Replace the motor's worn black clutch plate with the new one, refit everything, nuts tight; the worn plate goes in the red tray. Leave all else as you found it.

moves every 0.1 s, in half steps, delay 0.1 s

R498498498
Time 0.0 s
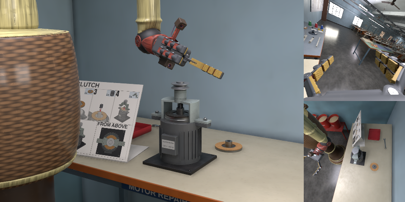C513 R536541515549517414425457449132e491426568

E510505
E535517
E568532
E593543
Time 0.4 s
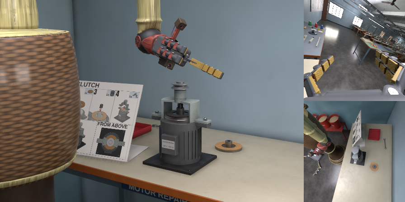C513 R536541515549516414425457449132e491426568

E601547
E586540
E556526
hold
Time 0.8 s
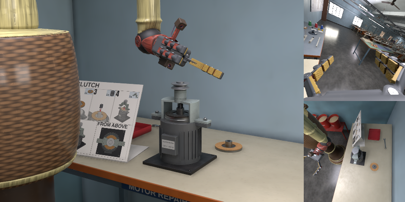C513 R536541515549516414425457449132e491426568

hold
hold
hold
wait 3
B504502500
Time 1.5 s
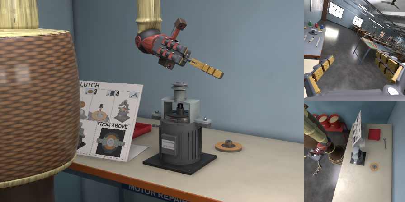C513 R536541515549516414425457449132e491426568

B511505500
B518509500
B524512500
B529514500
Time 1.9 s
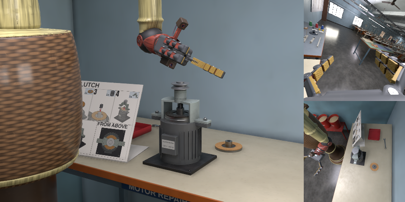C513 R538541518549517414425457449132e494427572

B532516500
B534517500
B534516499
B532515499
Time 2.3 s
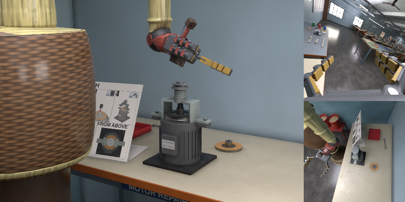C513 R546542532549516414425457449132e501426584

B528513500
B523511500
B517508500
B509505500
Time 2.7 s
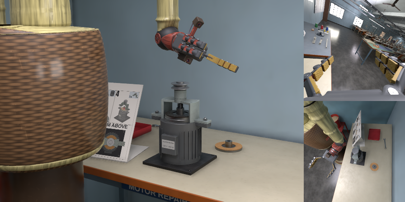C513 R552541543548516414425457450132e507426595

hold
hold
hold
hold
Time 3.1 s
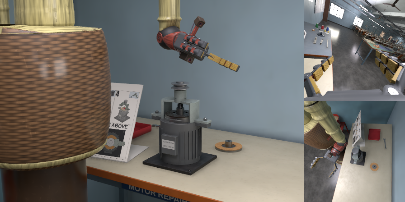C513 R553541545548516414425457450132e508426598

hold
hold
hold
hold
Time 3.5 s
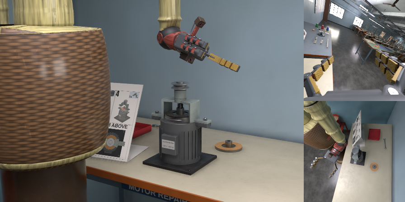C513 R553541545548516414425457450132e508426598

hold
hold
hold
Re500504500
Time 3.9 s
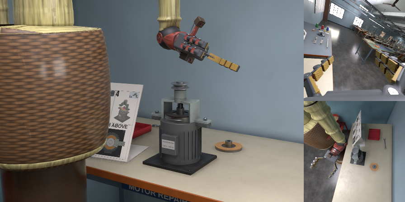C513 R553541545548516414425457450132e508426598

Re497504498
R498496499e495504496
Re492504497
Re492506497
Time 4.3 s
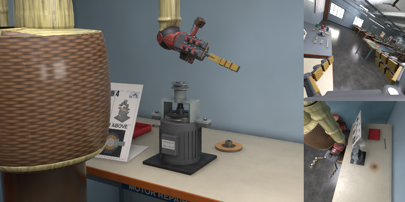C513 R553541545548517414425457450132e507426597

Re492506497
Re494506495
R500496497e494506495
Re495506496
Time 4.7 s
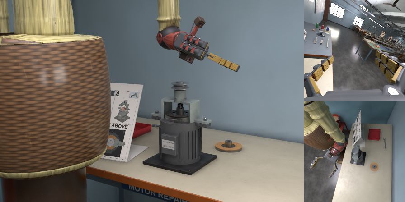C513 R553541545548517414425457449132e505427596

Re497506498
Re497506500
Re497506500
Re499506502
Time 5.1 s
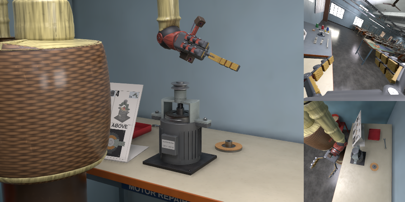C513 R553541545548517414425457450132e504427595

Re500506500
Re500506500
Re500506500
hold
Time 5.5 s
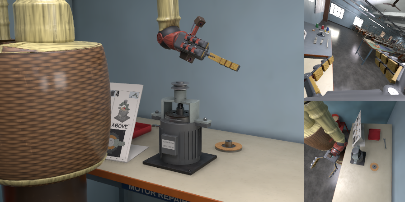C513 R553541545548516414425457450132e503427594

Re502506501
Re502506501
hold
hold
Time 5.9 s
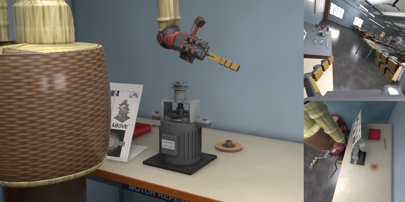C513 R553541545548516414425457450132e503427594

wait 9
Re502504501
Re502506501
Re502506501
hold
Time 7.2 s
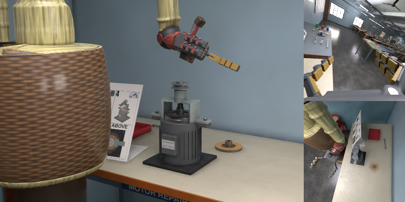C513 R553541545548516414425457450132e502427594

hold
R500496507516502485460
R499492517534506465460
R499488527553512447460
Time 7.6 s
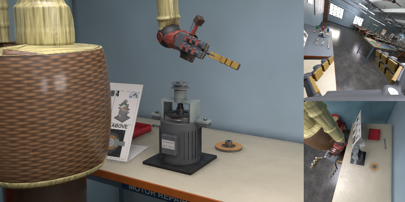C513 R553541546549519415422467447132e501426594

R499488534568516436500
R503486540576522432500
R501486541578528434500
R503486540577534438460
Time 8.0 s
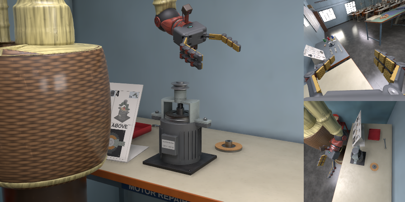C513 R553539554551537422415531458122e492416590

R503488540578540441460
R503486542578544444460
R501486541578550446460
R501486541578554451460
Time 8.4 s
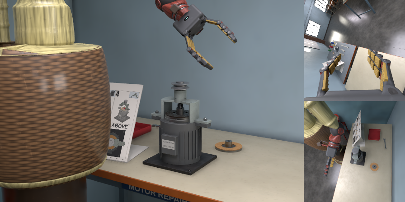C513 R554537563550555434434574513086e482405583

R501486541575560454460
R500486540574564458460
R501484541572568462460
R501484541571574466464
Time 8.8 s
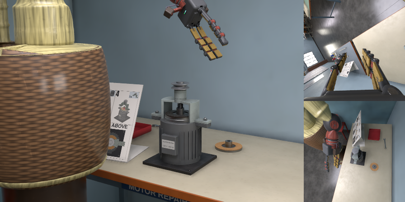C513 R554534572546572448479565573050e474399576

R501486541569578472500
R501486541565580477500
R501486541563584480500
R501484541559588485500
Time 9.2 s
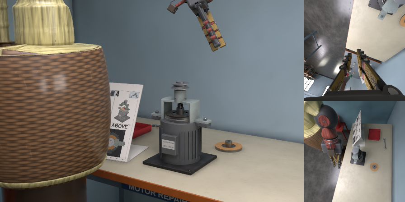C513 R554532582537586463538522590018e469395570

R500484540556592490500
R500484540552594494500
R499486542548596499500
R499486542542598504500
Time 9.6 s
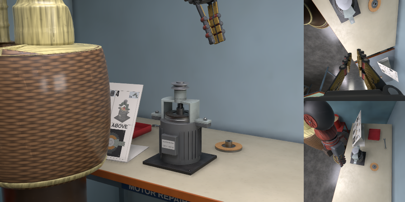C513 R555529591524595479587488547018e469394567

R499486542538598509500
R500486540533598513500
R499486537529596515500
R497490530521578516500
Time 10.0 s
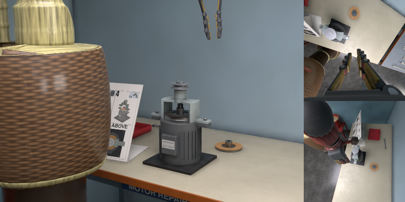C513 R555526600508599493596490475018e473394567

R497492520513554512500
R496494509507528508500
hold
hold
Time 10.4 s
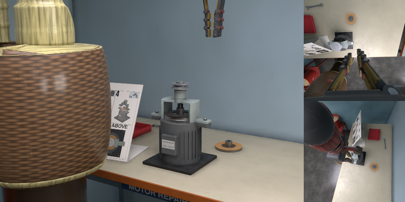C513 R555525604500600500583500444018e477395568

hold
hold
hold
R500496497
R498494496
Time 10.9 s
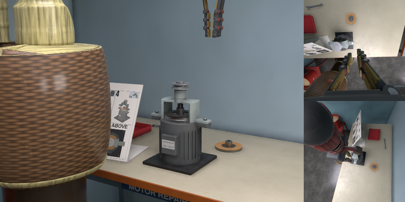C513 R554525604500600500583500444018e477395568

hold
hold
hold
hold
R498500499
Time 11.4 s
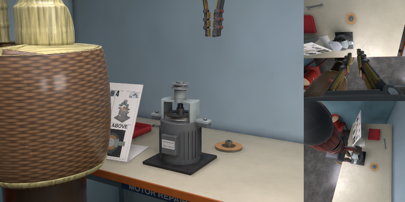C513 R554525604500600500583500444018e477395567

R498508499e508512506
R500522497e508526506
R498534496e508538506
R497544498e510542507
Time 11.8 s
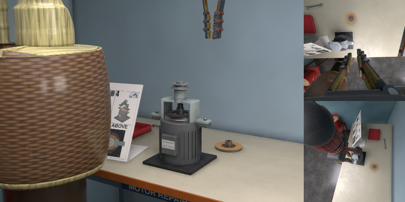C513 R554528604500600500583500444018e477397568

R498538499e508538506
R498530499e508536506
R500522497e505534504
R497526498e505534504
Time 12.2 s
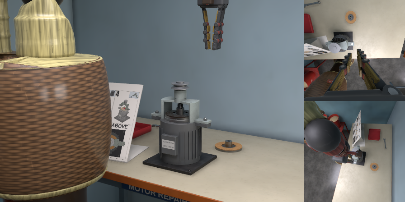C513 R554536604500600500583500444018e478405568

R497528498e506534505
R498528499e506534505
R501528498e506536505
R500528497e506536505
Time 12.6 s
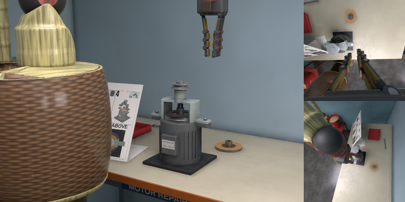C513 R554542604500600500583500444018e478411568

R498526499e505534504
R498526499e505534504
R497530498e506536505
R498528499e506534505
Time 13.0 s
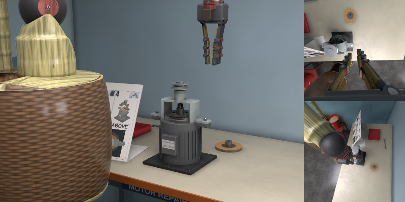C513 R554549604500600500583500444018e478418568

R498526499e506532505
R498524499e506532505
R498524496e505532504
R500524497e505532504
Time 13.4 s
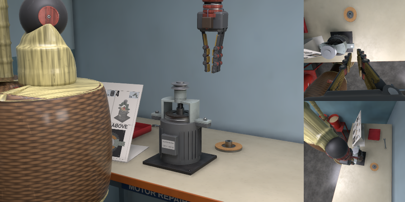C513 R554555604500600500583500444018e478424568

R498526499e506532505
R498526499e506532505
R498524499e506532505
R500522497e505532504
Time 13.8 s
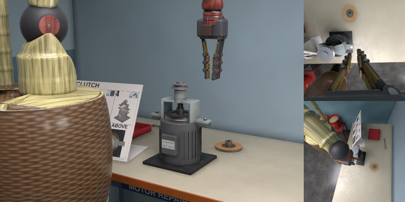C513 R554561604500600500583500444018e478430568

R498524499e505532504
R498522499e505532504
R498514499e500528503
Re503516502
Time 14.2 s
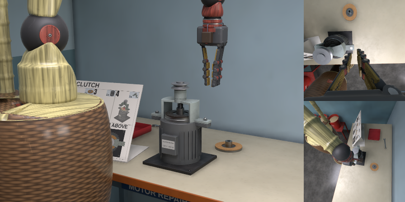C513 R554567604500600500583500444018e477436568

hold
Re506502505
Re506506505
hold
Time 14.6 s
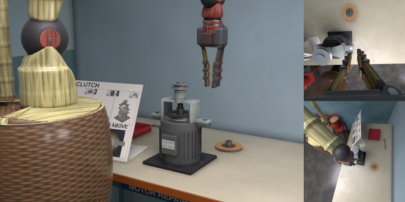C513 R554567604500600500583500444018e477437568

R497506498
R493522500
R487544500500502500500
R483564502
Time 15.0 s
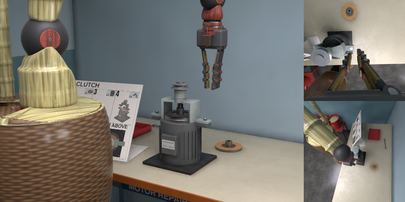C513 R554570604500600500583500444018e478438568

R480578503501504498500
R482584501
R486578499
R493562500
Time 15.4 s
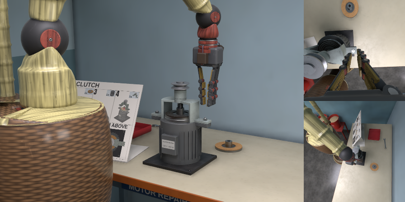C513 R551585605500600500582500442018e482444571

R496544499
R497526500
R497514498
R498504499
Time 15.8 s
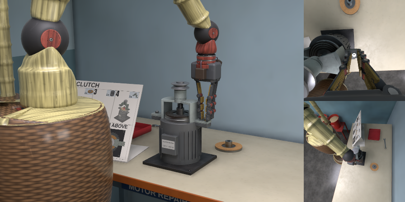C513 R550596605500600500582500442018e487449574

hold
hold
R497500498500500500491
hold
hold
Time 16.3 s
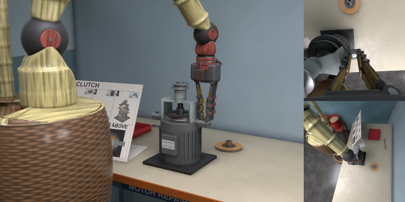C513 R550597605500600500582500442018e487449574

hold
hold
R498500499
hold
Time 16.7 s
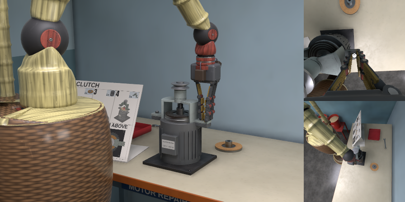C513 R550597605500600500582500442013e487449574

hold
R498500499500490500500
R498500499500468500500
R498500499500440500500
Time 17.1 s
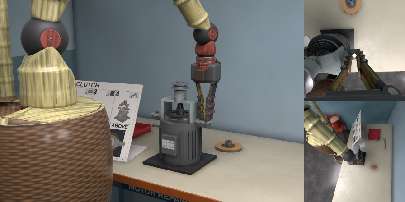C513 R550597605500600500585500447012e487449574

R498500499500412500500
R498500499498392499500
R498500499498386499500
R498500499500384500500
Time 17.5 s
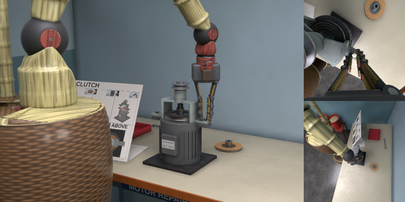C513 R550597605501600500600499509012e487449574

R498500499500384500500
R498500499500384500500
R498500499500384500500
R498500499500384500500
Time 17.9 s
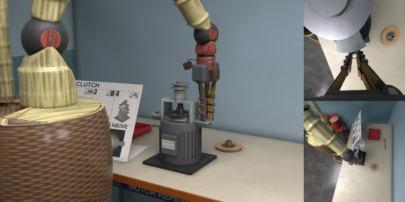C513 R550597605500600500561500580012e487449574

R498500499500384500500
R497500498500384500500
R497500498500384500500
R497500498500386500500
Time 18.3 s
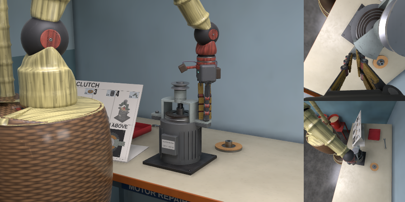C513 R550597605500600500482500598012e487449574

R497500498500386500500
R497500498500384500500
R497500498500384500500
R497500498498384499500
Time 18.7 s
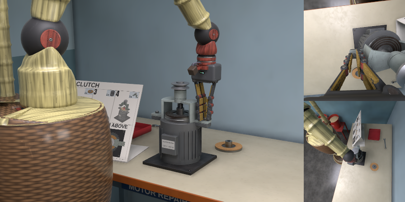C513 R550597606499600500415499553012e487449574

R497500498498384499500
R498500496500384500500
R498500496500384500500
R498500496500384500500
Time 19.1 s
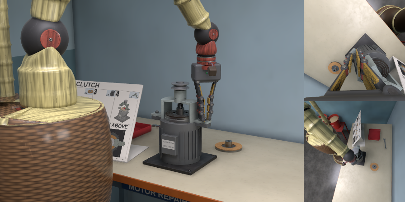C513 R550597606499600500404499474012e487449575

R498500496500384500500
R498500496500384500500
R500500497500384497500
R500500497500384497500
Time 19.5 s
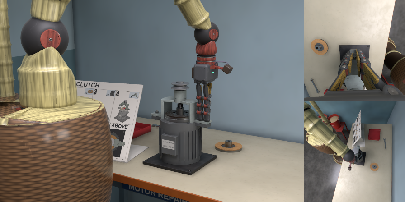C513 R550597606499600500455499411012e488449575

R500500497500384500500
R500500497500406500500
R500500497500450500500
hold
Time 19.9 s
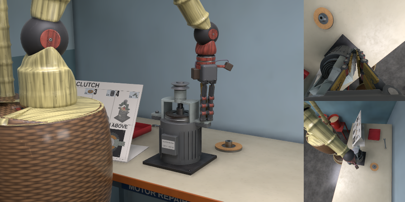C513 R550597605500600500524500403012e488449575

R500500497500498500500
hold
hold
R500500497500500500505
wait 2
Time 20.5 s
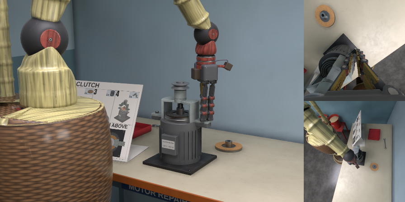C513 R550597605500600500527500404012e488449575

hold
R498500499501510498500
R498500499501532498500
R497500498500560500500
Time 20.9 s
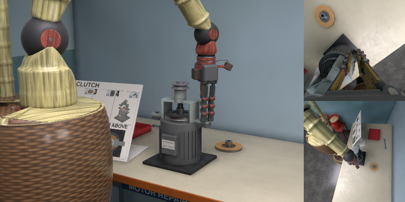C513 R550597605500600500524500403017e488449575

R497500498499588502500
R497500498500608500500
R498500499500616500500
R500500497500616500500
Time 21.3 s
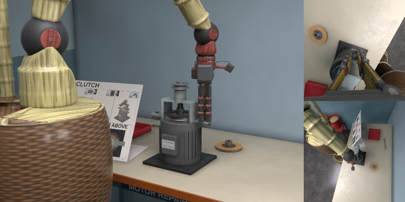C513 R550597605500600499467499406017e488449575

R501500498500614500500
R500500497500614500500
R498500499502616501500
R498500499500616500500
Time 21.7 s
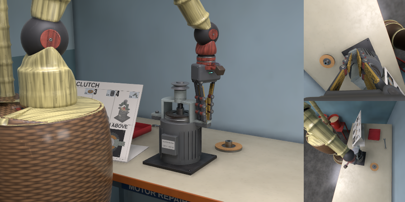C513 R550597605500600500408500461017e488449575

R500500497500616500500
R498500496500616500500
R498500499502616501500
R498500499502614501500
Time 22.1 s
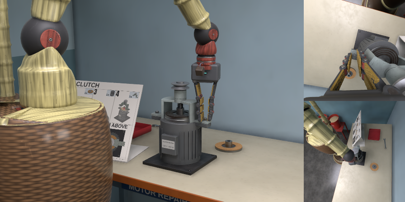C513 R550597605500600500409500542017e488449575

R498500499500614500500
R497500498500616500500
R497500498502616501500
R497500498502616501500e503508500
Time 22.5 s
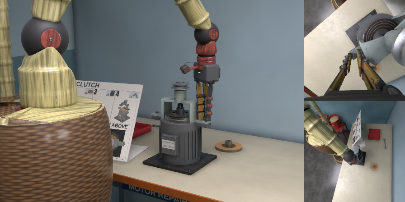C513 R550597605500600500470500596017e488449575

R497500498502616501500
R497500498500614500500
R498500499500614500500
R497500500500616500500
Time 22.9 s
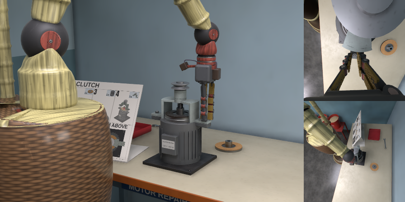C513 R550597605500600500551500586017e488449574

R497500500502616501500
R497500500501616498500
R498500499501616498500
R498500499500594500500
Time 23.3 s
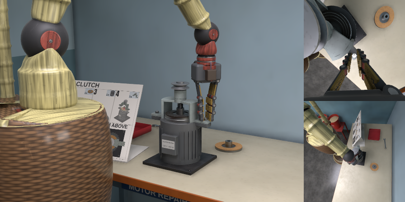C513 R550597605500600500598500520017e488449575

R500500500500550500500
hold
hold
R500500500501500498491
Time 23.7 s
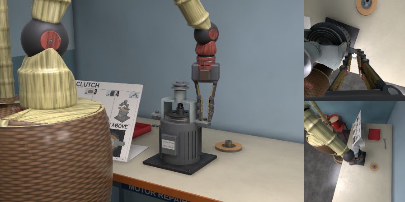C513 R550597605500600499597500477017e488449575

hold
R500500500501498498492
hold
hold
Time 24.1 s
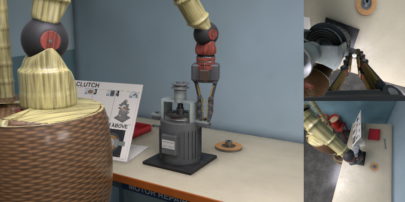C513 R550597605500600500597500477013e488449575

hold
R498498499500496500500
R498498499500478500500
R500498500500454500500
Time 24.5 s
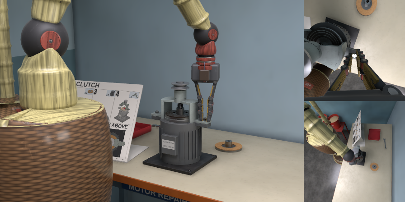C513 R550597605500600500598500479012e488449575

R500498500501424498500
R500498500501398498500
R498498499501386498500
R498498499500384500500
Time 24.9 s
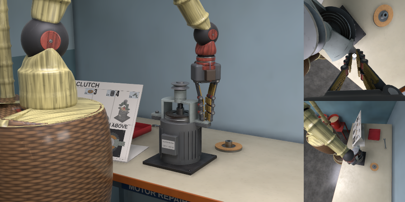C513 R550597605500600500593500536012e488449574

R498498499500382500500
R498498499500382500500
R498498499500382500500
R498498499500382500500
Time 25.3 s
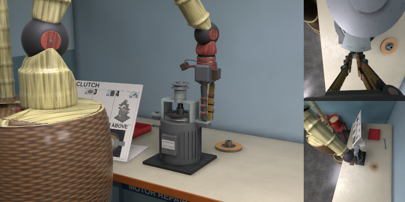C513 R550597605500600500536500593012e488449574

R498498499501382498500
R497498498501382498500
R497498498498384499500
R497498498498384499500
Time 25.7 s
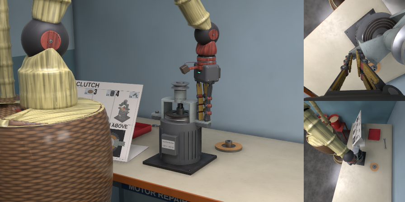C513 R550597605500600501455499589012e488449574

R497498498500382500500
R497498498500382500500
R497498498498384499500
R498498496498384499500
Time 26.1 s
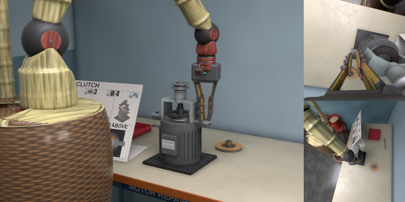C513 R550597606500600500403499526012e488449574

R498498496500384500500
R498498496500384500500
R498498496498382499500
R500498497498382499500
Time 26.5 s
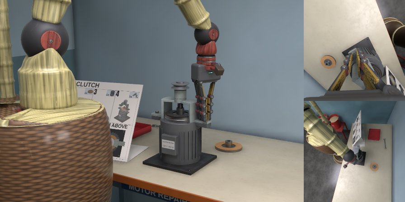C513 R550597606499600500416500446012e488449575

R500498497500384500500
R500498497500384500500
R500498497501384498500
R500498497501388498500
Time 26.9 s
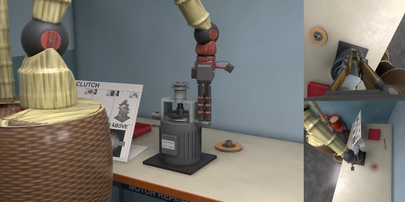C513 R550597606500600500483499401012e488449575

R500498497500424500500
R500498497500468500500
hold
hold
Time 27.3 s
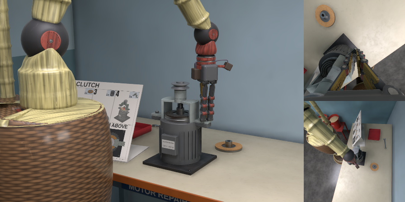C513 R550597605500600500527500404012e488449575

R500498497498500499510
R500498497500500500505
hold
hold
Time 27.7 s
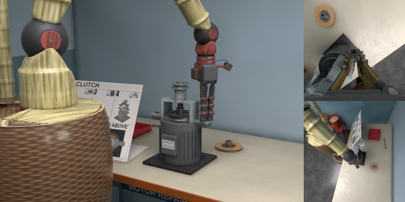C513 R550597605500600500527500404013e488449575

hold
hold
R500498500500502497500
R500498500501520498500
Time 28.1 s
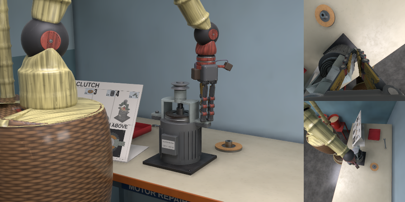C513 R550597605500600500527500404017e488449575

R500498500500544500500
R501498498500576500500
R498498499500600500500
R497498498502612501500
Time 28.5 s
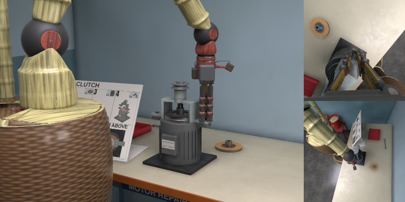C513 R550597605500600499487499401017e488449575

R500498497502616501500
R500498497500616500500
R498498499500614500500
R498498499500614500500
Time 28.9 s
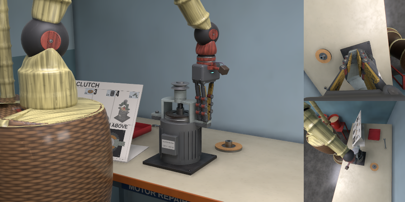C513 R550597605500600500418500443017e488449575

R498498499500616500500
R498498499502616501500
R498498499502614501500
R498498499500614500500
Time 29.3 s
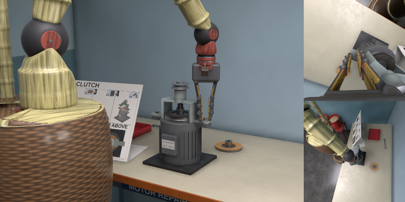C513 R550597605500600500403500523017e488448575

R498498499500616500500
R498498499502616501500
R500498497502614501500
R498498496500614500500
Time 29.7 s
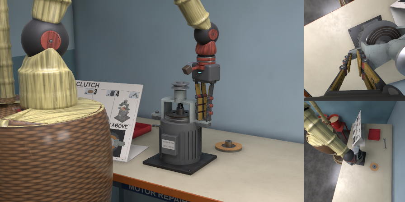C513 R550597606500600501451499587017e488448575

R497498498500616500500
R498498499502616501500
R498498499502614501500
R498498499500614500500
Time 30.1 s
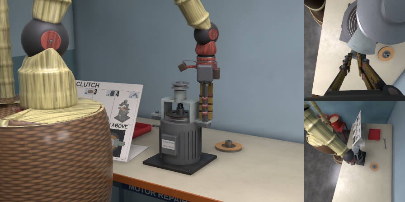C513 R550597605500600500532500595017e488448575

R498498499500616500500
R498498499502616501500
R498498499502614501500
R498498499500614500500
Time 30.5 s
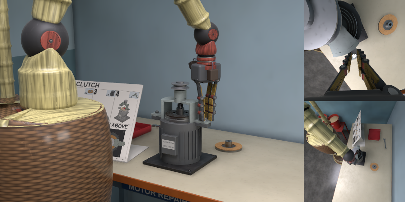C513 R550597605500600500592500540017e488448575

R498498499500610500500
R498498499501574498500
R498498499501530498500
hold
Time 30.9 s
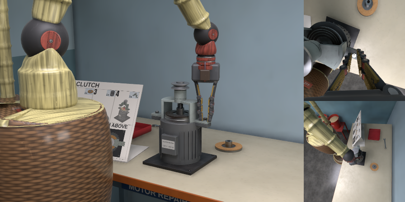C513 R550597605500600500597500478017e488448575

hold
R500498500500500500492
hold
hold
hold
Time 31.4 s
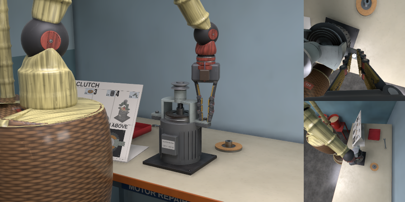C513 R550597605500600500597500477017e488448575

R498498499
hold
hold
hold
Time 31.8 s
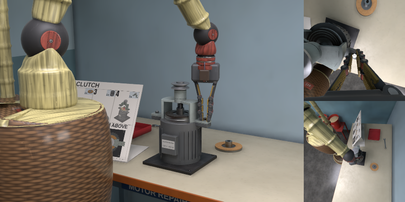C513 R550597605500600500597500477012e488448575

R500496497500496500500
R500496497500478500500
R500496497500456500500
R500496497501426498500
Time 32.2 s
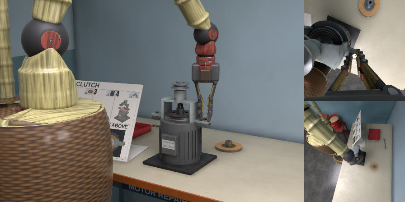C513 R550597605500600500599500487011e488448575

R500496497501400498500
R500496497500388500500
R498496499498384499500
R498496499498384499500
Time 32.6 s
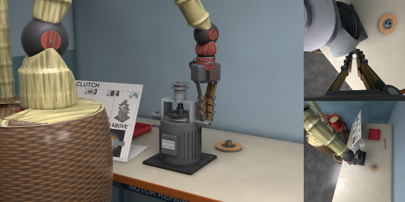C513 R550597605500600500583500555011e488448575

R498496499500386500500
R498496499500386500500
R498496499500384500500
R498496499500384500500
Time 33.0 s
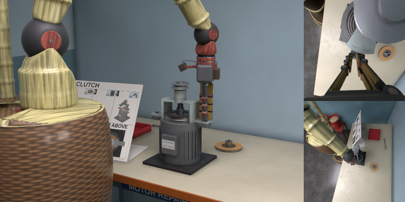C513 R550597605500600500515500599011e488448575

R498496499500386500500
R498496499501386498500
R498496499501384498500
R498496499500384500500
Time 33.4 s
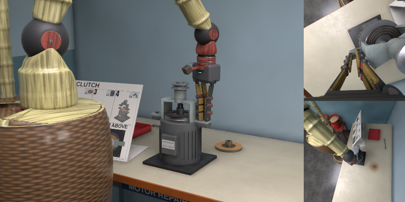C513 R550597605500600500437499577011e488448575

R498496499498386499500
R498496499498386499500
R498496499500384500500
R497496498500384500500
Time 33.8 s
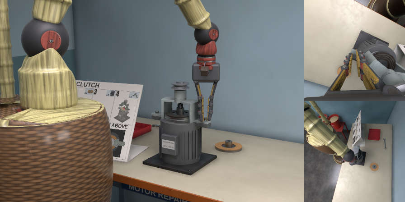C513 R550597605500600500400500505011e488448575

R497496498501386498500
R497496498501386498500
R497496498500384500500
R497496498498384499500
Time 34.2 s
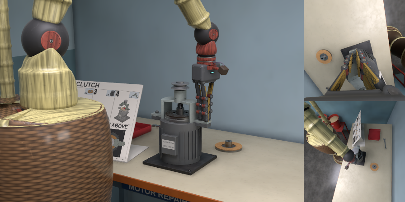C513 R550597606500600500429500429011e488448575

R497496498498386499500
R498496496500386500500
R498496496500390500500
R500496497500426500500
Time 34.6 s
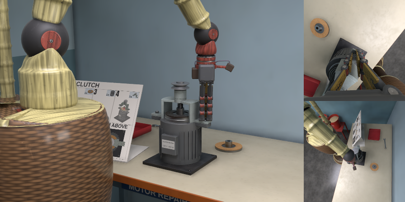C513 R550597606500600500504500400011e488448575

R500496497500470500500
hold
Re493512500
hold
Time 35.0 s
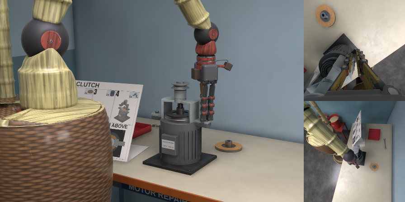C513 R550597606500600500527500404011e488448575

hold
R500496497500500500506
hold
hold
hold
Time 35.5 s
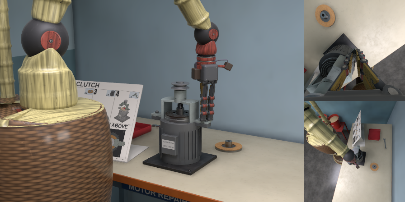C513 R550597606500600500527500404011e488449575

hold
hold
R498498499500504500500
R498496499500524500500
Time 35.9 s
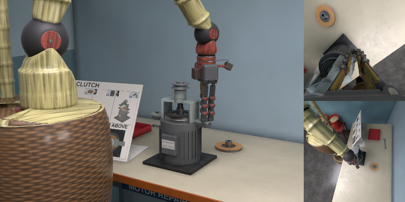C513 R550597605500600500527500404017e488449575

R498496499500548500500
R497496498500578500500
R497498498500600500500
R498498499500612500500
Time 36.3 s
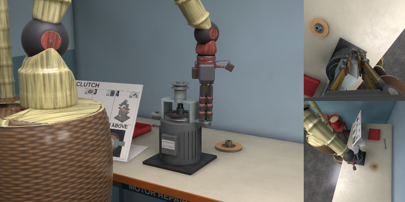C513 R550597605500600500485499401017e488448575

R500498500500616500500
R498496499500616500500
R500496497500614500500
R500496497500614500500
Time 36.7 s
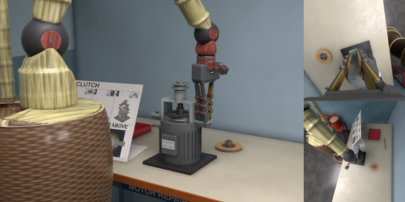C513 R550597605500600500417499445017e488448575

R498498499500616500500
R498498499500616500500
R498498499502616501500
R498496499502616501500
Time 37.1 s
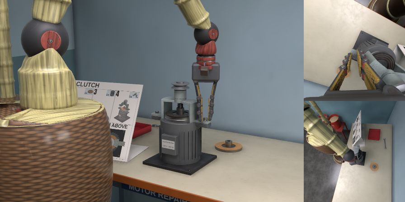C513 R550597605500600500403500525017e488448575

R500496497500614500500
R500496497500614500500
R498498499500614500500
R498498499502616501500
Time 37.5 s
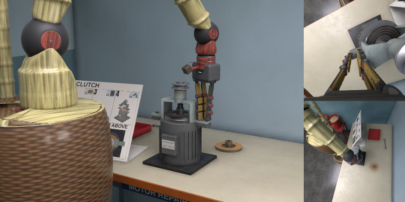C513 R550597605500600500453500588017e488448575

R498498499502616501500
R500496497500616500500
R498496496500614500500
R498496499502614501500
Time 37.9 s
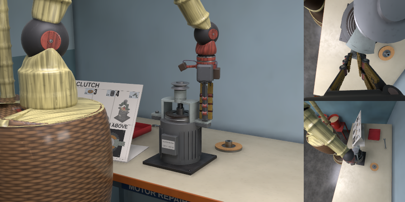C513 R550597605500600500535500594017e488448575

R498498499502616501500
R498498499500616500500
R498498499500614500500
R498496499500614500500
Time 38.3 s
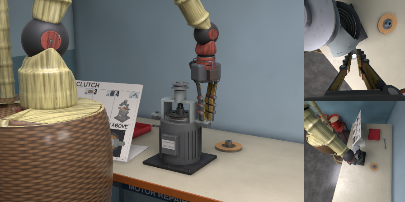C513 R550597605500600500593500537017e488448575

R497496498502610501500
R497496498500574500500
R498496499500530500500
hold
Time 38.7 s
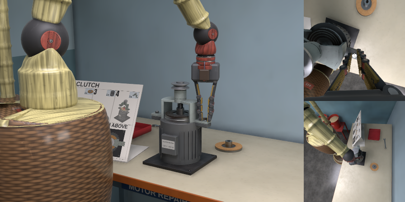C513 R550597605500600500597500475017e488448575

hold
R500498497500500500492
hold
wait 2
R498496499
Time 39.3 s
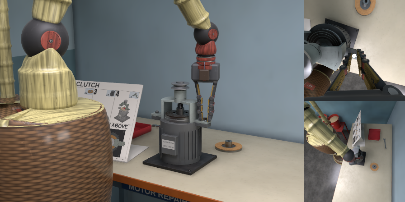C513 R550597605500600500597500474017e488448575

hold
R498496499500496500500
R498496499500478500500
R500496497501454498500
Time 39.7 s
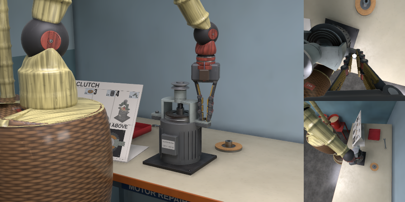C513 R550597605500600500597500475012e488448575

R500496497501422498500
R500496497500398500500
R500496500500388500500
R498496499500386500500
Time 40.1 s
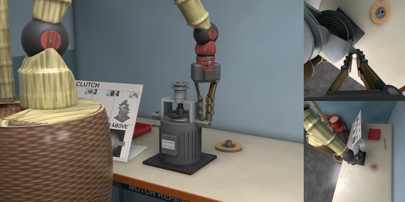C513 R550597605500600500597500526012e488448575

R498496499500384497500
R498496499500384497500
R498496499500384500500
R500496500500386500500
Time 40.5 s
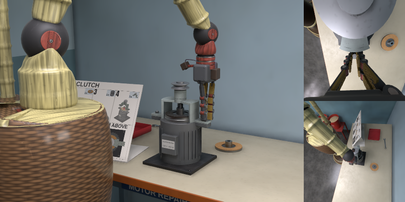C513 R550597605501600500546500589011e488448575

R498496499500386500500
R498496499500384500500
R498496499500384500500
R498496499501384498500
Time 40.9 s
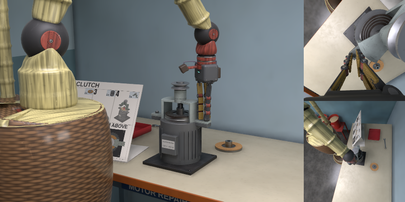C513 R550597605499600500465500594011e488448575

R498496499501384498500
R498496499498386499500
R498496499498386499500
R498496499500384500500
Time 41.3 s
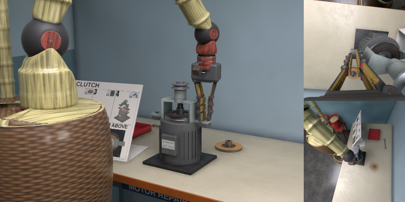C513 R550597605499600500407500536011e488448575

R498496499500384500500
R497496498501386498500
R497496498501386498500
R497496498500384500500
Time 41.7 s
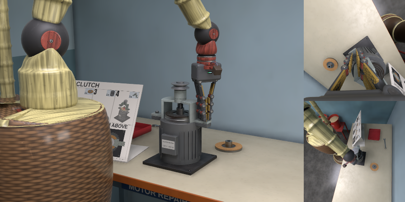C513 R550596606500600500410500455011e488448575

R497496498498384499500
R497496498498384499500
R498496499500384500500
R500496497500390500500
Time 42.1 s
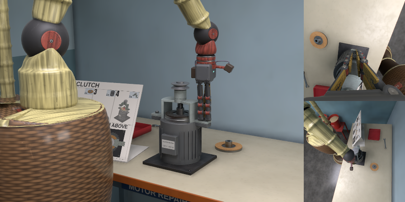C513 R550596606500600499473499404011e488448575

R500496497500428500500
R500496497500470500500
Re494512498
hold
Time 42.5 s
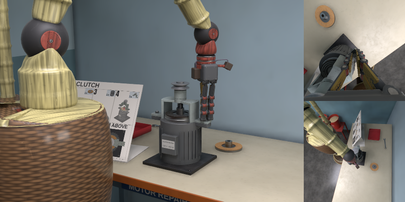C513 R550596606500600500526500404011e488448575

hold
R500496497501500498506
hold
hold
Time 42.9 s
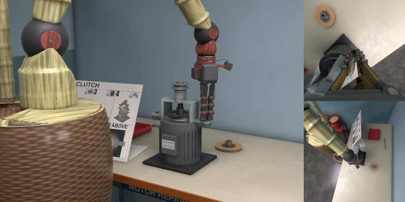C513 R550596606500600500527500404011e487448574

hold
hold
hold
R498496499500504500500
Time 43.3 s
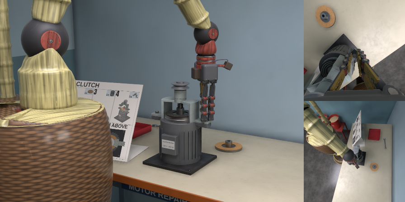C513 R550596605500600500527500404017e487448574

R498496499500524500500
R498498499500548500500
R498498499500578500500
R498498499500602500500
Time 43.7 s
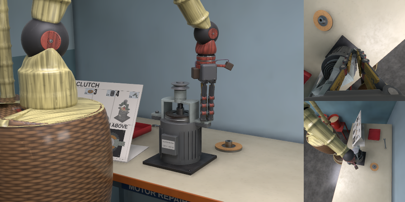C513 R550596605500600500510500400017e487448574

R498496499500612500500
R498496499502614501500
R498496499502616501500
R500498497499616502500
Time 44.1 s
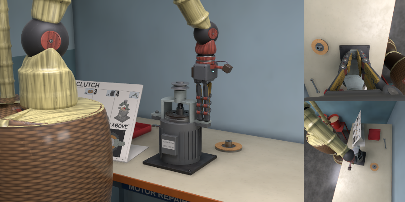C513 R550596606500600500438500422017e487448575

R500498497499616502500
R498496499500614500500
R497496498500614500500
R497498498500616500500
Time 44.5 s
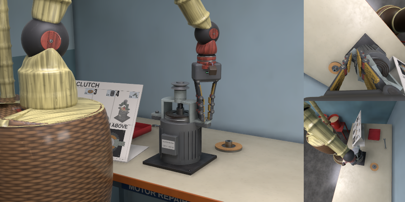C513 R550596606500600500400500494017e488448575

R498498499502616501500
R498498499502616501500
R500496497500614500500
R500496497500614500500
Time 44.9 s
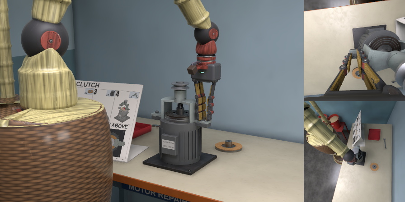C513 R550596606499600500429499571017e488448574

R498496499500616500500
R498498499502616501500
R498498499502614501500
R500496497500614500500
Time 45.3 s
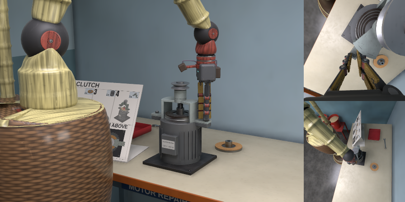C513 R550596606500600500505500600017e488448575

R498496499500616500500
R498498499500616500500
R498498499500614500500
R498496499500614500500
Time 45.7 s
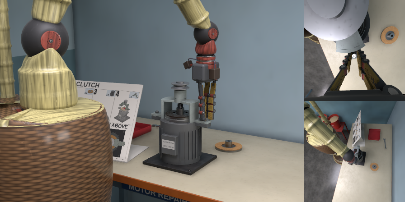C513 R550596605500600500577500563017e488448575

R498496499502616501500
R498496499502610501500
R500498497500574500500
hold
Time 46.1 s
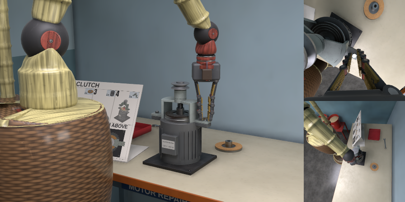C513 R550596606500600500599500487017e488448575

hold
hold
R498496499500500500492
Re496510499
hold
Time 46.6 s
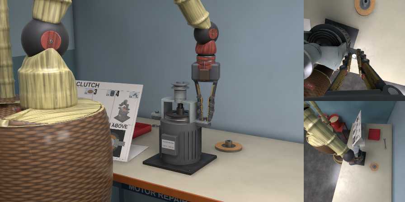C513 R550596605500600500597500474017e488448575

hold
hold
hold
R500496497501490498500
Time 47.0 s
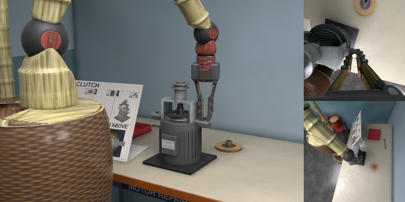C513 R550596605500600500597500474012e487448575

R500496497501468498497
R500496497500442500500
R500496497500414500500
R500496497500396500500
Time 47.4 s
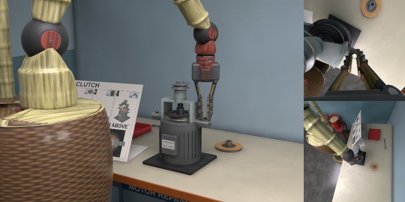C513 R550596605500600500600500496011e487448574

R498496499501388498500
R498496499501386498500
R500496500500388497500
R500496500498388499500
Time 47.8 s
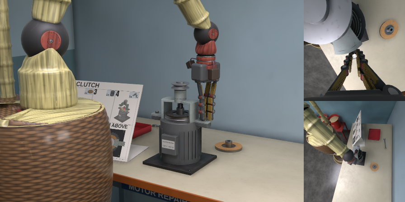C513 R550596605500600501574500567011e487448574

R500496500500388500500
R498496499500388500500
R498494499501388498500
R498494499501388498500
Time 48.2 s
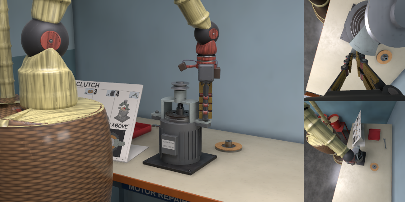C513 R550596605500600500502500600011e488448574

R498494499500388500500
R498494499500388500500
R498494499500388500500
R498494499501388498500
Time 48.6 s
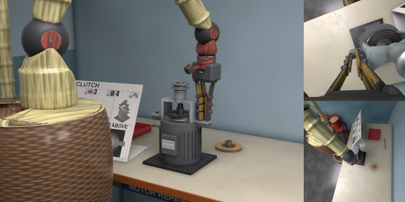C513 R550596605499600500429499570011e488448574

R498494499501386498500
R498494499498388499500
R498494499498388499500
R497494498500388500500
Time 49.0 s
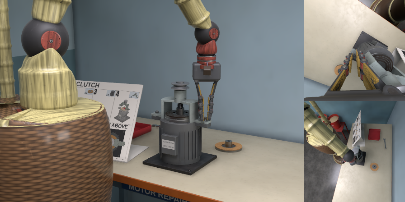C513 R550596605499600500400499496011e488448575

R497494498501388498500
R497494498501408498500
R498494499500450500500
R498494499
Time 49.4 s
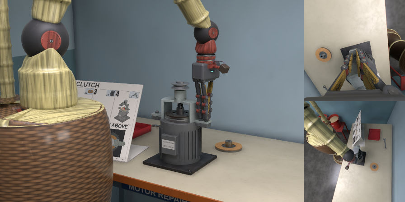C513 R550596605500600500431500428011e487448574

R498494499
hold
hold
hold
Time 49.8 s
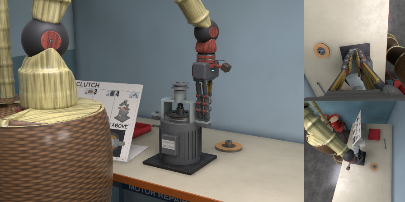C513 R550595606500600500436499424011e487448574

R500484493
R502470484
R504466458500498500500
R504480432500494500500
R499508416500484500500
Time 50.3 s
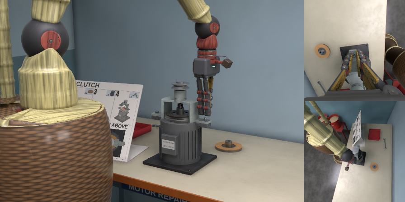C513 R550591602500600500436500423011e485445571

R494540415500476500500
R492572431500470500500
R495592454498468499500
R494606468498466499500
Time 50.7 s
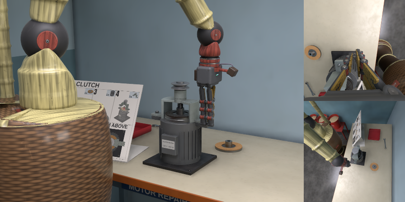C513 R550598586499600501449500414011e488447565

R494608475498466499500
R494608475498468499500
R496604479500472497500
R497592488500482497500
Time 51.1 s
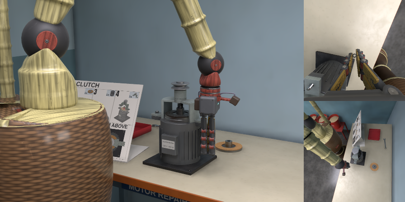C513 R549621580499600500470499404011e500461566

R496576495
R499552502
R496532502
R497512500
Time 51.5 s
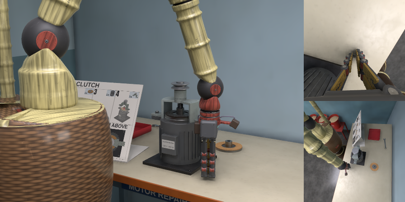C513 R549638578499600499478499402011e508473567

hold
hold
R497502500
R497504500
hold
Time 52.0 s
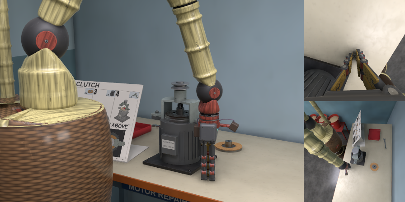C513 R549639578500600499478499402011e509474568

hold
R498504499500500500510
hold
hold
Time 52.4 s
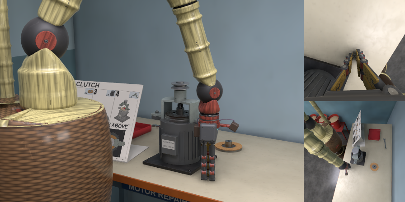C513 R549639578500600499478499402011e509474568

hold
hold
hold
hold
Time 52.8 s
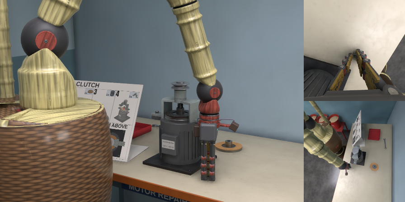C513 R549639578500600499478499402020e509474568

hold
R498490499501500498497
R497470500501502498500
R496440502500510500500
R492416507500520500500
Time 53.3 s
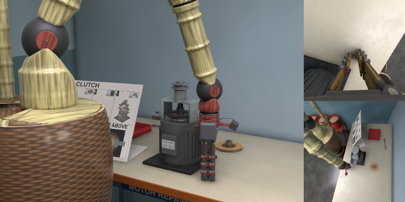C513 R549637578500600500478500403021e508472567

R485398516500546500500
R478392526499570502500
R477388530500584503500
R477390530500586503500
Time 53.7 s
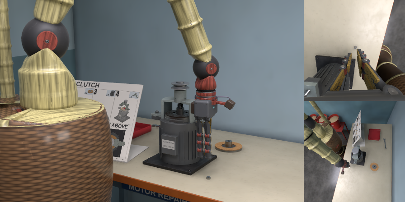C513 R546618581501600500449500414018e497457567

R479388531502586501500
R477390530500586503500
R477388530500586503500
R474390531500586503500
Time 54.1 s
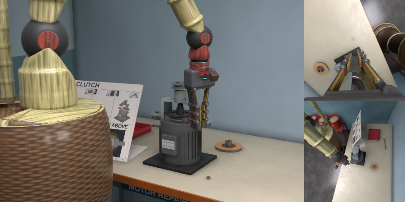C513 R542596587501600500408501460018e482443565

R473390532500586503500
R469392534500588503500
R461398541500592503500
R451406548500596503500
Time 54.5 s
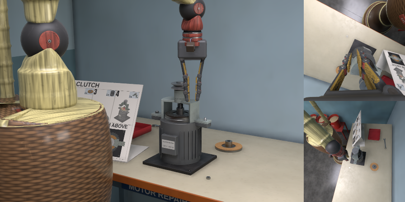C513 R536573594501600500402501521018e467432562

R442416556503598502500
R436428562503598502500
R434452563502600504500
R440474562500602503500
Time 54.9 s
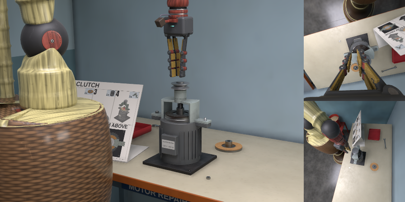C513 R525556605501600500439500579018e453426560

R450504562500606503500
R460528563502608504500
R469556557502608504500
R476572555503608502500
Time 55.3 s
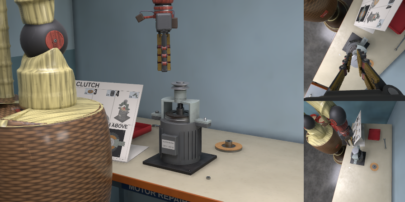C513 R514556618501600499509501600018e450426563

R480580553503606500500
R481580551503602500500
R484566541503584500500
R488546529503560500500
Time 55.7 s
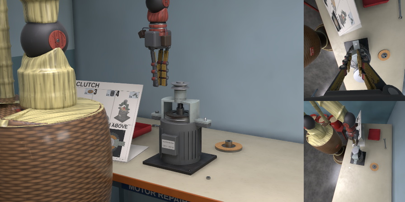C513 R510573630500600499575500566018e457432575

R495522514503532500500
hold
R498498496502502501500
hold
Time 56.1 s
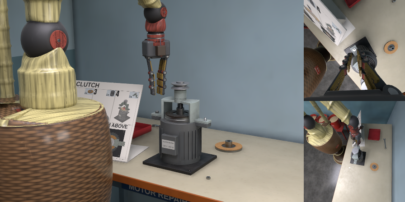C513 R509579634501600500591500542018e460435580

R498500499
R498512499
R498528499
R498548496
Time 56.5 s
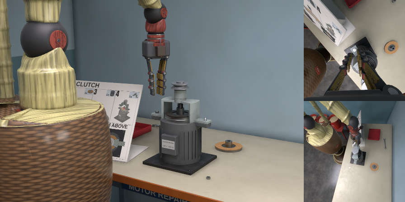C513 R509580634500600500591500542018e461435580

R500558497
R499556494
R501544496
R501530496
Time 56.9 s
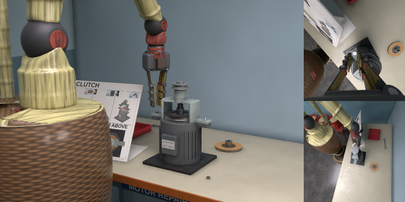C513 R509592634500600500591501542018e465441586

R500518497
R498508496
hold
hold
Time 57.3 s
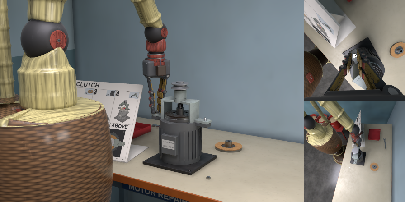C513 R509597634500600500591500542018e467443588

R500498497500500500491
hold
hold
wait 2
R500498497
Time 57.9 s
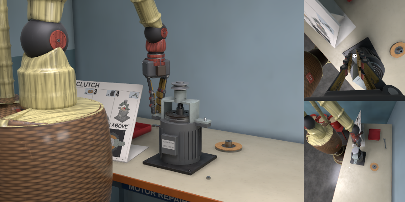C513 R509597634500600500591500542013e467443588

hold
hold
R500498497500490500500
R500498497500470500500
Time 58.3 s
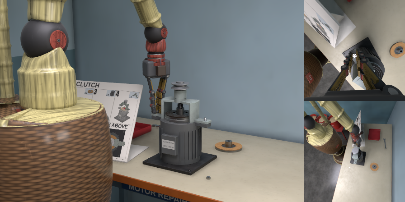C513 R509597634500600500591500543011e467443588

R498498499500444500500
R498498499500416500500
R498498499500398500500
R498498499502392501500
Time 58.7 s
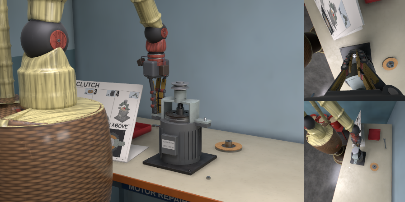C513 R509597634500600500561500579011e467443588

R498498499502392501500
R498498499501392498500
R498498499501390498500
R498498499500390500500
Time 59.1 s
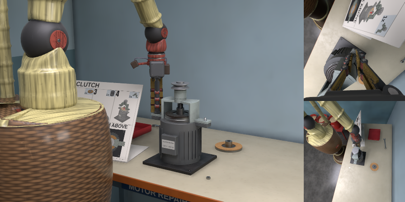C513 R509597634500600500487500599011e467443588

R498498499500392500500
R498498499500392500500
R498498499500392500500
R497498498500390500500
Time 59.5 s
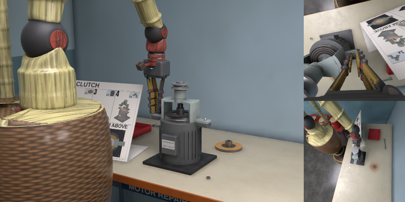C513 R509597634500600500421500561011e467443588

R497498498500390500500
R497498498500392500500
R497498498500392500500
R497498498500390500500
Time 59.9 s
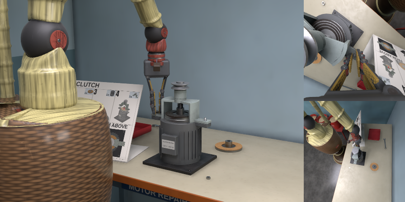C513 R509597634500600499401500487011e467443588

R497498498500390500500
R497498498500392500500
R497498498500392500500
R497498498500392500500
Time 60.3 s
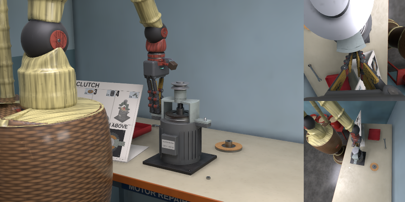C513 R509597634500600500440500420011e467443588

R497498498500390500500
R497498498500390500500
R498498496500392500500
R498498496500392500500
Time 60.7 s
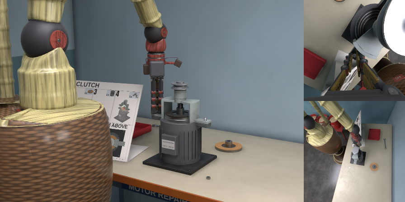C513 R509597634500600500515500401011e467443588

R498498496500412500500
R498498496500452500500
hold
hold
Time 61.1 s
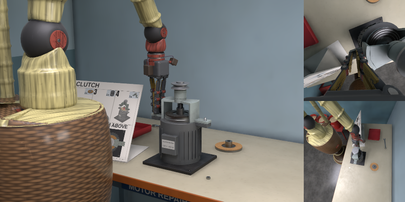C513 R509597634500600500561500421011e467443588

R500498497500500500506
hold
hold
hold
hold
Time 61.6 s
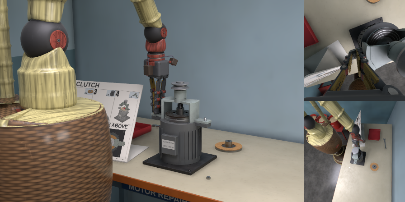C513 R509597634500600500561499421016e467443588

hold
R498498499502504501500
R498498499502524501500
R500498497500548500500
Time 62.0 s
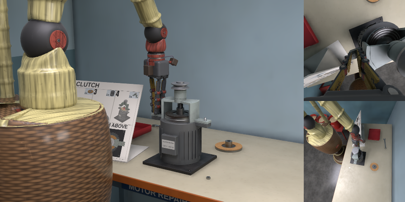C513 R509597634500600500559500419017e467443588

R500498497500578500500
R500498497500602500500
R498498496500612500500
R500498497500614500500
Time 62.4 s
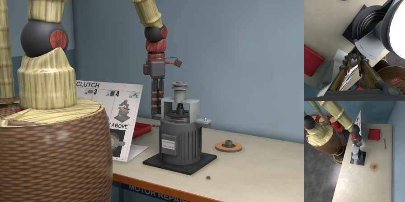C513 R509597634500600500502500400017e467443588

R498498499500616500500
R500498497500616500500
R500498497500616500500
R500498497500616500500
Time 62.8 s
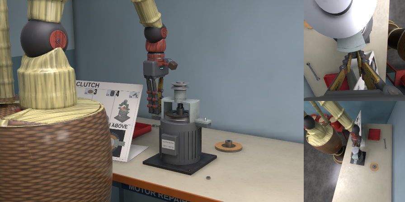C513 R509597634500600499428500431017e467443588

R500498497500614500500
R500498497502614501500
R500498497502616501500
R500498497500616500500
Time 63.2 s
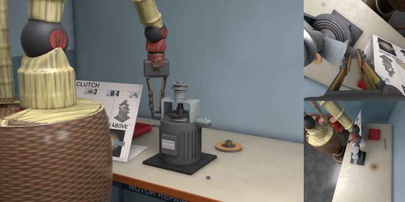C513 R509597634500600500400500507017e468443588

R500498497500616500500
R498498496500616500500
R498498496502616501500
R500498497502614501500
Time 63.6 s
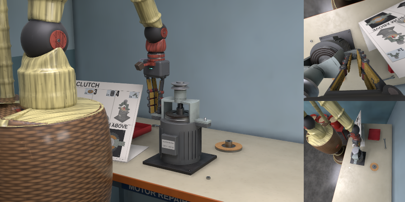C513 R509597634500600500439500579017e468443588

R500498497502614501500
R498498499500614500500
R498498499500616500500
R498498499502616501500
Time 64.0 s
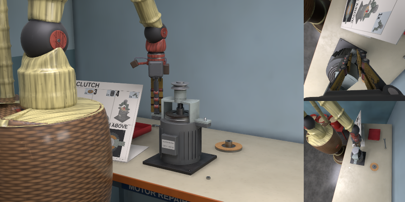C513 R509597634500600500517500599017e468443588

R500498497502616501500
R500498497502616501500
R500498497500614500500
R500498497500610500500
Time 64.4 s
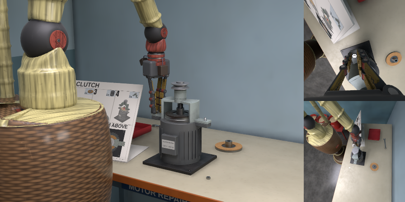C513 R509597634500600500585500553017e468443588

R500498497500574500500
hold
hold
hold
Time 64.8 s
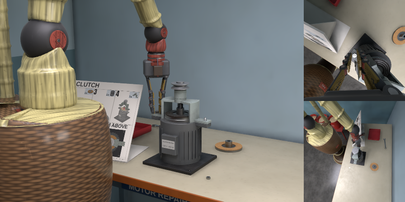C513 R509597634500600500599500512017e468443588

R498498499500500500491
R500498497500500500492
hold
R500498497
hold
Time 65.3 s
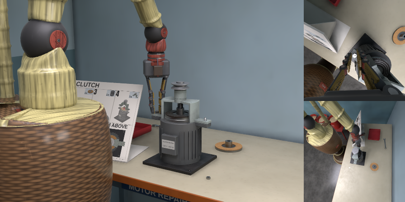C513 R509597634500600500599500512017e468443588

hold
Re490514490
hold
R498496499503490500500
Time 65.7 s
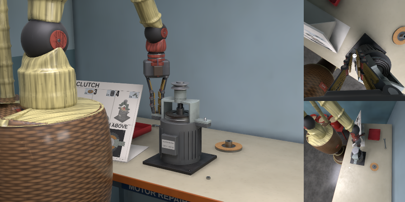C513 R509597634500600500599500513012e467443588

R498496499502466501500
R498496499500438500500
R498496499500410500500
R498496499501390498500
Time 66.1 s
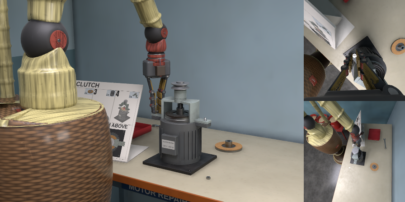C513 R509597634500600500591500542011e467443587

R498496499501384498500
R498496499500384500500
R498496499500384500500
R498496499502384501500
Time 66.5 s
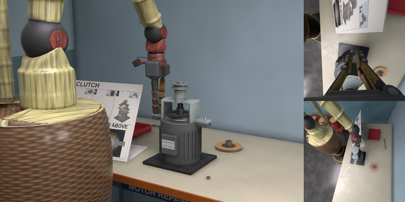C513 R509597634500600500530500595011e467443587

R498496499502384501500
R498496499500384500500
R498496499500382500500
R498496499500382500500
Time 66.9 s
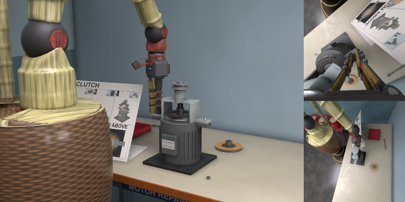C513 R509597634500600500450500586011e467443587

R498496499500384500500
R497496498500384500500
R497496498500384500500
R497498498500384500500
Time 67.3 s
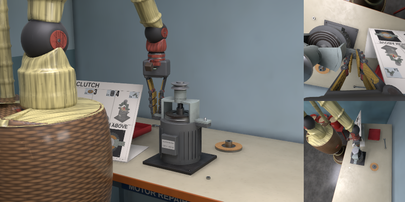C513 R509597634500600499402500520011e467443588

R497496498500384500500
R497498498500384500500
R497498498500384500500
R497498498500384500500
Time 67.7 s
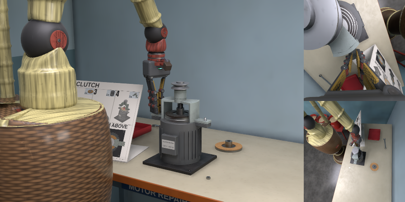C513 R509597634500600499419500441011e467443588

R497498498500382500500
R497498498500382500500
R497498498500384500500
R498498496500384500500
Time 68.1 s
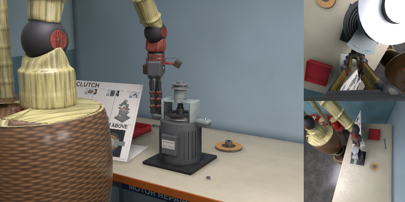C513 R509597634501600500490500401011e467443588

R498498496500384500500
R498498496500404500500
R500498497500450500500
hold
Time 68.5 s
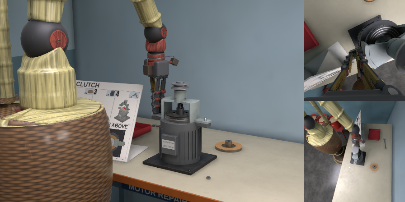C513 R509597634500600500559500419011e467443588

hold
R500498497500500500506
hold
hold
hold
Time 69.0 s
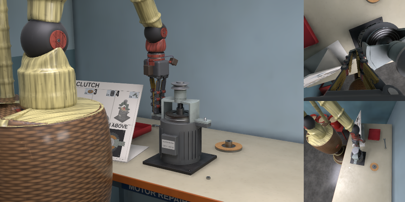C513 R509597634500600500560500420012e467443588

hold
hold
R498496499500502500500
R498496499500524500500
R500496497502550501500
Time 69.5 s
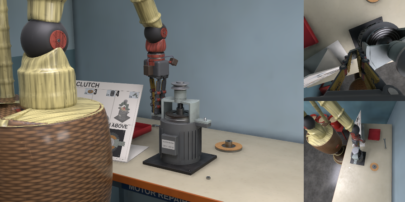C513 R509597634500600500560499420018e467443588

R500496497502580501500
R500496497500602500500
R500498497500612500500
R500498497500614500500
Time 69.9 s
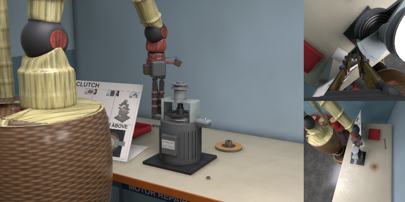C513 R509597634500600500511500401017e467443588

R500498497500614500500
R500496497500616500500
R500496497500616500500
R500496497500616500500
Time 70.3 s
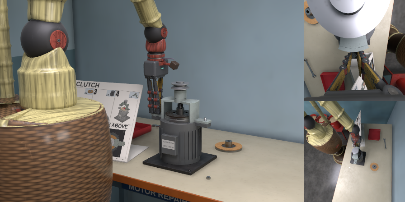C513 R509597634500600500434500425017e467443588

R498498496502614501500
R500498497502614501500
R500496497500616500500
R500496497499616502500
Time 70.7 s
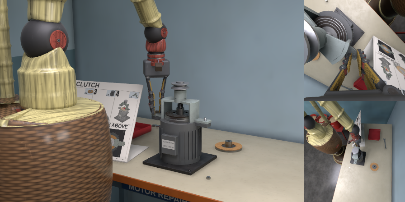C513 R509597634500600500400500498018e467443588

R498498499500614500500
R500498497500614500500
R498496496502616501500
R500496497502616501500
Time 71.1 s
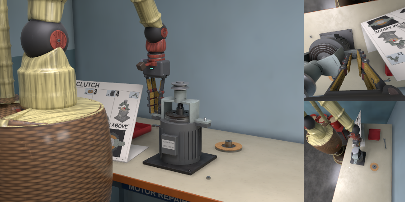C513 R509597634500600499431500573017e467443588

R500496497500616500500
R500498497500614500500
R500498497500614500500
R500496497502616501500
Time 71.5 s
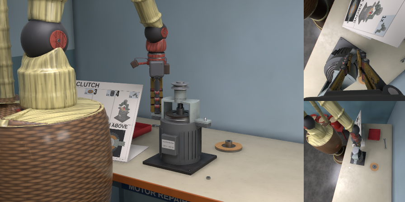C513 R509597634500600500508500600017e467443588

R498496499502616501500
R500496497500614500500
R500498497500614500500
R500498497500610500500
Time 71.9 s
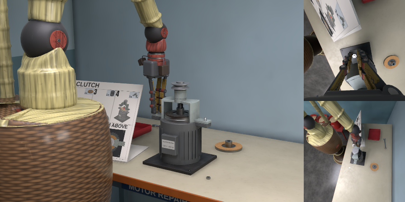C513 R509597634500600500580500561017e468443588

R500496497500574500500
R500496497500530500500
hold
hold
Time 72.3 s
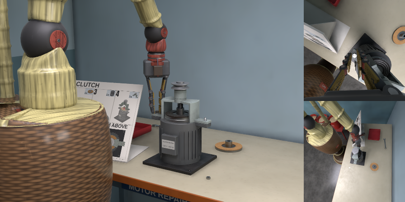C513 R509597634500600500599500511017e468443588

R498498499500500500492
hold
Re492514491
R500496497
hold
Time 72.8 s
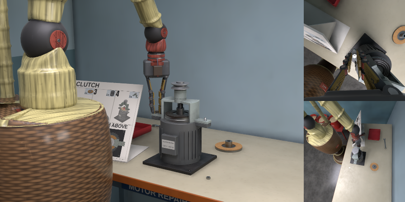C513 R509597634500600500599500511013e467443588

hold
R498496496502496501497
R498496496502478501497
R498496496500454500497
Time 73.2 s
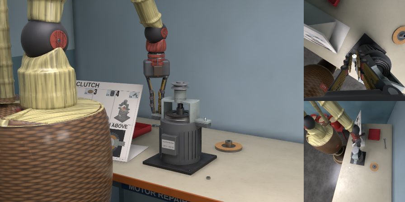C513 R509597634500600500599500512012e467444587

R498496496501422498497
R498496496501398498500
R500496497500388500500
R500496497498386499500
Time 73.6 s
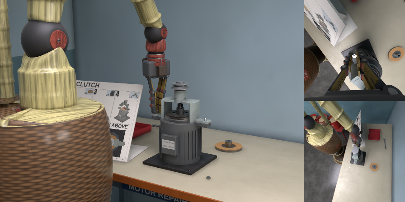C513 R509597634500600501581499559012e467443587

R500496497500384500500
R500496497500384500500
R500496497500384500500
R500496497501384498500
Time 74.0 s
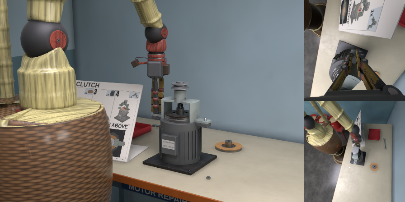C513 R509597634499600500510500599012e467444587

R501496498501384498500
R500496500500386500500
R500496500500386500500
R500496500500384500500
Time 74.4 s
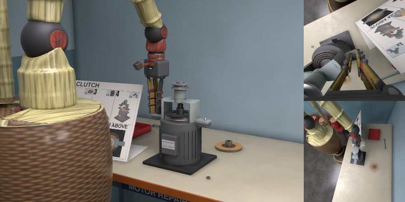C513 R509597634500600500433500574012e467444587

R500496500501384498500
R498496499501386498500
R498496499501386498500
R497496500500384500500
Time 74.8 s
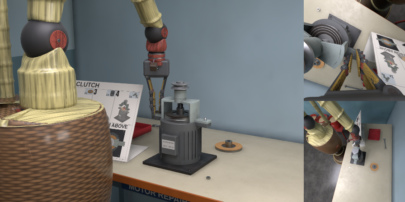C513 R509597634500600499400500500012e467444587

R497496500500384500500
R497496500500384500500
R497496500503386500500
R496496499502386501500
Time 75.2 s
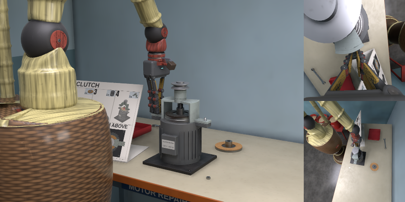C513 R509597634500600499433499426012e467444588

R496496499500384500500
R496496499500384500500
R497496498502384501500
R497496498502390501500
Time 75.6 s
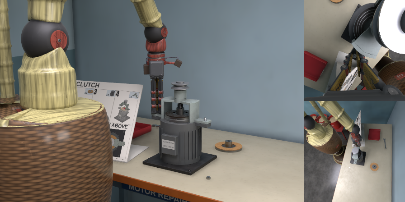C513 R509597634501600499510499401012e467443588

R497496498500428500500
R497496498500470500500
hold
hold
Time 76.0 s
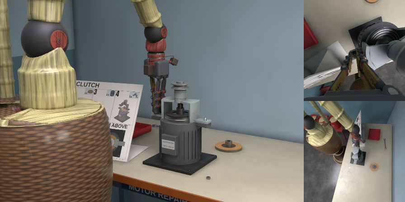C513 R509597634501600499560499420012e467443588

R497496498502502501505
hold
hold
R497496498500502500500
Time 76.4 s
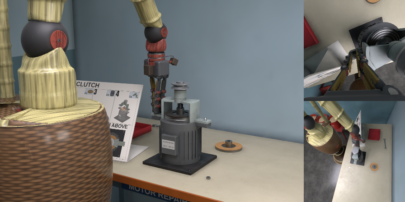C513 R509597634500600500560500420012e467443587

R500496497500504500500
R500496497500528500500
R500496497500560500500
R500498497500588500500
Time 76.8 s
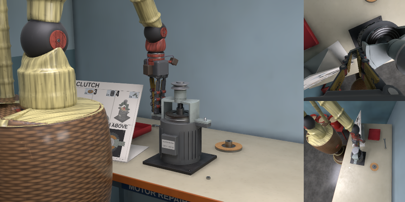C513 R509596634500600500554500416017e467443587

R500498497502606501500
R500496497502612501500
R500496497500614500500
R500496497500616500500
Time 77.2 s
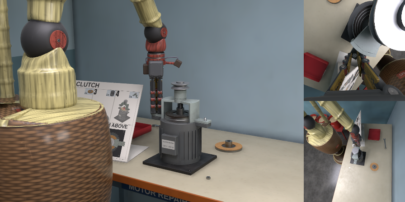C513 R509597634500600500485500401017e467443587

R500498497500616500500
R500496497500616500500
R500496497500614500500
R500496497502614501500
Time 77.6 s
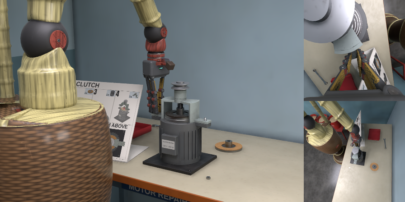C513 R509597634500600499416500445017e467443588

R500498497502616501500
R500498497502616501500
R500496497499614502500
R500496497499614502500
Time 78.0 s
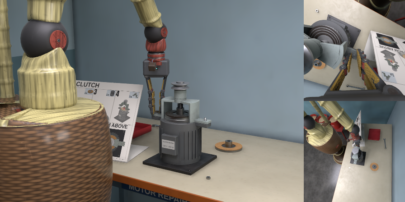C513 R509597634500600500403500525017e467443587

R498496499500616500500
R500498497500616500500
R500496497502614501500
R500498497502614501500
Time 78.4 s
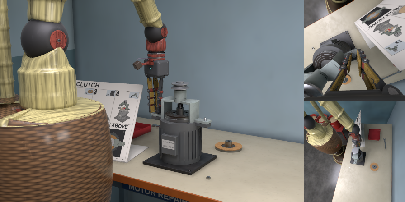C513 R509596634500600499454500589017e467443588

R500496497500616500500
R498496496500616500500
R500496497500616500500
R500498497500614500500
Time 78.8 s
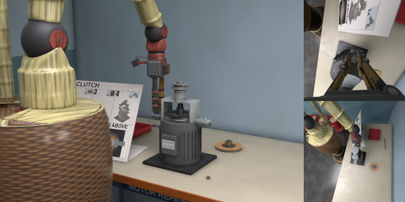C513 R509596634500600500535500594017e467443588

R500498497500614500500
R498498499502616501500
R498496499502610501500
R498496496500572500500
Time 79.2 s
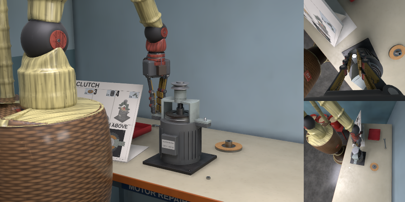C513 R509597634500600500593500537017e467443588

R498496496500530500500
hold
hold
R500498497500498500492
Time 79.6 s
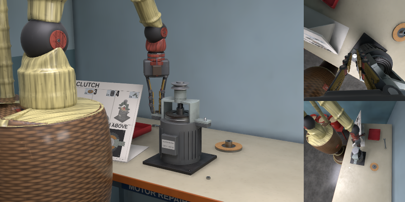C513 R509596634500600500600500505017e467443588

hold
hold
R500496497
hold
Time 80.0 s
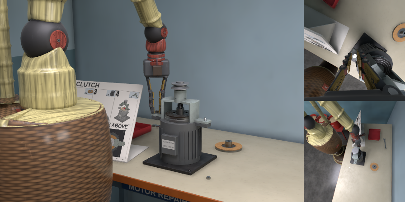C513 R509597634500600500600500506017e467443588

hold
hold
hold
R498496496500498500500
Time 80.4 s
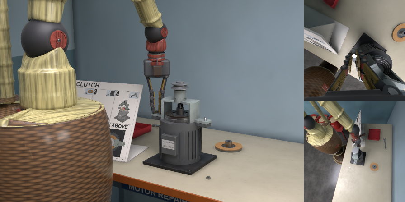C513 R509597634500600500600500506012e467443588

R498496496500478500500
R498496496500454500500
R498496496500422500500
R500496497500398500500
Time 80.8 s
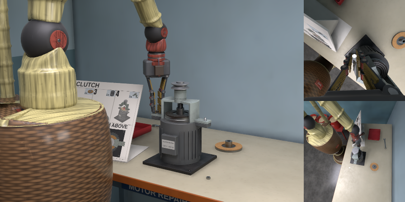C513 R509597634500600500596500528012e467443588

R500496497500388500500
R500496497501386498500
R500496497501384498500
R500496497500384500500
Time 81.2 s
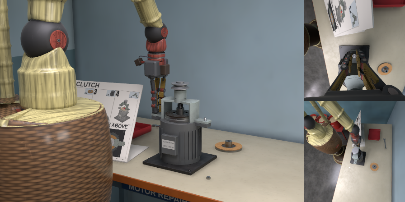C513 R509597634500600500546500589012e467443588

R500496497500386500500
R498496499501386498500
R498496499501384498500
R498496499500384500500
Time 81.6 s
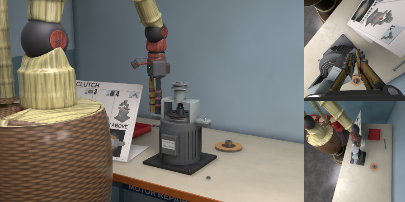C513 R509597634500600500465500594012e467443588

R498496499500384500500
R498496499500384500500
R498496499501386498500
R498496499501386498500
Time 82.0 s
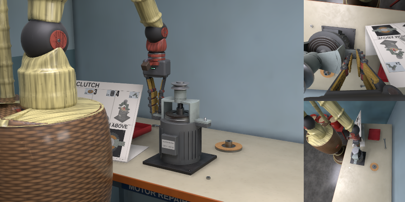C513 R509596634500600499407500536012e467443588

R498496499500384500500
R498496499500384500500
R498496499500386500500
R498496499501386498500
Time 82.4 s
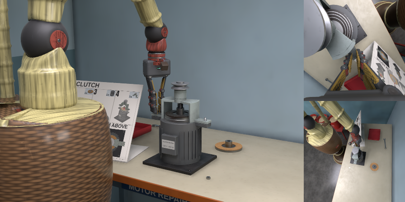C513 R509596634500600499411500455012e467443588

R498496499500384500500
R498496499500384500500
R497496498500384500500
R497496498501386498500
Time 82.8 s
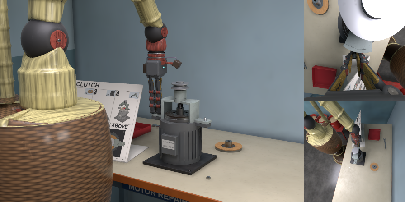C513 R509596634500600499473499404012e467443588

R497496498500386500500
R497496498500390500500
R497496498502426501500
R497496498502470501500
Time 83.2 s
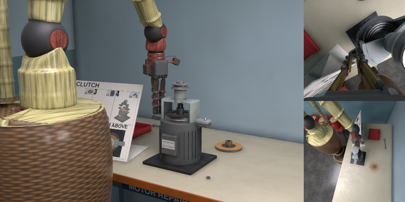C513 R509596634501600500550499413012e467443588

hold
R497496498500500500500
hold
hold
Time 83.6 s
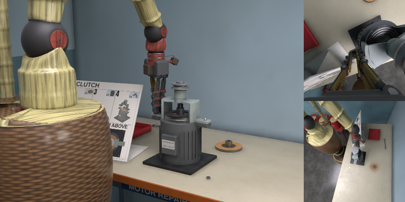C513 R509596634501600500555500417012e467442588

R497496498500502500505
hold
hold
hold
hold
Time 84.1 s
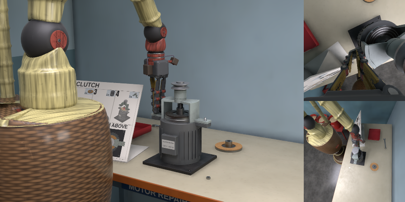C513 R509596634501600500555499417012e467442588

hold
R501498498502504501500
R502498497502526501500
R500496497500554500500
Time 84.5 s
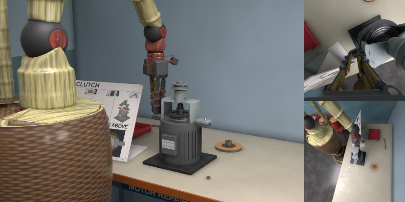C513 R509596634500600500553500415017e467442588

R500496497499582502500
R498496499500604500500
R500498497500614500500
R498496496500614500500
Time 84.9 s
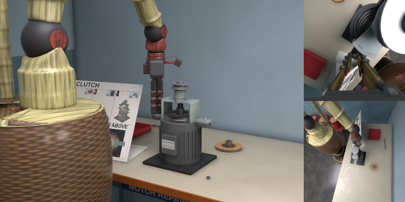C513 R509596634501600500492500400017e467443588

R500496497502614501500
R500496497502616501500
R500498497500616500500
R500498497499614502500
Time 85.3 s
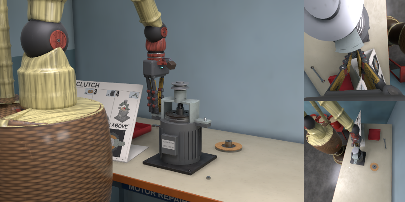C513 R509596634500600500421500439017e467442588

R500496497500614500500
R500496497500616500500
R500496497500616500500
R500496497502616501500
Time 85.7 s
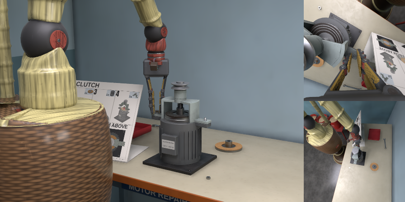C513 R509596634500600499402500518017e467442588

R500496497502614501500
R500498497500614500500
R500498497500616500500
R498496499502616501500
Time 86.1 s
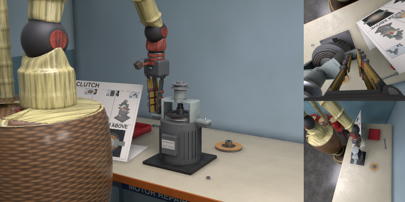C513 R509596634500600500447500585017e467442588

R498496499502616501500
R500496497500614500500
R500498497500614500500
R500496497502614501500
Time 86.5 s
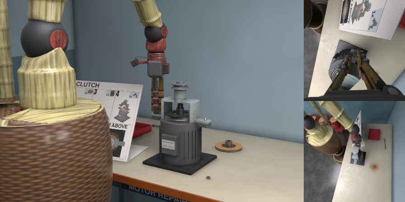C513 R509596634500600500527500596017e467442588

R500496497502616501500
R500496497500616500500
R500498497500616500500
R500498497500610500500
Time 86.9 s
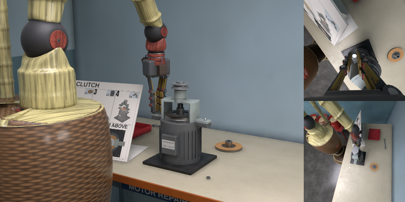C513 R509596634500600500590500544017e467442588

R500496497500572500500
R498496499500530500500
hold
hold
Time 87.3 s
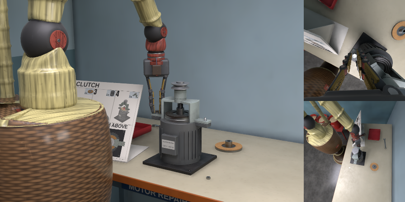C513 R509596634500600500600500502017e467442588

R500496497502498501492
hold
R501498496500500500500
R500498497
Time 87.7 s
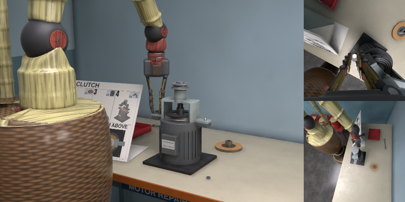C513 R509596634500600500600500502017e467442588

hold
hold
hold
hold
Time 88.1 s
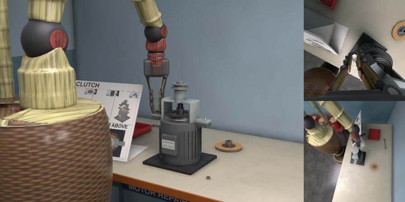C513 R509596634500600500600500502013e467442588

R498496496
hold
R498496496500498500500
R498496496500480500500
R498496496500456500500
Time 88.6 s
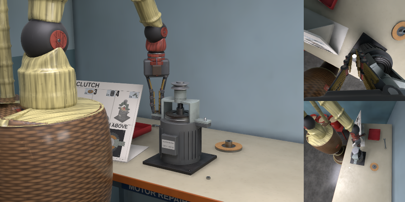C513 R509596634500600500600500503012e467442588

R498496496500426500500
R498496496500402500500
R498496496500392500500
R500496497500390500500
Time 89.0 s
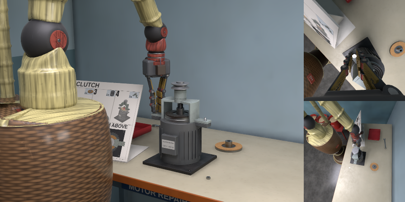C513 R509596634500600500587500549012e467442588

R500496497500388500500
R500496497500388500500
R500496497500390500500
R500496497501390498500
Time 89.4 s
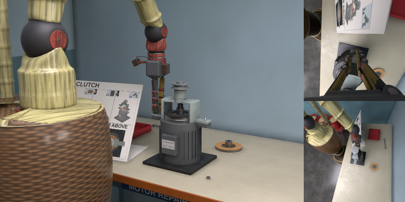C513 R509596634499600500525500597012e468442588

R500496497501388498500
R501496498500388500500
R500494500500388500500
R500494500501390498500
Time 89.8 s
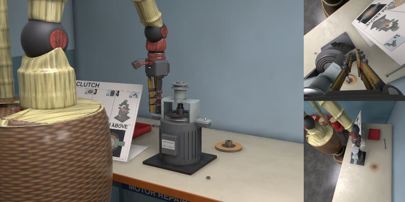C513 R509596634499600500447500585012e468442588

R500494500501390498500
R500494500501388498500
R498494499500388500500
R498494499500390500500
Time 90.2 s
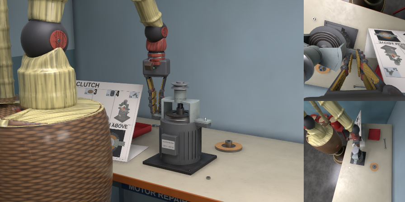C513 R509596634500600499402500521012e467442588

R497494500500390500500
R497494500502388501500
R497494500502388501500
R497494500503390500500
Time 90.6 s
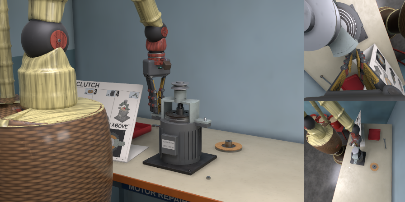C513 R509596634500600499417499444012e467442588

R496494499501390498500
R496494499500388500500
R496494499500388500500
R497494498502394501500
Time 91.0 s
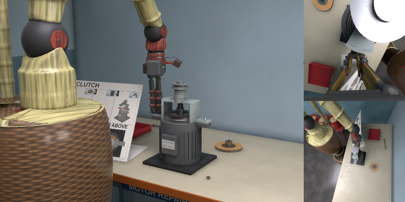C513 R509596634501600499483499401012e467442588

R497492498502430501500
R497492498500472500500
hold
hold
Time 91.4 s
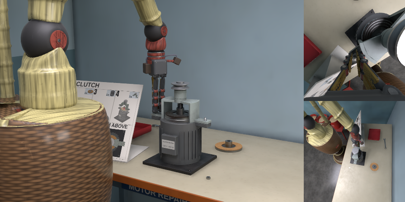C513 R509595634501600500534500406012e467442588

hold
R497482500
R498470509
R507466533
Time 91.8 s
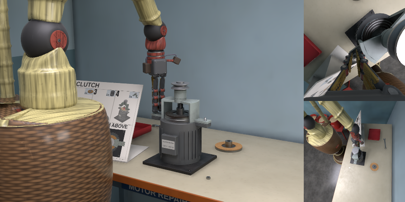C513 R509594634501600500534499406012e466441587

R520476556
R548492569
R568510569
R572534560
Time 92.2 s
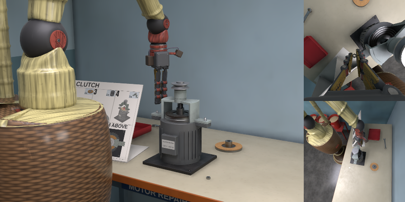C513 R513590645501600499534499406012e468443592

R564558551
R551578542
R543588535
R537594531
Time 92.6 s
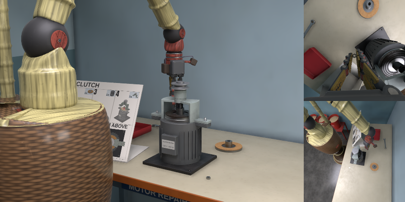C513 R527601657500600499534499406012e479456603

R535594529
R532596527
R529596522503498500500
R516588512
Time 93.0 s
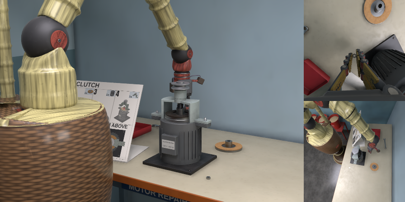C513 R535622664500600499534499406012e489474613

R506572502
R500548497
R498528496
hold
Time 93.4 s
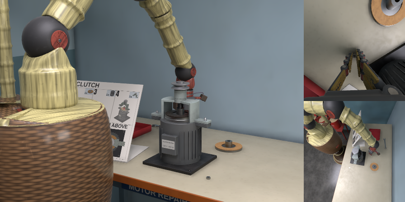C513 R537638666499600499535499406012e493487617

R498502496
hold
hold
R498500499500500500509
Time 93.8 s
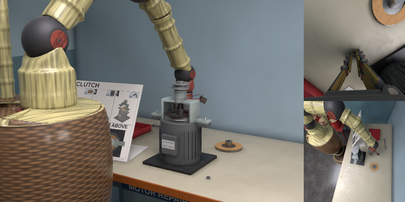C513 R537639666500600500535500406012e493488618

hold
hold
hold
hold
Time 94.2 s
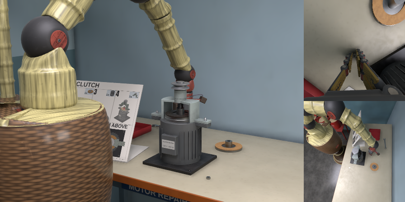C513 R537639666500600500535500406013e493488618

hold
R499502494
Re492520494
Re492520494
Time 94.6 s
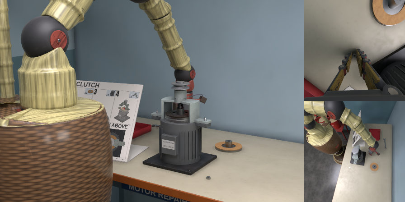C513 R537639666500600500535500406020e493488618

hold
hold
hold
R500488497500500500540
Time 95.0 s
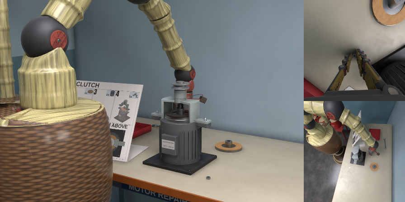C513 R537639666500600500535500406020e493489617

R498468496501500498540
R498440499501500496540
R494418498502500491540
R491400498506502482540
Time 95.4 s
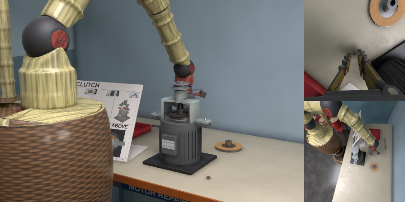C513 R537632666502600500535500406021e491484615

R488392499509502472540
R485388496510500470540
R480390493508500476540
R479390484505502484540
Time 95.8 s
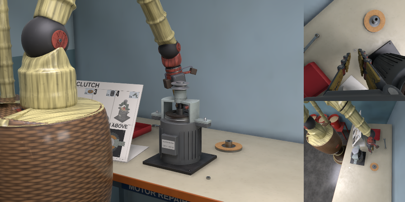C513 R534610666521598507534500406029e479465608

R479392479502500491540
R475396471500500497540e456442449
R474398465497500500534
R472398461497502500500
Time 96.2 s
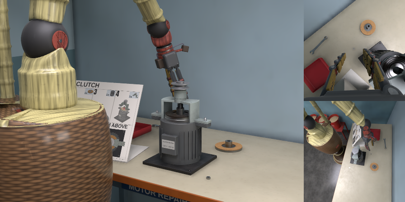C513 R530588661527596510534500406064e467449596

R472396461501502496500
R474404458504502488500
R479414454507504478500
R486430449509508472500
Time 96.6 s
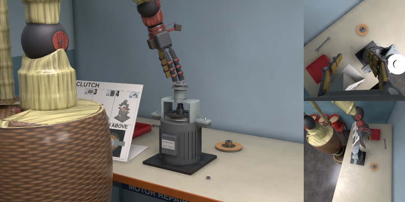C513 R524568653534593511533500406084e456437581

R489448442509510469500
R488464423508512473500
R488472403505514481500
R488480393503516490500
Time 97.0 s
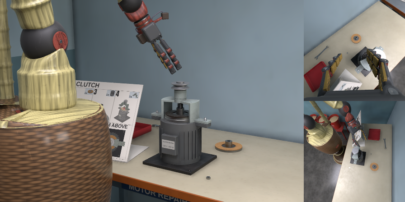C513 R522558640553584514526500403084e442434564

R489486396501516496500
R490494417498514499500
R495496441497512500500
R496498469
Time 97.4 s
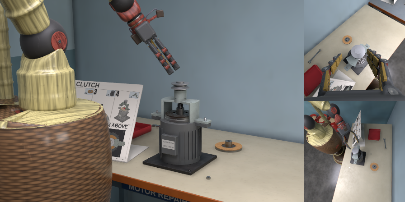C513 R520556621557581510516501401084e433433549

R498496489
hold
hold
hold
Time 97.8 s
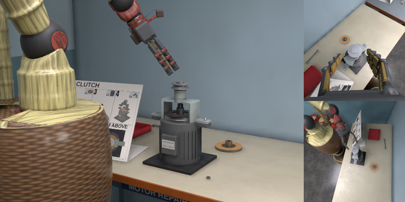C513 R519556619557582508514500401084e432433548

hold
hold
R501496496
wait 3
R508512499
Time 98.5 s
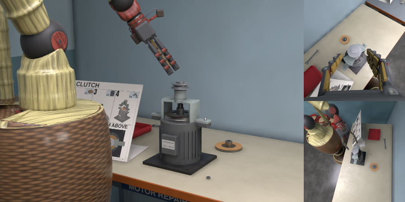C513 R520556618557582508514500401084e432433548

R518530499
R530548500
R534554501500502500500
R529548502
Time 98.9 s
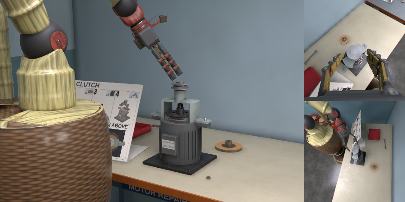C513 R523562619557582508514500401084e436435552

R520536500
R513522500
R510512497
R505506496
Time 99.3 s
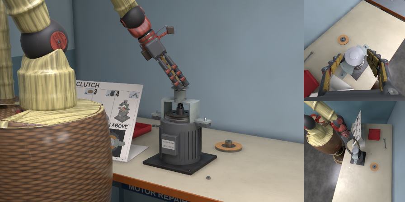C513 R528570620557582507513499401084e441440558

hold
hold
hold
R500496497502500501471
hold
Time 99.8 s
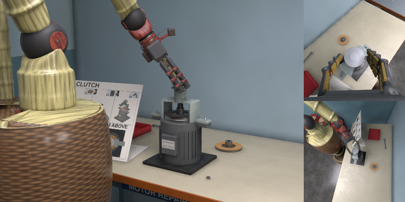C513 R529571620557582507514500401084e442441558

R500498497500500500500
hold
hold
hold
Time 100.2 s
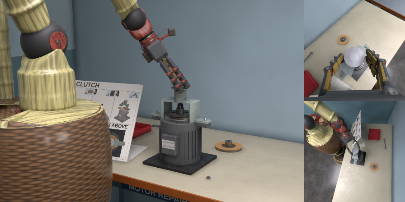C513 R529572620557582508514500401074e442441559

hold
hold
hold
hold
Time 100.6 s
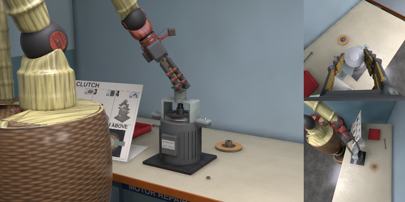C513 R529572620557582508514500401064e442441559

hold
hold
hold
hold
R500482497
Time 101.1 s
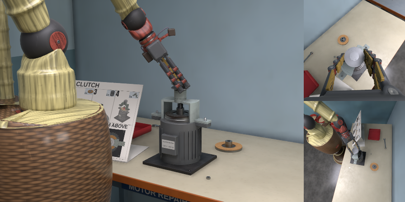C513 R529572620557582508514500401063e442441559

R500468497
R501448498
R503442502
R516442522501498498490
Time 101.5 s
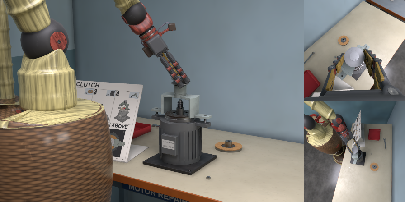C513 R529566620556582508514500401063e440438557

R539452542
R571472536501502498500
R596492515501506498500
R607500491501510498500
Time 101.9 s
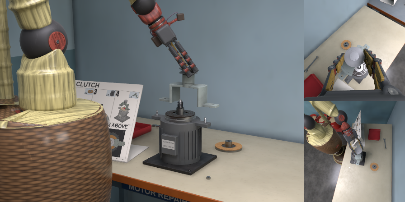C513 R540559626556582507513500401063e445434561

R607498475501512498500
R601500466500514497500
R596510460500512497500
R585526451500512497500
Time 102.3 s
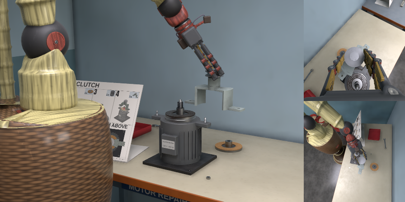C513 R562562622557582502505500400063e458437569

R570542438501512498500
R547556428501510498500
R531562423500510497500
R519566422498510499500
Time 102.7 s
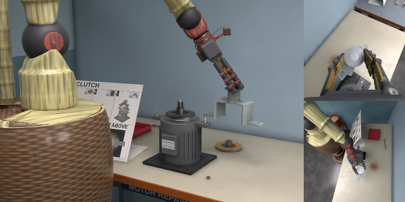C513 R576573610557582499497500400063e469444571

R517568422500510500500
R516570422500510500500
R515572424500510500500
R513574430501508498500
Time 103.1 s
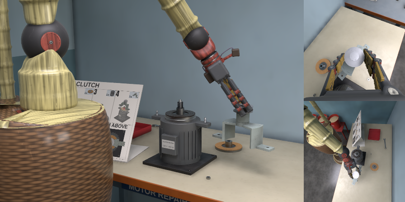C513 R580590594557582494490500400063e476454568

R510576440500508497500
R502574461
R496562485
R494542498500500500500
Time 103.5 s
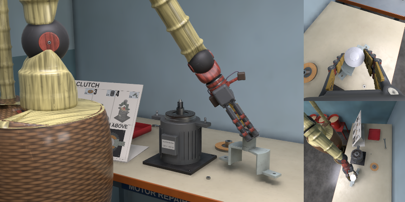C513 R583607584557582492486500401063e480468565

R494522501
R496506499
hold
hold
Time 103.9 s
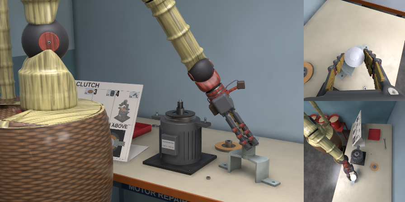C513 R583612584557582492486500401063e481474566

R498500499500500500519
hold
hold
hold
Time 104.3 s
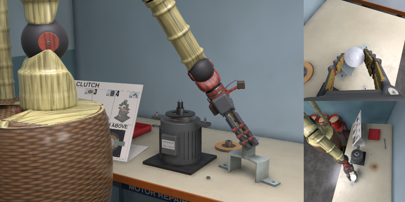C513 R583612584557582492486500401063e482474566

hold
hold
hold
hold
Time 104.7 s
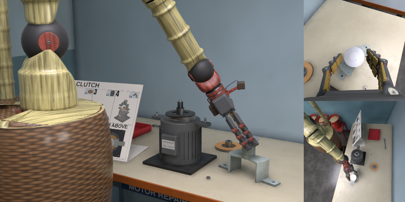C513 R583612584557582492486500401082e481474566

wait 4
R496498502
hold
R497496500
hold
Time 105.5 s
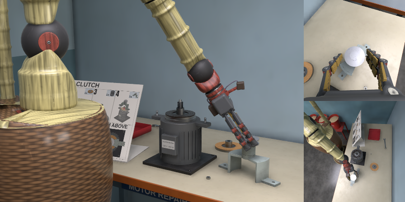C513 R583612585557582492486500401082e481475566

hold
R493484500
R487468500
R480442503
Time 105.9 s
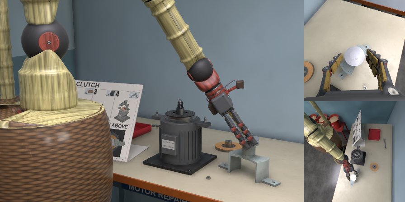C513 R582611585557582492486500401082e481474566

R471428505
R456420515500496500500
R439422524499490502500
R428428536500486500500
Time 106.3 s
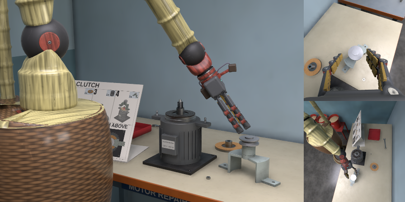C513 R575596587558581493488500401082e473462564

R422436543500484500500e434450490
R416444547500482500500e431458488
R415446549500480500500
R412454546499480502500
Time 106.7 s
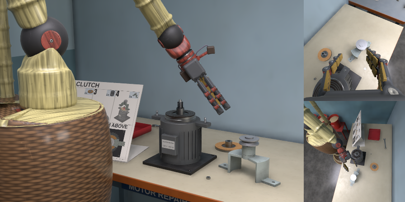C513 R558583596559581500500500400082e458451561

R411458548500478503500
R408464551502476501500
R407470553502474501500
R407478550502474501500
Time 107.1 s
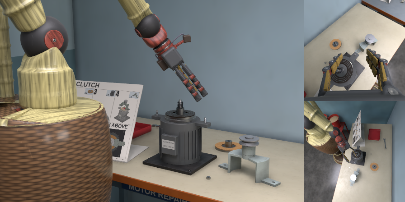C513 R539575606559580509516500401082e444444556

R414482547502474501500
R431488538502478501500
R451490528500484503500
R475496513
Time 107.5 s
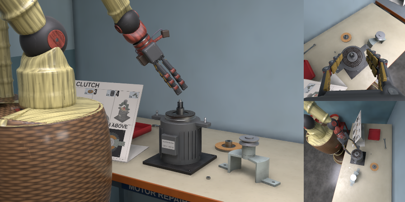C513 R523572616557580519532500405082e435441550

R492498504
hold
hold
R498496496
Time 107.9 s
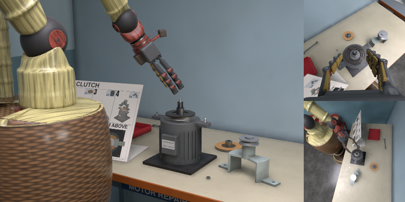C513 R521572617556581520534500406082e435440550

hold
hold
R500496497
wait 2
R507510500501500498460
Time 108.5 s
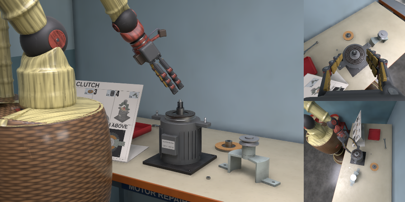C513 R521572617555581520534500406082e435440550

R516526502501500498460
R524544505500500500460
R527550508
R524544505500500500460
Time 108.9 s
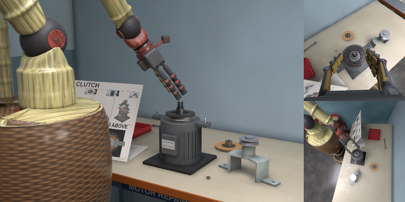C513 R525579618556581520534500406077e437444553

R516530502501500498461
R510518500
R506512499
hold
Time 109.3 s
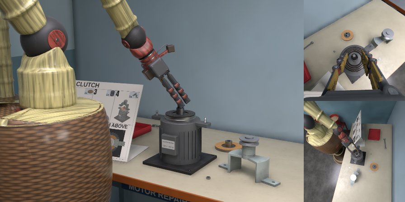C513 R529585619556580520534500406042e441451556

hold
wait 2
R500498497
hold
hold
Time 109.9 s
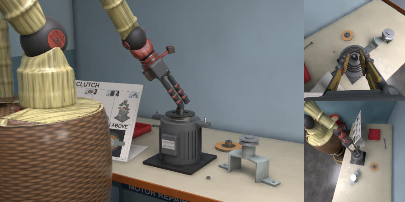C513 R529586619556580520534500406034e441452556

hold
R500496497500500500482
hold
hold
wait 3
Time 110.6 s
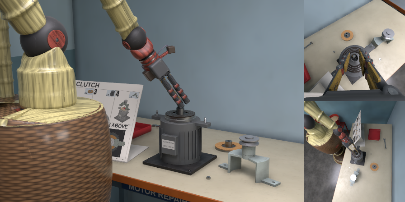C513 R529586619556580520534500406028e441452556

hold
hold
hold
R500498497500500500494
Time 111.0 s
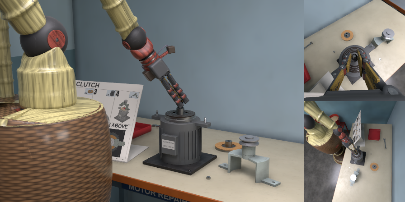C513 R529586619556580520534500406021e441452556

hold
hold
hold
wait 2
R500484497
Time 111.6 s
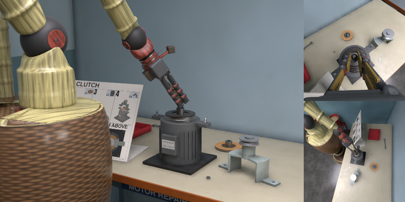C513 R529586619556580520534500406020e441452557

R500468497
R498452499
R500448493
R502452464500508500500
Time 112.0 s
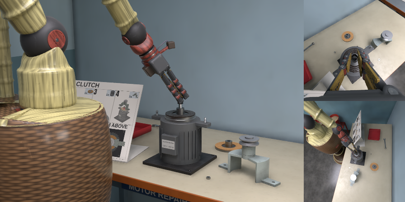C513 R529581619556580520534500406020e440448556

R502462431500516500500
R501484406500522500500
R503510394500526500500
R503544400499528502500
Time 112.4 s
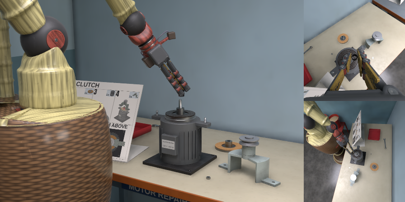C513 R529573608558580515525500403020e436441550

R504568415497526500500
R502586431498522499500
R502594441498518499500
R498598446498516499500e540558523
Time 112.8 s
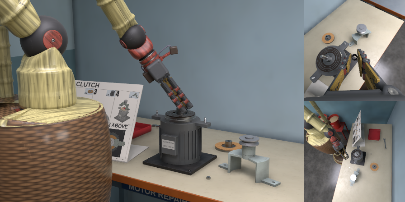C513 R530587590559581505508500400020e434451548

R497600448498516499500
R499602449500516500500
R499602452501516498500
R499600454501516498500
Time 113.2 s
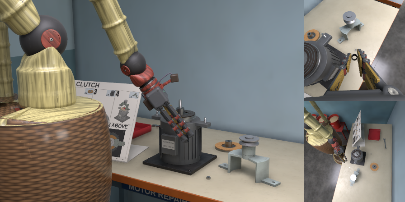C513 R531607580559581497496499400020e447460555

R497600460501514498500
R498590473500508500500
R495578486e574562538
R496554495e555548530
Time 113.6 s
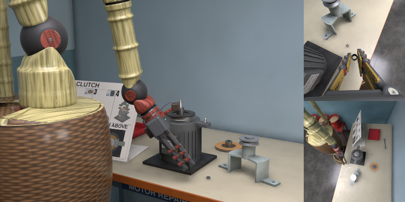C513 R531628572559581492487500401020e466472565

R495534496e537532521
R498514499501500498500
hold
hold
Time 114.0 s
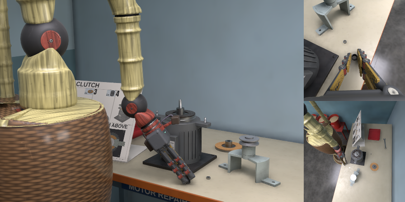C513 R531636572559580492487500401020e474478569

R498502499499500502516
hold
hold
hold
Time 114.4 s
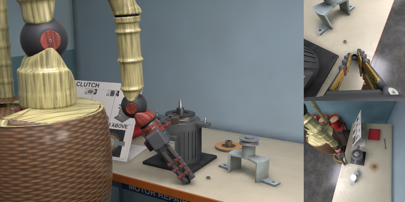C513 R531636572559580492487499401020e474478569

hold
R498498499
hold
hold
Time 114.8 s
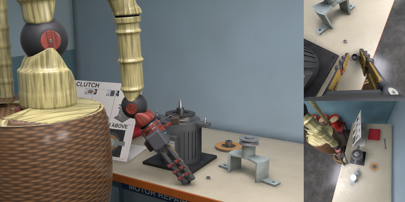C513 R531637572559580492487499401036e474478569

hold
hold
R497484498501500498507
R494468498
R492444501
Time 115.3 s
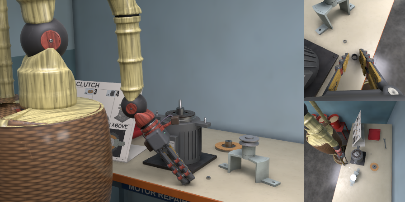C513 R530636572559580492487500401036e474478569

R490426507500498503500
R490410523500492503500
R495404536500488503500
R495402544500486503500
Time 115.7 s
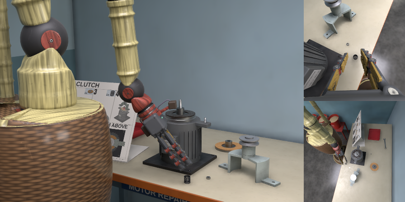C513 R528622574559581494490500401043e467465567

R495402546500484503500
R494400548499482504500
R494400548499482504500
R494404551500482503500
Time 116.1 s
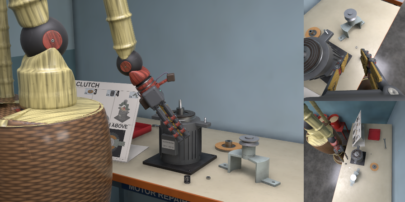C513 R527602583558582500501500400043e457447563

R494410558500480503500
R491420571501478506500
R488430582501476506500
R487446590500474503500
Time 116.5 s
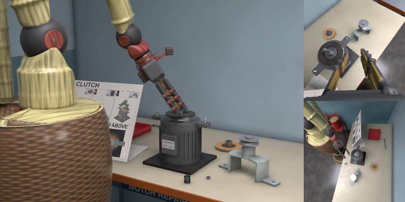C513 R525583595555583508514500401043e450432561

R487458590500474503500
R489474574500478503500
R494482554500484503500
R495490526e511494516
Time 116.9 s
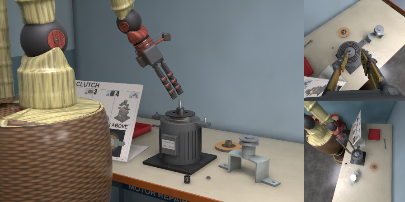C513 R522575613551584516530499405043e450426565

hold
hold
hold
R509512502
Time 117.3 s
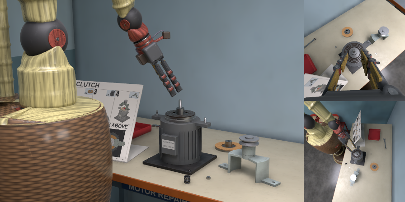C513 R521574617550585517534499406043e450425567

R516532505
R524552505e539542532
R527558508
R524554505
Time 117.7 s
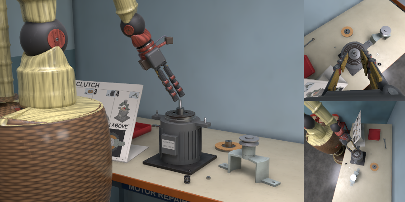C513 R525580618550585518534500406043e455430570

R516536505
R508522499
R506514499
hold
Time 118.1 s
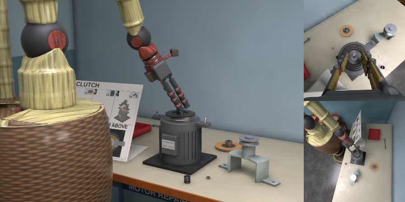C513 R529590620550585518534500406043e460438575

R501502498
hold
hold
R500496497501500498474
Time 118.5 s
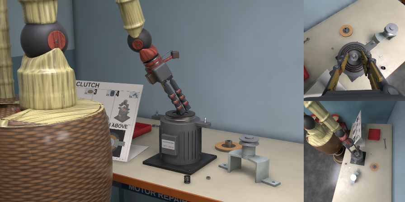C513 R529591620550585518534500406043e461439575

hold
hold
hold
hold
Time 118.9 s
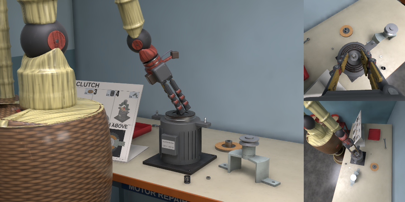C513 R529591620550584518534500406043e460439575

hold
hold
hold
hold
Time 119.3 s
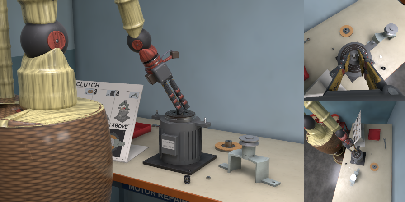C513 R529591620550584518534500406028e460439575

hold
hold
hold
hold
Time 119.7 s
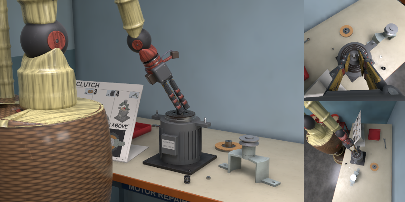C513 R529591620550584518534500406027e460439575

hold
hold
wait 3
R501484498
R501468498
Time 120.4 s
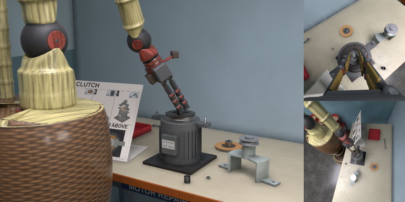C513 R529591620550585518534500406027e460439575

R500456497
R500454497
R500448497
R502438501500500500500
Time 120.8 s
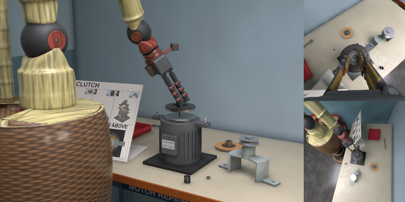C513 R529583620550585518534500406027e458434572

R503430522
R505430549500502503500
R508448582500504503500
R510470603499504504500
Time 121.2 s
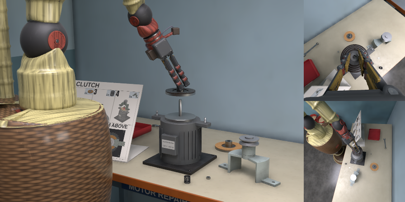C513 R530570626549585517533500406027e456424572

R502486612500504503500
R491492614502504504500
R474508603502506504500
R460522595502506501500
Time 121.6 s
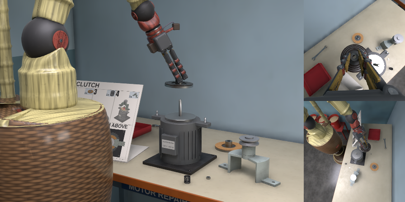C513 R530569650547587514529500404027e459425585

R447538583500506500500
R438548576502504501500
R432554569502504501500
R432554566502504501500
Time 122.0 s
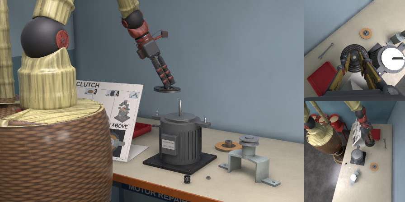C513 R518578668547588512525500403027e458433601

R432554564500504500500
R432556564500504500500
R430556565500504500500
R430556565501506498500
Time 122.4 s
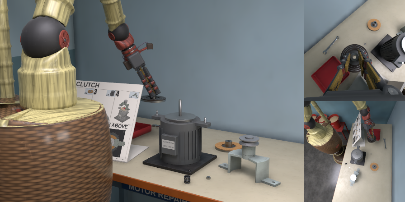C513 R504591682548587509521499402027e453443616

R432554564502506497500
R432554564502506497500
R430554565503506500500
R432554566502506497500
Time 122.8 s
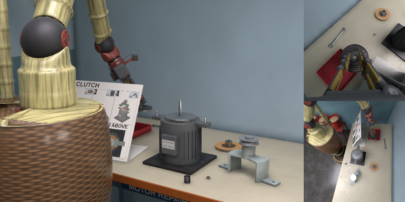C513 R490604697550586507516499401027e445456631

R433552565502506497500
R437550560502506497500
R449538547504504498500
R465524533504504498500
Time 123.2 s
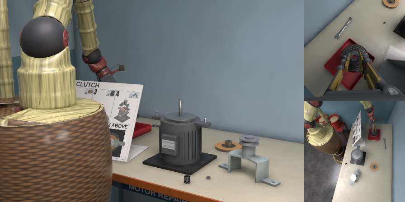C513 R476616711552585505511499401027e436471642

R482508514
hold
R500494497
hold
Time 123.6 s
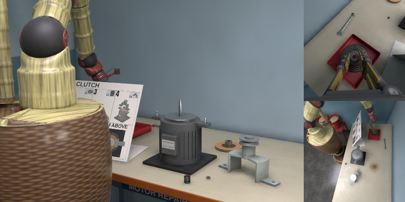C513 R473619714553585505510500400027e433476645

R498498499
R500516497
R500536497
R498554496
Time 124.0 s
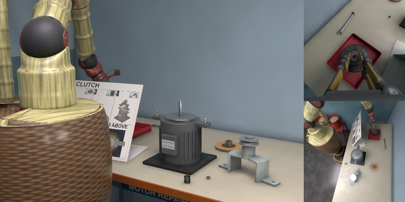C513 R473621714553585505510500400027e433478646

R500554497
R500540497
R498522496
R498506496
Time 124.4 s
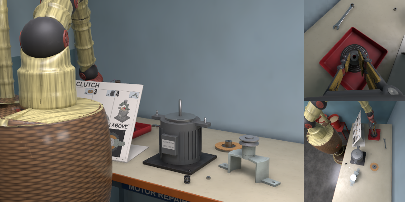C513 R473633714553585505510500400027e433487650

hold
R500500497500500500500
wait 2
R500502497500500500517
hold
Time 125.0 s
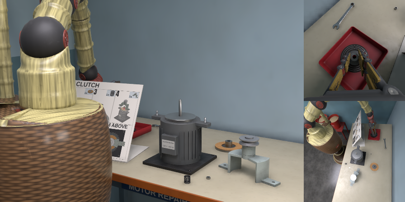C513 R473633714553585505510500400027e433488650

hold
hold
R501498496
hold
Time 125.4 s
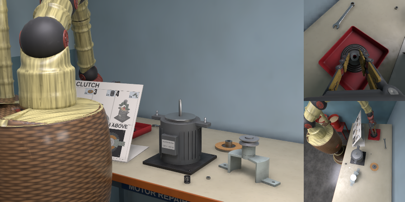C513 R473633714553585505510500400037e433488650

hold
hold
hold
R500480497
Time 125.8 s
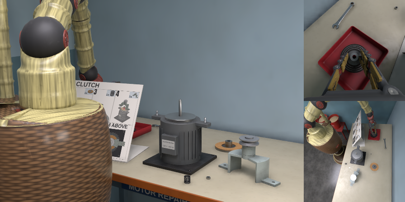C513 R473633714553585505510500400043e433488650

R501464496
R509442492
R523436483501502498503
R554454466501504498503
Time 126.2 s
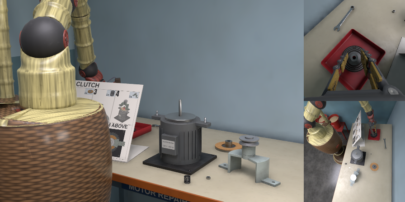C513 R473628713553585505510500400044e433483648

R583480447500506497503
R598496441500508497503
R598494441502508497503
R594494439501508496500
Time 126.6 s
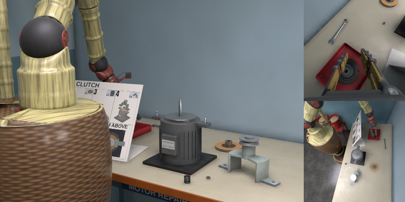C513 R489622705554584504506501400047e443476644

R594492439501508496500
R594494439501510496500
R596494440501510496500
R596496440499508494500
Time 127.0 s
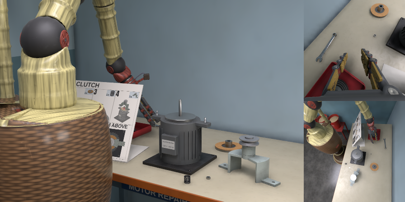C513 R509622692556583501500502400047e455474639

R596494440499508494500
R596494440499508494500
R594494439499510494500
R594496439499510494500
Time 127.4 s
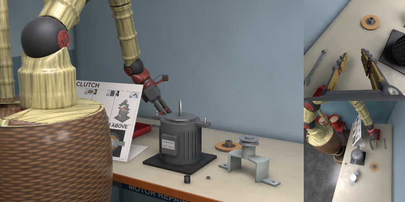C513 R529621680558581498494501400047e468473634

R596494440499508494500
R596494440499508494500
R595494441499508494500
R592494442498508493500
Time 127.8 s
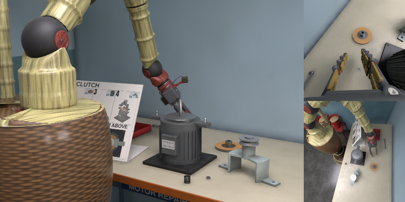C513 R550621668561579493488501401047e480475629

R586494443498506493500
R569494455498504496500
R550494468500504497500
R525496484
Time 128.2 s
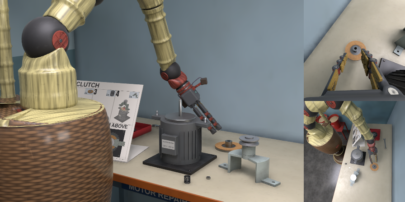C513 R568621657563577490484500401047e490477623

hold
hold
hold
hold
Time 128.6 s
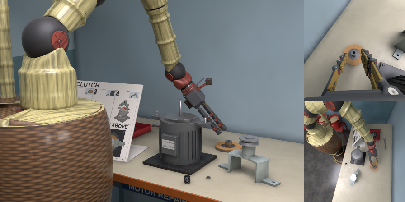C513 R571621656563577489482500402047e492477622

hold
R514516495
R528536496
R535550494
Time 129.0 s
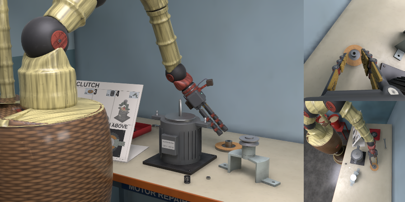C513 R573623655563577489482500402047e493479622

R535548494
R523536493
R514520495
R505506496
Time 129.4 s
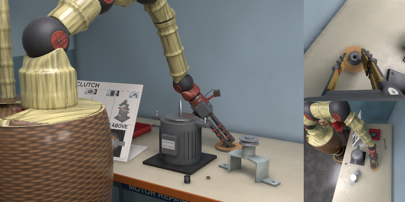C513 R579633655563577488482500402047e498489623

hold
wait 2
R500496497500500500470
hold
hold
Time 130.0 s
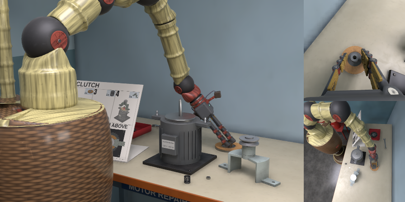C513 R580633655563577489482500402047e499490623

hold
hold
hold
hold
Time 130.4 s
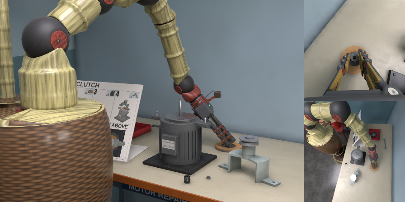C513 R580633655563577489482500402027e499490623

hold
hold
hold
hold
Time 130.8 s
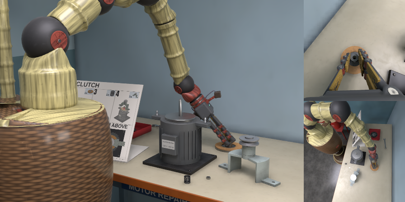C513 R580633655563577489482500402027e499490623

hold
hold
hold
R500482497
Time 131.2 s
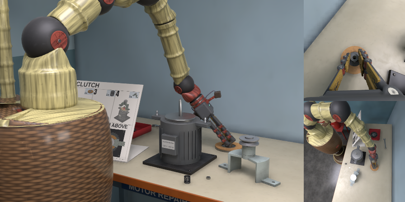C513 R580633655563577489482500402027e499490623

R500464497
R496434495
R486414489500496500500
R469404479500490500500
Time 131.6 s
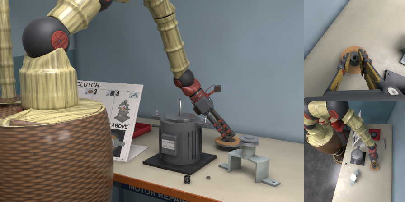C513 R579625654563577489483500401027e498484621

R454406465499486502500
R446408459500484503500
R444408458500484503500
R446406459499484502500
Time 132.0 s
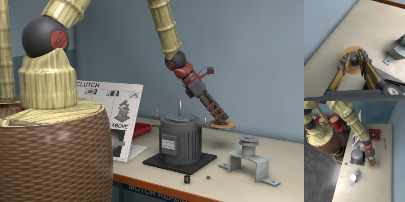C513 R570606648563578496494500400027e490465612

R444408458499484502500
R443408459500482500500
R443410459500482500500
R443408459500482500500
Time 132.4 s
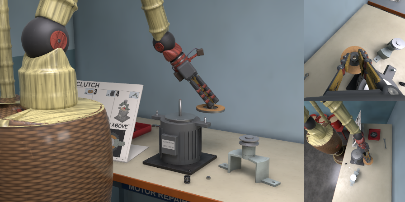C513 R558588640563578505507500400027e479446599

R444410458500482500500
R436420452500482500500
R429434448498480499500
R420466444500478497500e443466439
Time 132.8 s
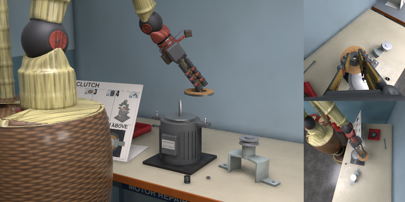C513 R545571631562578513520501402027e465431583

R421496442500480497500
R436518452500484500500
R459518469500490500500
R479512484
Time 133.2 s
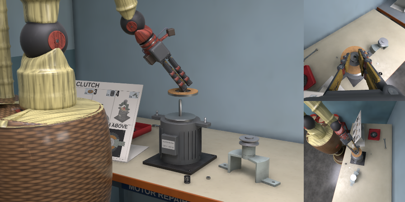C513 R531571621561576522533500406027e454426571

R492502494
R500496497
hold
hold
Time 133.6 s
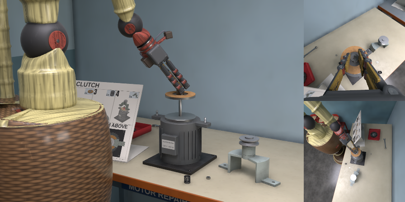C513 R529573620560577522534500406027e454427570

hold
R498510499
R497524500
R497534500
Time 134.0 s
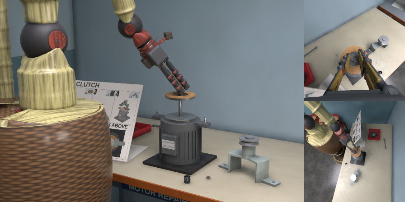C513 R529575620560577522534500406027e454427570

R498532499
R497532498
R498532496
R498532496
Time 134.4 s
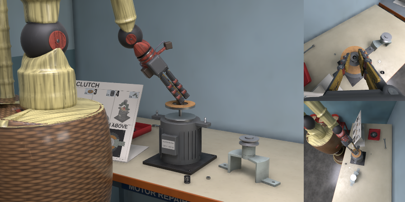C513 R529583620560577522534500406027e458433575

R498534496
R498528496
R498520496
R497508498
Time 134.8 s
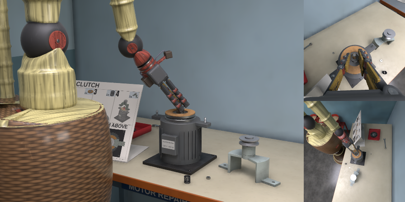C513 R529590620560577522534500406027e463438580

hold
R498500496
hold
R498502496500500500517
hold
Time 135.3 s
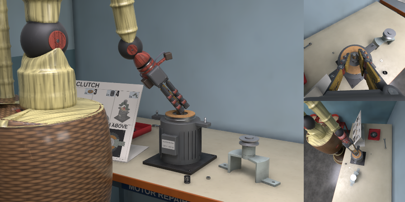C513 R529591620561576522534500406027e463439581

hold
hold
hold
hold
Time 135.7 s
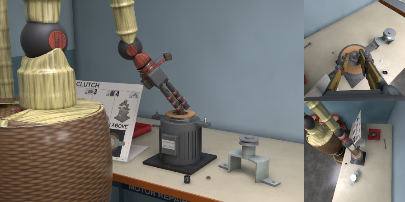C513 R529591620561576522534500406038e464439581

hold
hold
R494484495500500500496
R485466494
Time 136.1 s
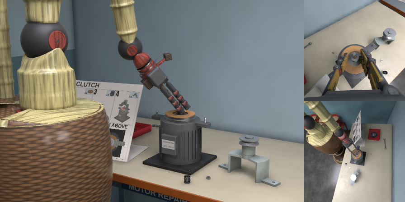C513 R529591620561576522534500406043e464439581

R473442489
R469430481
R474444455499508502500
R486472426500516503500
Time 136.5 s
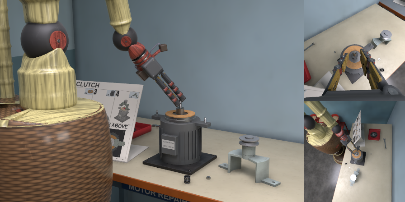C513 R524581618561576522534500406040e455432574

R500504404500524503500
R508524393499528502500
R511542393498530503500
R509554399498530503500
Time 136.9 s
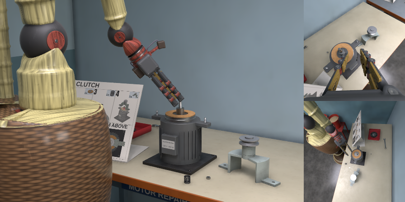C513 R523580600562577513520501402040e453429566

R507570412499528502500
R505584424499526502500e581560536
R503596440499522502500
R504602455499516502500
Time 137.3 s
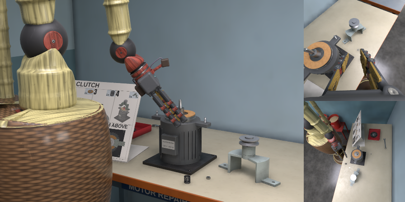C513 R525595582561579501501501400040e464438569

R501604463499514502500
R498600466499512502500
R498580473499510502500
R499554482500508500500
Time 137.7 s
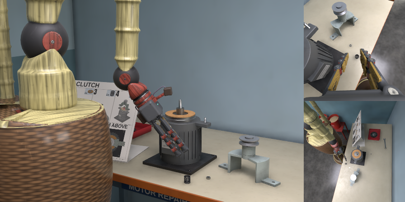C513 R526617575560580494490500400040e481457577

R498526489
hold
hold
hold
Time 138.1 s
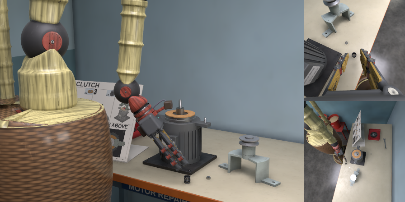C513 R526624572560580492487500401040e486465579

hold
hold
R500498500
R500500500
hold
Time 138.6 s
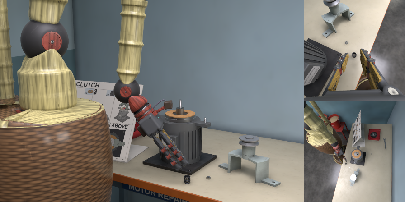C513 R526624572559580492487500401040e486465579

hold
hold
R508516499
R517536498502500501500
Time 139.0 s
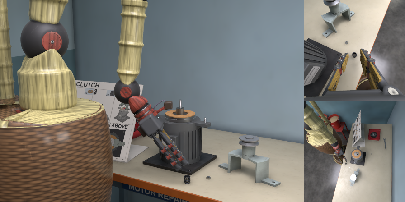C513 R526625573560580492487500401040e486465579

R521546496
R519542495
R514532495
R507520498
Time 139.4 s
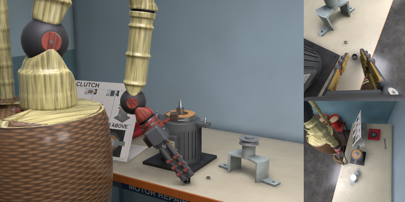C513 R530634572559581492487500401040e492474580

R502508497
hold
hold
hold
hold
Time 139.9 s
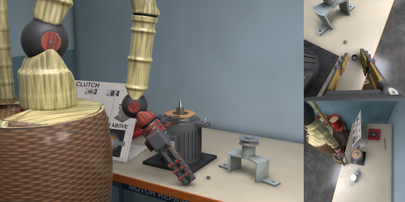C513 R531637572559580492487500401040e494477580

R498498499500500500476
hold
hold
hold
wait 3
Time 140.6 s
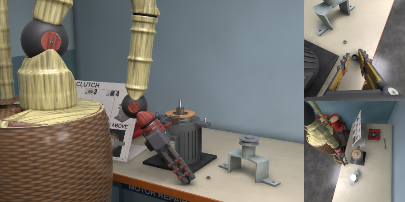C513 R531637572559580492487500401024e494477580

hold
hold
R500496500500500500494
hold
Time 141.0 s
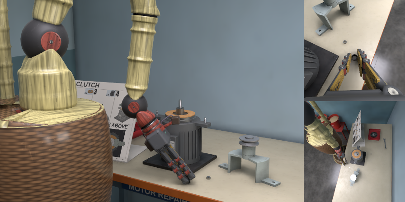C513 R531637572559580492487500401020e494477580

hold
hold
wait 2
R500484497
R498464499
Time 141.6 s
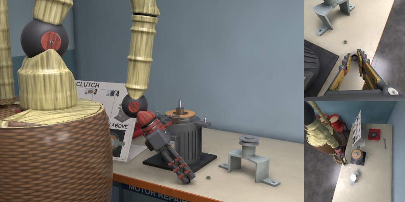C513 R531636572559580492487500401020e494477580

R499440504500498500500
R497422510500496500500
R499408524500490500500
R499400537500486500500
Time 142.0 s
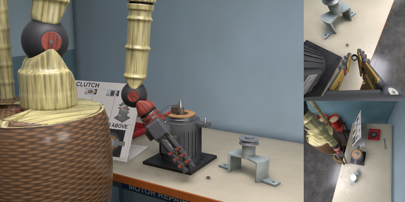C513 R531626573559580493488500401020e488466577

R501398546500484500500
R499398547500484500500
R499398547500484500500
R499398547500484500500
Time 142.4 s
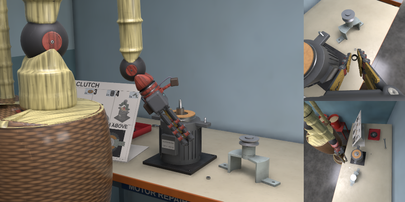C513 R531605582560580499499500400020e474447573

R498400552502484501500
R499404557502482501500
R500418573500478500500
R499434587500474500500
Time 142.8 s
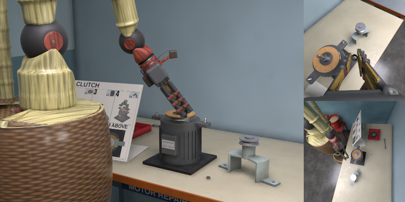C513 R530585592559580506510500401020e459431566

R498456599502474501500
R497474600502474501500
R497488583503478500500
R499494557503484500500
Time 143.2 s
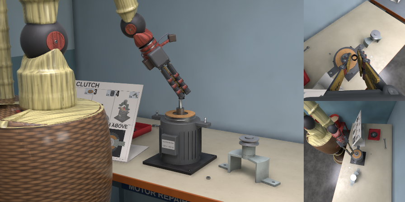C513 R529575612557581516527499404020e455426568

R498494529
hold
hold
hold
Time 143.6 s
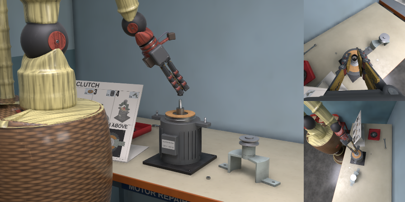C513 R529574620556580520534500406020e455427570

R501514498
R503532500
R501542498e531528531
R500540497
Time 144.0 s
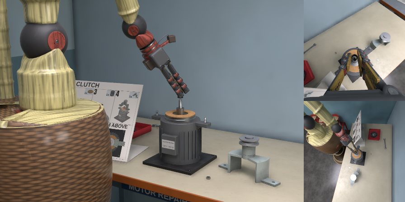C513 R529578620556580520534500406020e457429572

R500532497
R500524497
R500512497
hold
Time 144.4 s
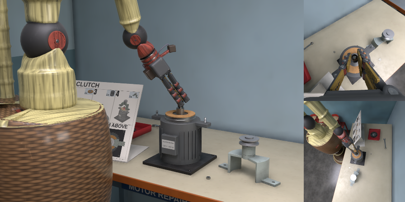C513 R529586620556580520534500406020e461434577

hold
R500500497500500500516
hold
hold
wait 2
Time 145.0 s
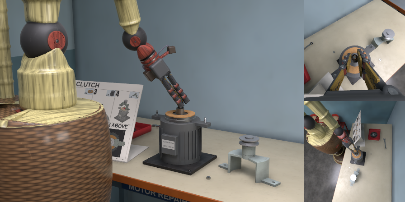C513 R529586620556580520534500406020e462434577

hold
R498496496
hold
hold
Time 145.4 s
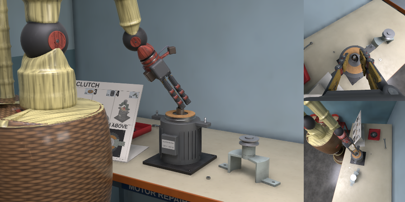C513 R530586620556580520534500406036e462435577

hold
hold
hold
R498496496
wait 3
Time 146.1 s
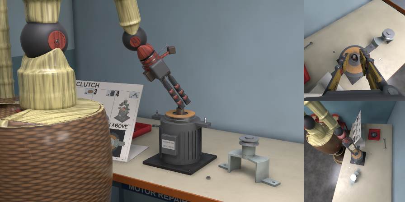C513 R529586620556580520534500406036e461434577

R496482495500500500540
R490466493500500500540
R487442488500502500540
R494434478500506500540
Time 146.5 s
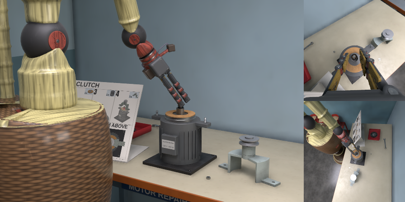C513 R529583620556580520534500406036e459432575

R532458461500514500540
R572496444499522502540
R597520438499528502533
R598526437499528502500
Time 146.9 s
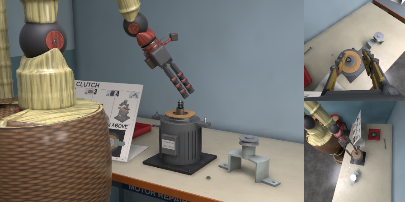C513 R534575612557580515525500403059e458427570

R593530437500528500500
R587534435500526500500
R584542439500524500500
R585548441498524499500
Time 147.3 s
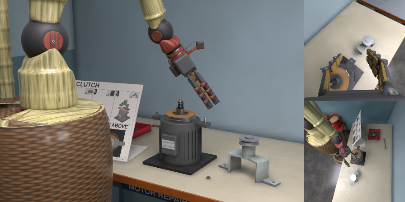C513 R554582600558582504506500400084e473433572

R584554443498522499500
R577552445500520500500
R559542455500516500500
R541528469498510499500
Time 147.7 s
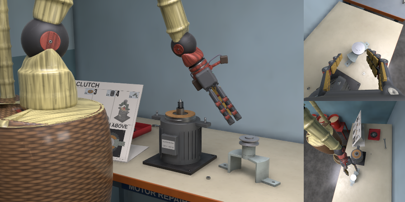C513 R571593589557582495491500400084e489443573

R519512485
R505502494500502497500
R497498498
hold
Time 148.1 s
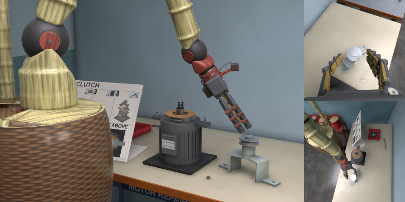C513 R577597585557582492487500401084e494447572

hold
hold
hold
R497498500
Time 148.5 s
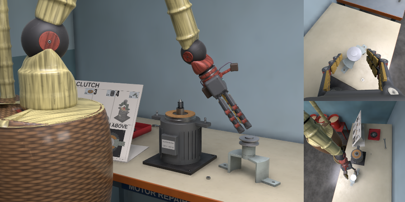C513 R577598585557582492486500401084e494447573

hold
hold
hold
R508520499500502500500
R517542498
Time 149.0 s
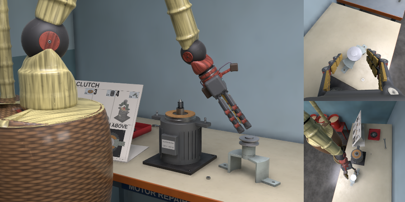C513 R577598585557582492486500401084e494447573

R524558495
R524552495
R514538495
R508520496
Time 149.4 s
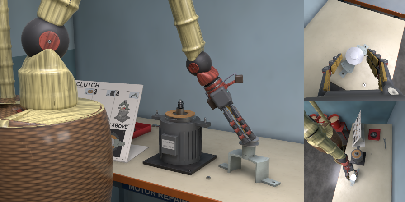C513 R582609585556582491485499401084e502456575

R501508498
R500500500
hold
hold
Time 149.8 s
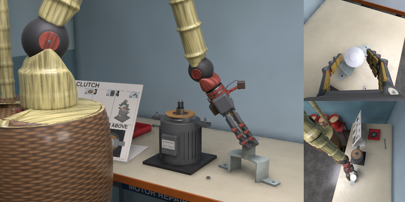C513 R583612585557582491485500401084e504460575

hold
hold
hold
R497496498
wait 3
R497498500500500500471
hold
R498496499
hold
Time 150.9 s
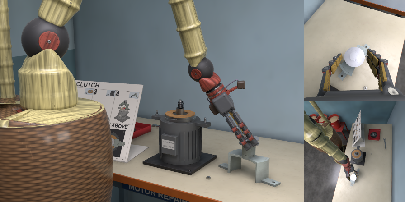C513 R583612585557582491485500401084e504459575

hold
hold
hold
hold
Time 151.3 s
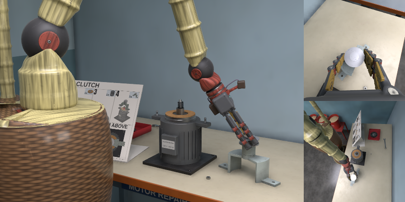C513 R583612585557582491485500401064e503459575

hold
hold
hold
hold
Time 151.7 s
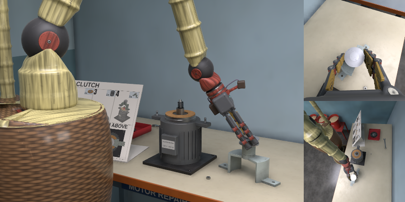C513 R583612585557582491485500401064e503459575

hold
hold
R498482499
R497464500
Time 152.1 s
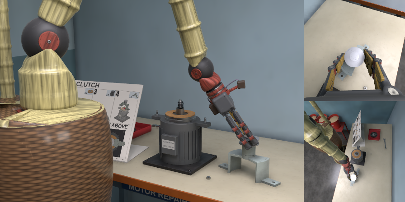C513 R583612584557582492486500401063e503459575

R499432504
R496410512
R487398533501498498500
R482400557501494498500
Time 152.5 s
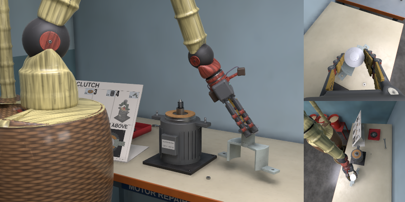C513 R582599586556582491486500401063e499451573

R480402573500494497500
R478406576500494497500
R476408575501492498500
R474408573501492498500
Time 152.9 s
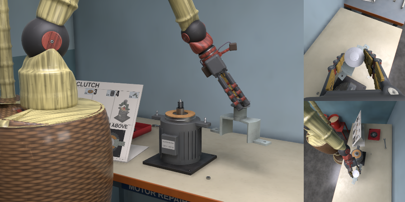C513 R577581600557582493490499401063e488438576

R466412572501492498500
R453420572501490498500
R434436570502486497500
R420448565502484497500
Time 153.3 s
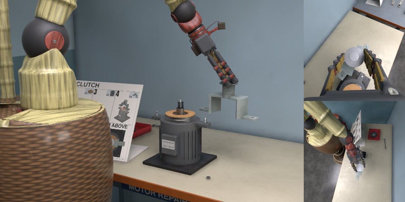C513 R569565615557582497496499400063e475429577

R404464553501482498500
R399474541500482500500
R392482516502484501500
R392486496502488501500
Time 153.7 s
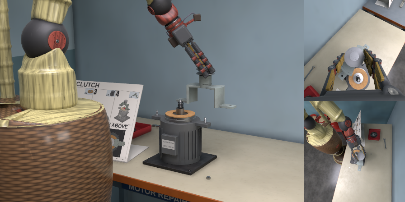C513 R549559626558582504508499400063e462423575

R398494473502492501500
R412508461500496500500
R447526470e495502504
R481536488499498502500
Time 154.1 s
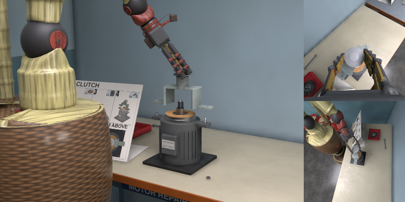C513 R529560620558581508513500401063e450420568

R500526497
hold
hold
hold
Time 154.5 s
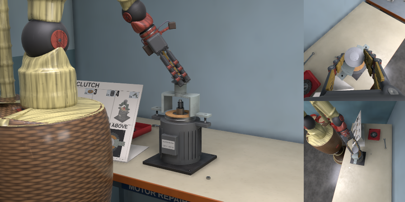C513 R529566620557582508514500401063e452421571

hold
hold
R503496500
R502496497
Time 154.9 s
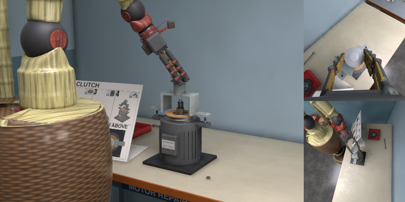C513 R529565620557582508514500401063e452421571

R501494496
hold
hold
hold
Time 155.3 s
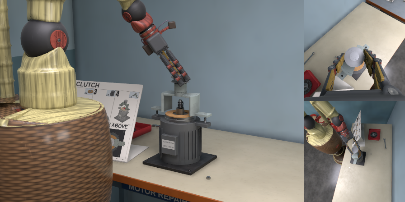C513 R529565620557582508514500401063e452421571

R498496496501502498500
R498500496
hold
R498494499500500500500
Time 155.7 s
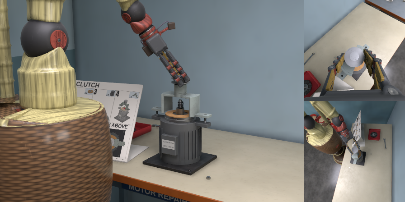C513 R529566620557582508513500401063e452421571

hold
hold
R498494496
hold
hold
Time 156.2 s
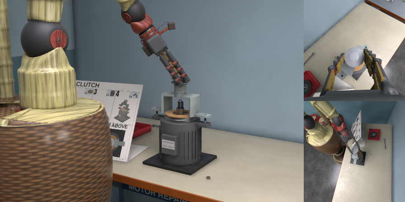C513 R529566620557582507513500401063e453421572

hold
R498494496
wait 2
R498492496
hold
R500494497
R500500497
R500504497
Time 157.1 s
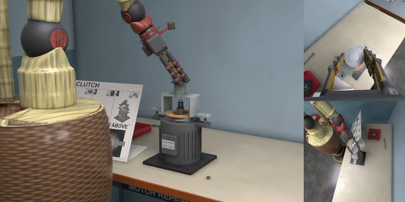C513 R529566620557582507513500401063e452421572

R498504496
R498500496
hold
hold
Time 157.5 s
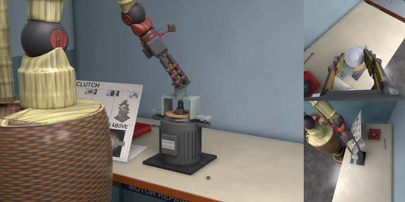C513 R529568620557582507513500401063e454422573

hold
R497494498
R497498498
R498506496
R498510496
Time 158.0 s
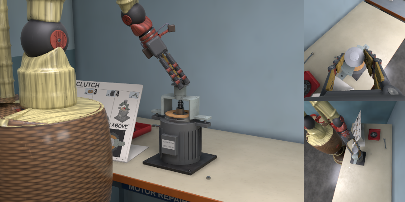C513 R529568620557582507513500401063e454423573

R498510496
R500506497
R498500496
hold
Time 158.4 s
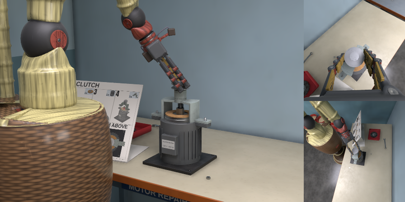C513 R529571620557582507513500401063e455424575

hold
hold
R500502497499500502517
hold
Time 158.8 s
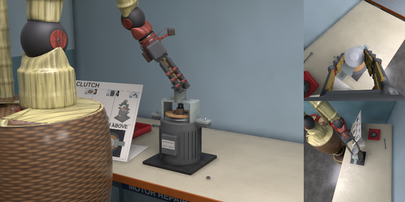C513 R529571620557582508513500401063e455424575

hold
hold
hold
hold
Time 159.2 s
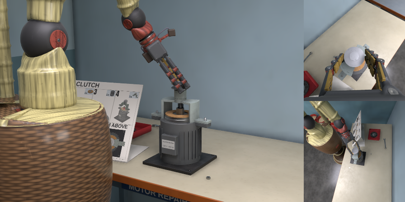C513 R529572620557582507513500401077e456424575

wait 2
R500498497
R498496496
R492484497
R484466495
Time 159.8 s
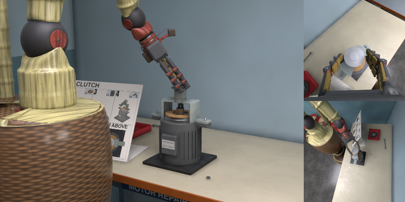C513 R529572620557582507513500401080e456424575

R474442495
R465430496
R466442515499496512500
R475464536496490522500
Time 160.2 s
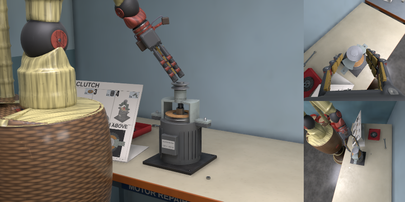C513 R523560619557582507513500401080e448419568

R486486555494486528500
R491500561493484530500
R492508564493484532500
R491516571492484537500
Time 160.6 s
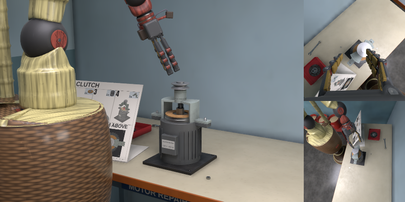C513 R520558631539592507523498403080e448417569

R494530578492482537500
R499554580493484535500
R508574576494486531500
R516588562496490522500
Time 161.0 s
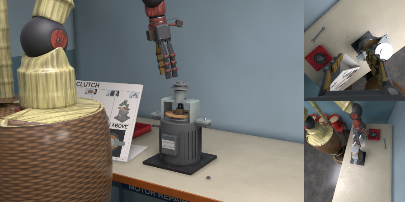C513 R519567647514599503534498406080e460424583

R520596550498494513500
R521600541498496509500
R524600538500498507500
R529602535501500506500
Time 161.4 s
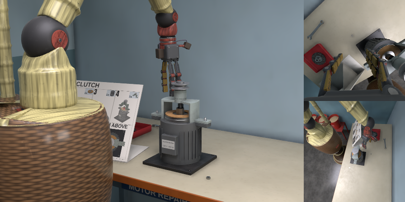C513 R523587658503600500538499408080e474438601

R532606527502500504500
R535606519502502501500
R538604513502504501500
R540602510
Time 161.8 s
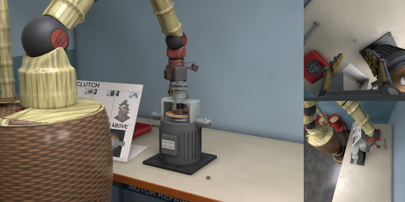C513 R530609664500600499537499407080e486455613

R538594503501504498500
R530572500
R520546500
R508520499501502498500
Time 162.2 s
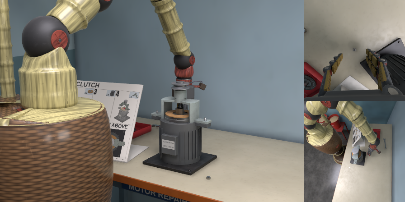C513 R537627666500600499535500406080e494471619

hold
hold
hold
R498516499501502498460
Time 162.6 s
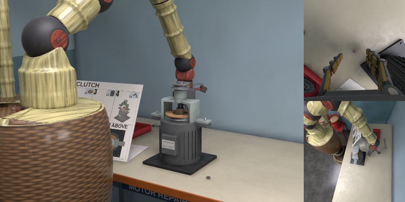C513 R537628666500600500535500406080e496474620

R498532499501506498460
R497544498500506500460
R498540499
R498532496502502501460
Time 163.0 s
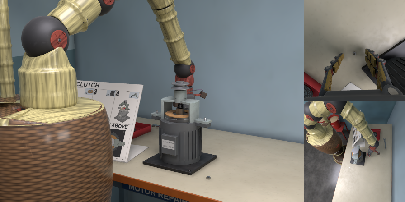C513 R537636666500600499532499405072e497478622

R500516497503502500460
R500506497501500498462
hold
hold
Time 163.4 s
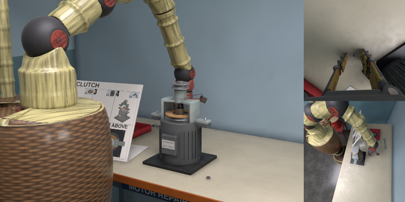C513 R537639666501600500531500405039e498482623

hold
hold
hold
R498500499502500501490
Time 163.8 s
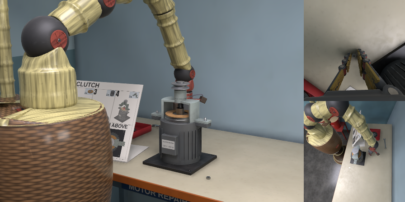C513 R537639666500600500532499405021e498482623

R498500499502500501490
R498500499501500498490
hold
R498500499502500501492
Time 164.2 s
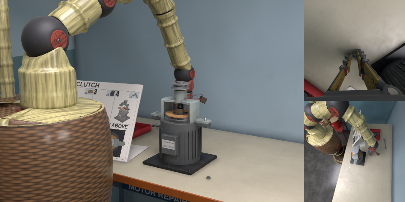C513 R537639666501600500532499405014e498482623

hold
hold
R500498497501500498497
hold
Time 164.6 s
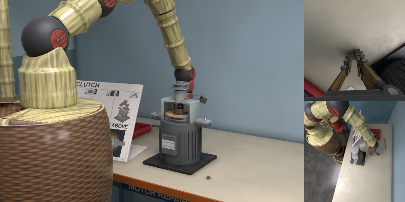C513 R537639666500600500532500405012e498482623

hold
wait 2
R500484497
R498466496
R495438494500502500500
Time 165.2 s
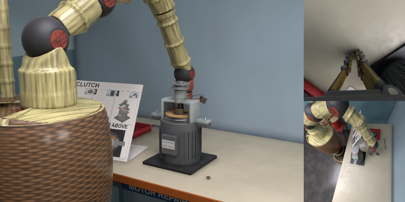C513 R537639666500600500532500405011e498482623

R490420487
R479406479500504500500
R467404467500508500500
R459402461500510500500
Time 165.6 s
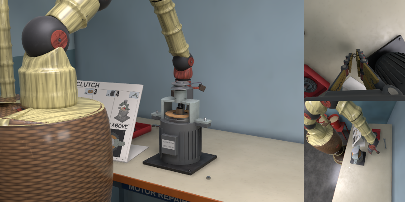C513 R535624664501600500530500405011e494469618

R457402460499508502500
R455404456499508502500
R452410454499508502500
R446418446499508502500
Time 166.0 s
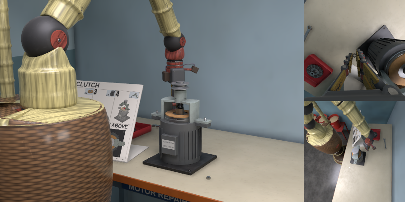C513 R526604656501600501524501403011e484450608

R439426441499508502500
R437438434499508502500
R441452432498506503500
R460476437498504503500
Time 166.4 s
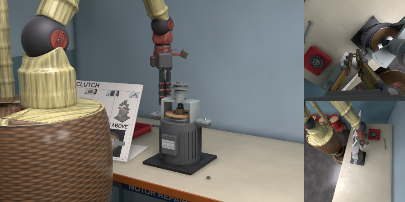C513 R514589644501600501518501402011e473435596

R483494449
R496502469
hold
hold
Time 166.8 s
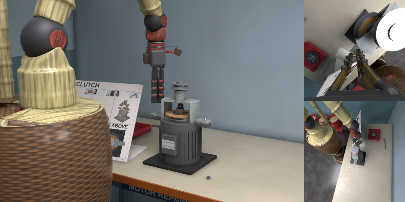C513 R509587634500600501516500401011e469431590

hold
hold
hold
R501496496
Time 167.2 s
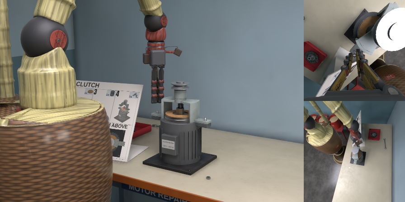C513 R509587634500600500517500401011e469431590

hold
R498496496
hold
hold
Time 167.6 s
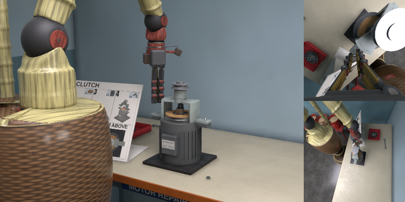C513 R509587634500600500517500401011e469431590

hold
R501512498
R501528498
R500534497
R500528497
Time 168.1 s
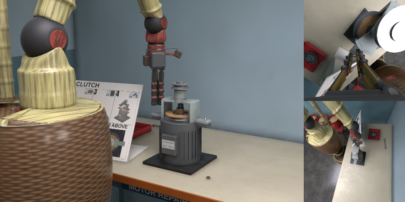C513 R509590634500600500517500401011e471433592

R500520497
R498514496
R500506497
hold
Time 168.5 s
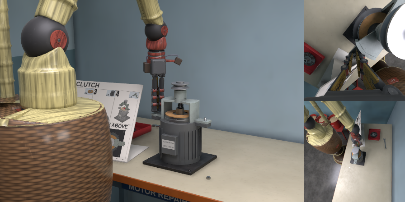C513 R509595634500600500517500401011e473436595

hold
R500498497500522500500
R500498497500548500500
R500498497500576500500
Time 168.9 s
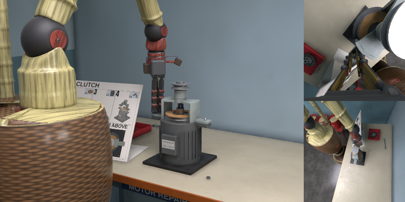C513 R509596634500600500511500401011e474436595

R499498494500598500500
R499498494500608500500
R499498494500610500500
R498498496500610500500
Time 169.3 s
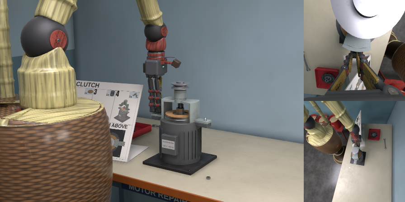C513 R509596634500600500449500414011e473436595

R498498496500610500500
R498498496500612500500
R498498496500612500500
R498498496502610501500
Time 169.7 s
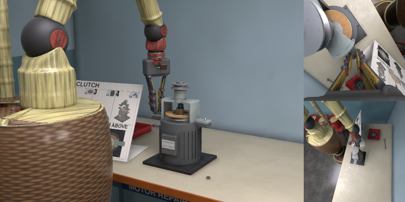C513 R509596634501600500403501477011e473436595

R498498496502610501500
R498498496500610503500
R498498496499610502500
R498498496500610500500
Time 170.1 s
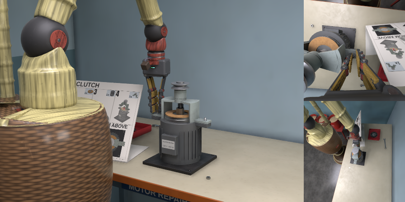C513 R509596634500600500416500554011e473436594

R498498496500610500500
R500498497502612501500
R500498497502612501500
R500498497502610501500
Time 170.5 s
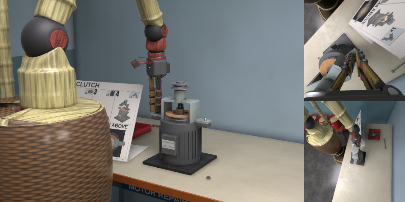C513 R509596634500600500480500598011e473436594

R500498497500610500500
R500498497500610500500
R500498497500610500500
R500498497502610501500
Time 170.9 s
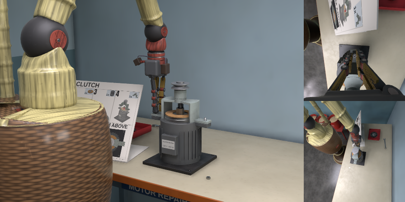C513 R509596634500600500557500582011e473436594

R500498497502610501500
R500498497500610500500
R500498497500610500500
R500498497500612500500
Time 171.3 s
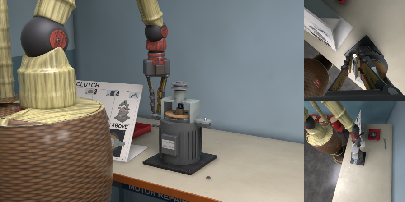C513 R509596634500600500599500517011e473436594

R500498497500604500500
R501494496500566500500
R501492496
R501492496500504500500
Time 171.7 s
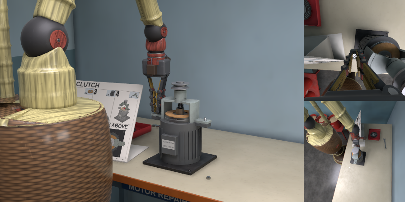C513 R509596634500600500587500451011e473437594

hold
hold
R501492496500498500506
hold
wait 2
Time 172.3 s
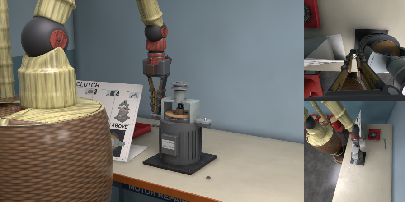C513 R509596634500600500586500449011e473436594

hold
R500494497
R500496500500496500500
R500498500500476500500
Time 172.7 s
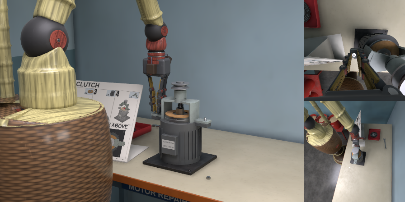C513 R509595634500600500586500449017e473436593

R498498499500450500500
R498498496500420500500
R500496497501398498500
R500496497501388498500
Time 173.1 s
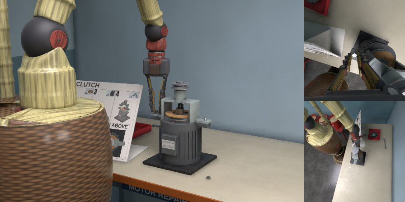C513 R509596634500600500600500490017e473436594

R500496497500384500500
R500498497500384500500
R500498497500384500500
R498498496500386500500
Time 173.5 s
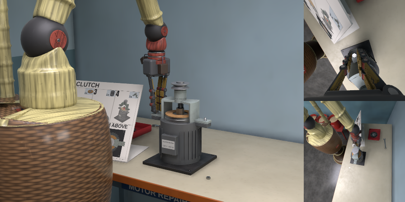C513 R509596634500600500574500567017e473436593

R500496497500386500500
R500498497500384500500
R500498497500384500500
R500498497500386500500
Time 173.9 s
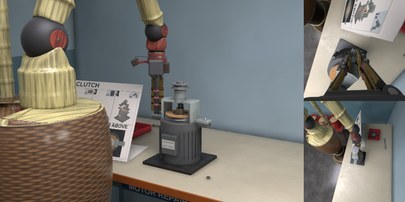C513 R509596634499600500499500600017e473437593

R500496497501386498500
R500496497501384498500
R498498496500384500500
R498498499500384500500
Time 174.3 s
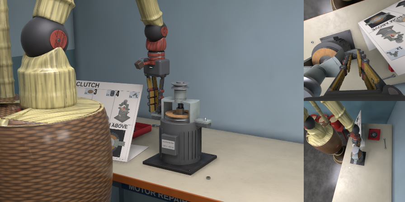C513 R509596634500600500426500567017e472437593

R500498497500386500500
R500496497501386498500
R500496497501384498500
R500496497500384500500
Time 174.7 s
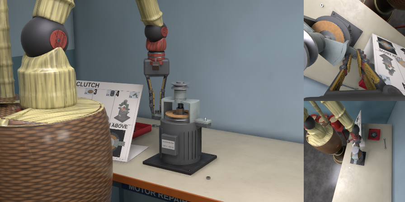C513 R509596634500600500401500490017e472437593

R500498497498386499500
R500498497500386500500
R498498499501384498500
R500498497501384498500
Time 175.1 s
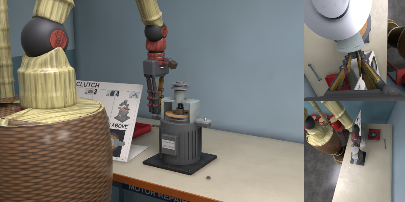C513 R509596634500600500441500419017e472437593

R500498497500392500500
R501496498500432500500
R500496497500474500500
hold
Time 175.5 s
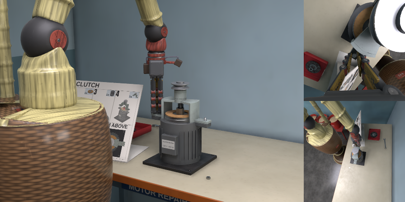C513 R509596634500600500499500400017e472437593

hold
R498496499500500500492
hold
hold
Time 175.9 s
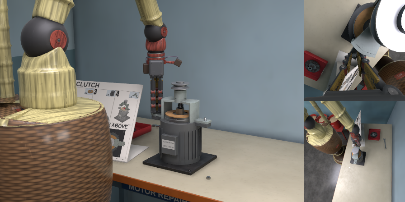C513 R509596634500600500499500400017e472437593

hold
R501498496
hold
R501498496501504498500
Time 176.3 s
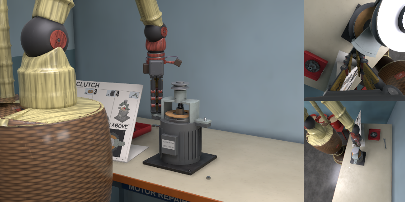C513 R509596634500600500499500400012e472437593

R501498496501524498500
R501498496500550500500
R501498496500582500500
R501498496500604500500
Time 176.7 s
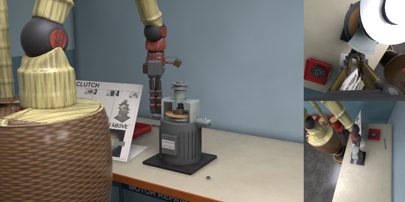C513 R509596634500600500475500403012e472437593

R501498496500614500500
R501498496500616500500
R501498496500616500500
R499498494500616500500
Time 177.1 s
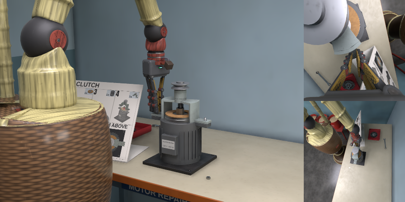C513 R509596634500600500413500451012e472438593

R499498494500618500500
R499498494500618500500
R499498494502616501500
R499498494502616501500
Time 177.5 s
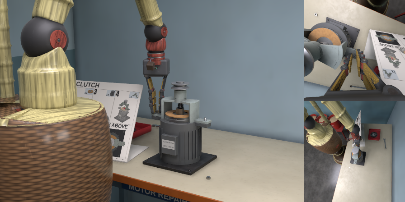C513 R509596634500600499405500532012e472438593

R498498496500618500500
R498498496499618502500
R498498496499616502500
R498498496500614500500
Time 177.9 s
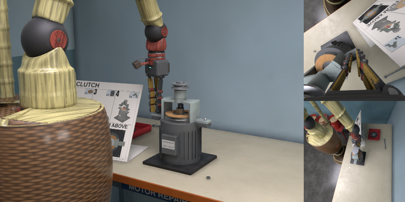C513 R509596634500600500461500592012e472438593

R498498496500614500500
R498498496502616501500
R498498496502616501500
R498498496500616500500
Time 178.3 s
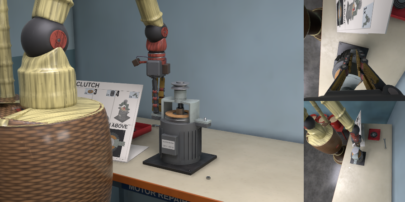C513 R509596634500600500542500591012e472438593

R498498496500616500500
R500498497500614500500
R500498497502614501500
R500498497502616501500
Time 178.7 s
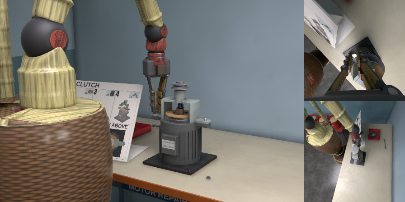C513 R509596634500600500595500530012e472438593

R500498497500616500500
R500498497500608500500
R500498497500568500500
R500498497500526500500
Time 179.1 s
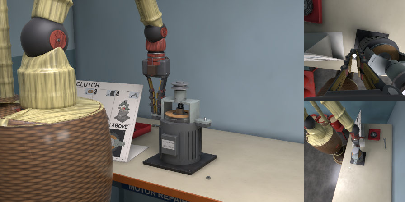C513 R509596634500600500588500453012e472438592

hold
hold
R500498497500500500505
hold
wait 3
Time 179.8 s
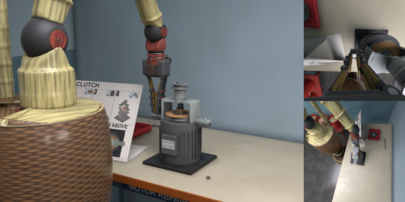C513 R509596634500600500586500449013e472438592

R500496497
R500496497500496500500
R500496497500472500500
R500496497500442500500
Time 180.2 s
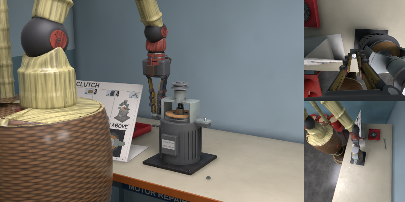C513 R509596634500600500588500452017e472438592

R500496497500414500500
R500496497500396500500
R500498497500386500500
R498498499500384500500
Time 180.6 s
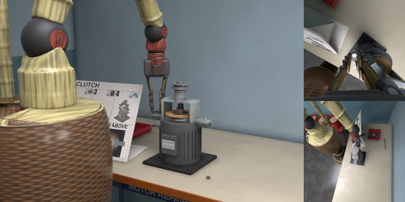C513 R509596634500600500599500515017e472438592

R498496499502384501500
R500496497502386501500
R501496496501386498500
R500496497501384498500
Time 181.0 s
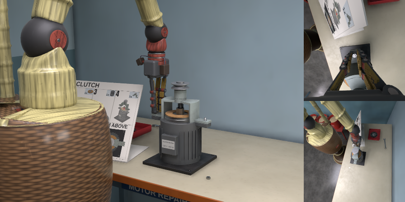C513 R509596634499600500556501583017e472438592

R500496500500384500500
R501496498500386500500
R500498497500386500500
R500498497500384500500
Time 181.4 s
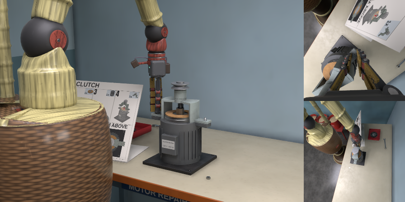C513 R509596634500600500476500597017e471439592

R500498497500384500500
R500496497501384498500
R498496496501386498500
R498496496500386500500
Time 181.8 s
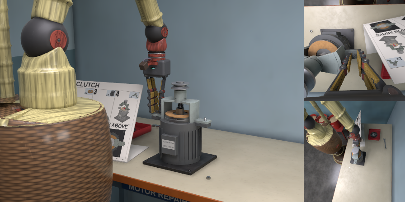C513 R509596634500600500411500546017e471439592

R500498497500384500500
R500498497501384498500
R500498497501384498500
R500496497498386499500
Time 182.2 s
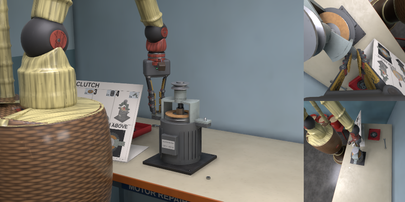C513 R509596634500600500406500465017e471439592

R500496497498386499500
R498496499500384500500
R500496497501384498500
R500496497501392498500
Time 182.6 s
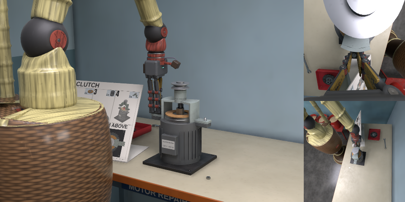C513 R509596634500600499463500407017e471439592

R500496497500432500500
R500496497500474500500
R500498497
hold
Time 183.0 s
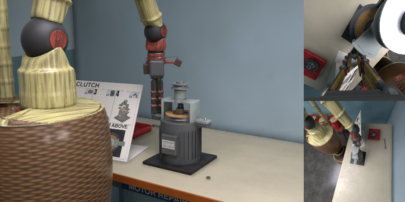C513 R509596634501600500503500400017e471439592

R500496497500500500492
R500496497
hold
hold
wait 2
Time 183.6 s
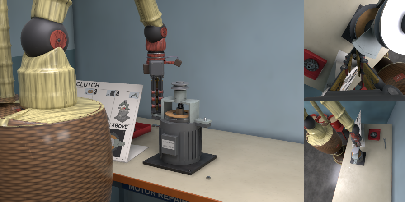C513 R509596634501600500503500400013e471439592

hold
hold
R498496496502506501500
R498496496500530500500
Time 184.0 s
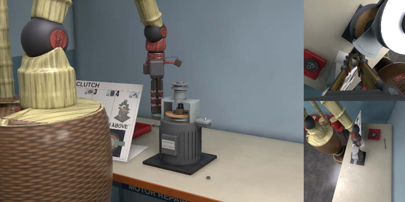C513 R509596634501600500503500400012e471439592

R498496496500558500500
R498496496500586500500
R499496494499604502500
R498496496499614502500
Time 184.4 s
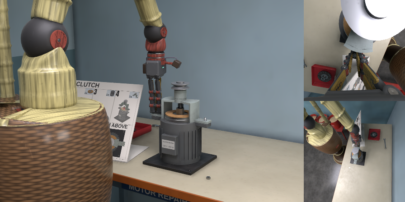C513 R509596634501600500457500410011e471439592

R498496496500616500500
R498496496500616500500
R498496496502616501500
R498496496502616501500
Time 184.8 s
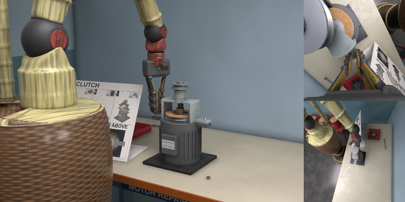C513 R509596634501600500404501471011e470439592

R498496496500616503500
R498496496499616502500
R498496496499616502500
R498498496502616501500
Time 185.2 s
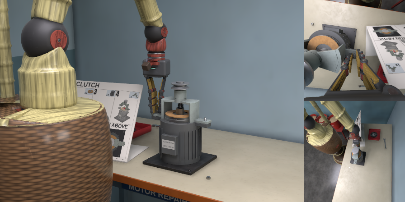C513 R509596634500600499414501551011e471439592

R498498496502616501500
R500498497502616501500
R500498497499616502500
R500498497499616502500
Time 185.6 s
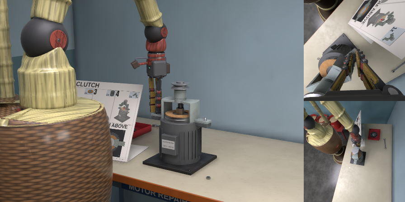C513 R509596634500600500481500598011e471439591

R500498497502616501500
R500496497502614501500
R500496497500614500500
R500496497500616500500
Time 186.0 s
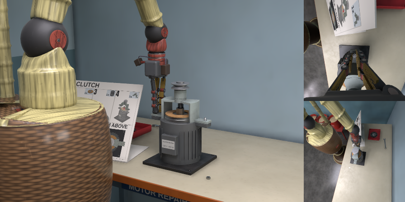C513 R509596634499600500560500580011e471439591

R500496497500616500500
R500496497500614500500
R500496497500614500500
R500496497500616500500
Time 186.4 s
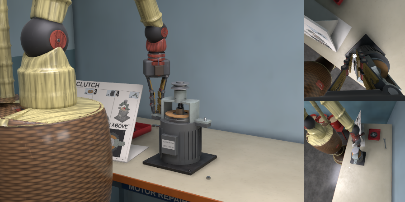C513 R509597634500600500600500509011e471439591

R500496497500608500500
R501496496500568500500
R501496496500526500500
hold
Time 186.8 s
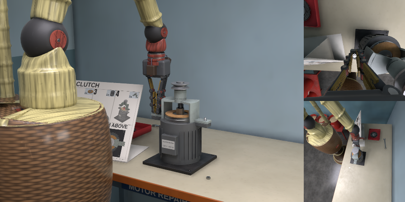C513 R509597634500600500586500450011e471439591

hold
R501496496500498500506
hold
hold
hold
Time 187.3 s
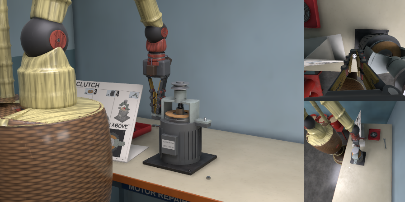C513 R509597634500600500586500449013e471439591

R500498497500496500500
R498498499500476500500
R498498499501448498500
R497496498501418498500
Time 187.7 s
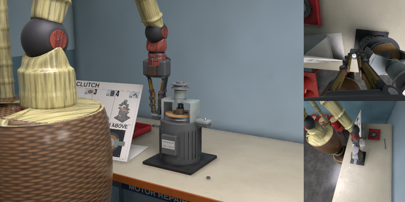C513 R509597634500600500592500460017e471439591

R498496496500398500500
R500496497500388500500
R501498498500384500500
R500496497500384500500
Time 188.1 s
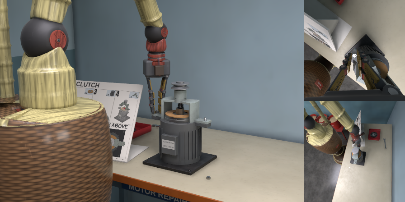C513 R509597634500600500595500532017e471439591

R500496497500384500500
R500496497501386498500
R500496497501386498500
R500496497500384500500
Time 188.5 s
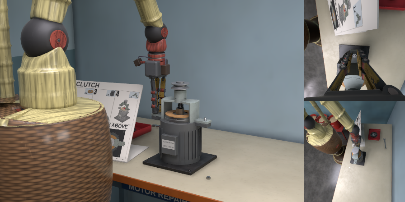C513 R509597634500600500540500592017e471440591

R500496497500384500500
R500498497500386500500
R500498497500386500500
R500496497500384500500
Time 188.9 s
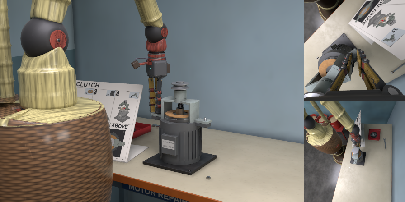C513 R509597634500600500459500591017e470440591

R500496497501384498500
R500496497501384498500
R498498499500386500500
R498498499500386500500
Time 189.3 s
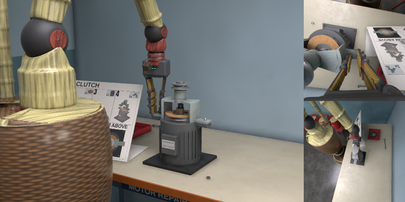C513 R509596634500600500405500530017e470440591

R500498497500384500500
R500496497501384498500
R500496497501386498500
R500496497501386498500
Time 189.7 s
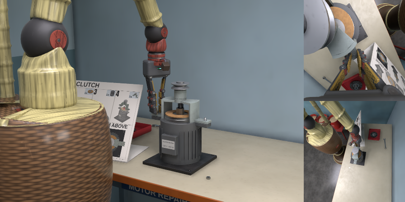C513 R509597634500600500414500449017e470440591

R500496497500384500500
R500496497498384499500
R500498497498392499500
R498498499501432498500
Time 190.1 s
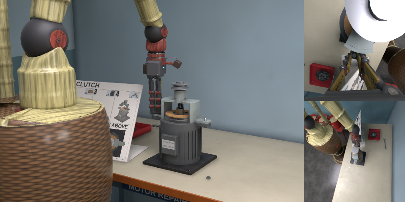C513 R509597634500600499479500402017e470440591

R500496497502474501500
hold
R500496497500500500500
hold
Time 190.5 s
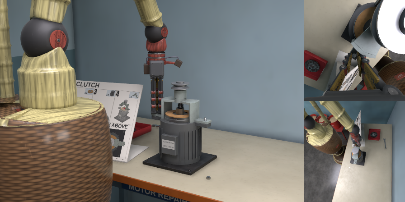C513 R509596634500600500500500400017e470440591

hold
R500498497500500500492
hold
hold
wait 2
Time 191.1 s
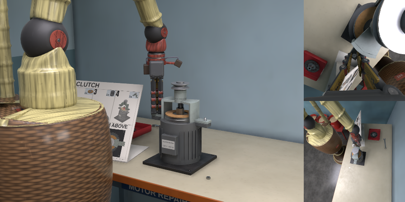C513 R509597634500600500500500400017e470440591

hold
hold
hold
R498496496500506500500
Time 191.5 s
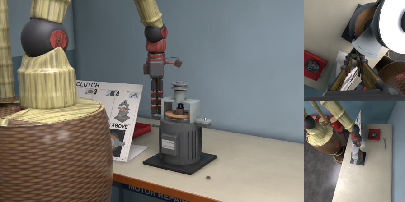C513 R509597634500600500500500400012e470440591

R498496496500526500500
R498496496500550500500
R498496496500580500500
R498496496500604500500
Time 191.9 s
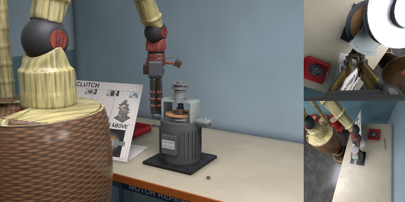C513 R509597634500600500482500402012e470440591

R498496496500614500500
R498496496500616500500
R498496496502616501500
R498496496502616501500
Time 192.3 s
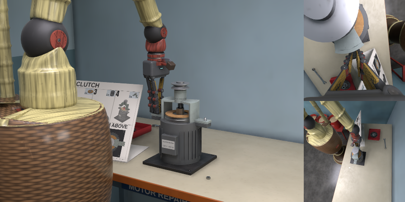C513 R509597634501600500418500443012e470440591

R498496496500616503500
R498496496499616502500
R498496496499616502500
R498496496502616501500
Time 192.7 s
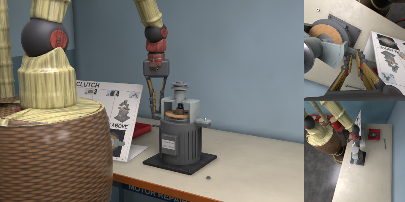C513 R509597634500600500403500523011e470440591

R498496496502616501500
R498496496500616500500
R500496497499614502500
R500496497502614501500
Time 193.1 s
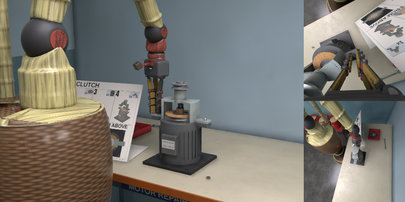C513 R509597634500600500452500588011e470440591

R500496497502616501500
R500496497500616500500
R500496497500614500500
R500496497502614501500
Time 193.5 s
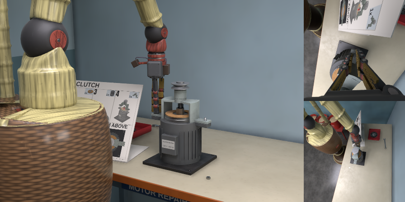C513 R509597634500600500533500594011e470440591

R500496497502616501500
R500496497500616500500
R500496497500614500500
R500496497500614500500
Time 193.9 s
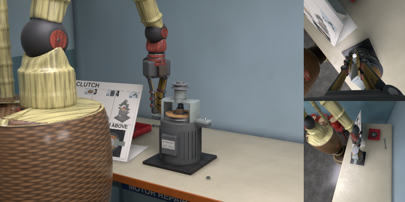C513 R509597634500600500592500539011e470440591

R500496497500616500500
R500494497500608500500
R501494496500568500500
R501494496500526500500
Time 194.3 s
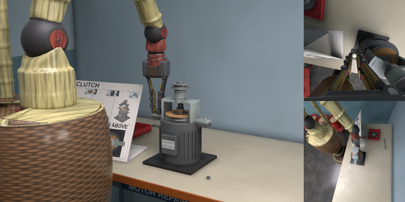C513 R509597634500600500592500460011e470440591

hold
hold
R501494496500500500506
hold
hold
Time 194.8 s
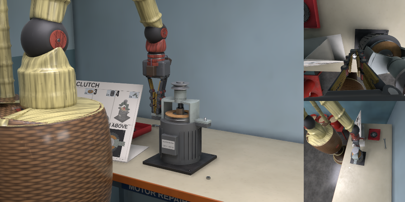C513 R509597634500600500586500449011e470440590

hold
R498496499500494500500
R498498499500474500500
R498498499500450500500
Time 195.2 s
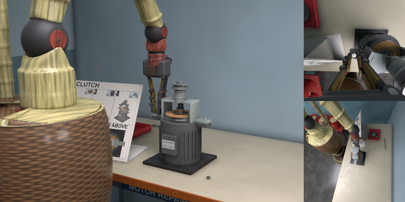C513 R509597634500600500587500450017e470440590

R500498497500420500500
R500496497501398498500
R500496497501386498500
R500496497500384500500
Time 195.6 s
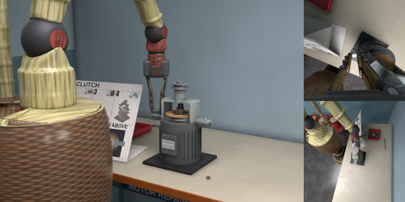C513 R509597634500600500600500501017e470440590

R500496497500386500500
R500498497500386500500
R500498497500384500500
R500496497500384500500
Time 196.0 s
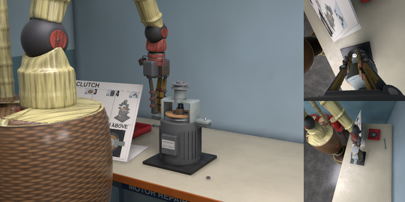C513 R509597634500600500567500574017e470440590

R500496497500386500500
R500496497501386498500
R500498497501384498500
R500498497500384500500
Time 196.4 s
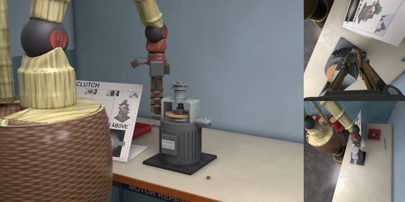C513 R509597634500600500490500599017e470440590

R500496497500384500500
R498496499500386500500
R500496497500386500500
R500498497500384500500
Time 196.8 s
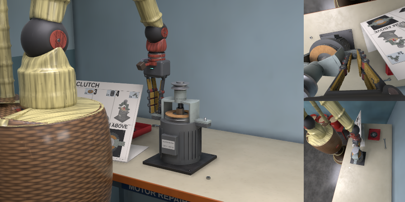C513 R509597634500600500419500559017e470440590

R500498497501384498500
R498498496501386498500
R498496496501386498500
R500496497500384500500
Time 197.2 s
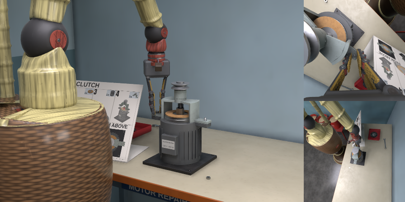C513 R509597634500600500402500479017e470441590

R500496497498384499500
R501498498498384499500
R498498499501386498500
R498496499501394498500
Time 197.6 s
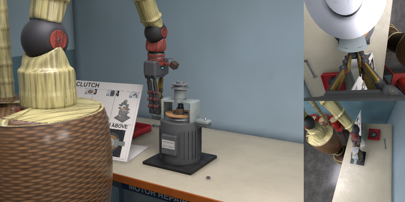C513 R509597634500600499450500413017e469441590

R498496496500432500500
R500496497500472500500
hold
hold
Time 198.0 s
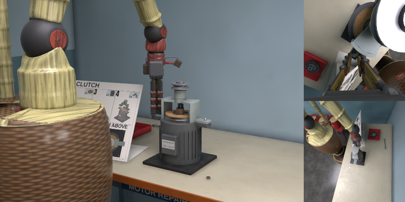C513 R509597634500600500499500400017e469441590

R500498497500502500489
hold
hold
hold
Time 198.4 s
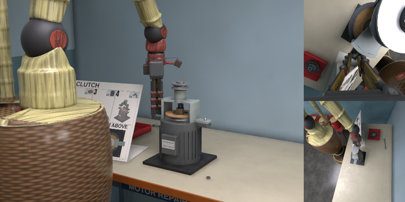C513 R509597634501600500499500400017e469441590

hold
hold
hold
hold
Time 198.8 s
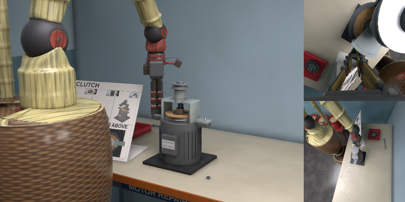C513 R509597634501600500499500400012e469441590

hold
hold
R498496496500504500500
R499496494500522500500
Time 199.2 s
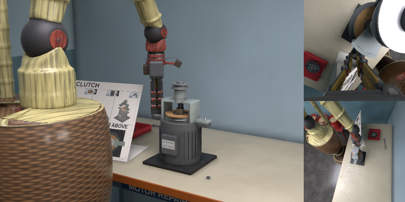C513 R509597634501600500499500400011e469441590

R499496494500544500500
R499496494500574500500
R498496496500596500500
R498496496499608502500
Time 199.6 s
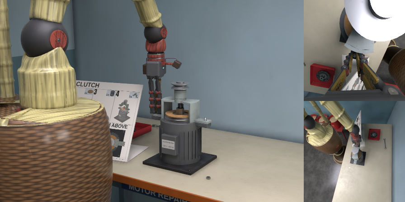C513 R509597634501600500460500408011e469441590

R498496496500610503500
R498496496502610501500
R498496496500610500500
R498494496499610502500
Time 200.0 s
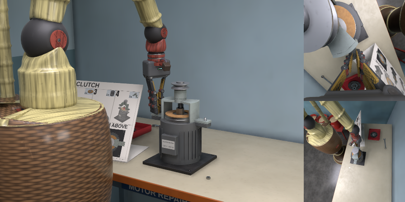C513 R509597634501600500407501463011e469441590

R498494496500610503500
R498494496502610501500
R498494496502608501500
R498494496500608503500
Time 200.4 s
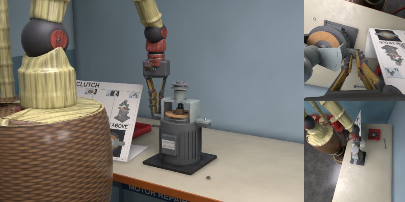C513 R509597634501600500408501540011e469441590

R498494496500610503500
R498494496502610501500
R500494497500610500500
R500494497500610500500
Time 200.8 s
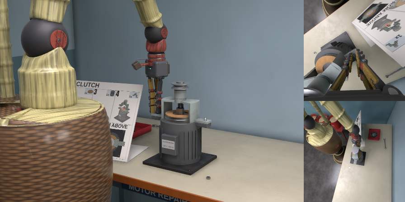C513 R509597634500600500464500593011e469441590

R500494497502610501500
R500494497502610501500
R500494497502608501500
R500494497502608501500
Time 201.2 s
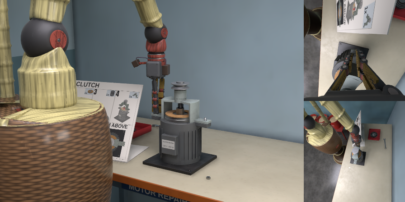C513 R509597634500600500541500591010e469441590

R500494497502610501500
R500494497502610501500
R500494497502602501500
R500494497502566501500
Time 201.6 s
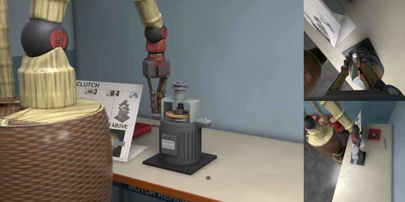C513 R509597634500600500593500536011e469441590

R500494497500528500500
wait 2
R501494496500502500510
R501494496500502500508
hold
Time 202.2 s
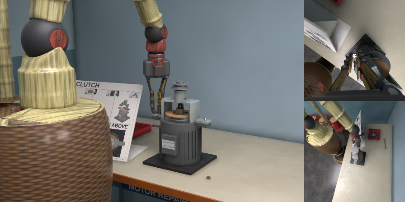C513 R509597634500600500599500517011e469441590

hold
hold
hold
R498498499
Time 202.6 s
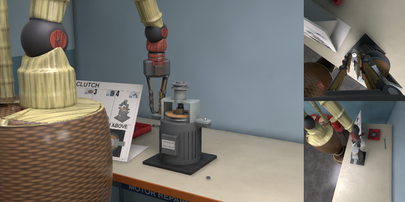C513 R509597634500600500599500516019e469441590

hold
hold
hold
R497482498500500500507
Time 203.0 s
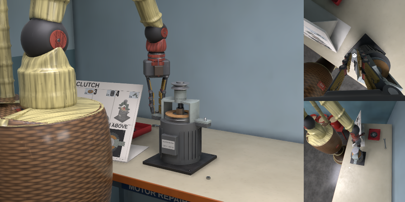C513 R509597634500600500599500516019e469441590

R491466496
R475450493
R462440487
R472418481500502500500
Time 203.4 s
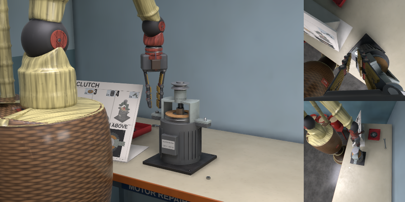C513 R505590633500600500599500516024e466437587

R489402472
R508394463502494501500
R517400455500480503500
R532416444499450502500
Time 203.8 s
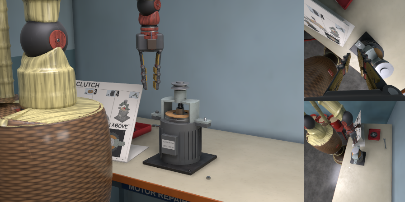C513 R504570627500600501598499519026e455427574

R545440431497422500500
R553466427497404500500
R554482428498398499500
R555492431498394499500
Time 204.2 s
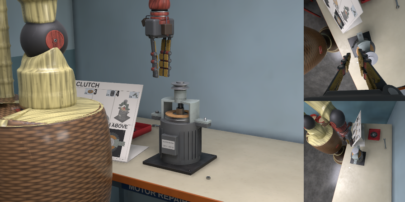C513 R513559614499600501573500569026e451423563

R555498431498394499500
R554502433498394499500
R552506434498396499500
R550514440500396497500
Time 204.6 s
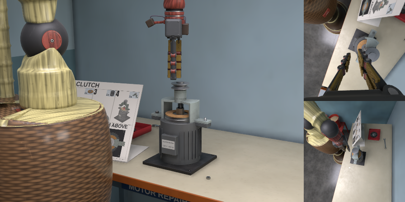C513 R524560601499600501505499600026e455423560

R547526445498396496500
R543542450498394496500
R538554456498394499500
R532572464498396499500
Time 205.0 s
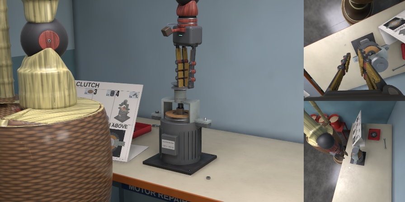C513 R533566590499600500435499576026e462426560

R529586472500396497500
R524598475500396497500
R524602478500396497500
R521606479500394497500
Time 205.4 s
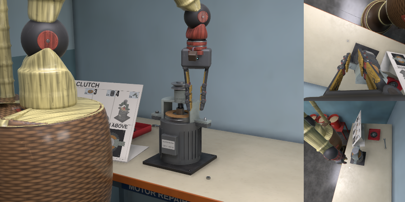C513 R540585585499600500401499512026e476433562

R523606480501394496500
R521606479500396497500
R523604480500396497500
R522602481500398497500
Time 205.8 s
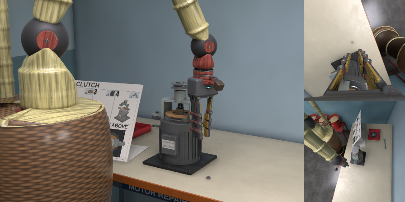C513 R545607581499600500420499440026e492446565

R519598482501404496500
R514578485501422496500
R508554489500444497500
R505524494500470497500
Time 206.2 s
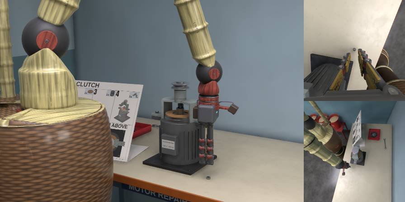C513 R549626578500600500470500405026e505461567

hold
R498498499
hold
hold
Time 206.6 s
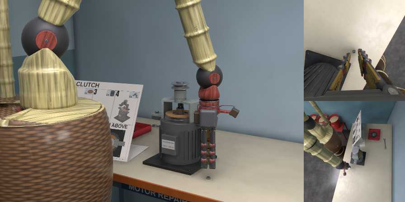C513 R549628578501600500478500402026e507463567

hold
R498498503
hold
hold
hold
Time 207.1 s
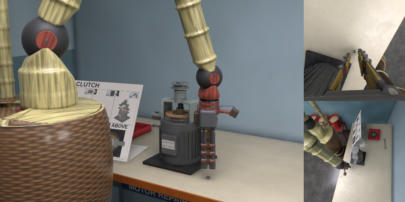C513 R549628578501600500478500402026e507464567

R497514500500500500495
R497532500
R497544500500502500500
R500540500
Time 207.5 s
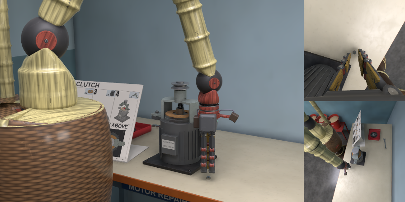C513 R549633578500600500478500402025e509466568

R498530499
R496518499
R498506499
hold
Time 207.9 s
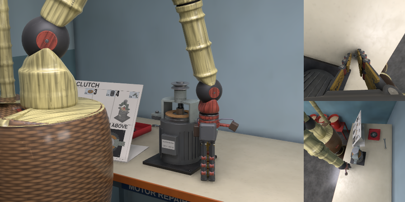C513 R549639578500600500477500403021e512472569

hold
R497500500500500500489
hold
hold
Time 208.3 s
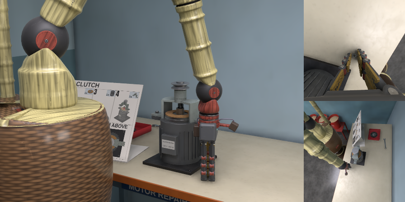C513 R549639578500600500477500403021e512472569

hold
hold
hold
hold
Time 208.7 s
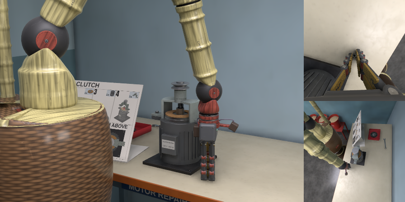C513 R549639578500600500477500403012e512472569

R500498500500500500497
hold
hold
hold
hold
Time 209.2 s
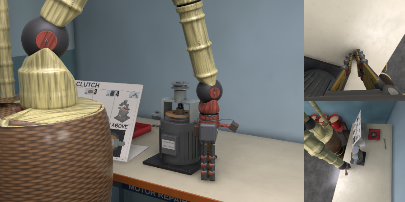C513 R549639578500600500477500403011e512473569

hold
R497484500
R497468500
R499446502501498498500
R498428503500496500500
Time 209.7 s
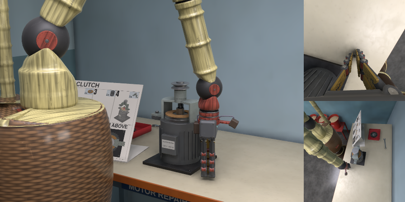C513 R549636578500600500477500403011e511470568

R499412512500488500500
R500402520500480500500
R499398524500478500500
R498396526500476503500
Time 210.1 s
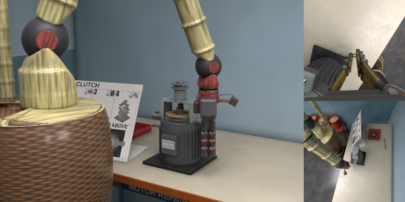C513 R549617581501600500487500401011e502457567

R498396526500476503500
R501396528499474502500
R499402534499472502500
R498410546500470503500
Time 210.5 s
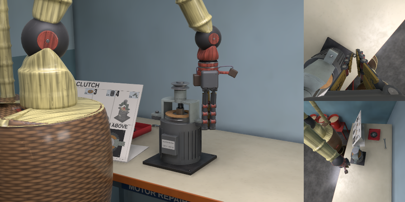C513 R549596587501600500505500400011e491444566

R499440567502470501500
R501472581500470500500
R500496573499480502500
R503500552
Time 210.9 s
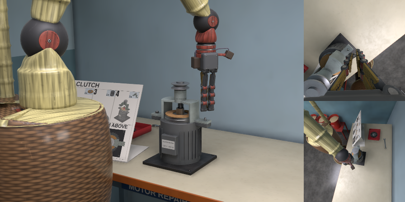C513 R549586601501600500526499403011e484439570

R500500523
R499498504503500500500
hold
hold
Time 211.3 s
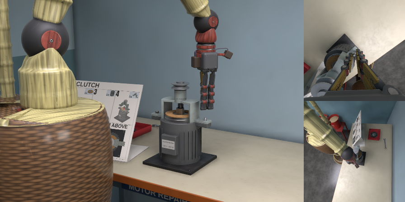C513 R550587606500600500527500404011e485441574

R500496500
hold
hold
R500496497
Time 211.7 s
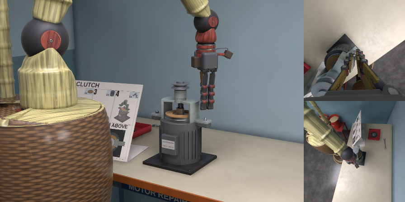C513 R550587606500600500527500404011e485441573

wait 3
R498512499
R498528499
R497536498
R498530499
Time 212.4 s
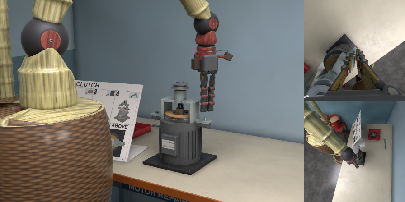C513 R550590606500600500527500404011e487442574

R498522499
R498514499
R498506496
hold
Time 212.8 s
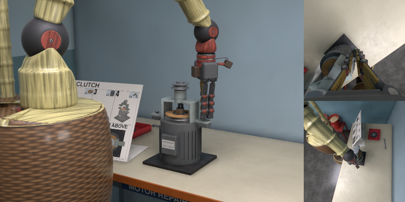C513 R550595606500600500527500404011e489445576

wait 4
R500498497
hold
hold
R500500497
hold
hold
R500500497500522500500
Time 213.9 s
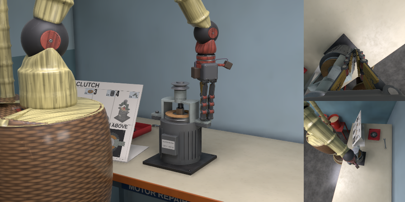C513 R550596606500600500527500404011e490446576

R500500497500548500500
R500502497500578500500
R500502497500600500500
R500502497500612500500
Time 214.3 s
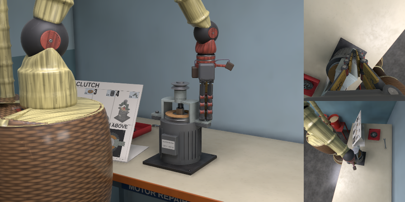C513 R550596606500600500487500401011e490446576

R500502497502614501500
R498502496502614501500
R498502496500614500500
R498502496500612500500
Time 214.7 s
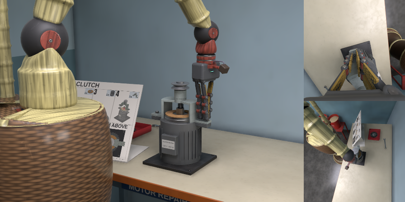C513 R550596606500600500419500442011e490446576

R498502496500612500500
R498502496500614500500
R500502497502614501500
R498502499502614501500
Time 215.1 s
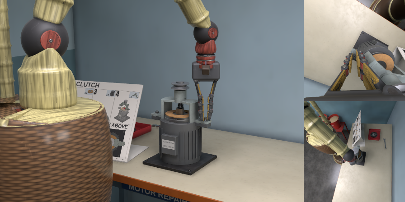C513 R550596605500600500402501519011e490446576

R498502499502614501500
R498500499500614500500
R498500499500614500500
R498500499502612501500
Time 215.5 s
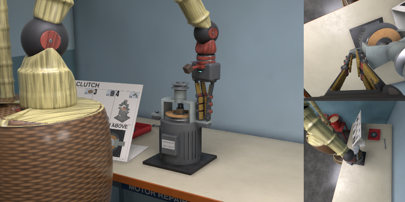C513 R550596605500600499446501584011e490446576

R498502499502612501500
R498502499502614501500
R498500499500614500500
R498500499500614500500
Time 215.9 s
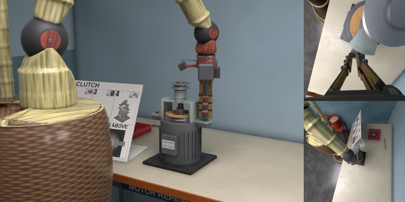C513 R550596605500600500524500597011e490446576

R498500499502614501500
R500500497503614500500
R500500497500614500500
R501500498500612500500
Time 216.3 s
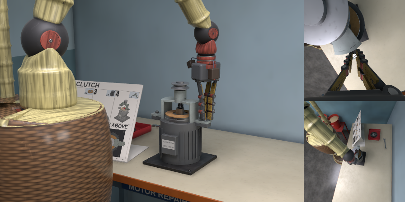C513 R550596605500600500587500549011e490446576

R501500498500612500500
R500500497500614500500
R500500497500614500500
R500500497501614498500
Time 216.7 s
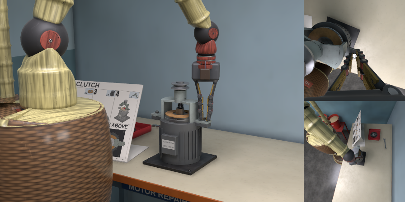C513 R550596606500600500595500470011e490446576

R500500497501606498500
R500496497500568500500
R500494497500528500500
R500492497
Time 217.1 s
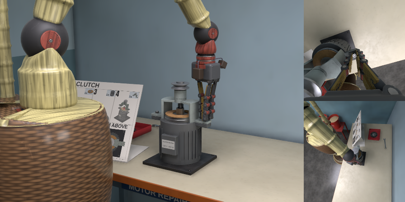C513 R550596606500600500562500421011e490446576

hold
hold
R500492497500500500506
hold
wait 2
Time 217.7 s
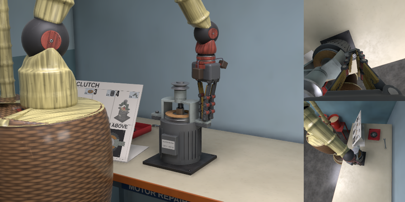C513 R550596606500600500561500421012e490446575

hold
hold
R498500499500486500500
R498498499500464500500
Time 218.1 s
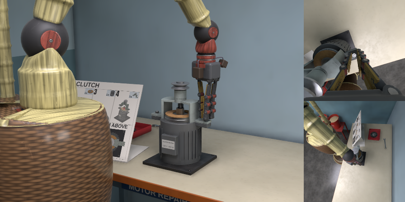C513 R550595605500600500561500421017e489445575

R498498499500436500500
R500496497500408500500
R498498496500390500500
R498498499501386498500
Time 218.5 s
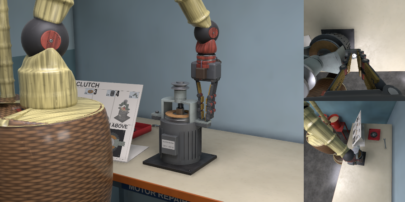C513 R550595605500600500589500454017e490446576

R498498499501386498500
R498496499500384500500
R500498497500384500500
R498498499500386500500
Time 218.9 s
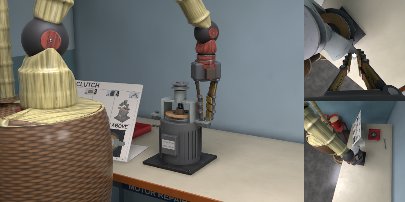C513 R550596605500600500594500535017e490446575

R497498498498386499500
R497496498498384499500
R498498499500384500500
R498498499500384500500
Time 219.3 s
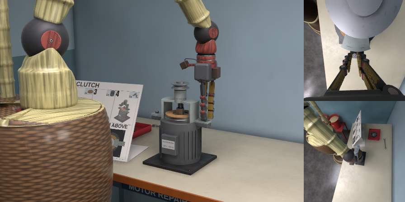C513 R550596605500600499537501593017e489446576

R500498497500386500500
R500498497500386500500
R498498499500386500500
R498498499500384500500
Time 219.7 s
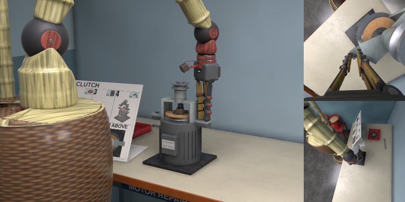C513 R550596605500600500456500590017e490446576

R498496499500384500500
R498496499501384498500
R498498499501386498500
R498498496500386500500
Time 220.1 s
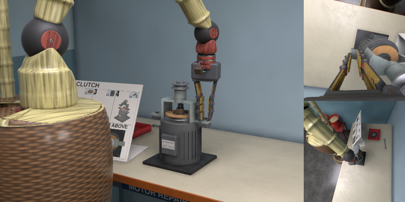C513 R550596606500600500404500528017e490446576

R500498497498384499500
R500496500500384497500
R498498499500384500500
R498496499500386500500
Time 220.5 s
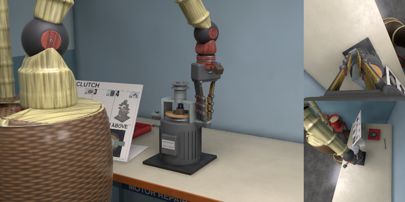C513 R550596605500600500415500447017e489446576

R498498499500410500500
R498496499501454498500
hold
R500496497500500500500
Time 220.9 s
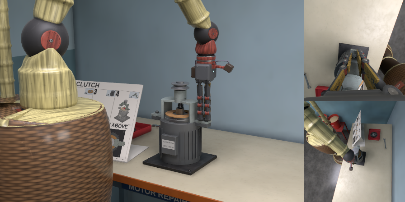C513 R550596605500600500461500408017e489446576

hold
hold
R498498499500500500492
hold
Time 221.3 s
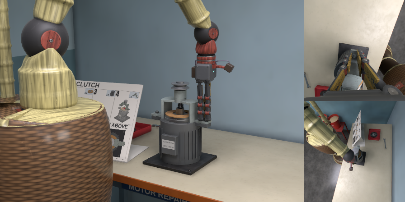C513 R550596605500600500461500408017e490446576

Re516492509
hold
hold
hold
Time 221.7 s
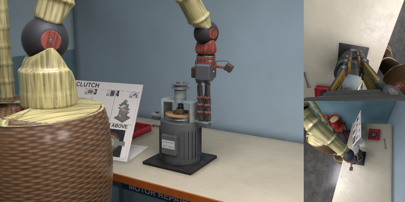C513 R550596605500600500462500408013e490445576

hold
hold
R498496499500514500500
R498496499500536500500
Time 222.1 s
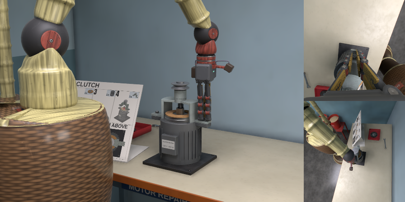C513 R550596605500600500461500408012e490445576

R498496499500564500500
R498496499502592501500
R498496499502608501500
R498496499500614500500
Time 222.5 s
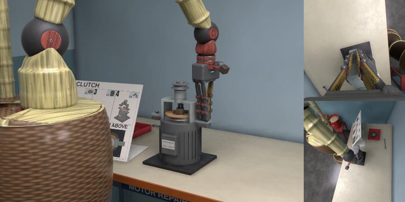C513 R550596605500600500420500440012e490445576

R498496499500614500500
R498496499500616500500
R498496499502616501500
R498496499502616501500
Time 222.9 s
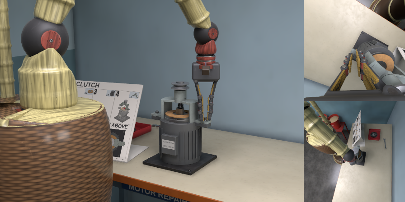C513 R550596605500600499402500519012e490445576

R500496497500614500500
R500496497500614500500
R500496497500616500500
R500496497500616500500
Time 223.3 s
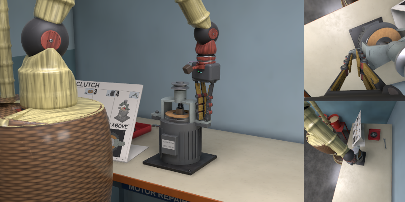C513 R550596605500600499448500586012e490446576

R500496497500614500500
R500496497501614498500
R500496497501616498500
R500496497500616500500
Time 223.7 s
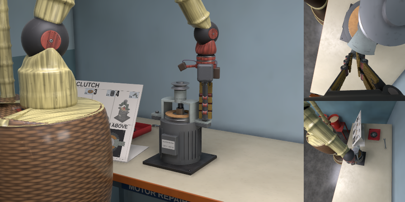C513 R550596605500600500529500596012e490446576

R500496497502616501500
R500496497502616501500
R500496497500614500500
R500496497500614500500
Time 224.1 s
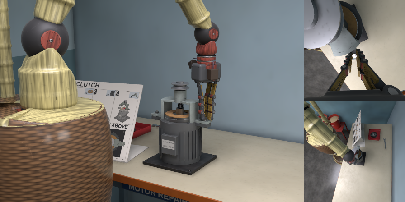C513 R550596606499600500591500542012e490446576

R500496497500616500500
R500496497500616500500
R500496497500614500500
R500496497500614500500
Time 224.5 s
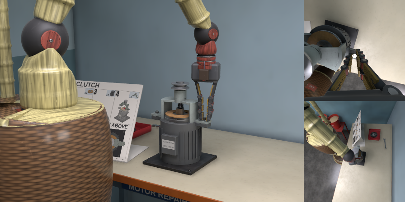C513 R550596606500600500592500461012e490446576

R500496497500590500500
R498496496500546500500
hold
hold
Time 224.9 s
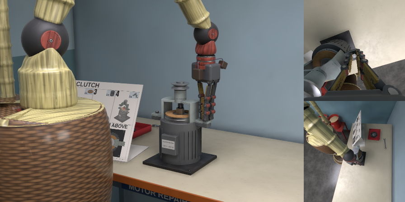C513 R550596606500600500561500421012e490446576

R500496497500500500510
R500496497500500500505
hold
hold
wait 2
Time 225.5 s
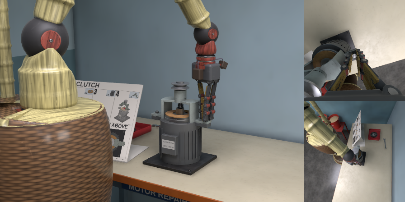C513 R550596606500600500561500421013e490446576

R497498498500496500500
R497498498500476500500
R498498499500452500500
R498496499500422500500
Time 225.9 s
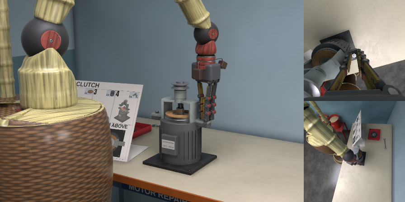C513 R550596605500600500566500425017e490446576

R498496499500398500500
R498496499500388500500
R500498497500386500500
R500498497500386500500
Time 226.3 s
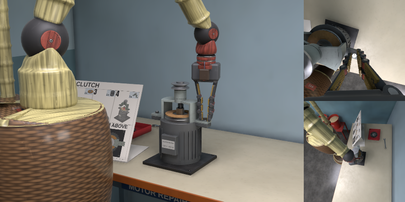C513 R550596605500600500598500482017e490446576

R498496499501386498500
R498496499501386498500
R498496499498384499500
R500498497498384499500
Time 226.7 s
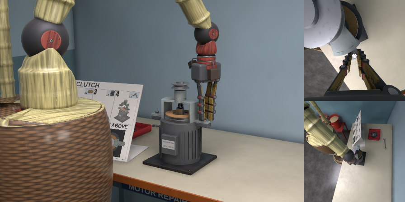C513 R550596605500600500580500561017e490446576

R500498500500386500500
R498496499500386500500
R498496499500386500500
R498496499500386500500
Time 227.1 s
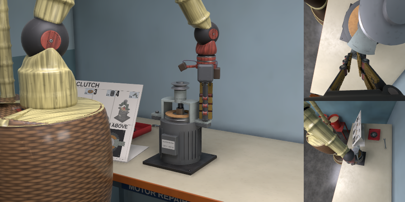C513 R550596605500600500508500600017e490446576

R498498499500386500500
R500496497501384498500
R500496497501384498500
R500496497500386500500
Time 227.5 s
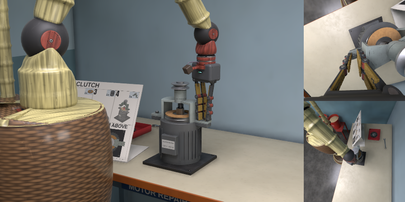C513 R550596605500600500432500573017e490446576

R498498499498386499500
R500498500498386499500
R498496499500386500500
R498496499500384500500
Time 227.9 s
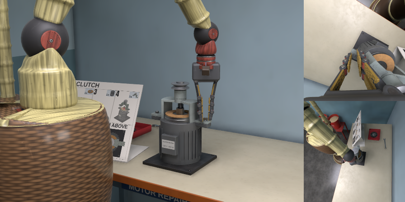C513 R550596605500600499400500499017e490446576

R498498499501384498500
R498498499501386498500
R498496499500394500500
R500496497500432500500
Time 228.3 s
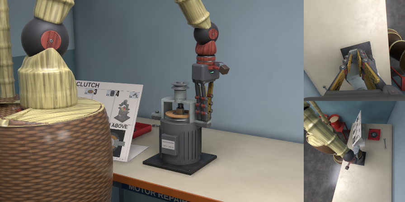C513 R550596605500600500433500425017e490446576

R500498497500474500500
hold
Re513494510
hold
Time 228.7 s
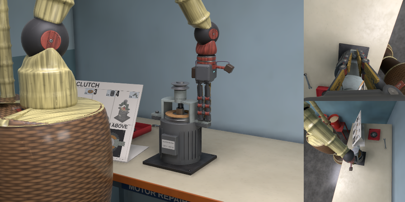C513 R550596605500600500459500409017e490446576

hold
R497498498500500500492
hold
R498496499
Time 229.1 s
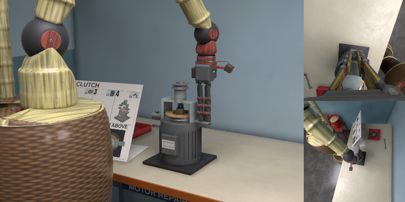C513 R550596605500600500459500409017e491445576

hold
hold
hold
hold
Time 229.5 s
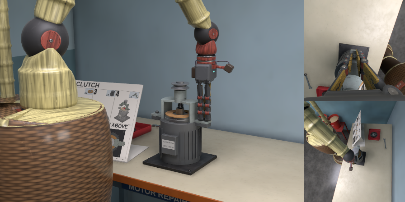C513 R550596605500600500459500409013e491445576

hold
R498498499500504500500
R498498499500522500500
R498498499500548500500
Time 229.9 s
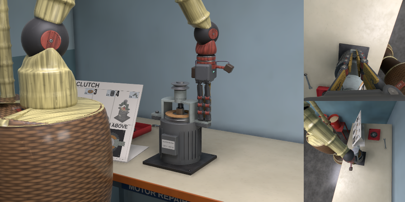C513 R550596605500600500458500409012e491445576

R498498499500578500500
R498498499500600500500
R498498499500612500500
R498498499502614501500
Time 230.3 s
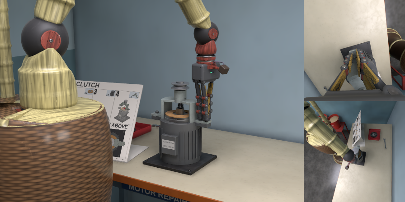C513 R550596605500600500419500442012e491445576

R498498499502614501500
R498498499500616500500
R498498499500616500500
R498498499500614500500
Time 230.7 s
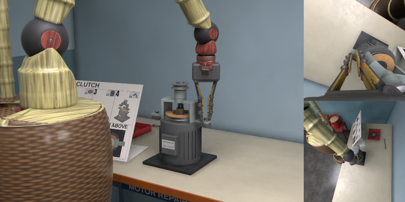C513 R550596605500600499402500521012e491446576

R500498497502614501500
R501498498502614501500
R501498498500616500500
R501498498500616500500
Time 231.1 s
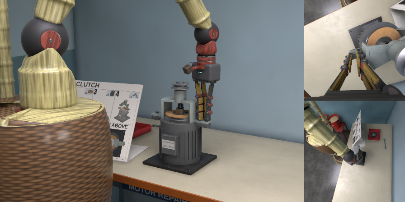C513 R550596605499600500450500586012e491446576

R501498498501614498500
R500498497501614498500
R500498497500614500500
R500498497500614500500
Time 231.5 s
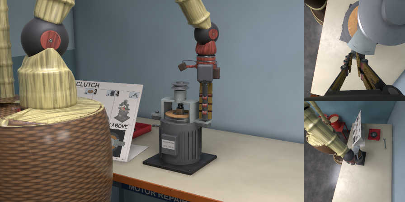C513 R550597606500600500530500595012e491446576

R500498497500614500500
R500498497500616500500
R500498497500616500500
R500498497500614500500
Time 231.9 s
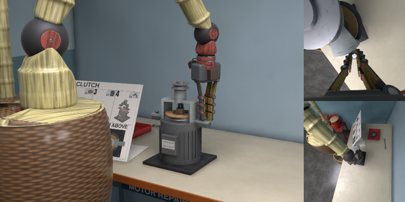C513 R550597606500600500591500542012e491446576

R500498497500614500500
R500498497500614500500
R498498496500614500500
R498498496500608500500
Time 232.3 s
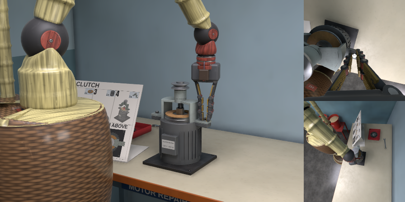C513 R550597606500600500592500461012e491446576

R498498496500570500500
hold
hold
hold
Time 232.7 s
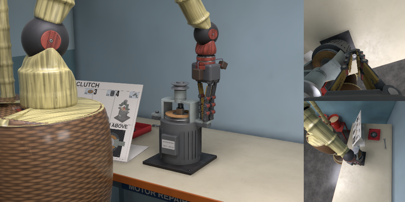C513 R550597606500600500561500421012e490446576

R498498496500500500510
R498498496500500500505
hold
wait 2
R500496500
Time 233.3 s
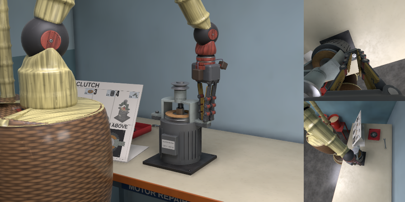C513 R550597605500600500561500421017e490446576

R500496500500486500500
R498496499500464500500
R498496499500436500500
R498496499500410500500
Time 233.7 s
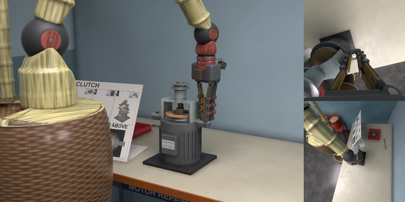C513 R550597605500600500570500428017e491446576

R498498499500392500500
R498498499500386500500
R500498497500384500500
R500496497501384498500
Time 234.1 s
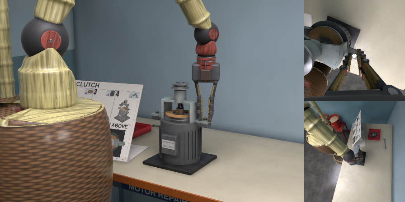C513 R550597605500600500600500493017e491446576

R498496499501386498500
R498496499500386500500
R498496499500384500500
R500498497500384500500
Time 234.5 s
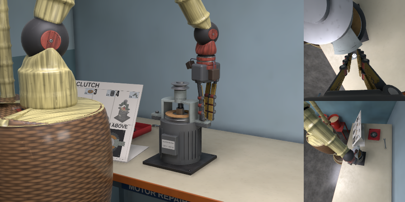C513 R550597605500600500572500569017e490446576

R500498497500386500500
R500496497498386499500
R498496499501384498500
R498496499501384498500
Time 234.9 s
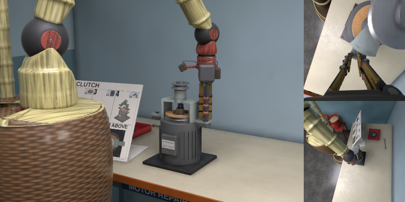C513 R550597605500600500497500600017e491446576

R498498499500386500500
R498496499498386499500
R498496499498384499500
R498496499500384500500
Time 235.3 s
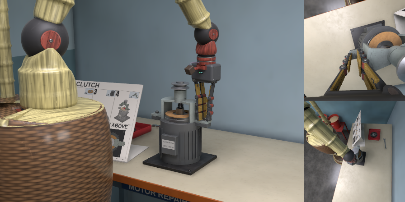C513 R550597605500600500424500565017e490446576

R498498499500386500500
R501498498501386498500
R500496497501384498500
R498496499500384500500
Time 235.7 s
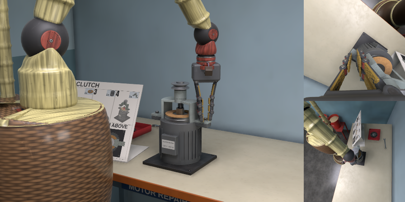C513 R550597605500600500401500487017e490446576

R498496499500386500500
R498498499500386500500
R500498497501410498500
R498496499501454498500
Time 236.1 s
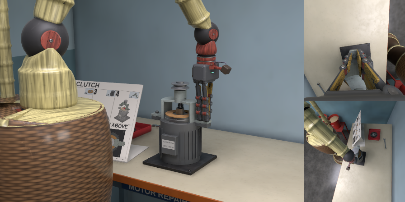C513 R550597605500600500443500418017e490446576

R498496499
hold
hold
R500498497500500500492
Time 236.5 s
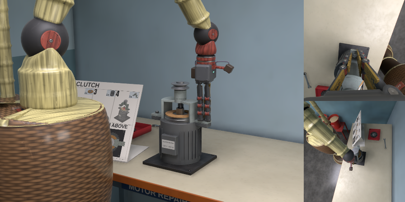C513 R550597605500600500460500408017e490446576

hold
hold
R498496499
hold
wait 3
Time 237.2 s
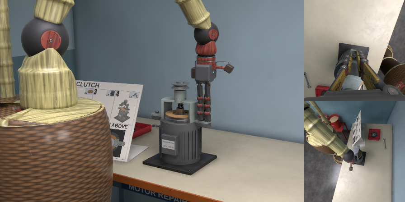C513 R550597605500600500461500408013e490446576

hold
hold
R498496499500512500500
R498496499500534500500
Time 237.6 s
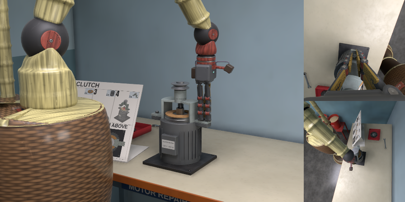C513 R550597605500600500460500408012e490446576

R498496499500564500500
R498496499500592500500
R498496499500608500500
R498496499500614500500
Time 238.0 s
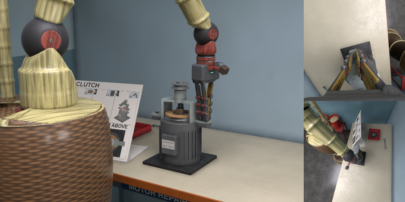C513 R550597605500600500420500440012e490446576

R500496497502616501500
R500496497502616501500
R500496497502616501500
R498496499499614502500
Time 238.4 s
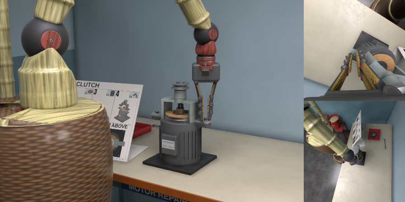C513 R550597605500600500402500520011e490446576

R498496499499614502500
R498496499500616500500
R498496499503616500500
R498496499502616501500
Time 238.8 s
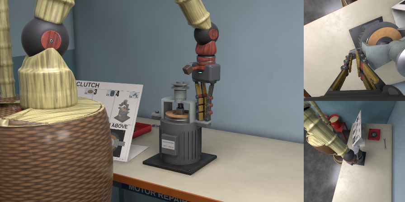C513 R550597605500600499449501586011e490446576

R498496499502614501500
R498496499500614500500
R498496499500616500500
R500496497500616500500
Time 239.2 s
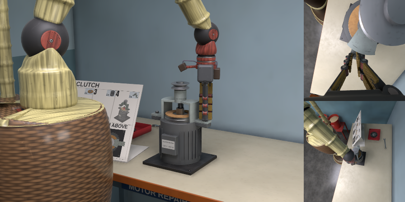C513 R550597605500600500529500596011e490446576

R500496497500614500500
R500496497500614500500
R500496497500616500500
R500496497501616498500
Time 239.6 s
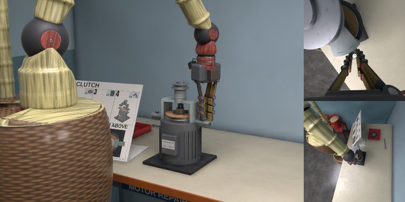C513 R550597605499600500590501543011e490446576

R500496497501614498500
R500496497500614500500
R500496497500616500500
R500496497500616500500
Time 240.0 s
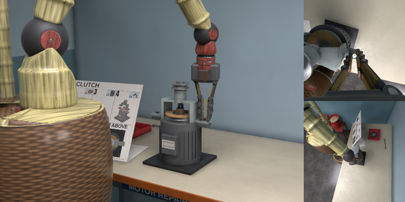C513 R550597606500600500592500461011e490446576

R500496497500590500500
R500496497500546500500
hold
hold
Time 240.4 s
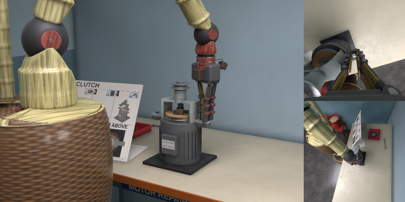C513 R550597606500600500561500420011e490446576

hold
R500496497500498500506
hold
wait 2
R500496497
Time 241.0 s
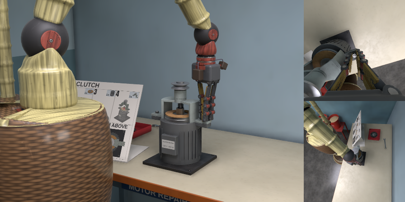C513 R550597606500600500561500421013e490446576

hold
R498498499500488500500
R498498499500468500500
R498496499500440500500
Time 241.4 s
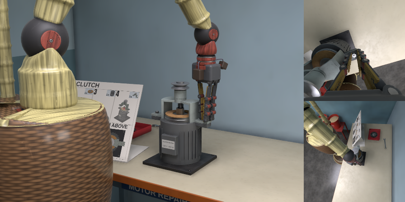C513 R550597605500600500564500423017e490446576

R498496499501412498500
R498496499501396498500
R498498496500392500500
R498498496500390500500
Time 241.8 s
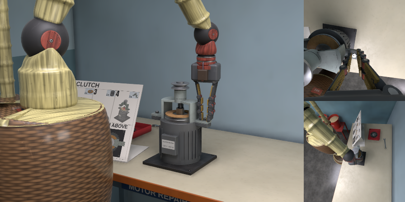C513 R550597606500600500595500470017e490446576

R498498499500390500500
R498496499500390500500
R498496499500390500500
R500498497500390500500
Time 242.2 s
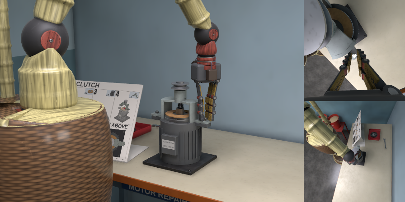C513 R550597605500600500588500547017e490446576

R500498497501392498500
R498498499501392498500
R497496498500390500500
R498496499498390499500
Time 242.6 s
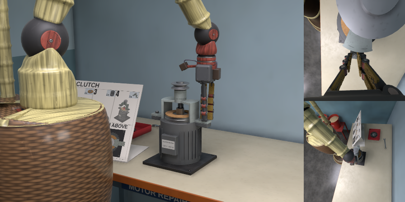C513 R550597605500600500529500596017e490446576

R498498499498390499500
R498498499500390500500
R498498499500390500500
R500496497500390500500
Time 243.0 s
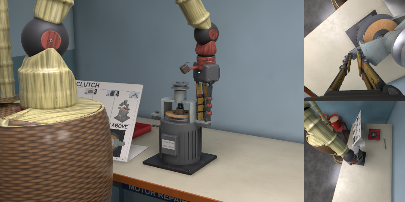C513 R550597605500600500451500587017e490446576

R498496499500390500500
R498496499501392498500
R498498499501392498500
R500498497500414500500
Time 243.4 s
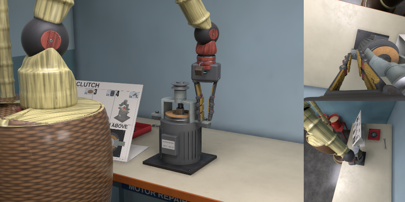C513 R550597605500600500404500526017e490446576

R500498497500456500500
hold
R498496499
hold
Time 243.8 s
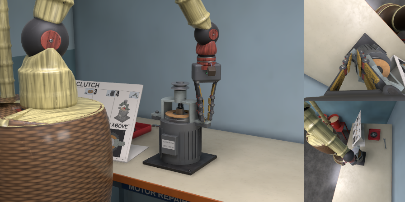C513 R550597605500600500401500488018e490446576

hold
R498498499500500500489
hold
hold
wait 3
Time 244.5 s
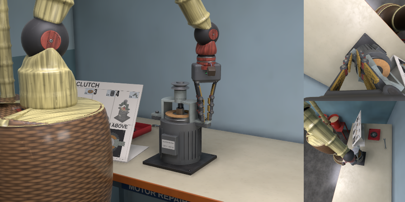C513 R550597605500600500401500488013e490446576

hold
hold
hold
Re516492509
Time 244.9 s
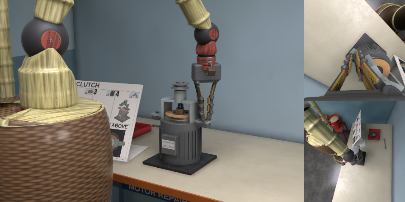C513 R550597605500600500401500488011e490446576

R500496497500504500500
R500496497500532500500
R497496498500564500500
R498496499500590500500
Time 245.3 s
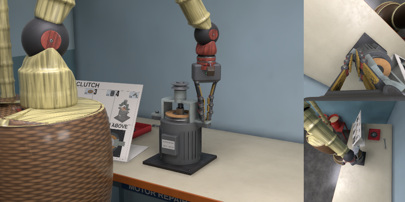C513 R550597605500600500400500497011e491446576

R498496499500606500500
R498496499500612500500
R498496499500614500500
R498496499502616501500
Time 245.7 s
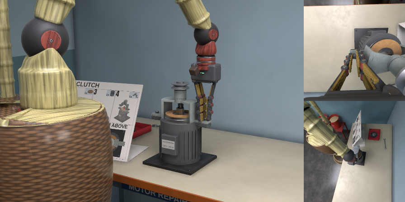C513 R550597605500600500423500564011e491446576

R498496499502616501500
R498496499502616501500
R498496499502614501500
R498496499502614501500
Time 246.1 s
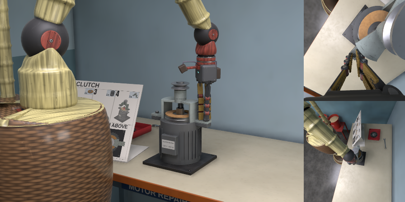C513 R550597605500600500496500600011e491446576

R498496499500616500500
R500496497500616500500
R501494498502616501500
R501494498502616501500
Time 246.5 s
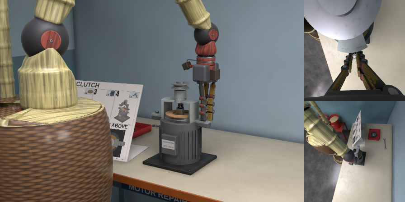C513 R550597605500600499571500570010e491446576

R501496498500616500500
R501496498500616500500
R500496497500616500500
R500494497503614500500
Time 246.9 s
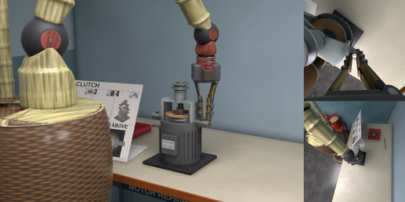C513 R550597606500600500600500494011e491446576

R500494497503608500500
R500496497500570500500
R500496497500528500500
hold
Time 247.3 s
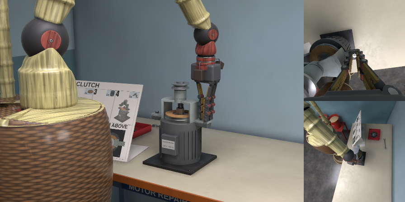C513 R550597606500600500573500432011e491446576

hold
R501496496500502500510
R501496496500502500508
hold
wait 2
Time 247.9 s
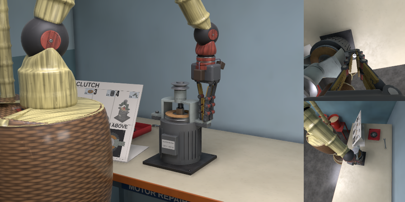C513 R550597606500600500572500430011e491446576

hold
hold
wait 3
R496498499
hold
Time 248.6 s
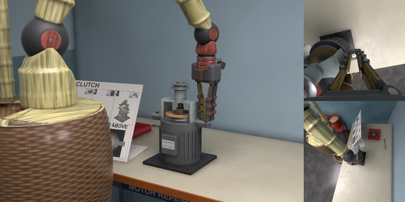C513 R550597605500600500571500430019e491446576

hold
hold
R500484500500500500517
R506470502
R528462513500496500500
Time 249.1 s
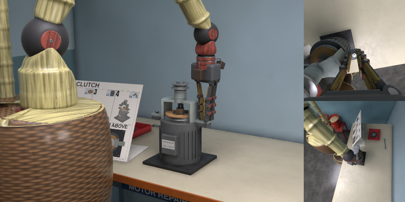C513 R550596605500600500571500430019e490445576

R547470528500488500500
R550492560500474500500
R542516587500464500500
R533526603500458500500
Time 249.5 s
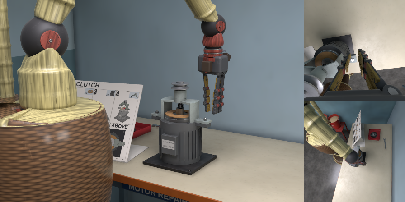C513 R557591612500600500577500437030e492447578

R527526603501456498500
R517526603502456497500
R507526603503456500500
R493528605503454500500
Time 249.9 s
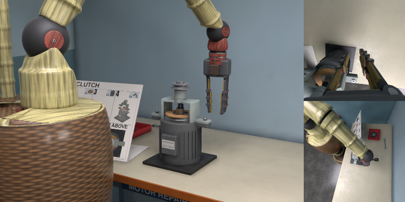C513 R564597634500600499593500463036e498457591

R481528604503454500500
R465530599501454498500
R456528597504454498500
R452526596504454498500
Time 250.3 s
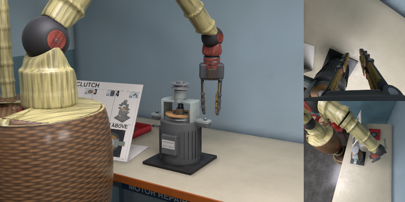C513 R560604656499600499600501496036e498467604

R451526594503454500500
R451526594503454500500
R451528594502454501500
R453528595503456500500
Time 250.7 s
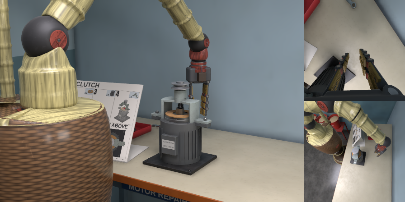C513 R550610676500600499596500529036e494475616

R453528595503456500500
R451526594503456500500
R451526594503458500500
R451528594503458500500
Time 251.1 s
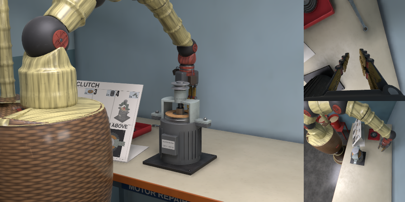C513 R541617697500600499581501558036e489487628

R454528593503458500500
R455526592503458500500
R455524586503462500500
R464518568503470500500
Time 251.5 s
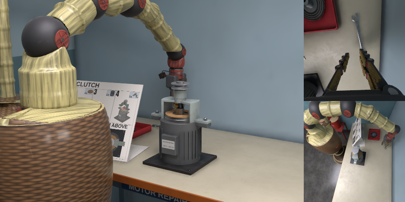C513 R531623717500600499560501580036e484502638

R475512546503480500500
R487502520503490500500
hold
R501494496
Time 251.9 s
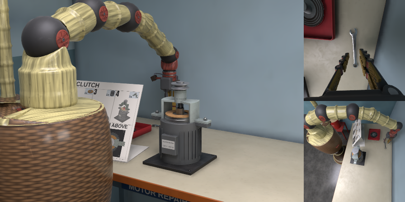C513 R525627728500600500546501589036e480513643

R501496496500500500500
hold
hold
hold
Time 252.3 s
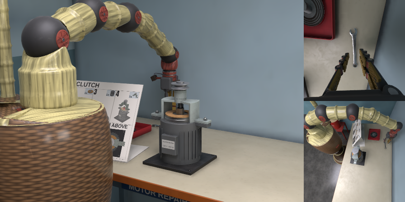C513 R525627729500600500546500589036e480514643

hold
R499494494
R499492494
hold
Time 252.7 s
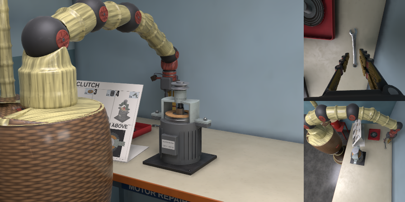C513 R525627728500600500546500589036e480513643

R499494494
hold
hold
R497514498500500500490
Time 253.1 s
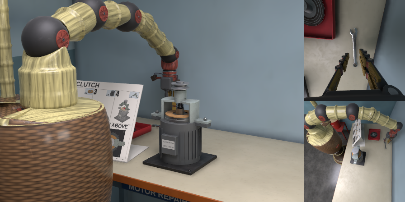C513 R525627728500600500546500589036e480513643

R497532498
R495548496
R498544499
R498534496
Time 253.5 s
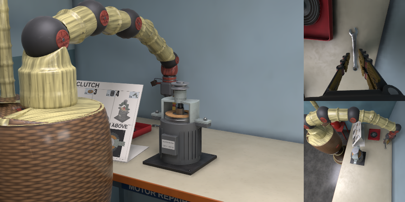C513 R525634729500600499546501589026e480519644

R498518496
R498504496
hold
hold
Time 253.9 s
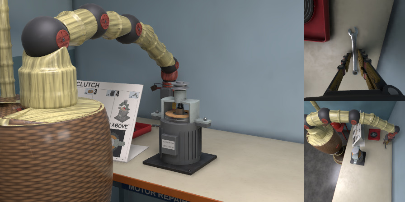C513 R525639729500600499546501589026e480524644

R498496496502500501474
hold
hold
hold
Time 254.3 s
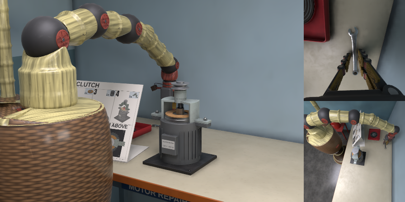C513 R525639729499600500546500589026e481524644

hold
hold
hold
hold
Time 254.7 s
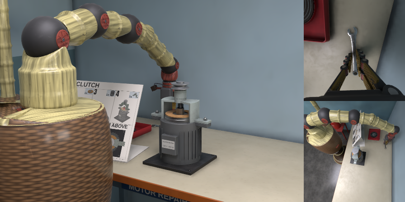C513 R525639729499600500546500589013e481524644

hold
hold
hold
hold
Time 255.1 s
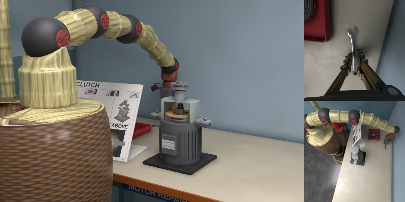C513 R525639729499600500546500589013e481524644

hold
hold
R498480496
R499462494
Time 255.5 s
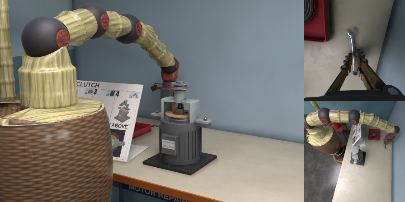C513 R525639729499600500546500589012e481524644

R500440487501494498500
R496432472498484499500
R496432449500464500500
R496442426500444500500
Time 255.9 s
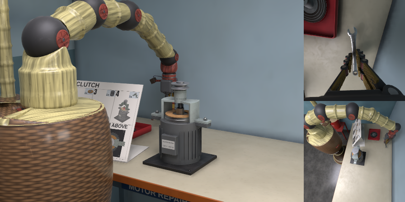C513 R525628725500600500538499592012e480511643

R494450412499436502500
R494450412497434500500
R494450412497434500500
R494448412497434500500
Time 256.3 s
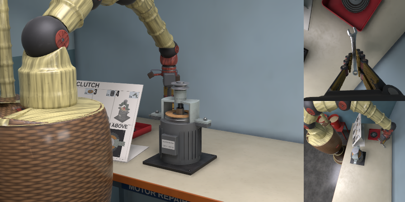C513 R524618708500600501493499600012e480489634

R494448412497434500500
R494448412498434499500
R492450411497434500500
R489450416497434500500
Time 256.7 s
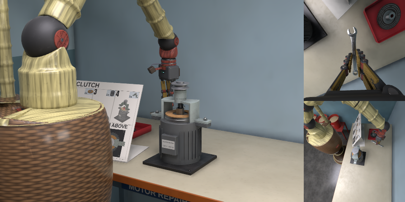C513 R523608690500600501448499585012e479472624

R483450419497434500500
R475452423497434500500
R465454431497432500500
R457456435497434500500
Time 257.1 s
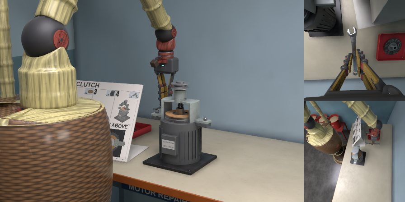C513 R519598674500600500414500552012e475458612

R452458441500436500500
R453464446499440502500
R465488456499458502500
R483510467499480502500
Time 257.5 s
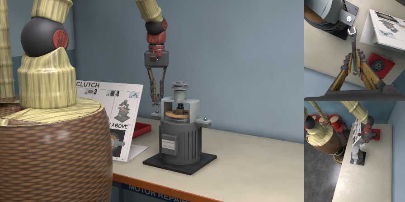C513 R509591662500600500400500509012e469447603

R495514481499494502500
R499504492
hold
hold
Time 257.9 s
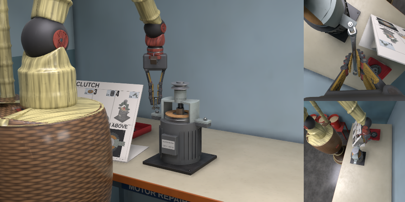C513 R508594659500600500400500504012e468446601

hold
hold
R500498500
hold
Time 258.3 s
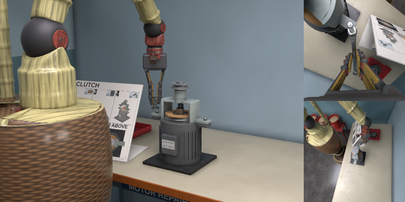C513 R508594659500600500400500505012e468446601

hold
R500496497
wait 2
R502504494
R504510488500504500500
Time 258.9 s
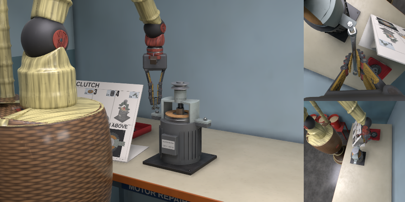C513 R508594659500600500400500505012e468446602

R505510484
R505504481
R502500487
R501498488498500499500
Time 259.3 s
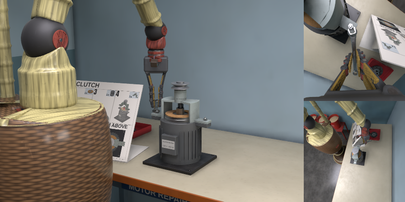C513 R509596657499600500400499507012e469447601

R500498493
hold
R500498497
R501496488
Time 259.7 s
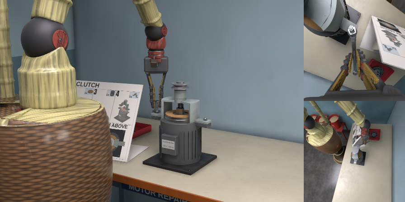C513 R509597656500600499400500507012e469447601

R505496481501502498500
R513496482501514498500
R521498489500528500500
R527498491500538500500
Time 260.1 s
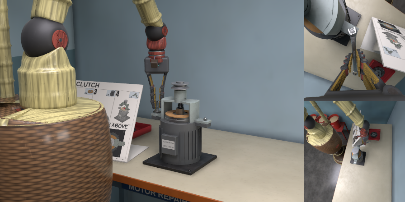C513 R510597654500600500401500511012e470446600

R527498488501540498500
R525496487501540498500
R527496485501540498500
R525498484500542497500
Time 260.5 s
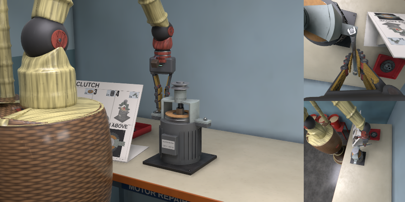C513 R515597653499600500407499537012e473447599

R525498481500542497500
R523498480498542499500
R523498477498542499500
R521498476498542499500
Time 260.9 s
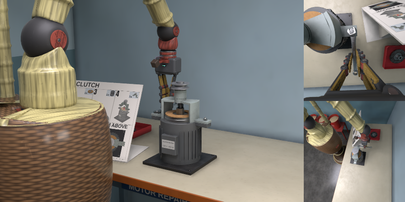C513 R520597650499600500421499561012e476448598

R519496475498542499500
R518496473498542499500
R516496472498544499500
R516498469498544499500
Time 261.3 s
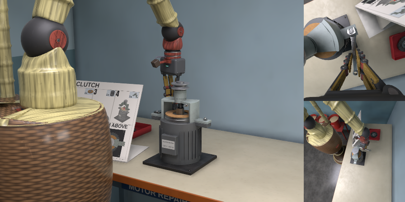C513 R524597647499600500441499580012e477448596

R514498468498544499500
R511498468498544499500
R509498469498542499500
R505498476497530500500
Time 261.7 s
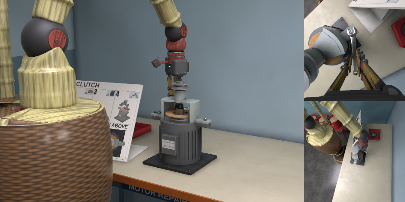C513 R527597642500600501465499594012e479447594

hold
Re513496512
hold
hold
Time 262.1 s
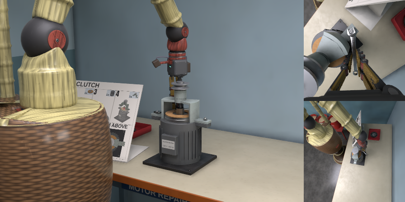C513 R528597640500600501474499597012e479447593

R498496496498498499500
R496496502498490499500
R498498503498490499500
R500498503
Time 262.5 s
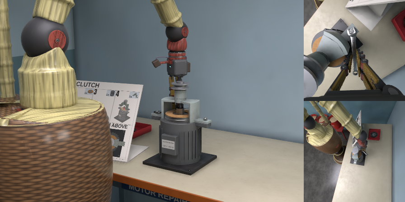C513 R528597640500600500472500596012e479446593

R509498504
R516496509
R518496509
R518494509
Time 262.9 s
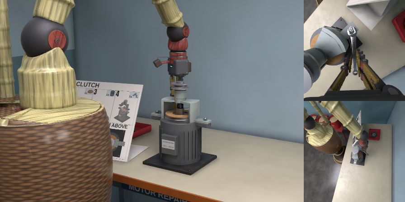C513 R529597642500600500470500595012e480447595

R511492506
hold
hold
hold
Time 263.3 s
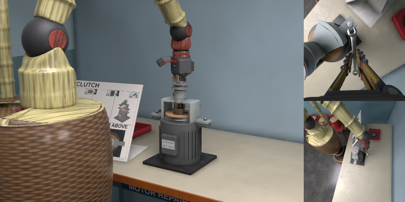C513 R532596644500600500470500595012e481448595

R503486500500498500500
R505474504500494500500
R496470512500482500500
R480474520500468500500
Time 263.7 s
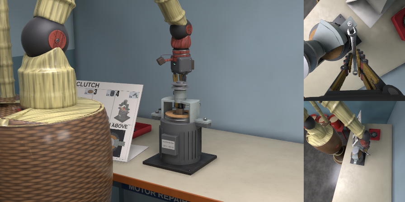C513 R532594644500600500468500595012e481447595

R467482527500452500500
R460488530500444500500
R457494530502440501500
R457494530502438501500
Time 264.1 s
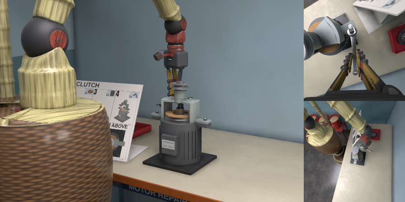C513 R526591650501600499440501580012e476446597

R457494530500438500500
R457496530500440500500
R457498530502442501500
R461502525502446501500
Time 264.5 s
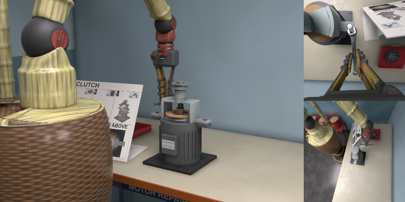C513 R517590657501600499411501546012e472445600

R474510508500464500500
R484520491500482500500
R494514488
hold
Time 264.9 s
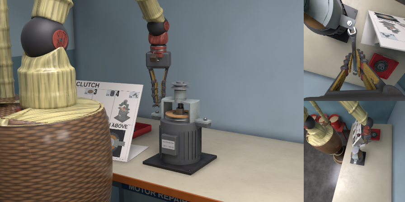C513 R511593660500600499402501520012e470446602

R500496497
hold
hold
hold
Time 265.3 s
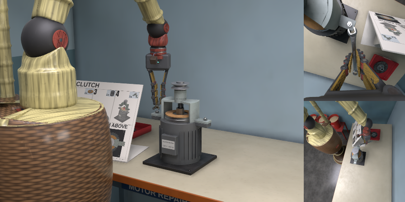C513 R511594659500600500402500520012e470446602

R500504493
R502510487
R503510482500502500500
R503504482
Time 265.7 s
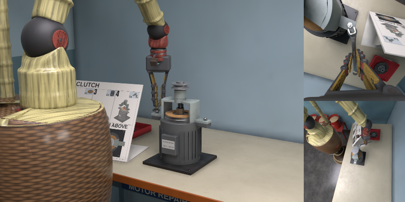C513 R512596658500600500402500520012e471447602

hold
R498498489
hold
hold
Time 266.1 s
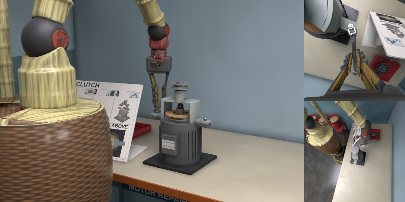C513 R512596657500600500402500521012e471447602

R497498498
R496496505
R498496506
R499496504
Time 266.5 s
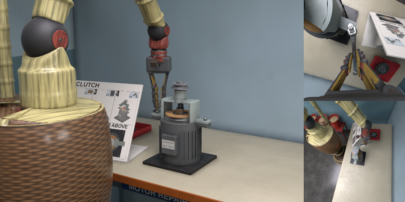C513 R512596658500600500402500520012e471447602

hold
hold
R500496490
R501498483
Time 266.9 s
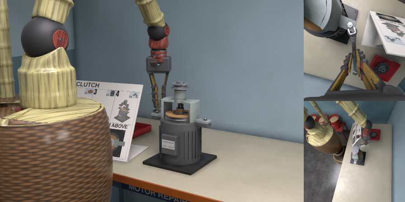C513 R512597658500600500402500520012e471448603

hold
R499498492
hold
hold
R500496487
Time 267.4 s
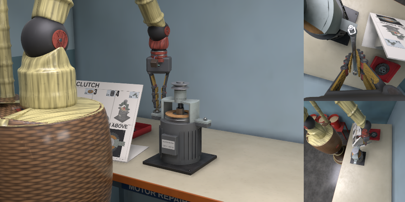C513 R512597656500600499402500520012e471447602

R503496477502502501500
R511496478502516501500
R521498486500532500500
R524498488500538500500
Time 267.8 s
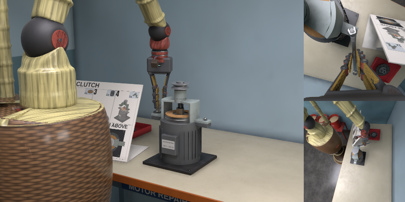C513 R513596654500600500403500524012e472447600

R529498485500544497500
R531498483500548497500
R530498480500548497500
R527498478500548497500
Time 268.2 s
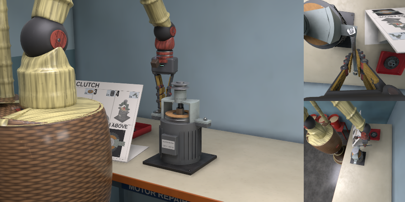C513 R517597652499600500412499547012e475447599

R525498477498548499500
R525498474498548499500
R523498473498548499500
R523498470497550498500
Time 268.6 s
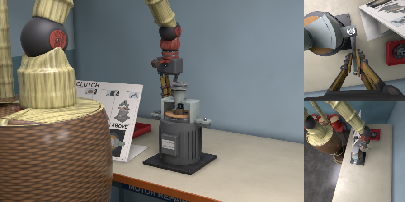C513 R522597649499600501428499570012e477447598

R521498469497550498500
R517498468497548498500
R515498467497548498500
R515498464497550498500
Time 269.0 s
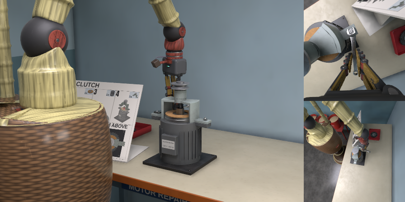C513 R525597645499600501450499587013e479447595

R512498464497548500500
R508498473497536500500
R505498481
hold
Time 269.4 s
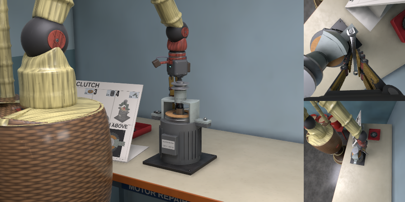C513 R528597641499600502472498596013e480446593

Re508500513
hold
hold
R498498496496498499500
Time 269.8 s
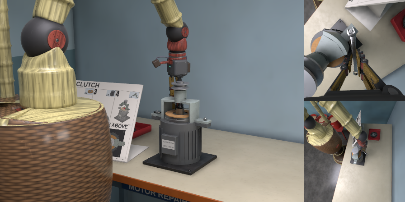C513 R528597641499600501473498596013e480446593

R496498502496486499500
R496498505498486499500
R499498504
R506496505
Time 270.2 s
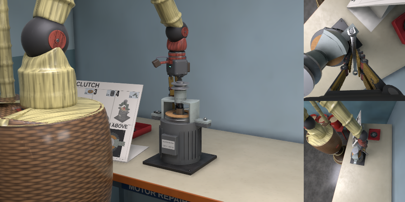C513 R527597641499600500467500595012e480446594

R516496509
R519496512
R517494511
R512492507
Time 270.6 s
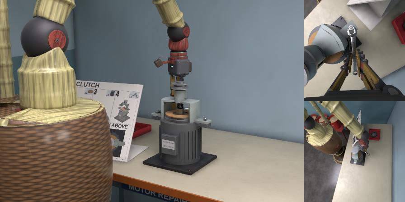C513 R530597643499600500466500594012e481448596

hold
hold
hold
R504484501
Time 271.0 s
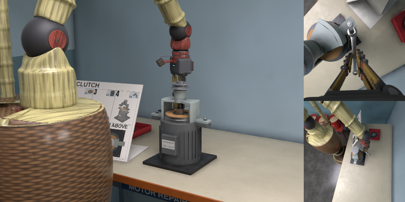C513 R531596645500600500466500594012e481448596

R514472505
R537472511500504500500
R562482512499506502500
R588488509500508500500
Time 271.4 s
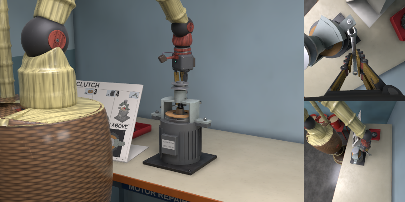C513 R535592646500600500466500594012e482448596

R601490499501508498500
R603490477501508498500
R597488458
R584488439501492498500
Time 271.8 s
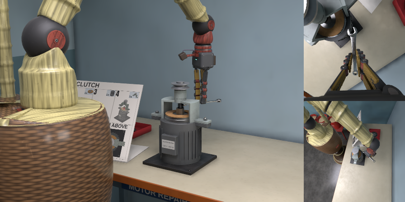C513 R555591646499600500472500596012e492454596

R568492421500478497500
R545496408500464497500
R523500407500456497500
R503512430498466499500
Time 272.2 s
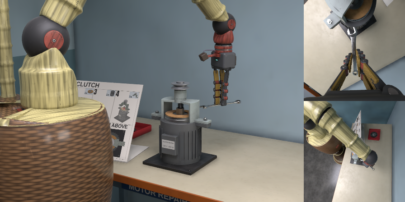C513 R570590631500600500459500591012e499455588

R489522459498482499500
R488518486
hold
hold
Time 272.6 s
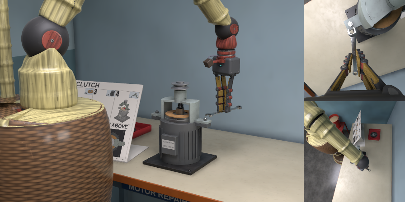C513 R569594621500600500444500583012e500454584

hold
R498502493
R493510490500502500500
R491512486
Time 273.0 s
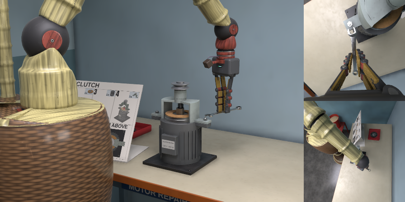C513 R569594621500600500444500583012e500454584

R490504487
R493498490
R493498492
hold
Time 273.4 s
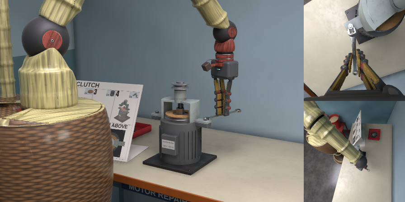C513 R568596620501600500445500584012e500454583

hold
R498498499
R502496504
R504496505
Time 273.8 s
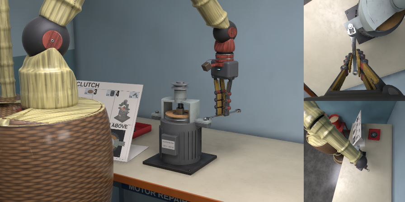C513 R568596620501600500445500584012e500454583

hold
hold
hold
R493496492
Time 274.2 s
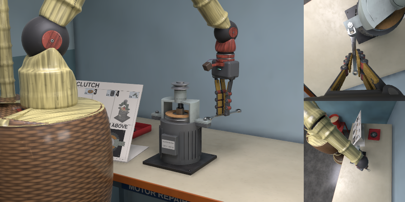C513 R569596620500600500445500584012e501455584

R488498489500498500500
R490498490
hold
hold
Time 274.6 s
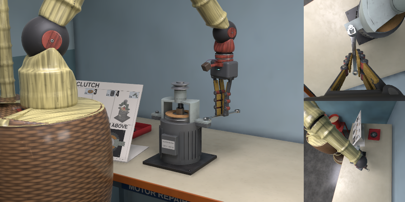C513 R567596619500600500444500583012e500454583

hold
R493498490
R488496483500504500500
R493496477500516500500
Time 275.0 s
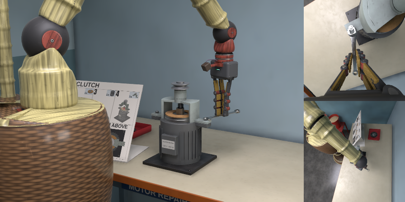C513 R567597619500600499444500583012e500454583

R504496475500528500500
R509498474502536501500
R509498472500538500500
R507498470498540499500
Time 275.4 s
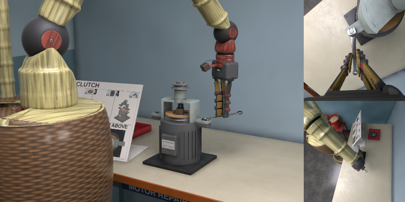C513 R568596614499600501459499591012e500454581

R506498472498540499500
R505498471497540500500
R502498471497540500500
R500498470497540500500
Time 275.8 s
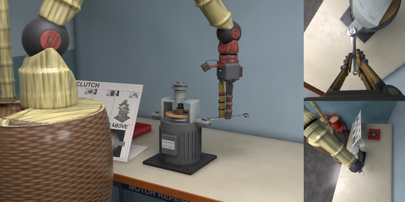C513 R569596609500600501485499599012e501453578

R499498469497540500500
R496498469499542502500
R496498469499542502500
R493498470499542502500
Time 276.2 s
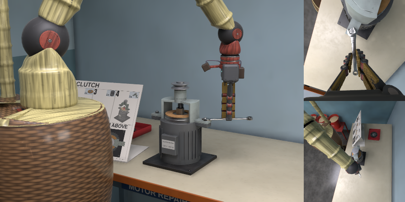C513 R570596604500600501512499599012e501452575

R490498470497542500500
R490498470499542502500
R487498470499544502500
R485496471499544502500
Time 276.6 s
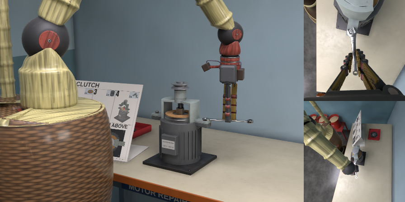C513 R568597599500600501538499593012e500451572

R483496472499544502500
R482496474499544502500
R479496474498544503500
R478496476498546503500
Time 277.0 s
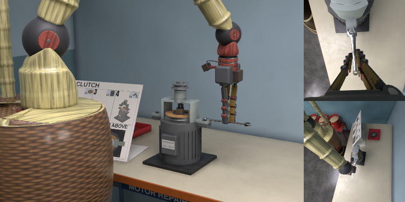C513 R566597594501600501561498579012e499449570

R477496475498546503500
R474496478498546503500
R473496479499548504500
R472496481499548504500
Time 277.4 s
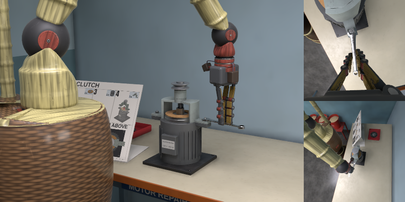C513 R563597590501600501579499561012e497447568

R471496483500548503500
R469496484499548504500
R468496486499548504500
R467496487499548504500
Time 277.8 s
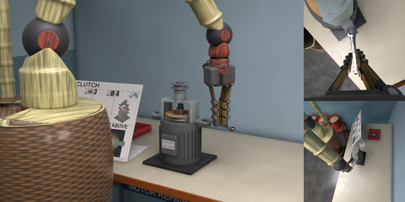C513 R558597588502600500593498537013e494445567

R466496489501550506500
R463496492501550506500
R464496495501550506500
R464496498501550506500
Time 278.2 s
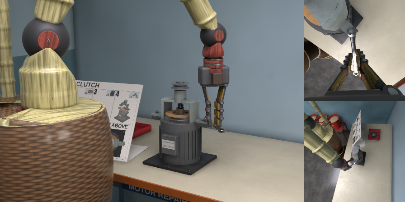C513 R553597586502600500599498512013e491443566

R466496499502548504500
R473496499502536504500
R480496500501524506500
hold
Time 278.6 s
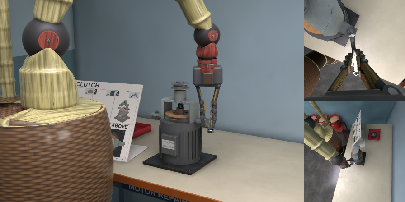C513 R549597586503600500599497490013e489442566

hold
R498496499502496504500
R507498498502480504500
R510496497502484501500
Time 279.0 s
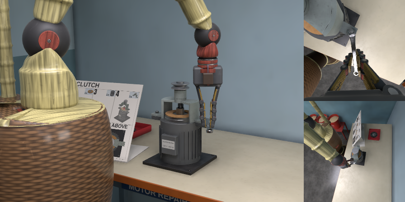C513 R549597586501600500600499491013e489442566

R506496495
R504496488
R503496482500498500500
R506496479
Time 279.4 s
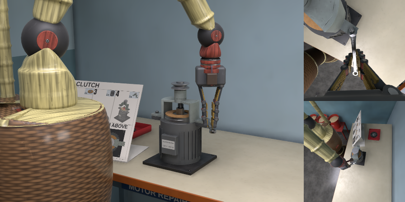C513 R551596584500600500600500498012e491443565

R504494478
R502494484
hold
hold
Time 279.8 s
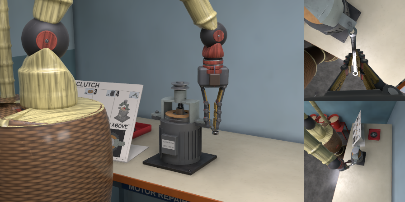C513 R552596580500600501600500499012e491443563

hold
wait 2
R497496500
hold
hold
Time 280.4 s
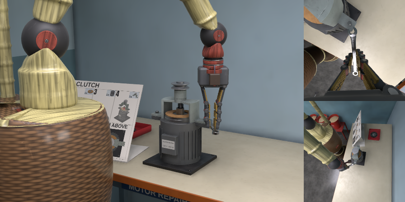C513 R552596580500600500600500499012e491443563

hold
R500482497
R503468500500498500500
R511464528500492500500
R520470563500484500500
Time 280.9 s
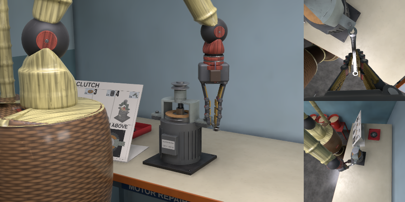C513 R552592581500600500600500500012e490441563

R528474592500478500500
R531474604500476500500
R529472607500476500500
R525474607503478500500
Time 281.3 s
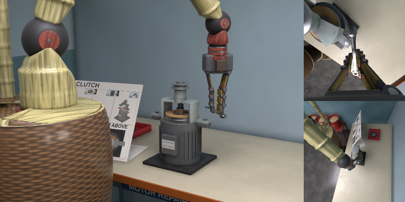C513 R559587600500600499599501516012e491443570

R516482608503478500500
R508494609503476500500
R494508611503474500500
R481520608503474500500
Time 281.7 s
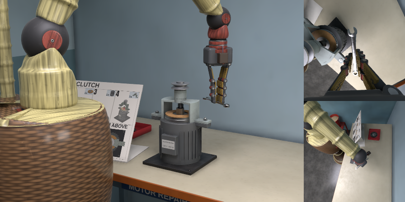C513 R562585623500600499595501532012e493447581

R470530603503476500500
R465536599503476500500
R462538597503476500500
R462538597503476500500
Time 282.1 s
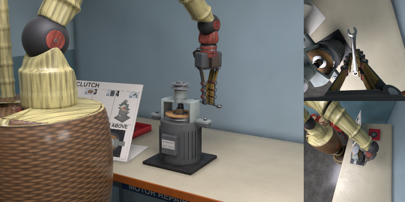C513 R556592645500600499587501549012e493454594

R462538597503478500500
R462540597503478500500
R462538597503478500500
R462538597503478500500
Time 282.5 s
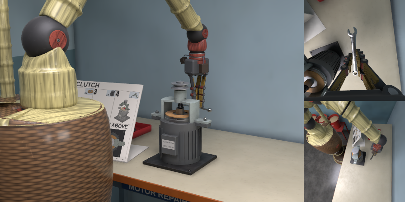C513 R548601666500600499578501563012e491463607

R463536598503480500500
R463538595503480500500
R463538595503480500500
R462538597503480500500
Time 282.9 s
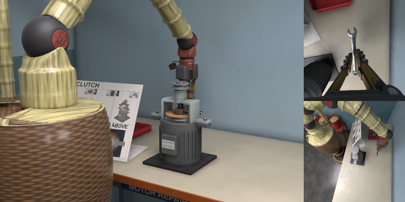C513 R540610687500600499567501574012e489474620

R463538598503482500500
R463538598503482500500
R463538595503482500500
R463540595503482500500
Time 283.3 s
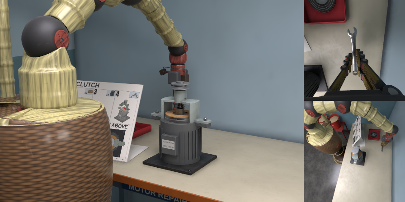C513 R532618709500600499557501582012e485489632

R464544593503482500500
R469550584503486500500
R480562553503492500500
R491568518503496500500
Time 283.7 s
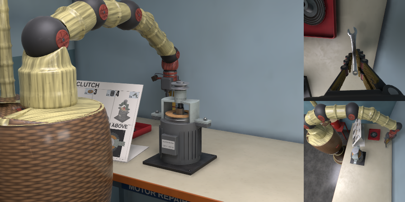C513 R525629728500600499547501588012e481511643

R498554499
R502528494
R501508496
R499500494
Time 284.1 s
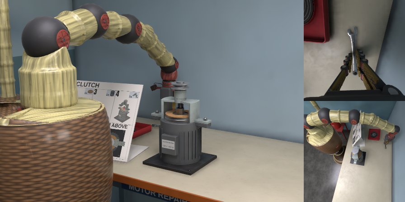C513 R525639729500600500546500589012e480524644

hold
hold
hold
R499498494500500500519
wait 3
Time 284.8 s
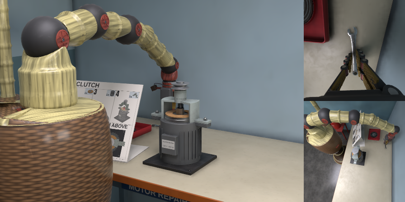C513 R525639729499600500546500589012e481524644

hold
hold
hold
hold
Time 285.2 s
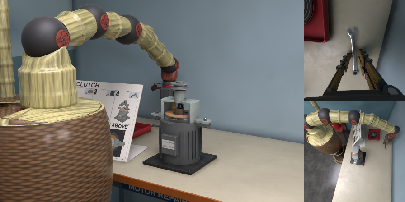C513 R525639729500600500546500589031e481524644

hold
hold
R496484495500500500529
R496466495
R498438496503500500500
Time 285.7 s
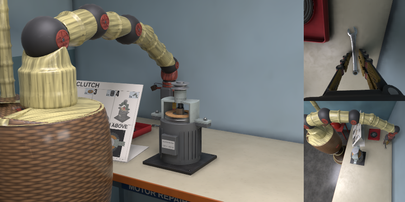C513 R525639729500600500546500589031e480524644

R498420493507500498500
R496422489518500499500
R492434484528500499500
R490444480534500498500
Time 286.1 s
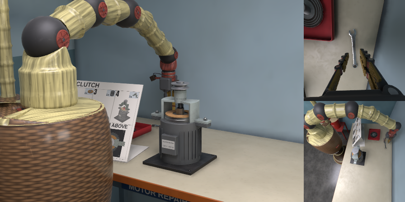C513 R524625729501600507546494589042e480506641

R490446480536500495500
R490448480538500496500
R490448480537500498500
R493448480534500498500
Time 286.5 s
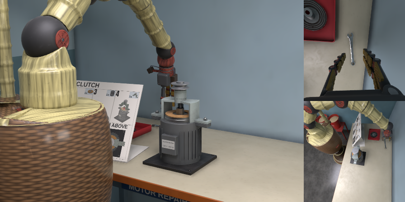C513 R522615725503595533545470584060e478483631

R492450481532500497500e495466456
R492452481534500498500
R493452480534500498500
R493456482530500497500
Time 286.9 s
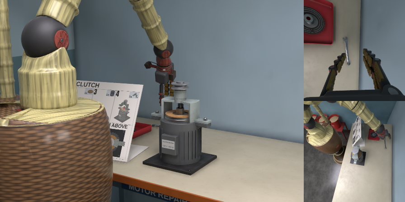C513 R520605722505584555545449574060e476474619

R492466487522500497500
R496482492514500498500
hold
hold
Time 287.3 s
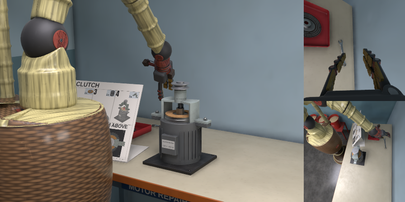C513 R519598719506573568544437564060e471478607

hold
hold
hold
hold
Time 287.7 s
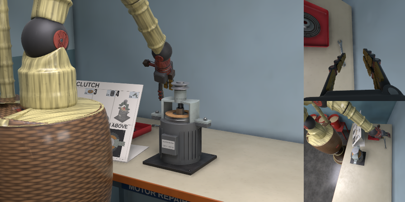C513 R519599719506573568544436564060e471478607

R498494493
hold
hold
hold
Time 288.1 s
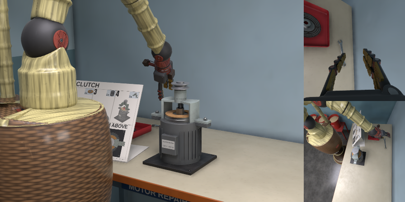C513 R519598719506573568544436564060e471478606

hold
hold
hold
hold
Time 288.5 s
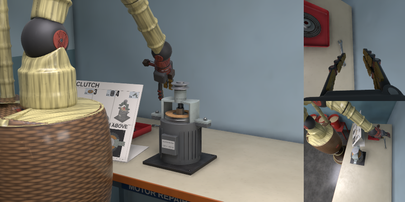C513 R519598719506573568544436564060e471478606

hold
hold
hold
hold
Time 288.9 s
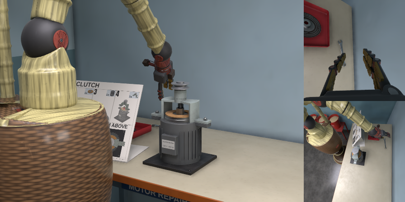C513 R519598719506573568544436564060e471478606

done
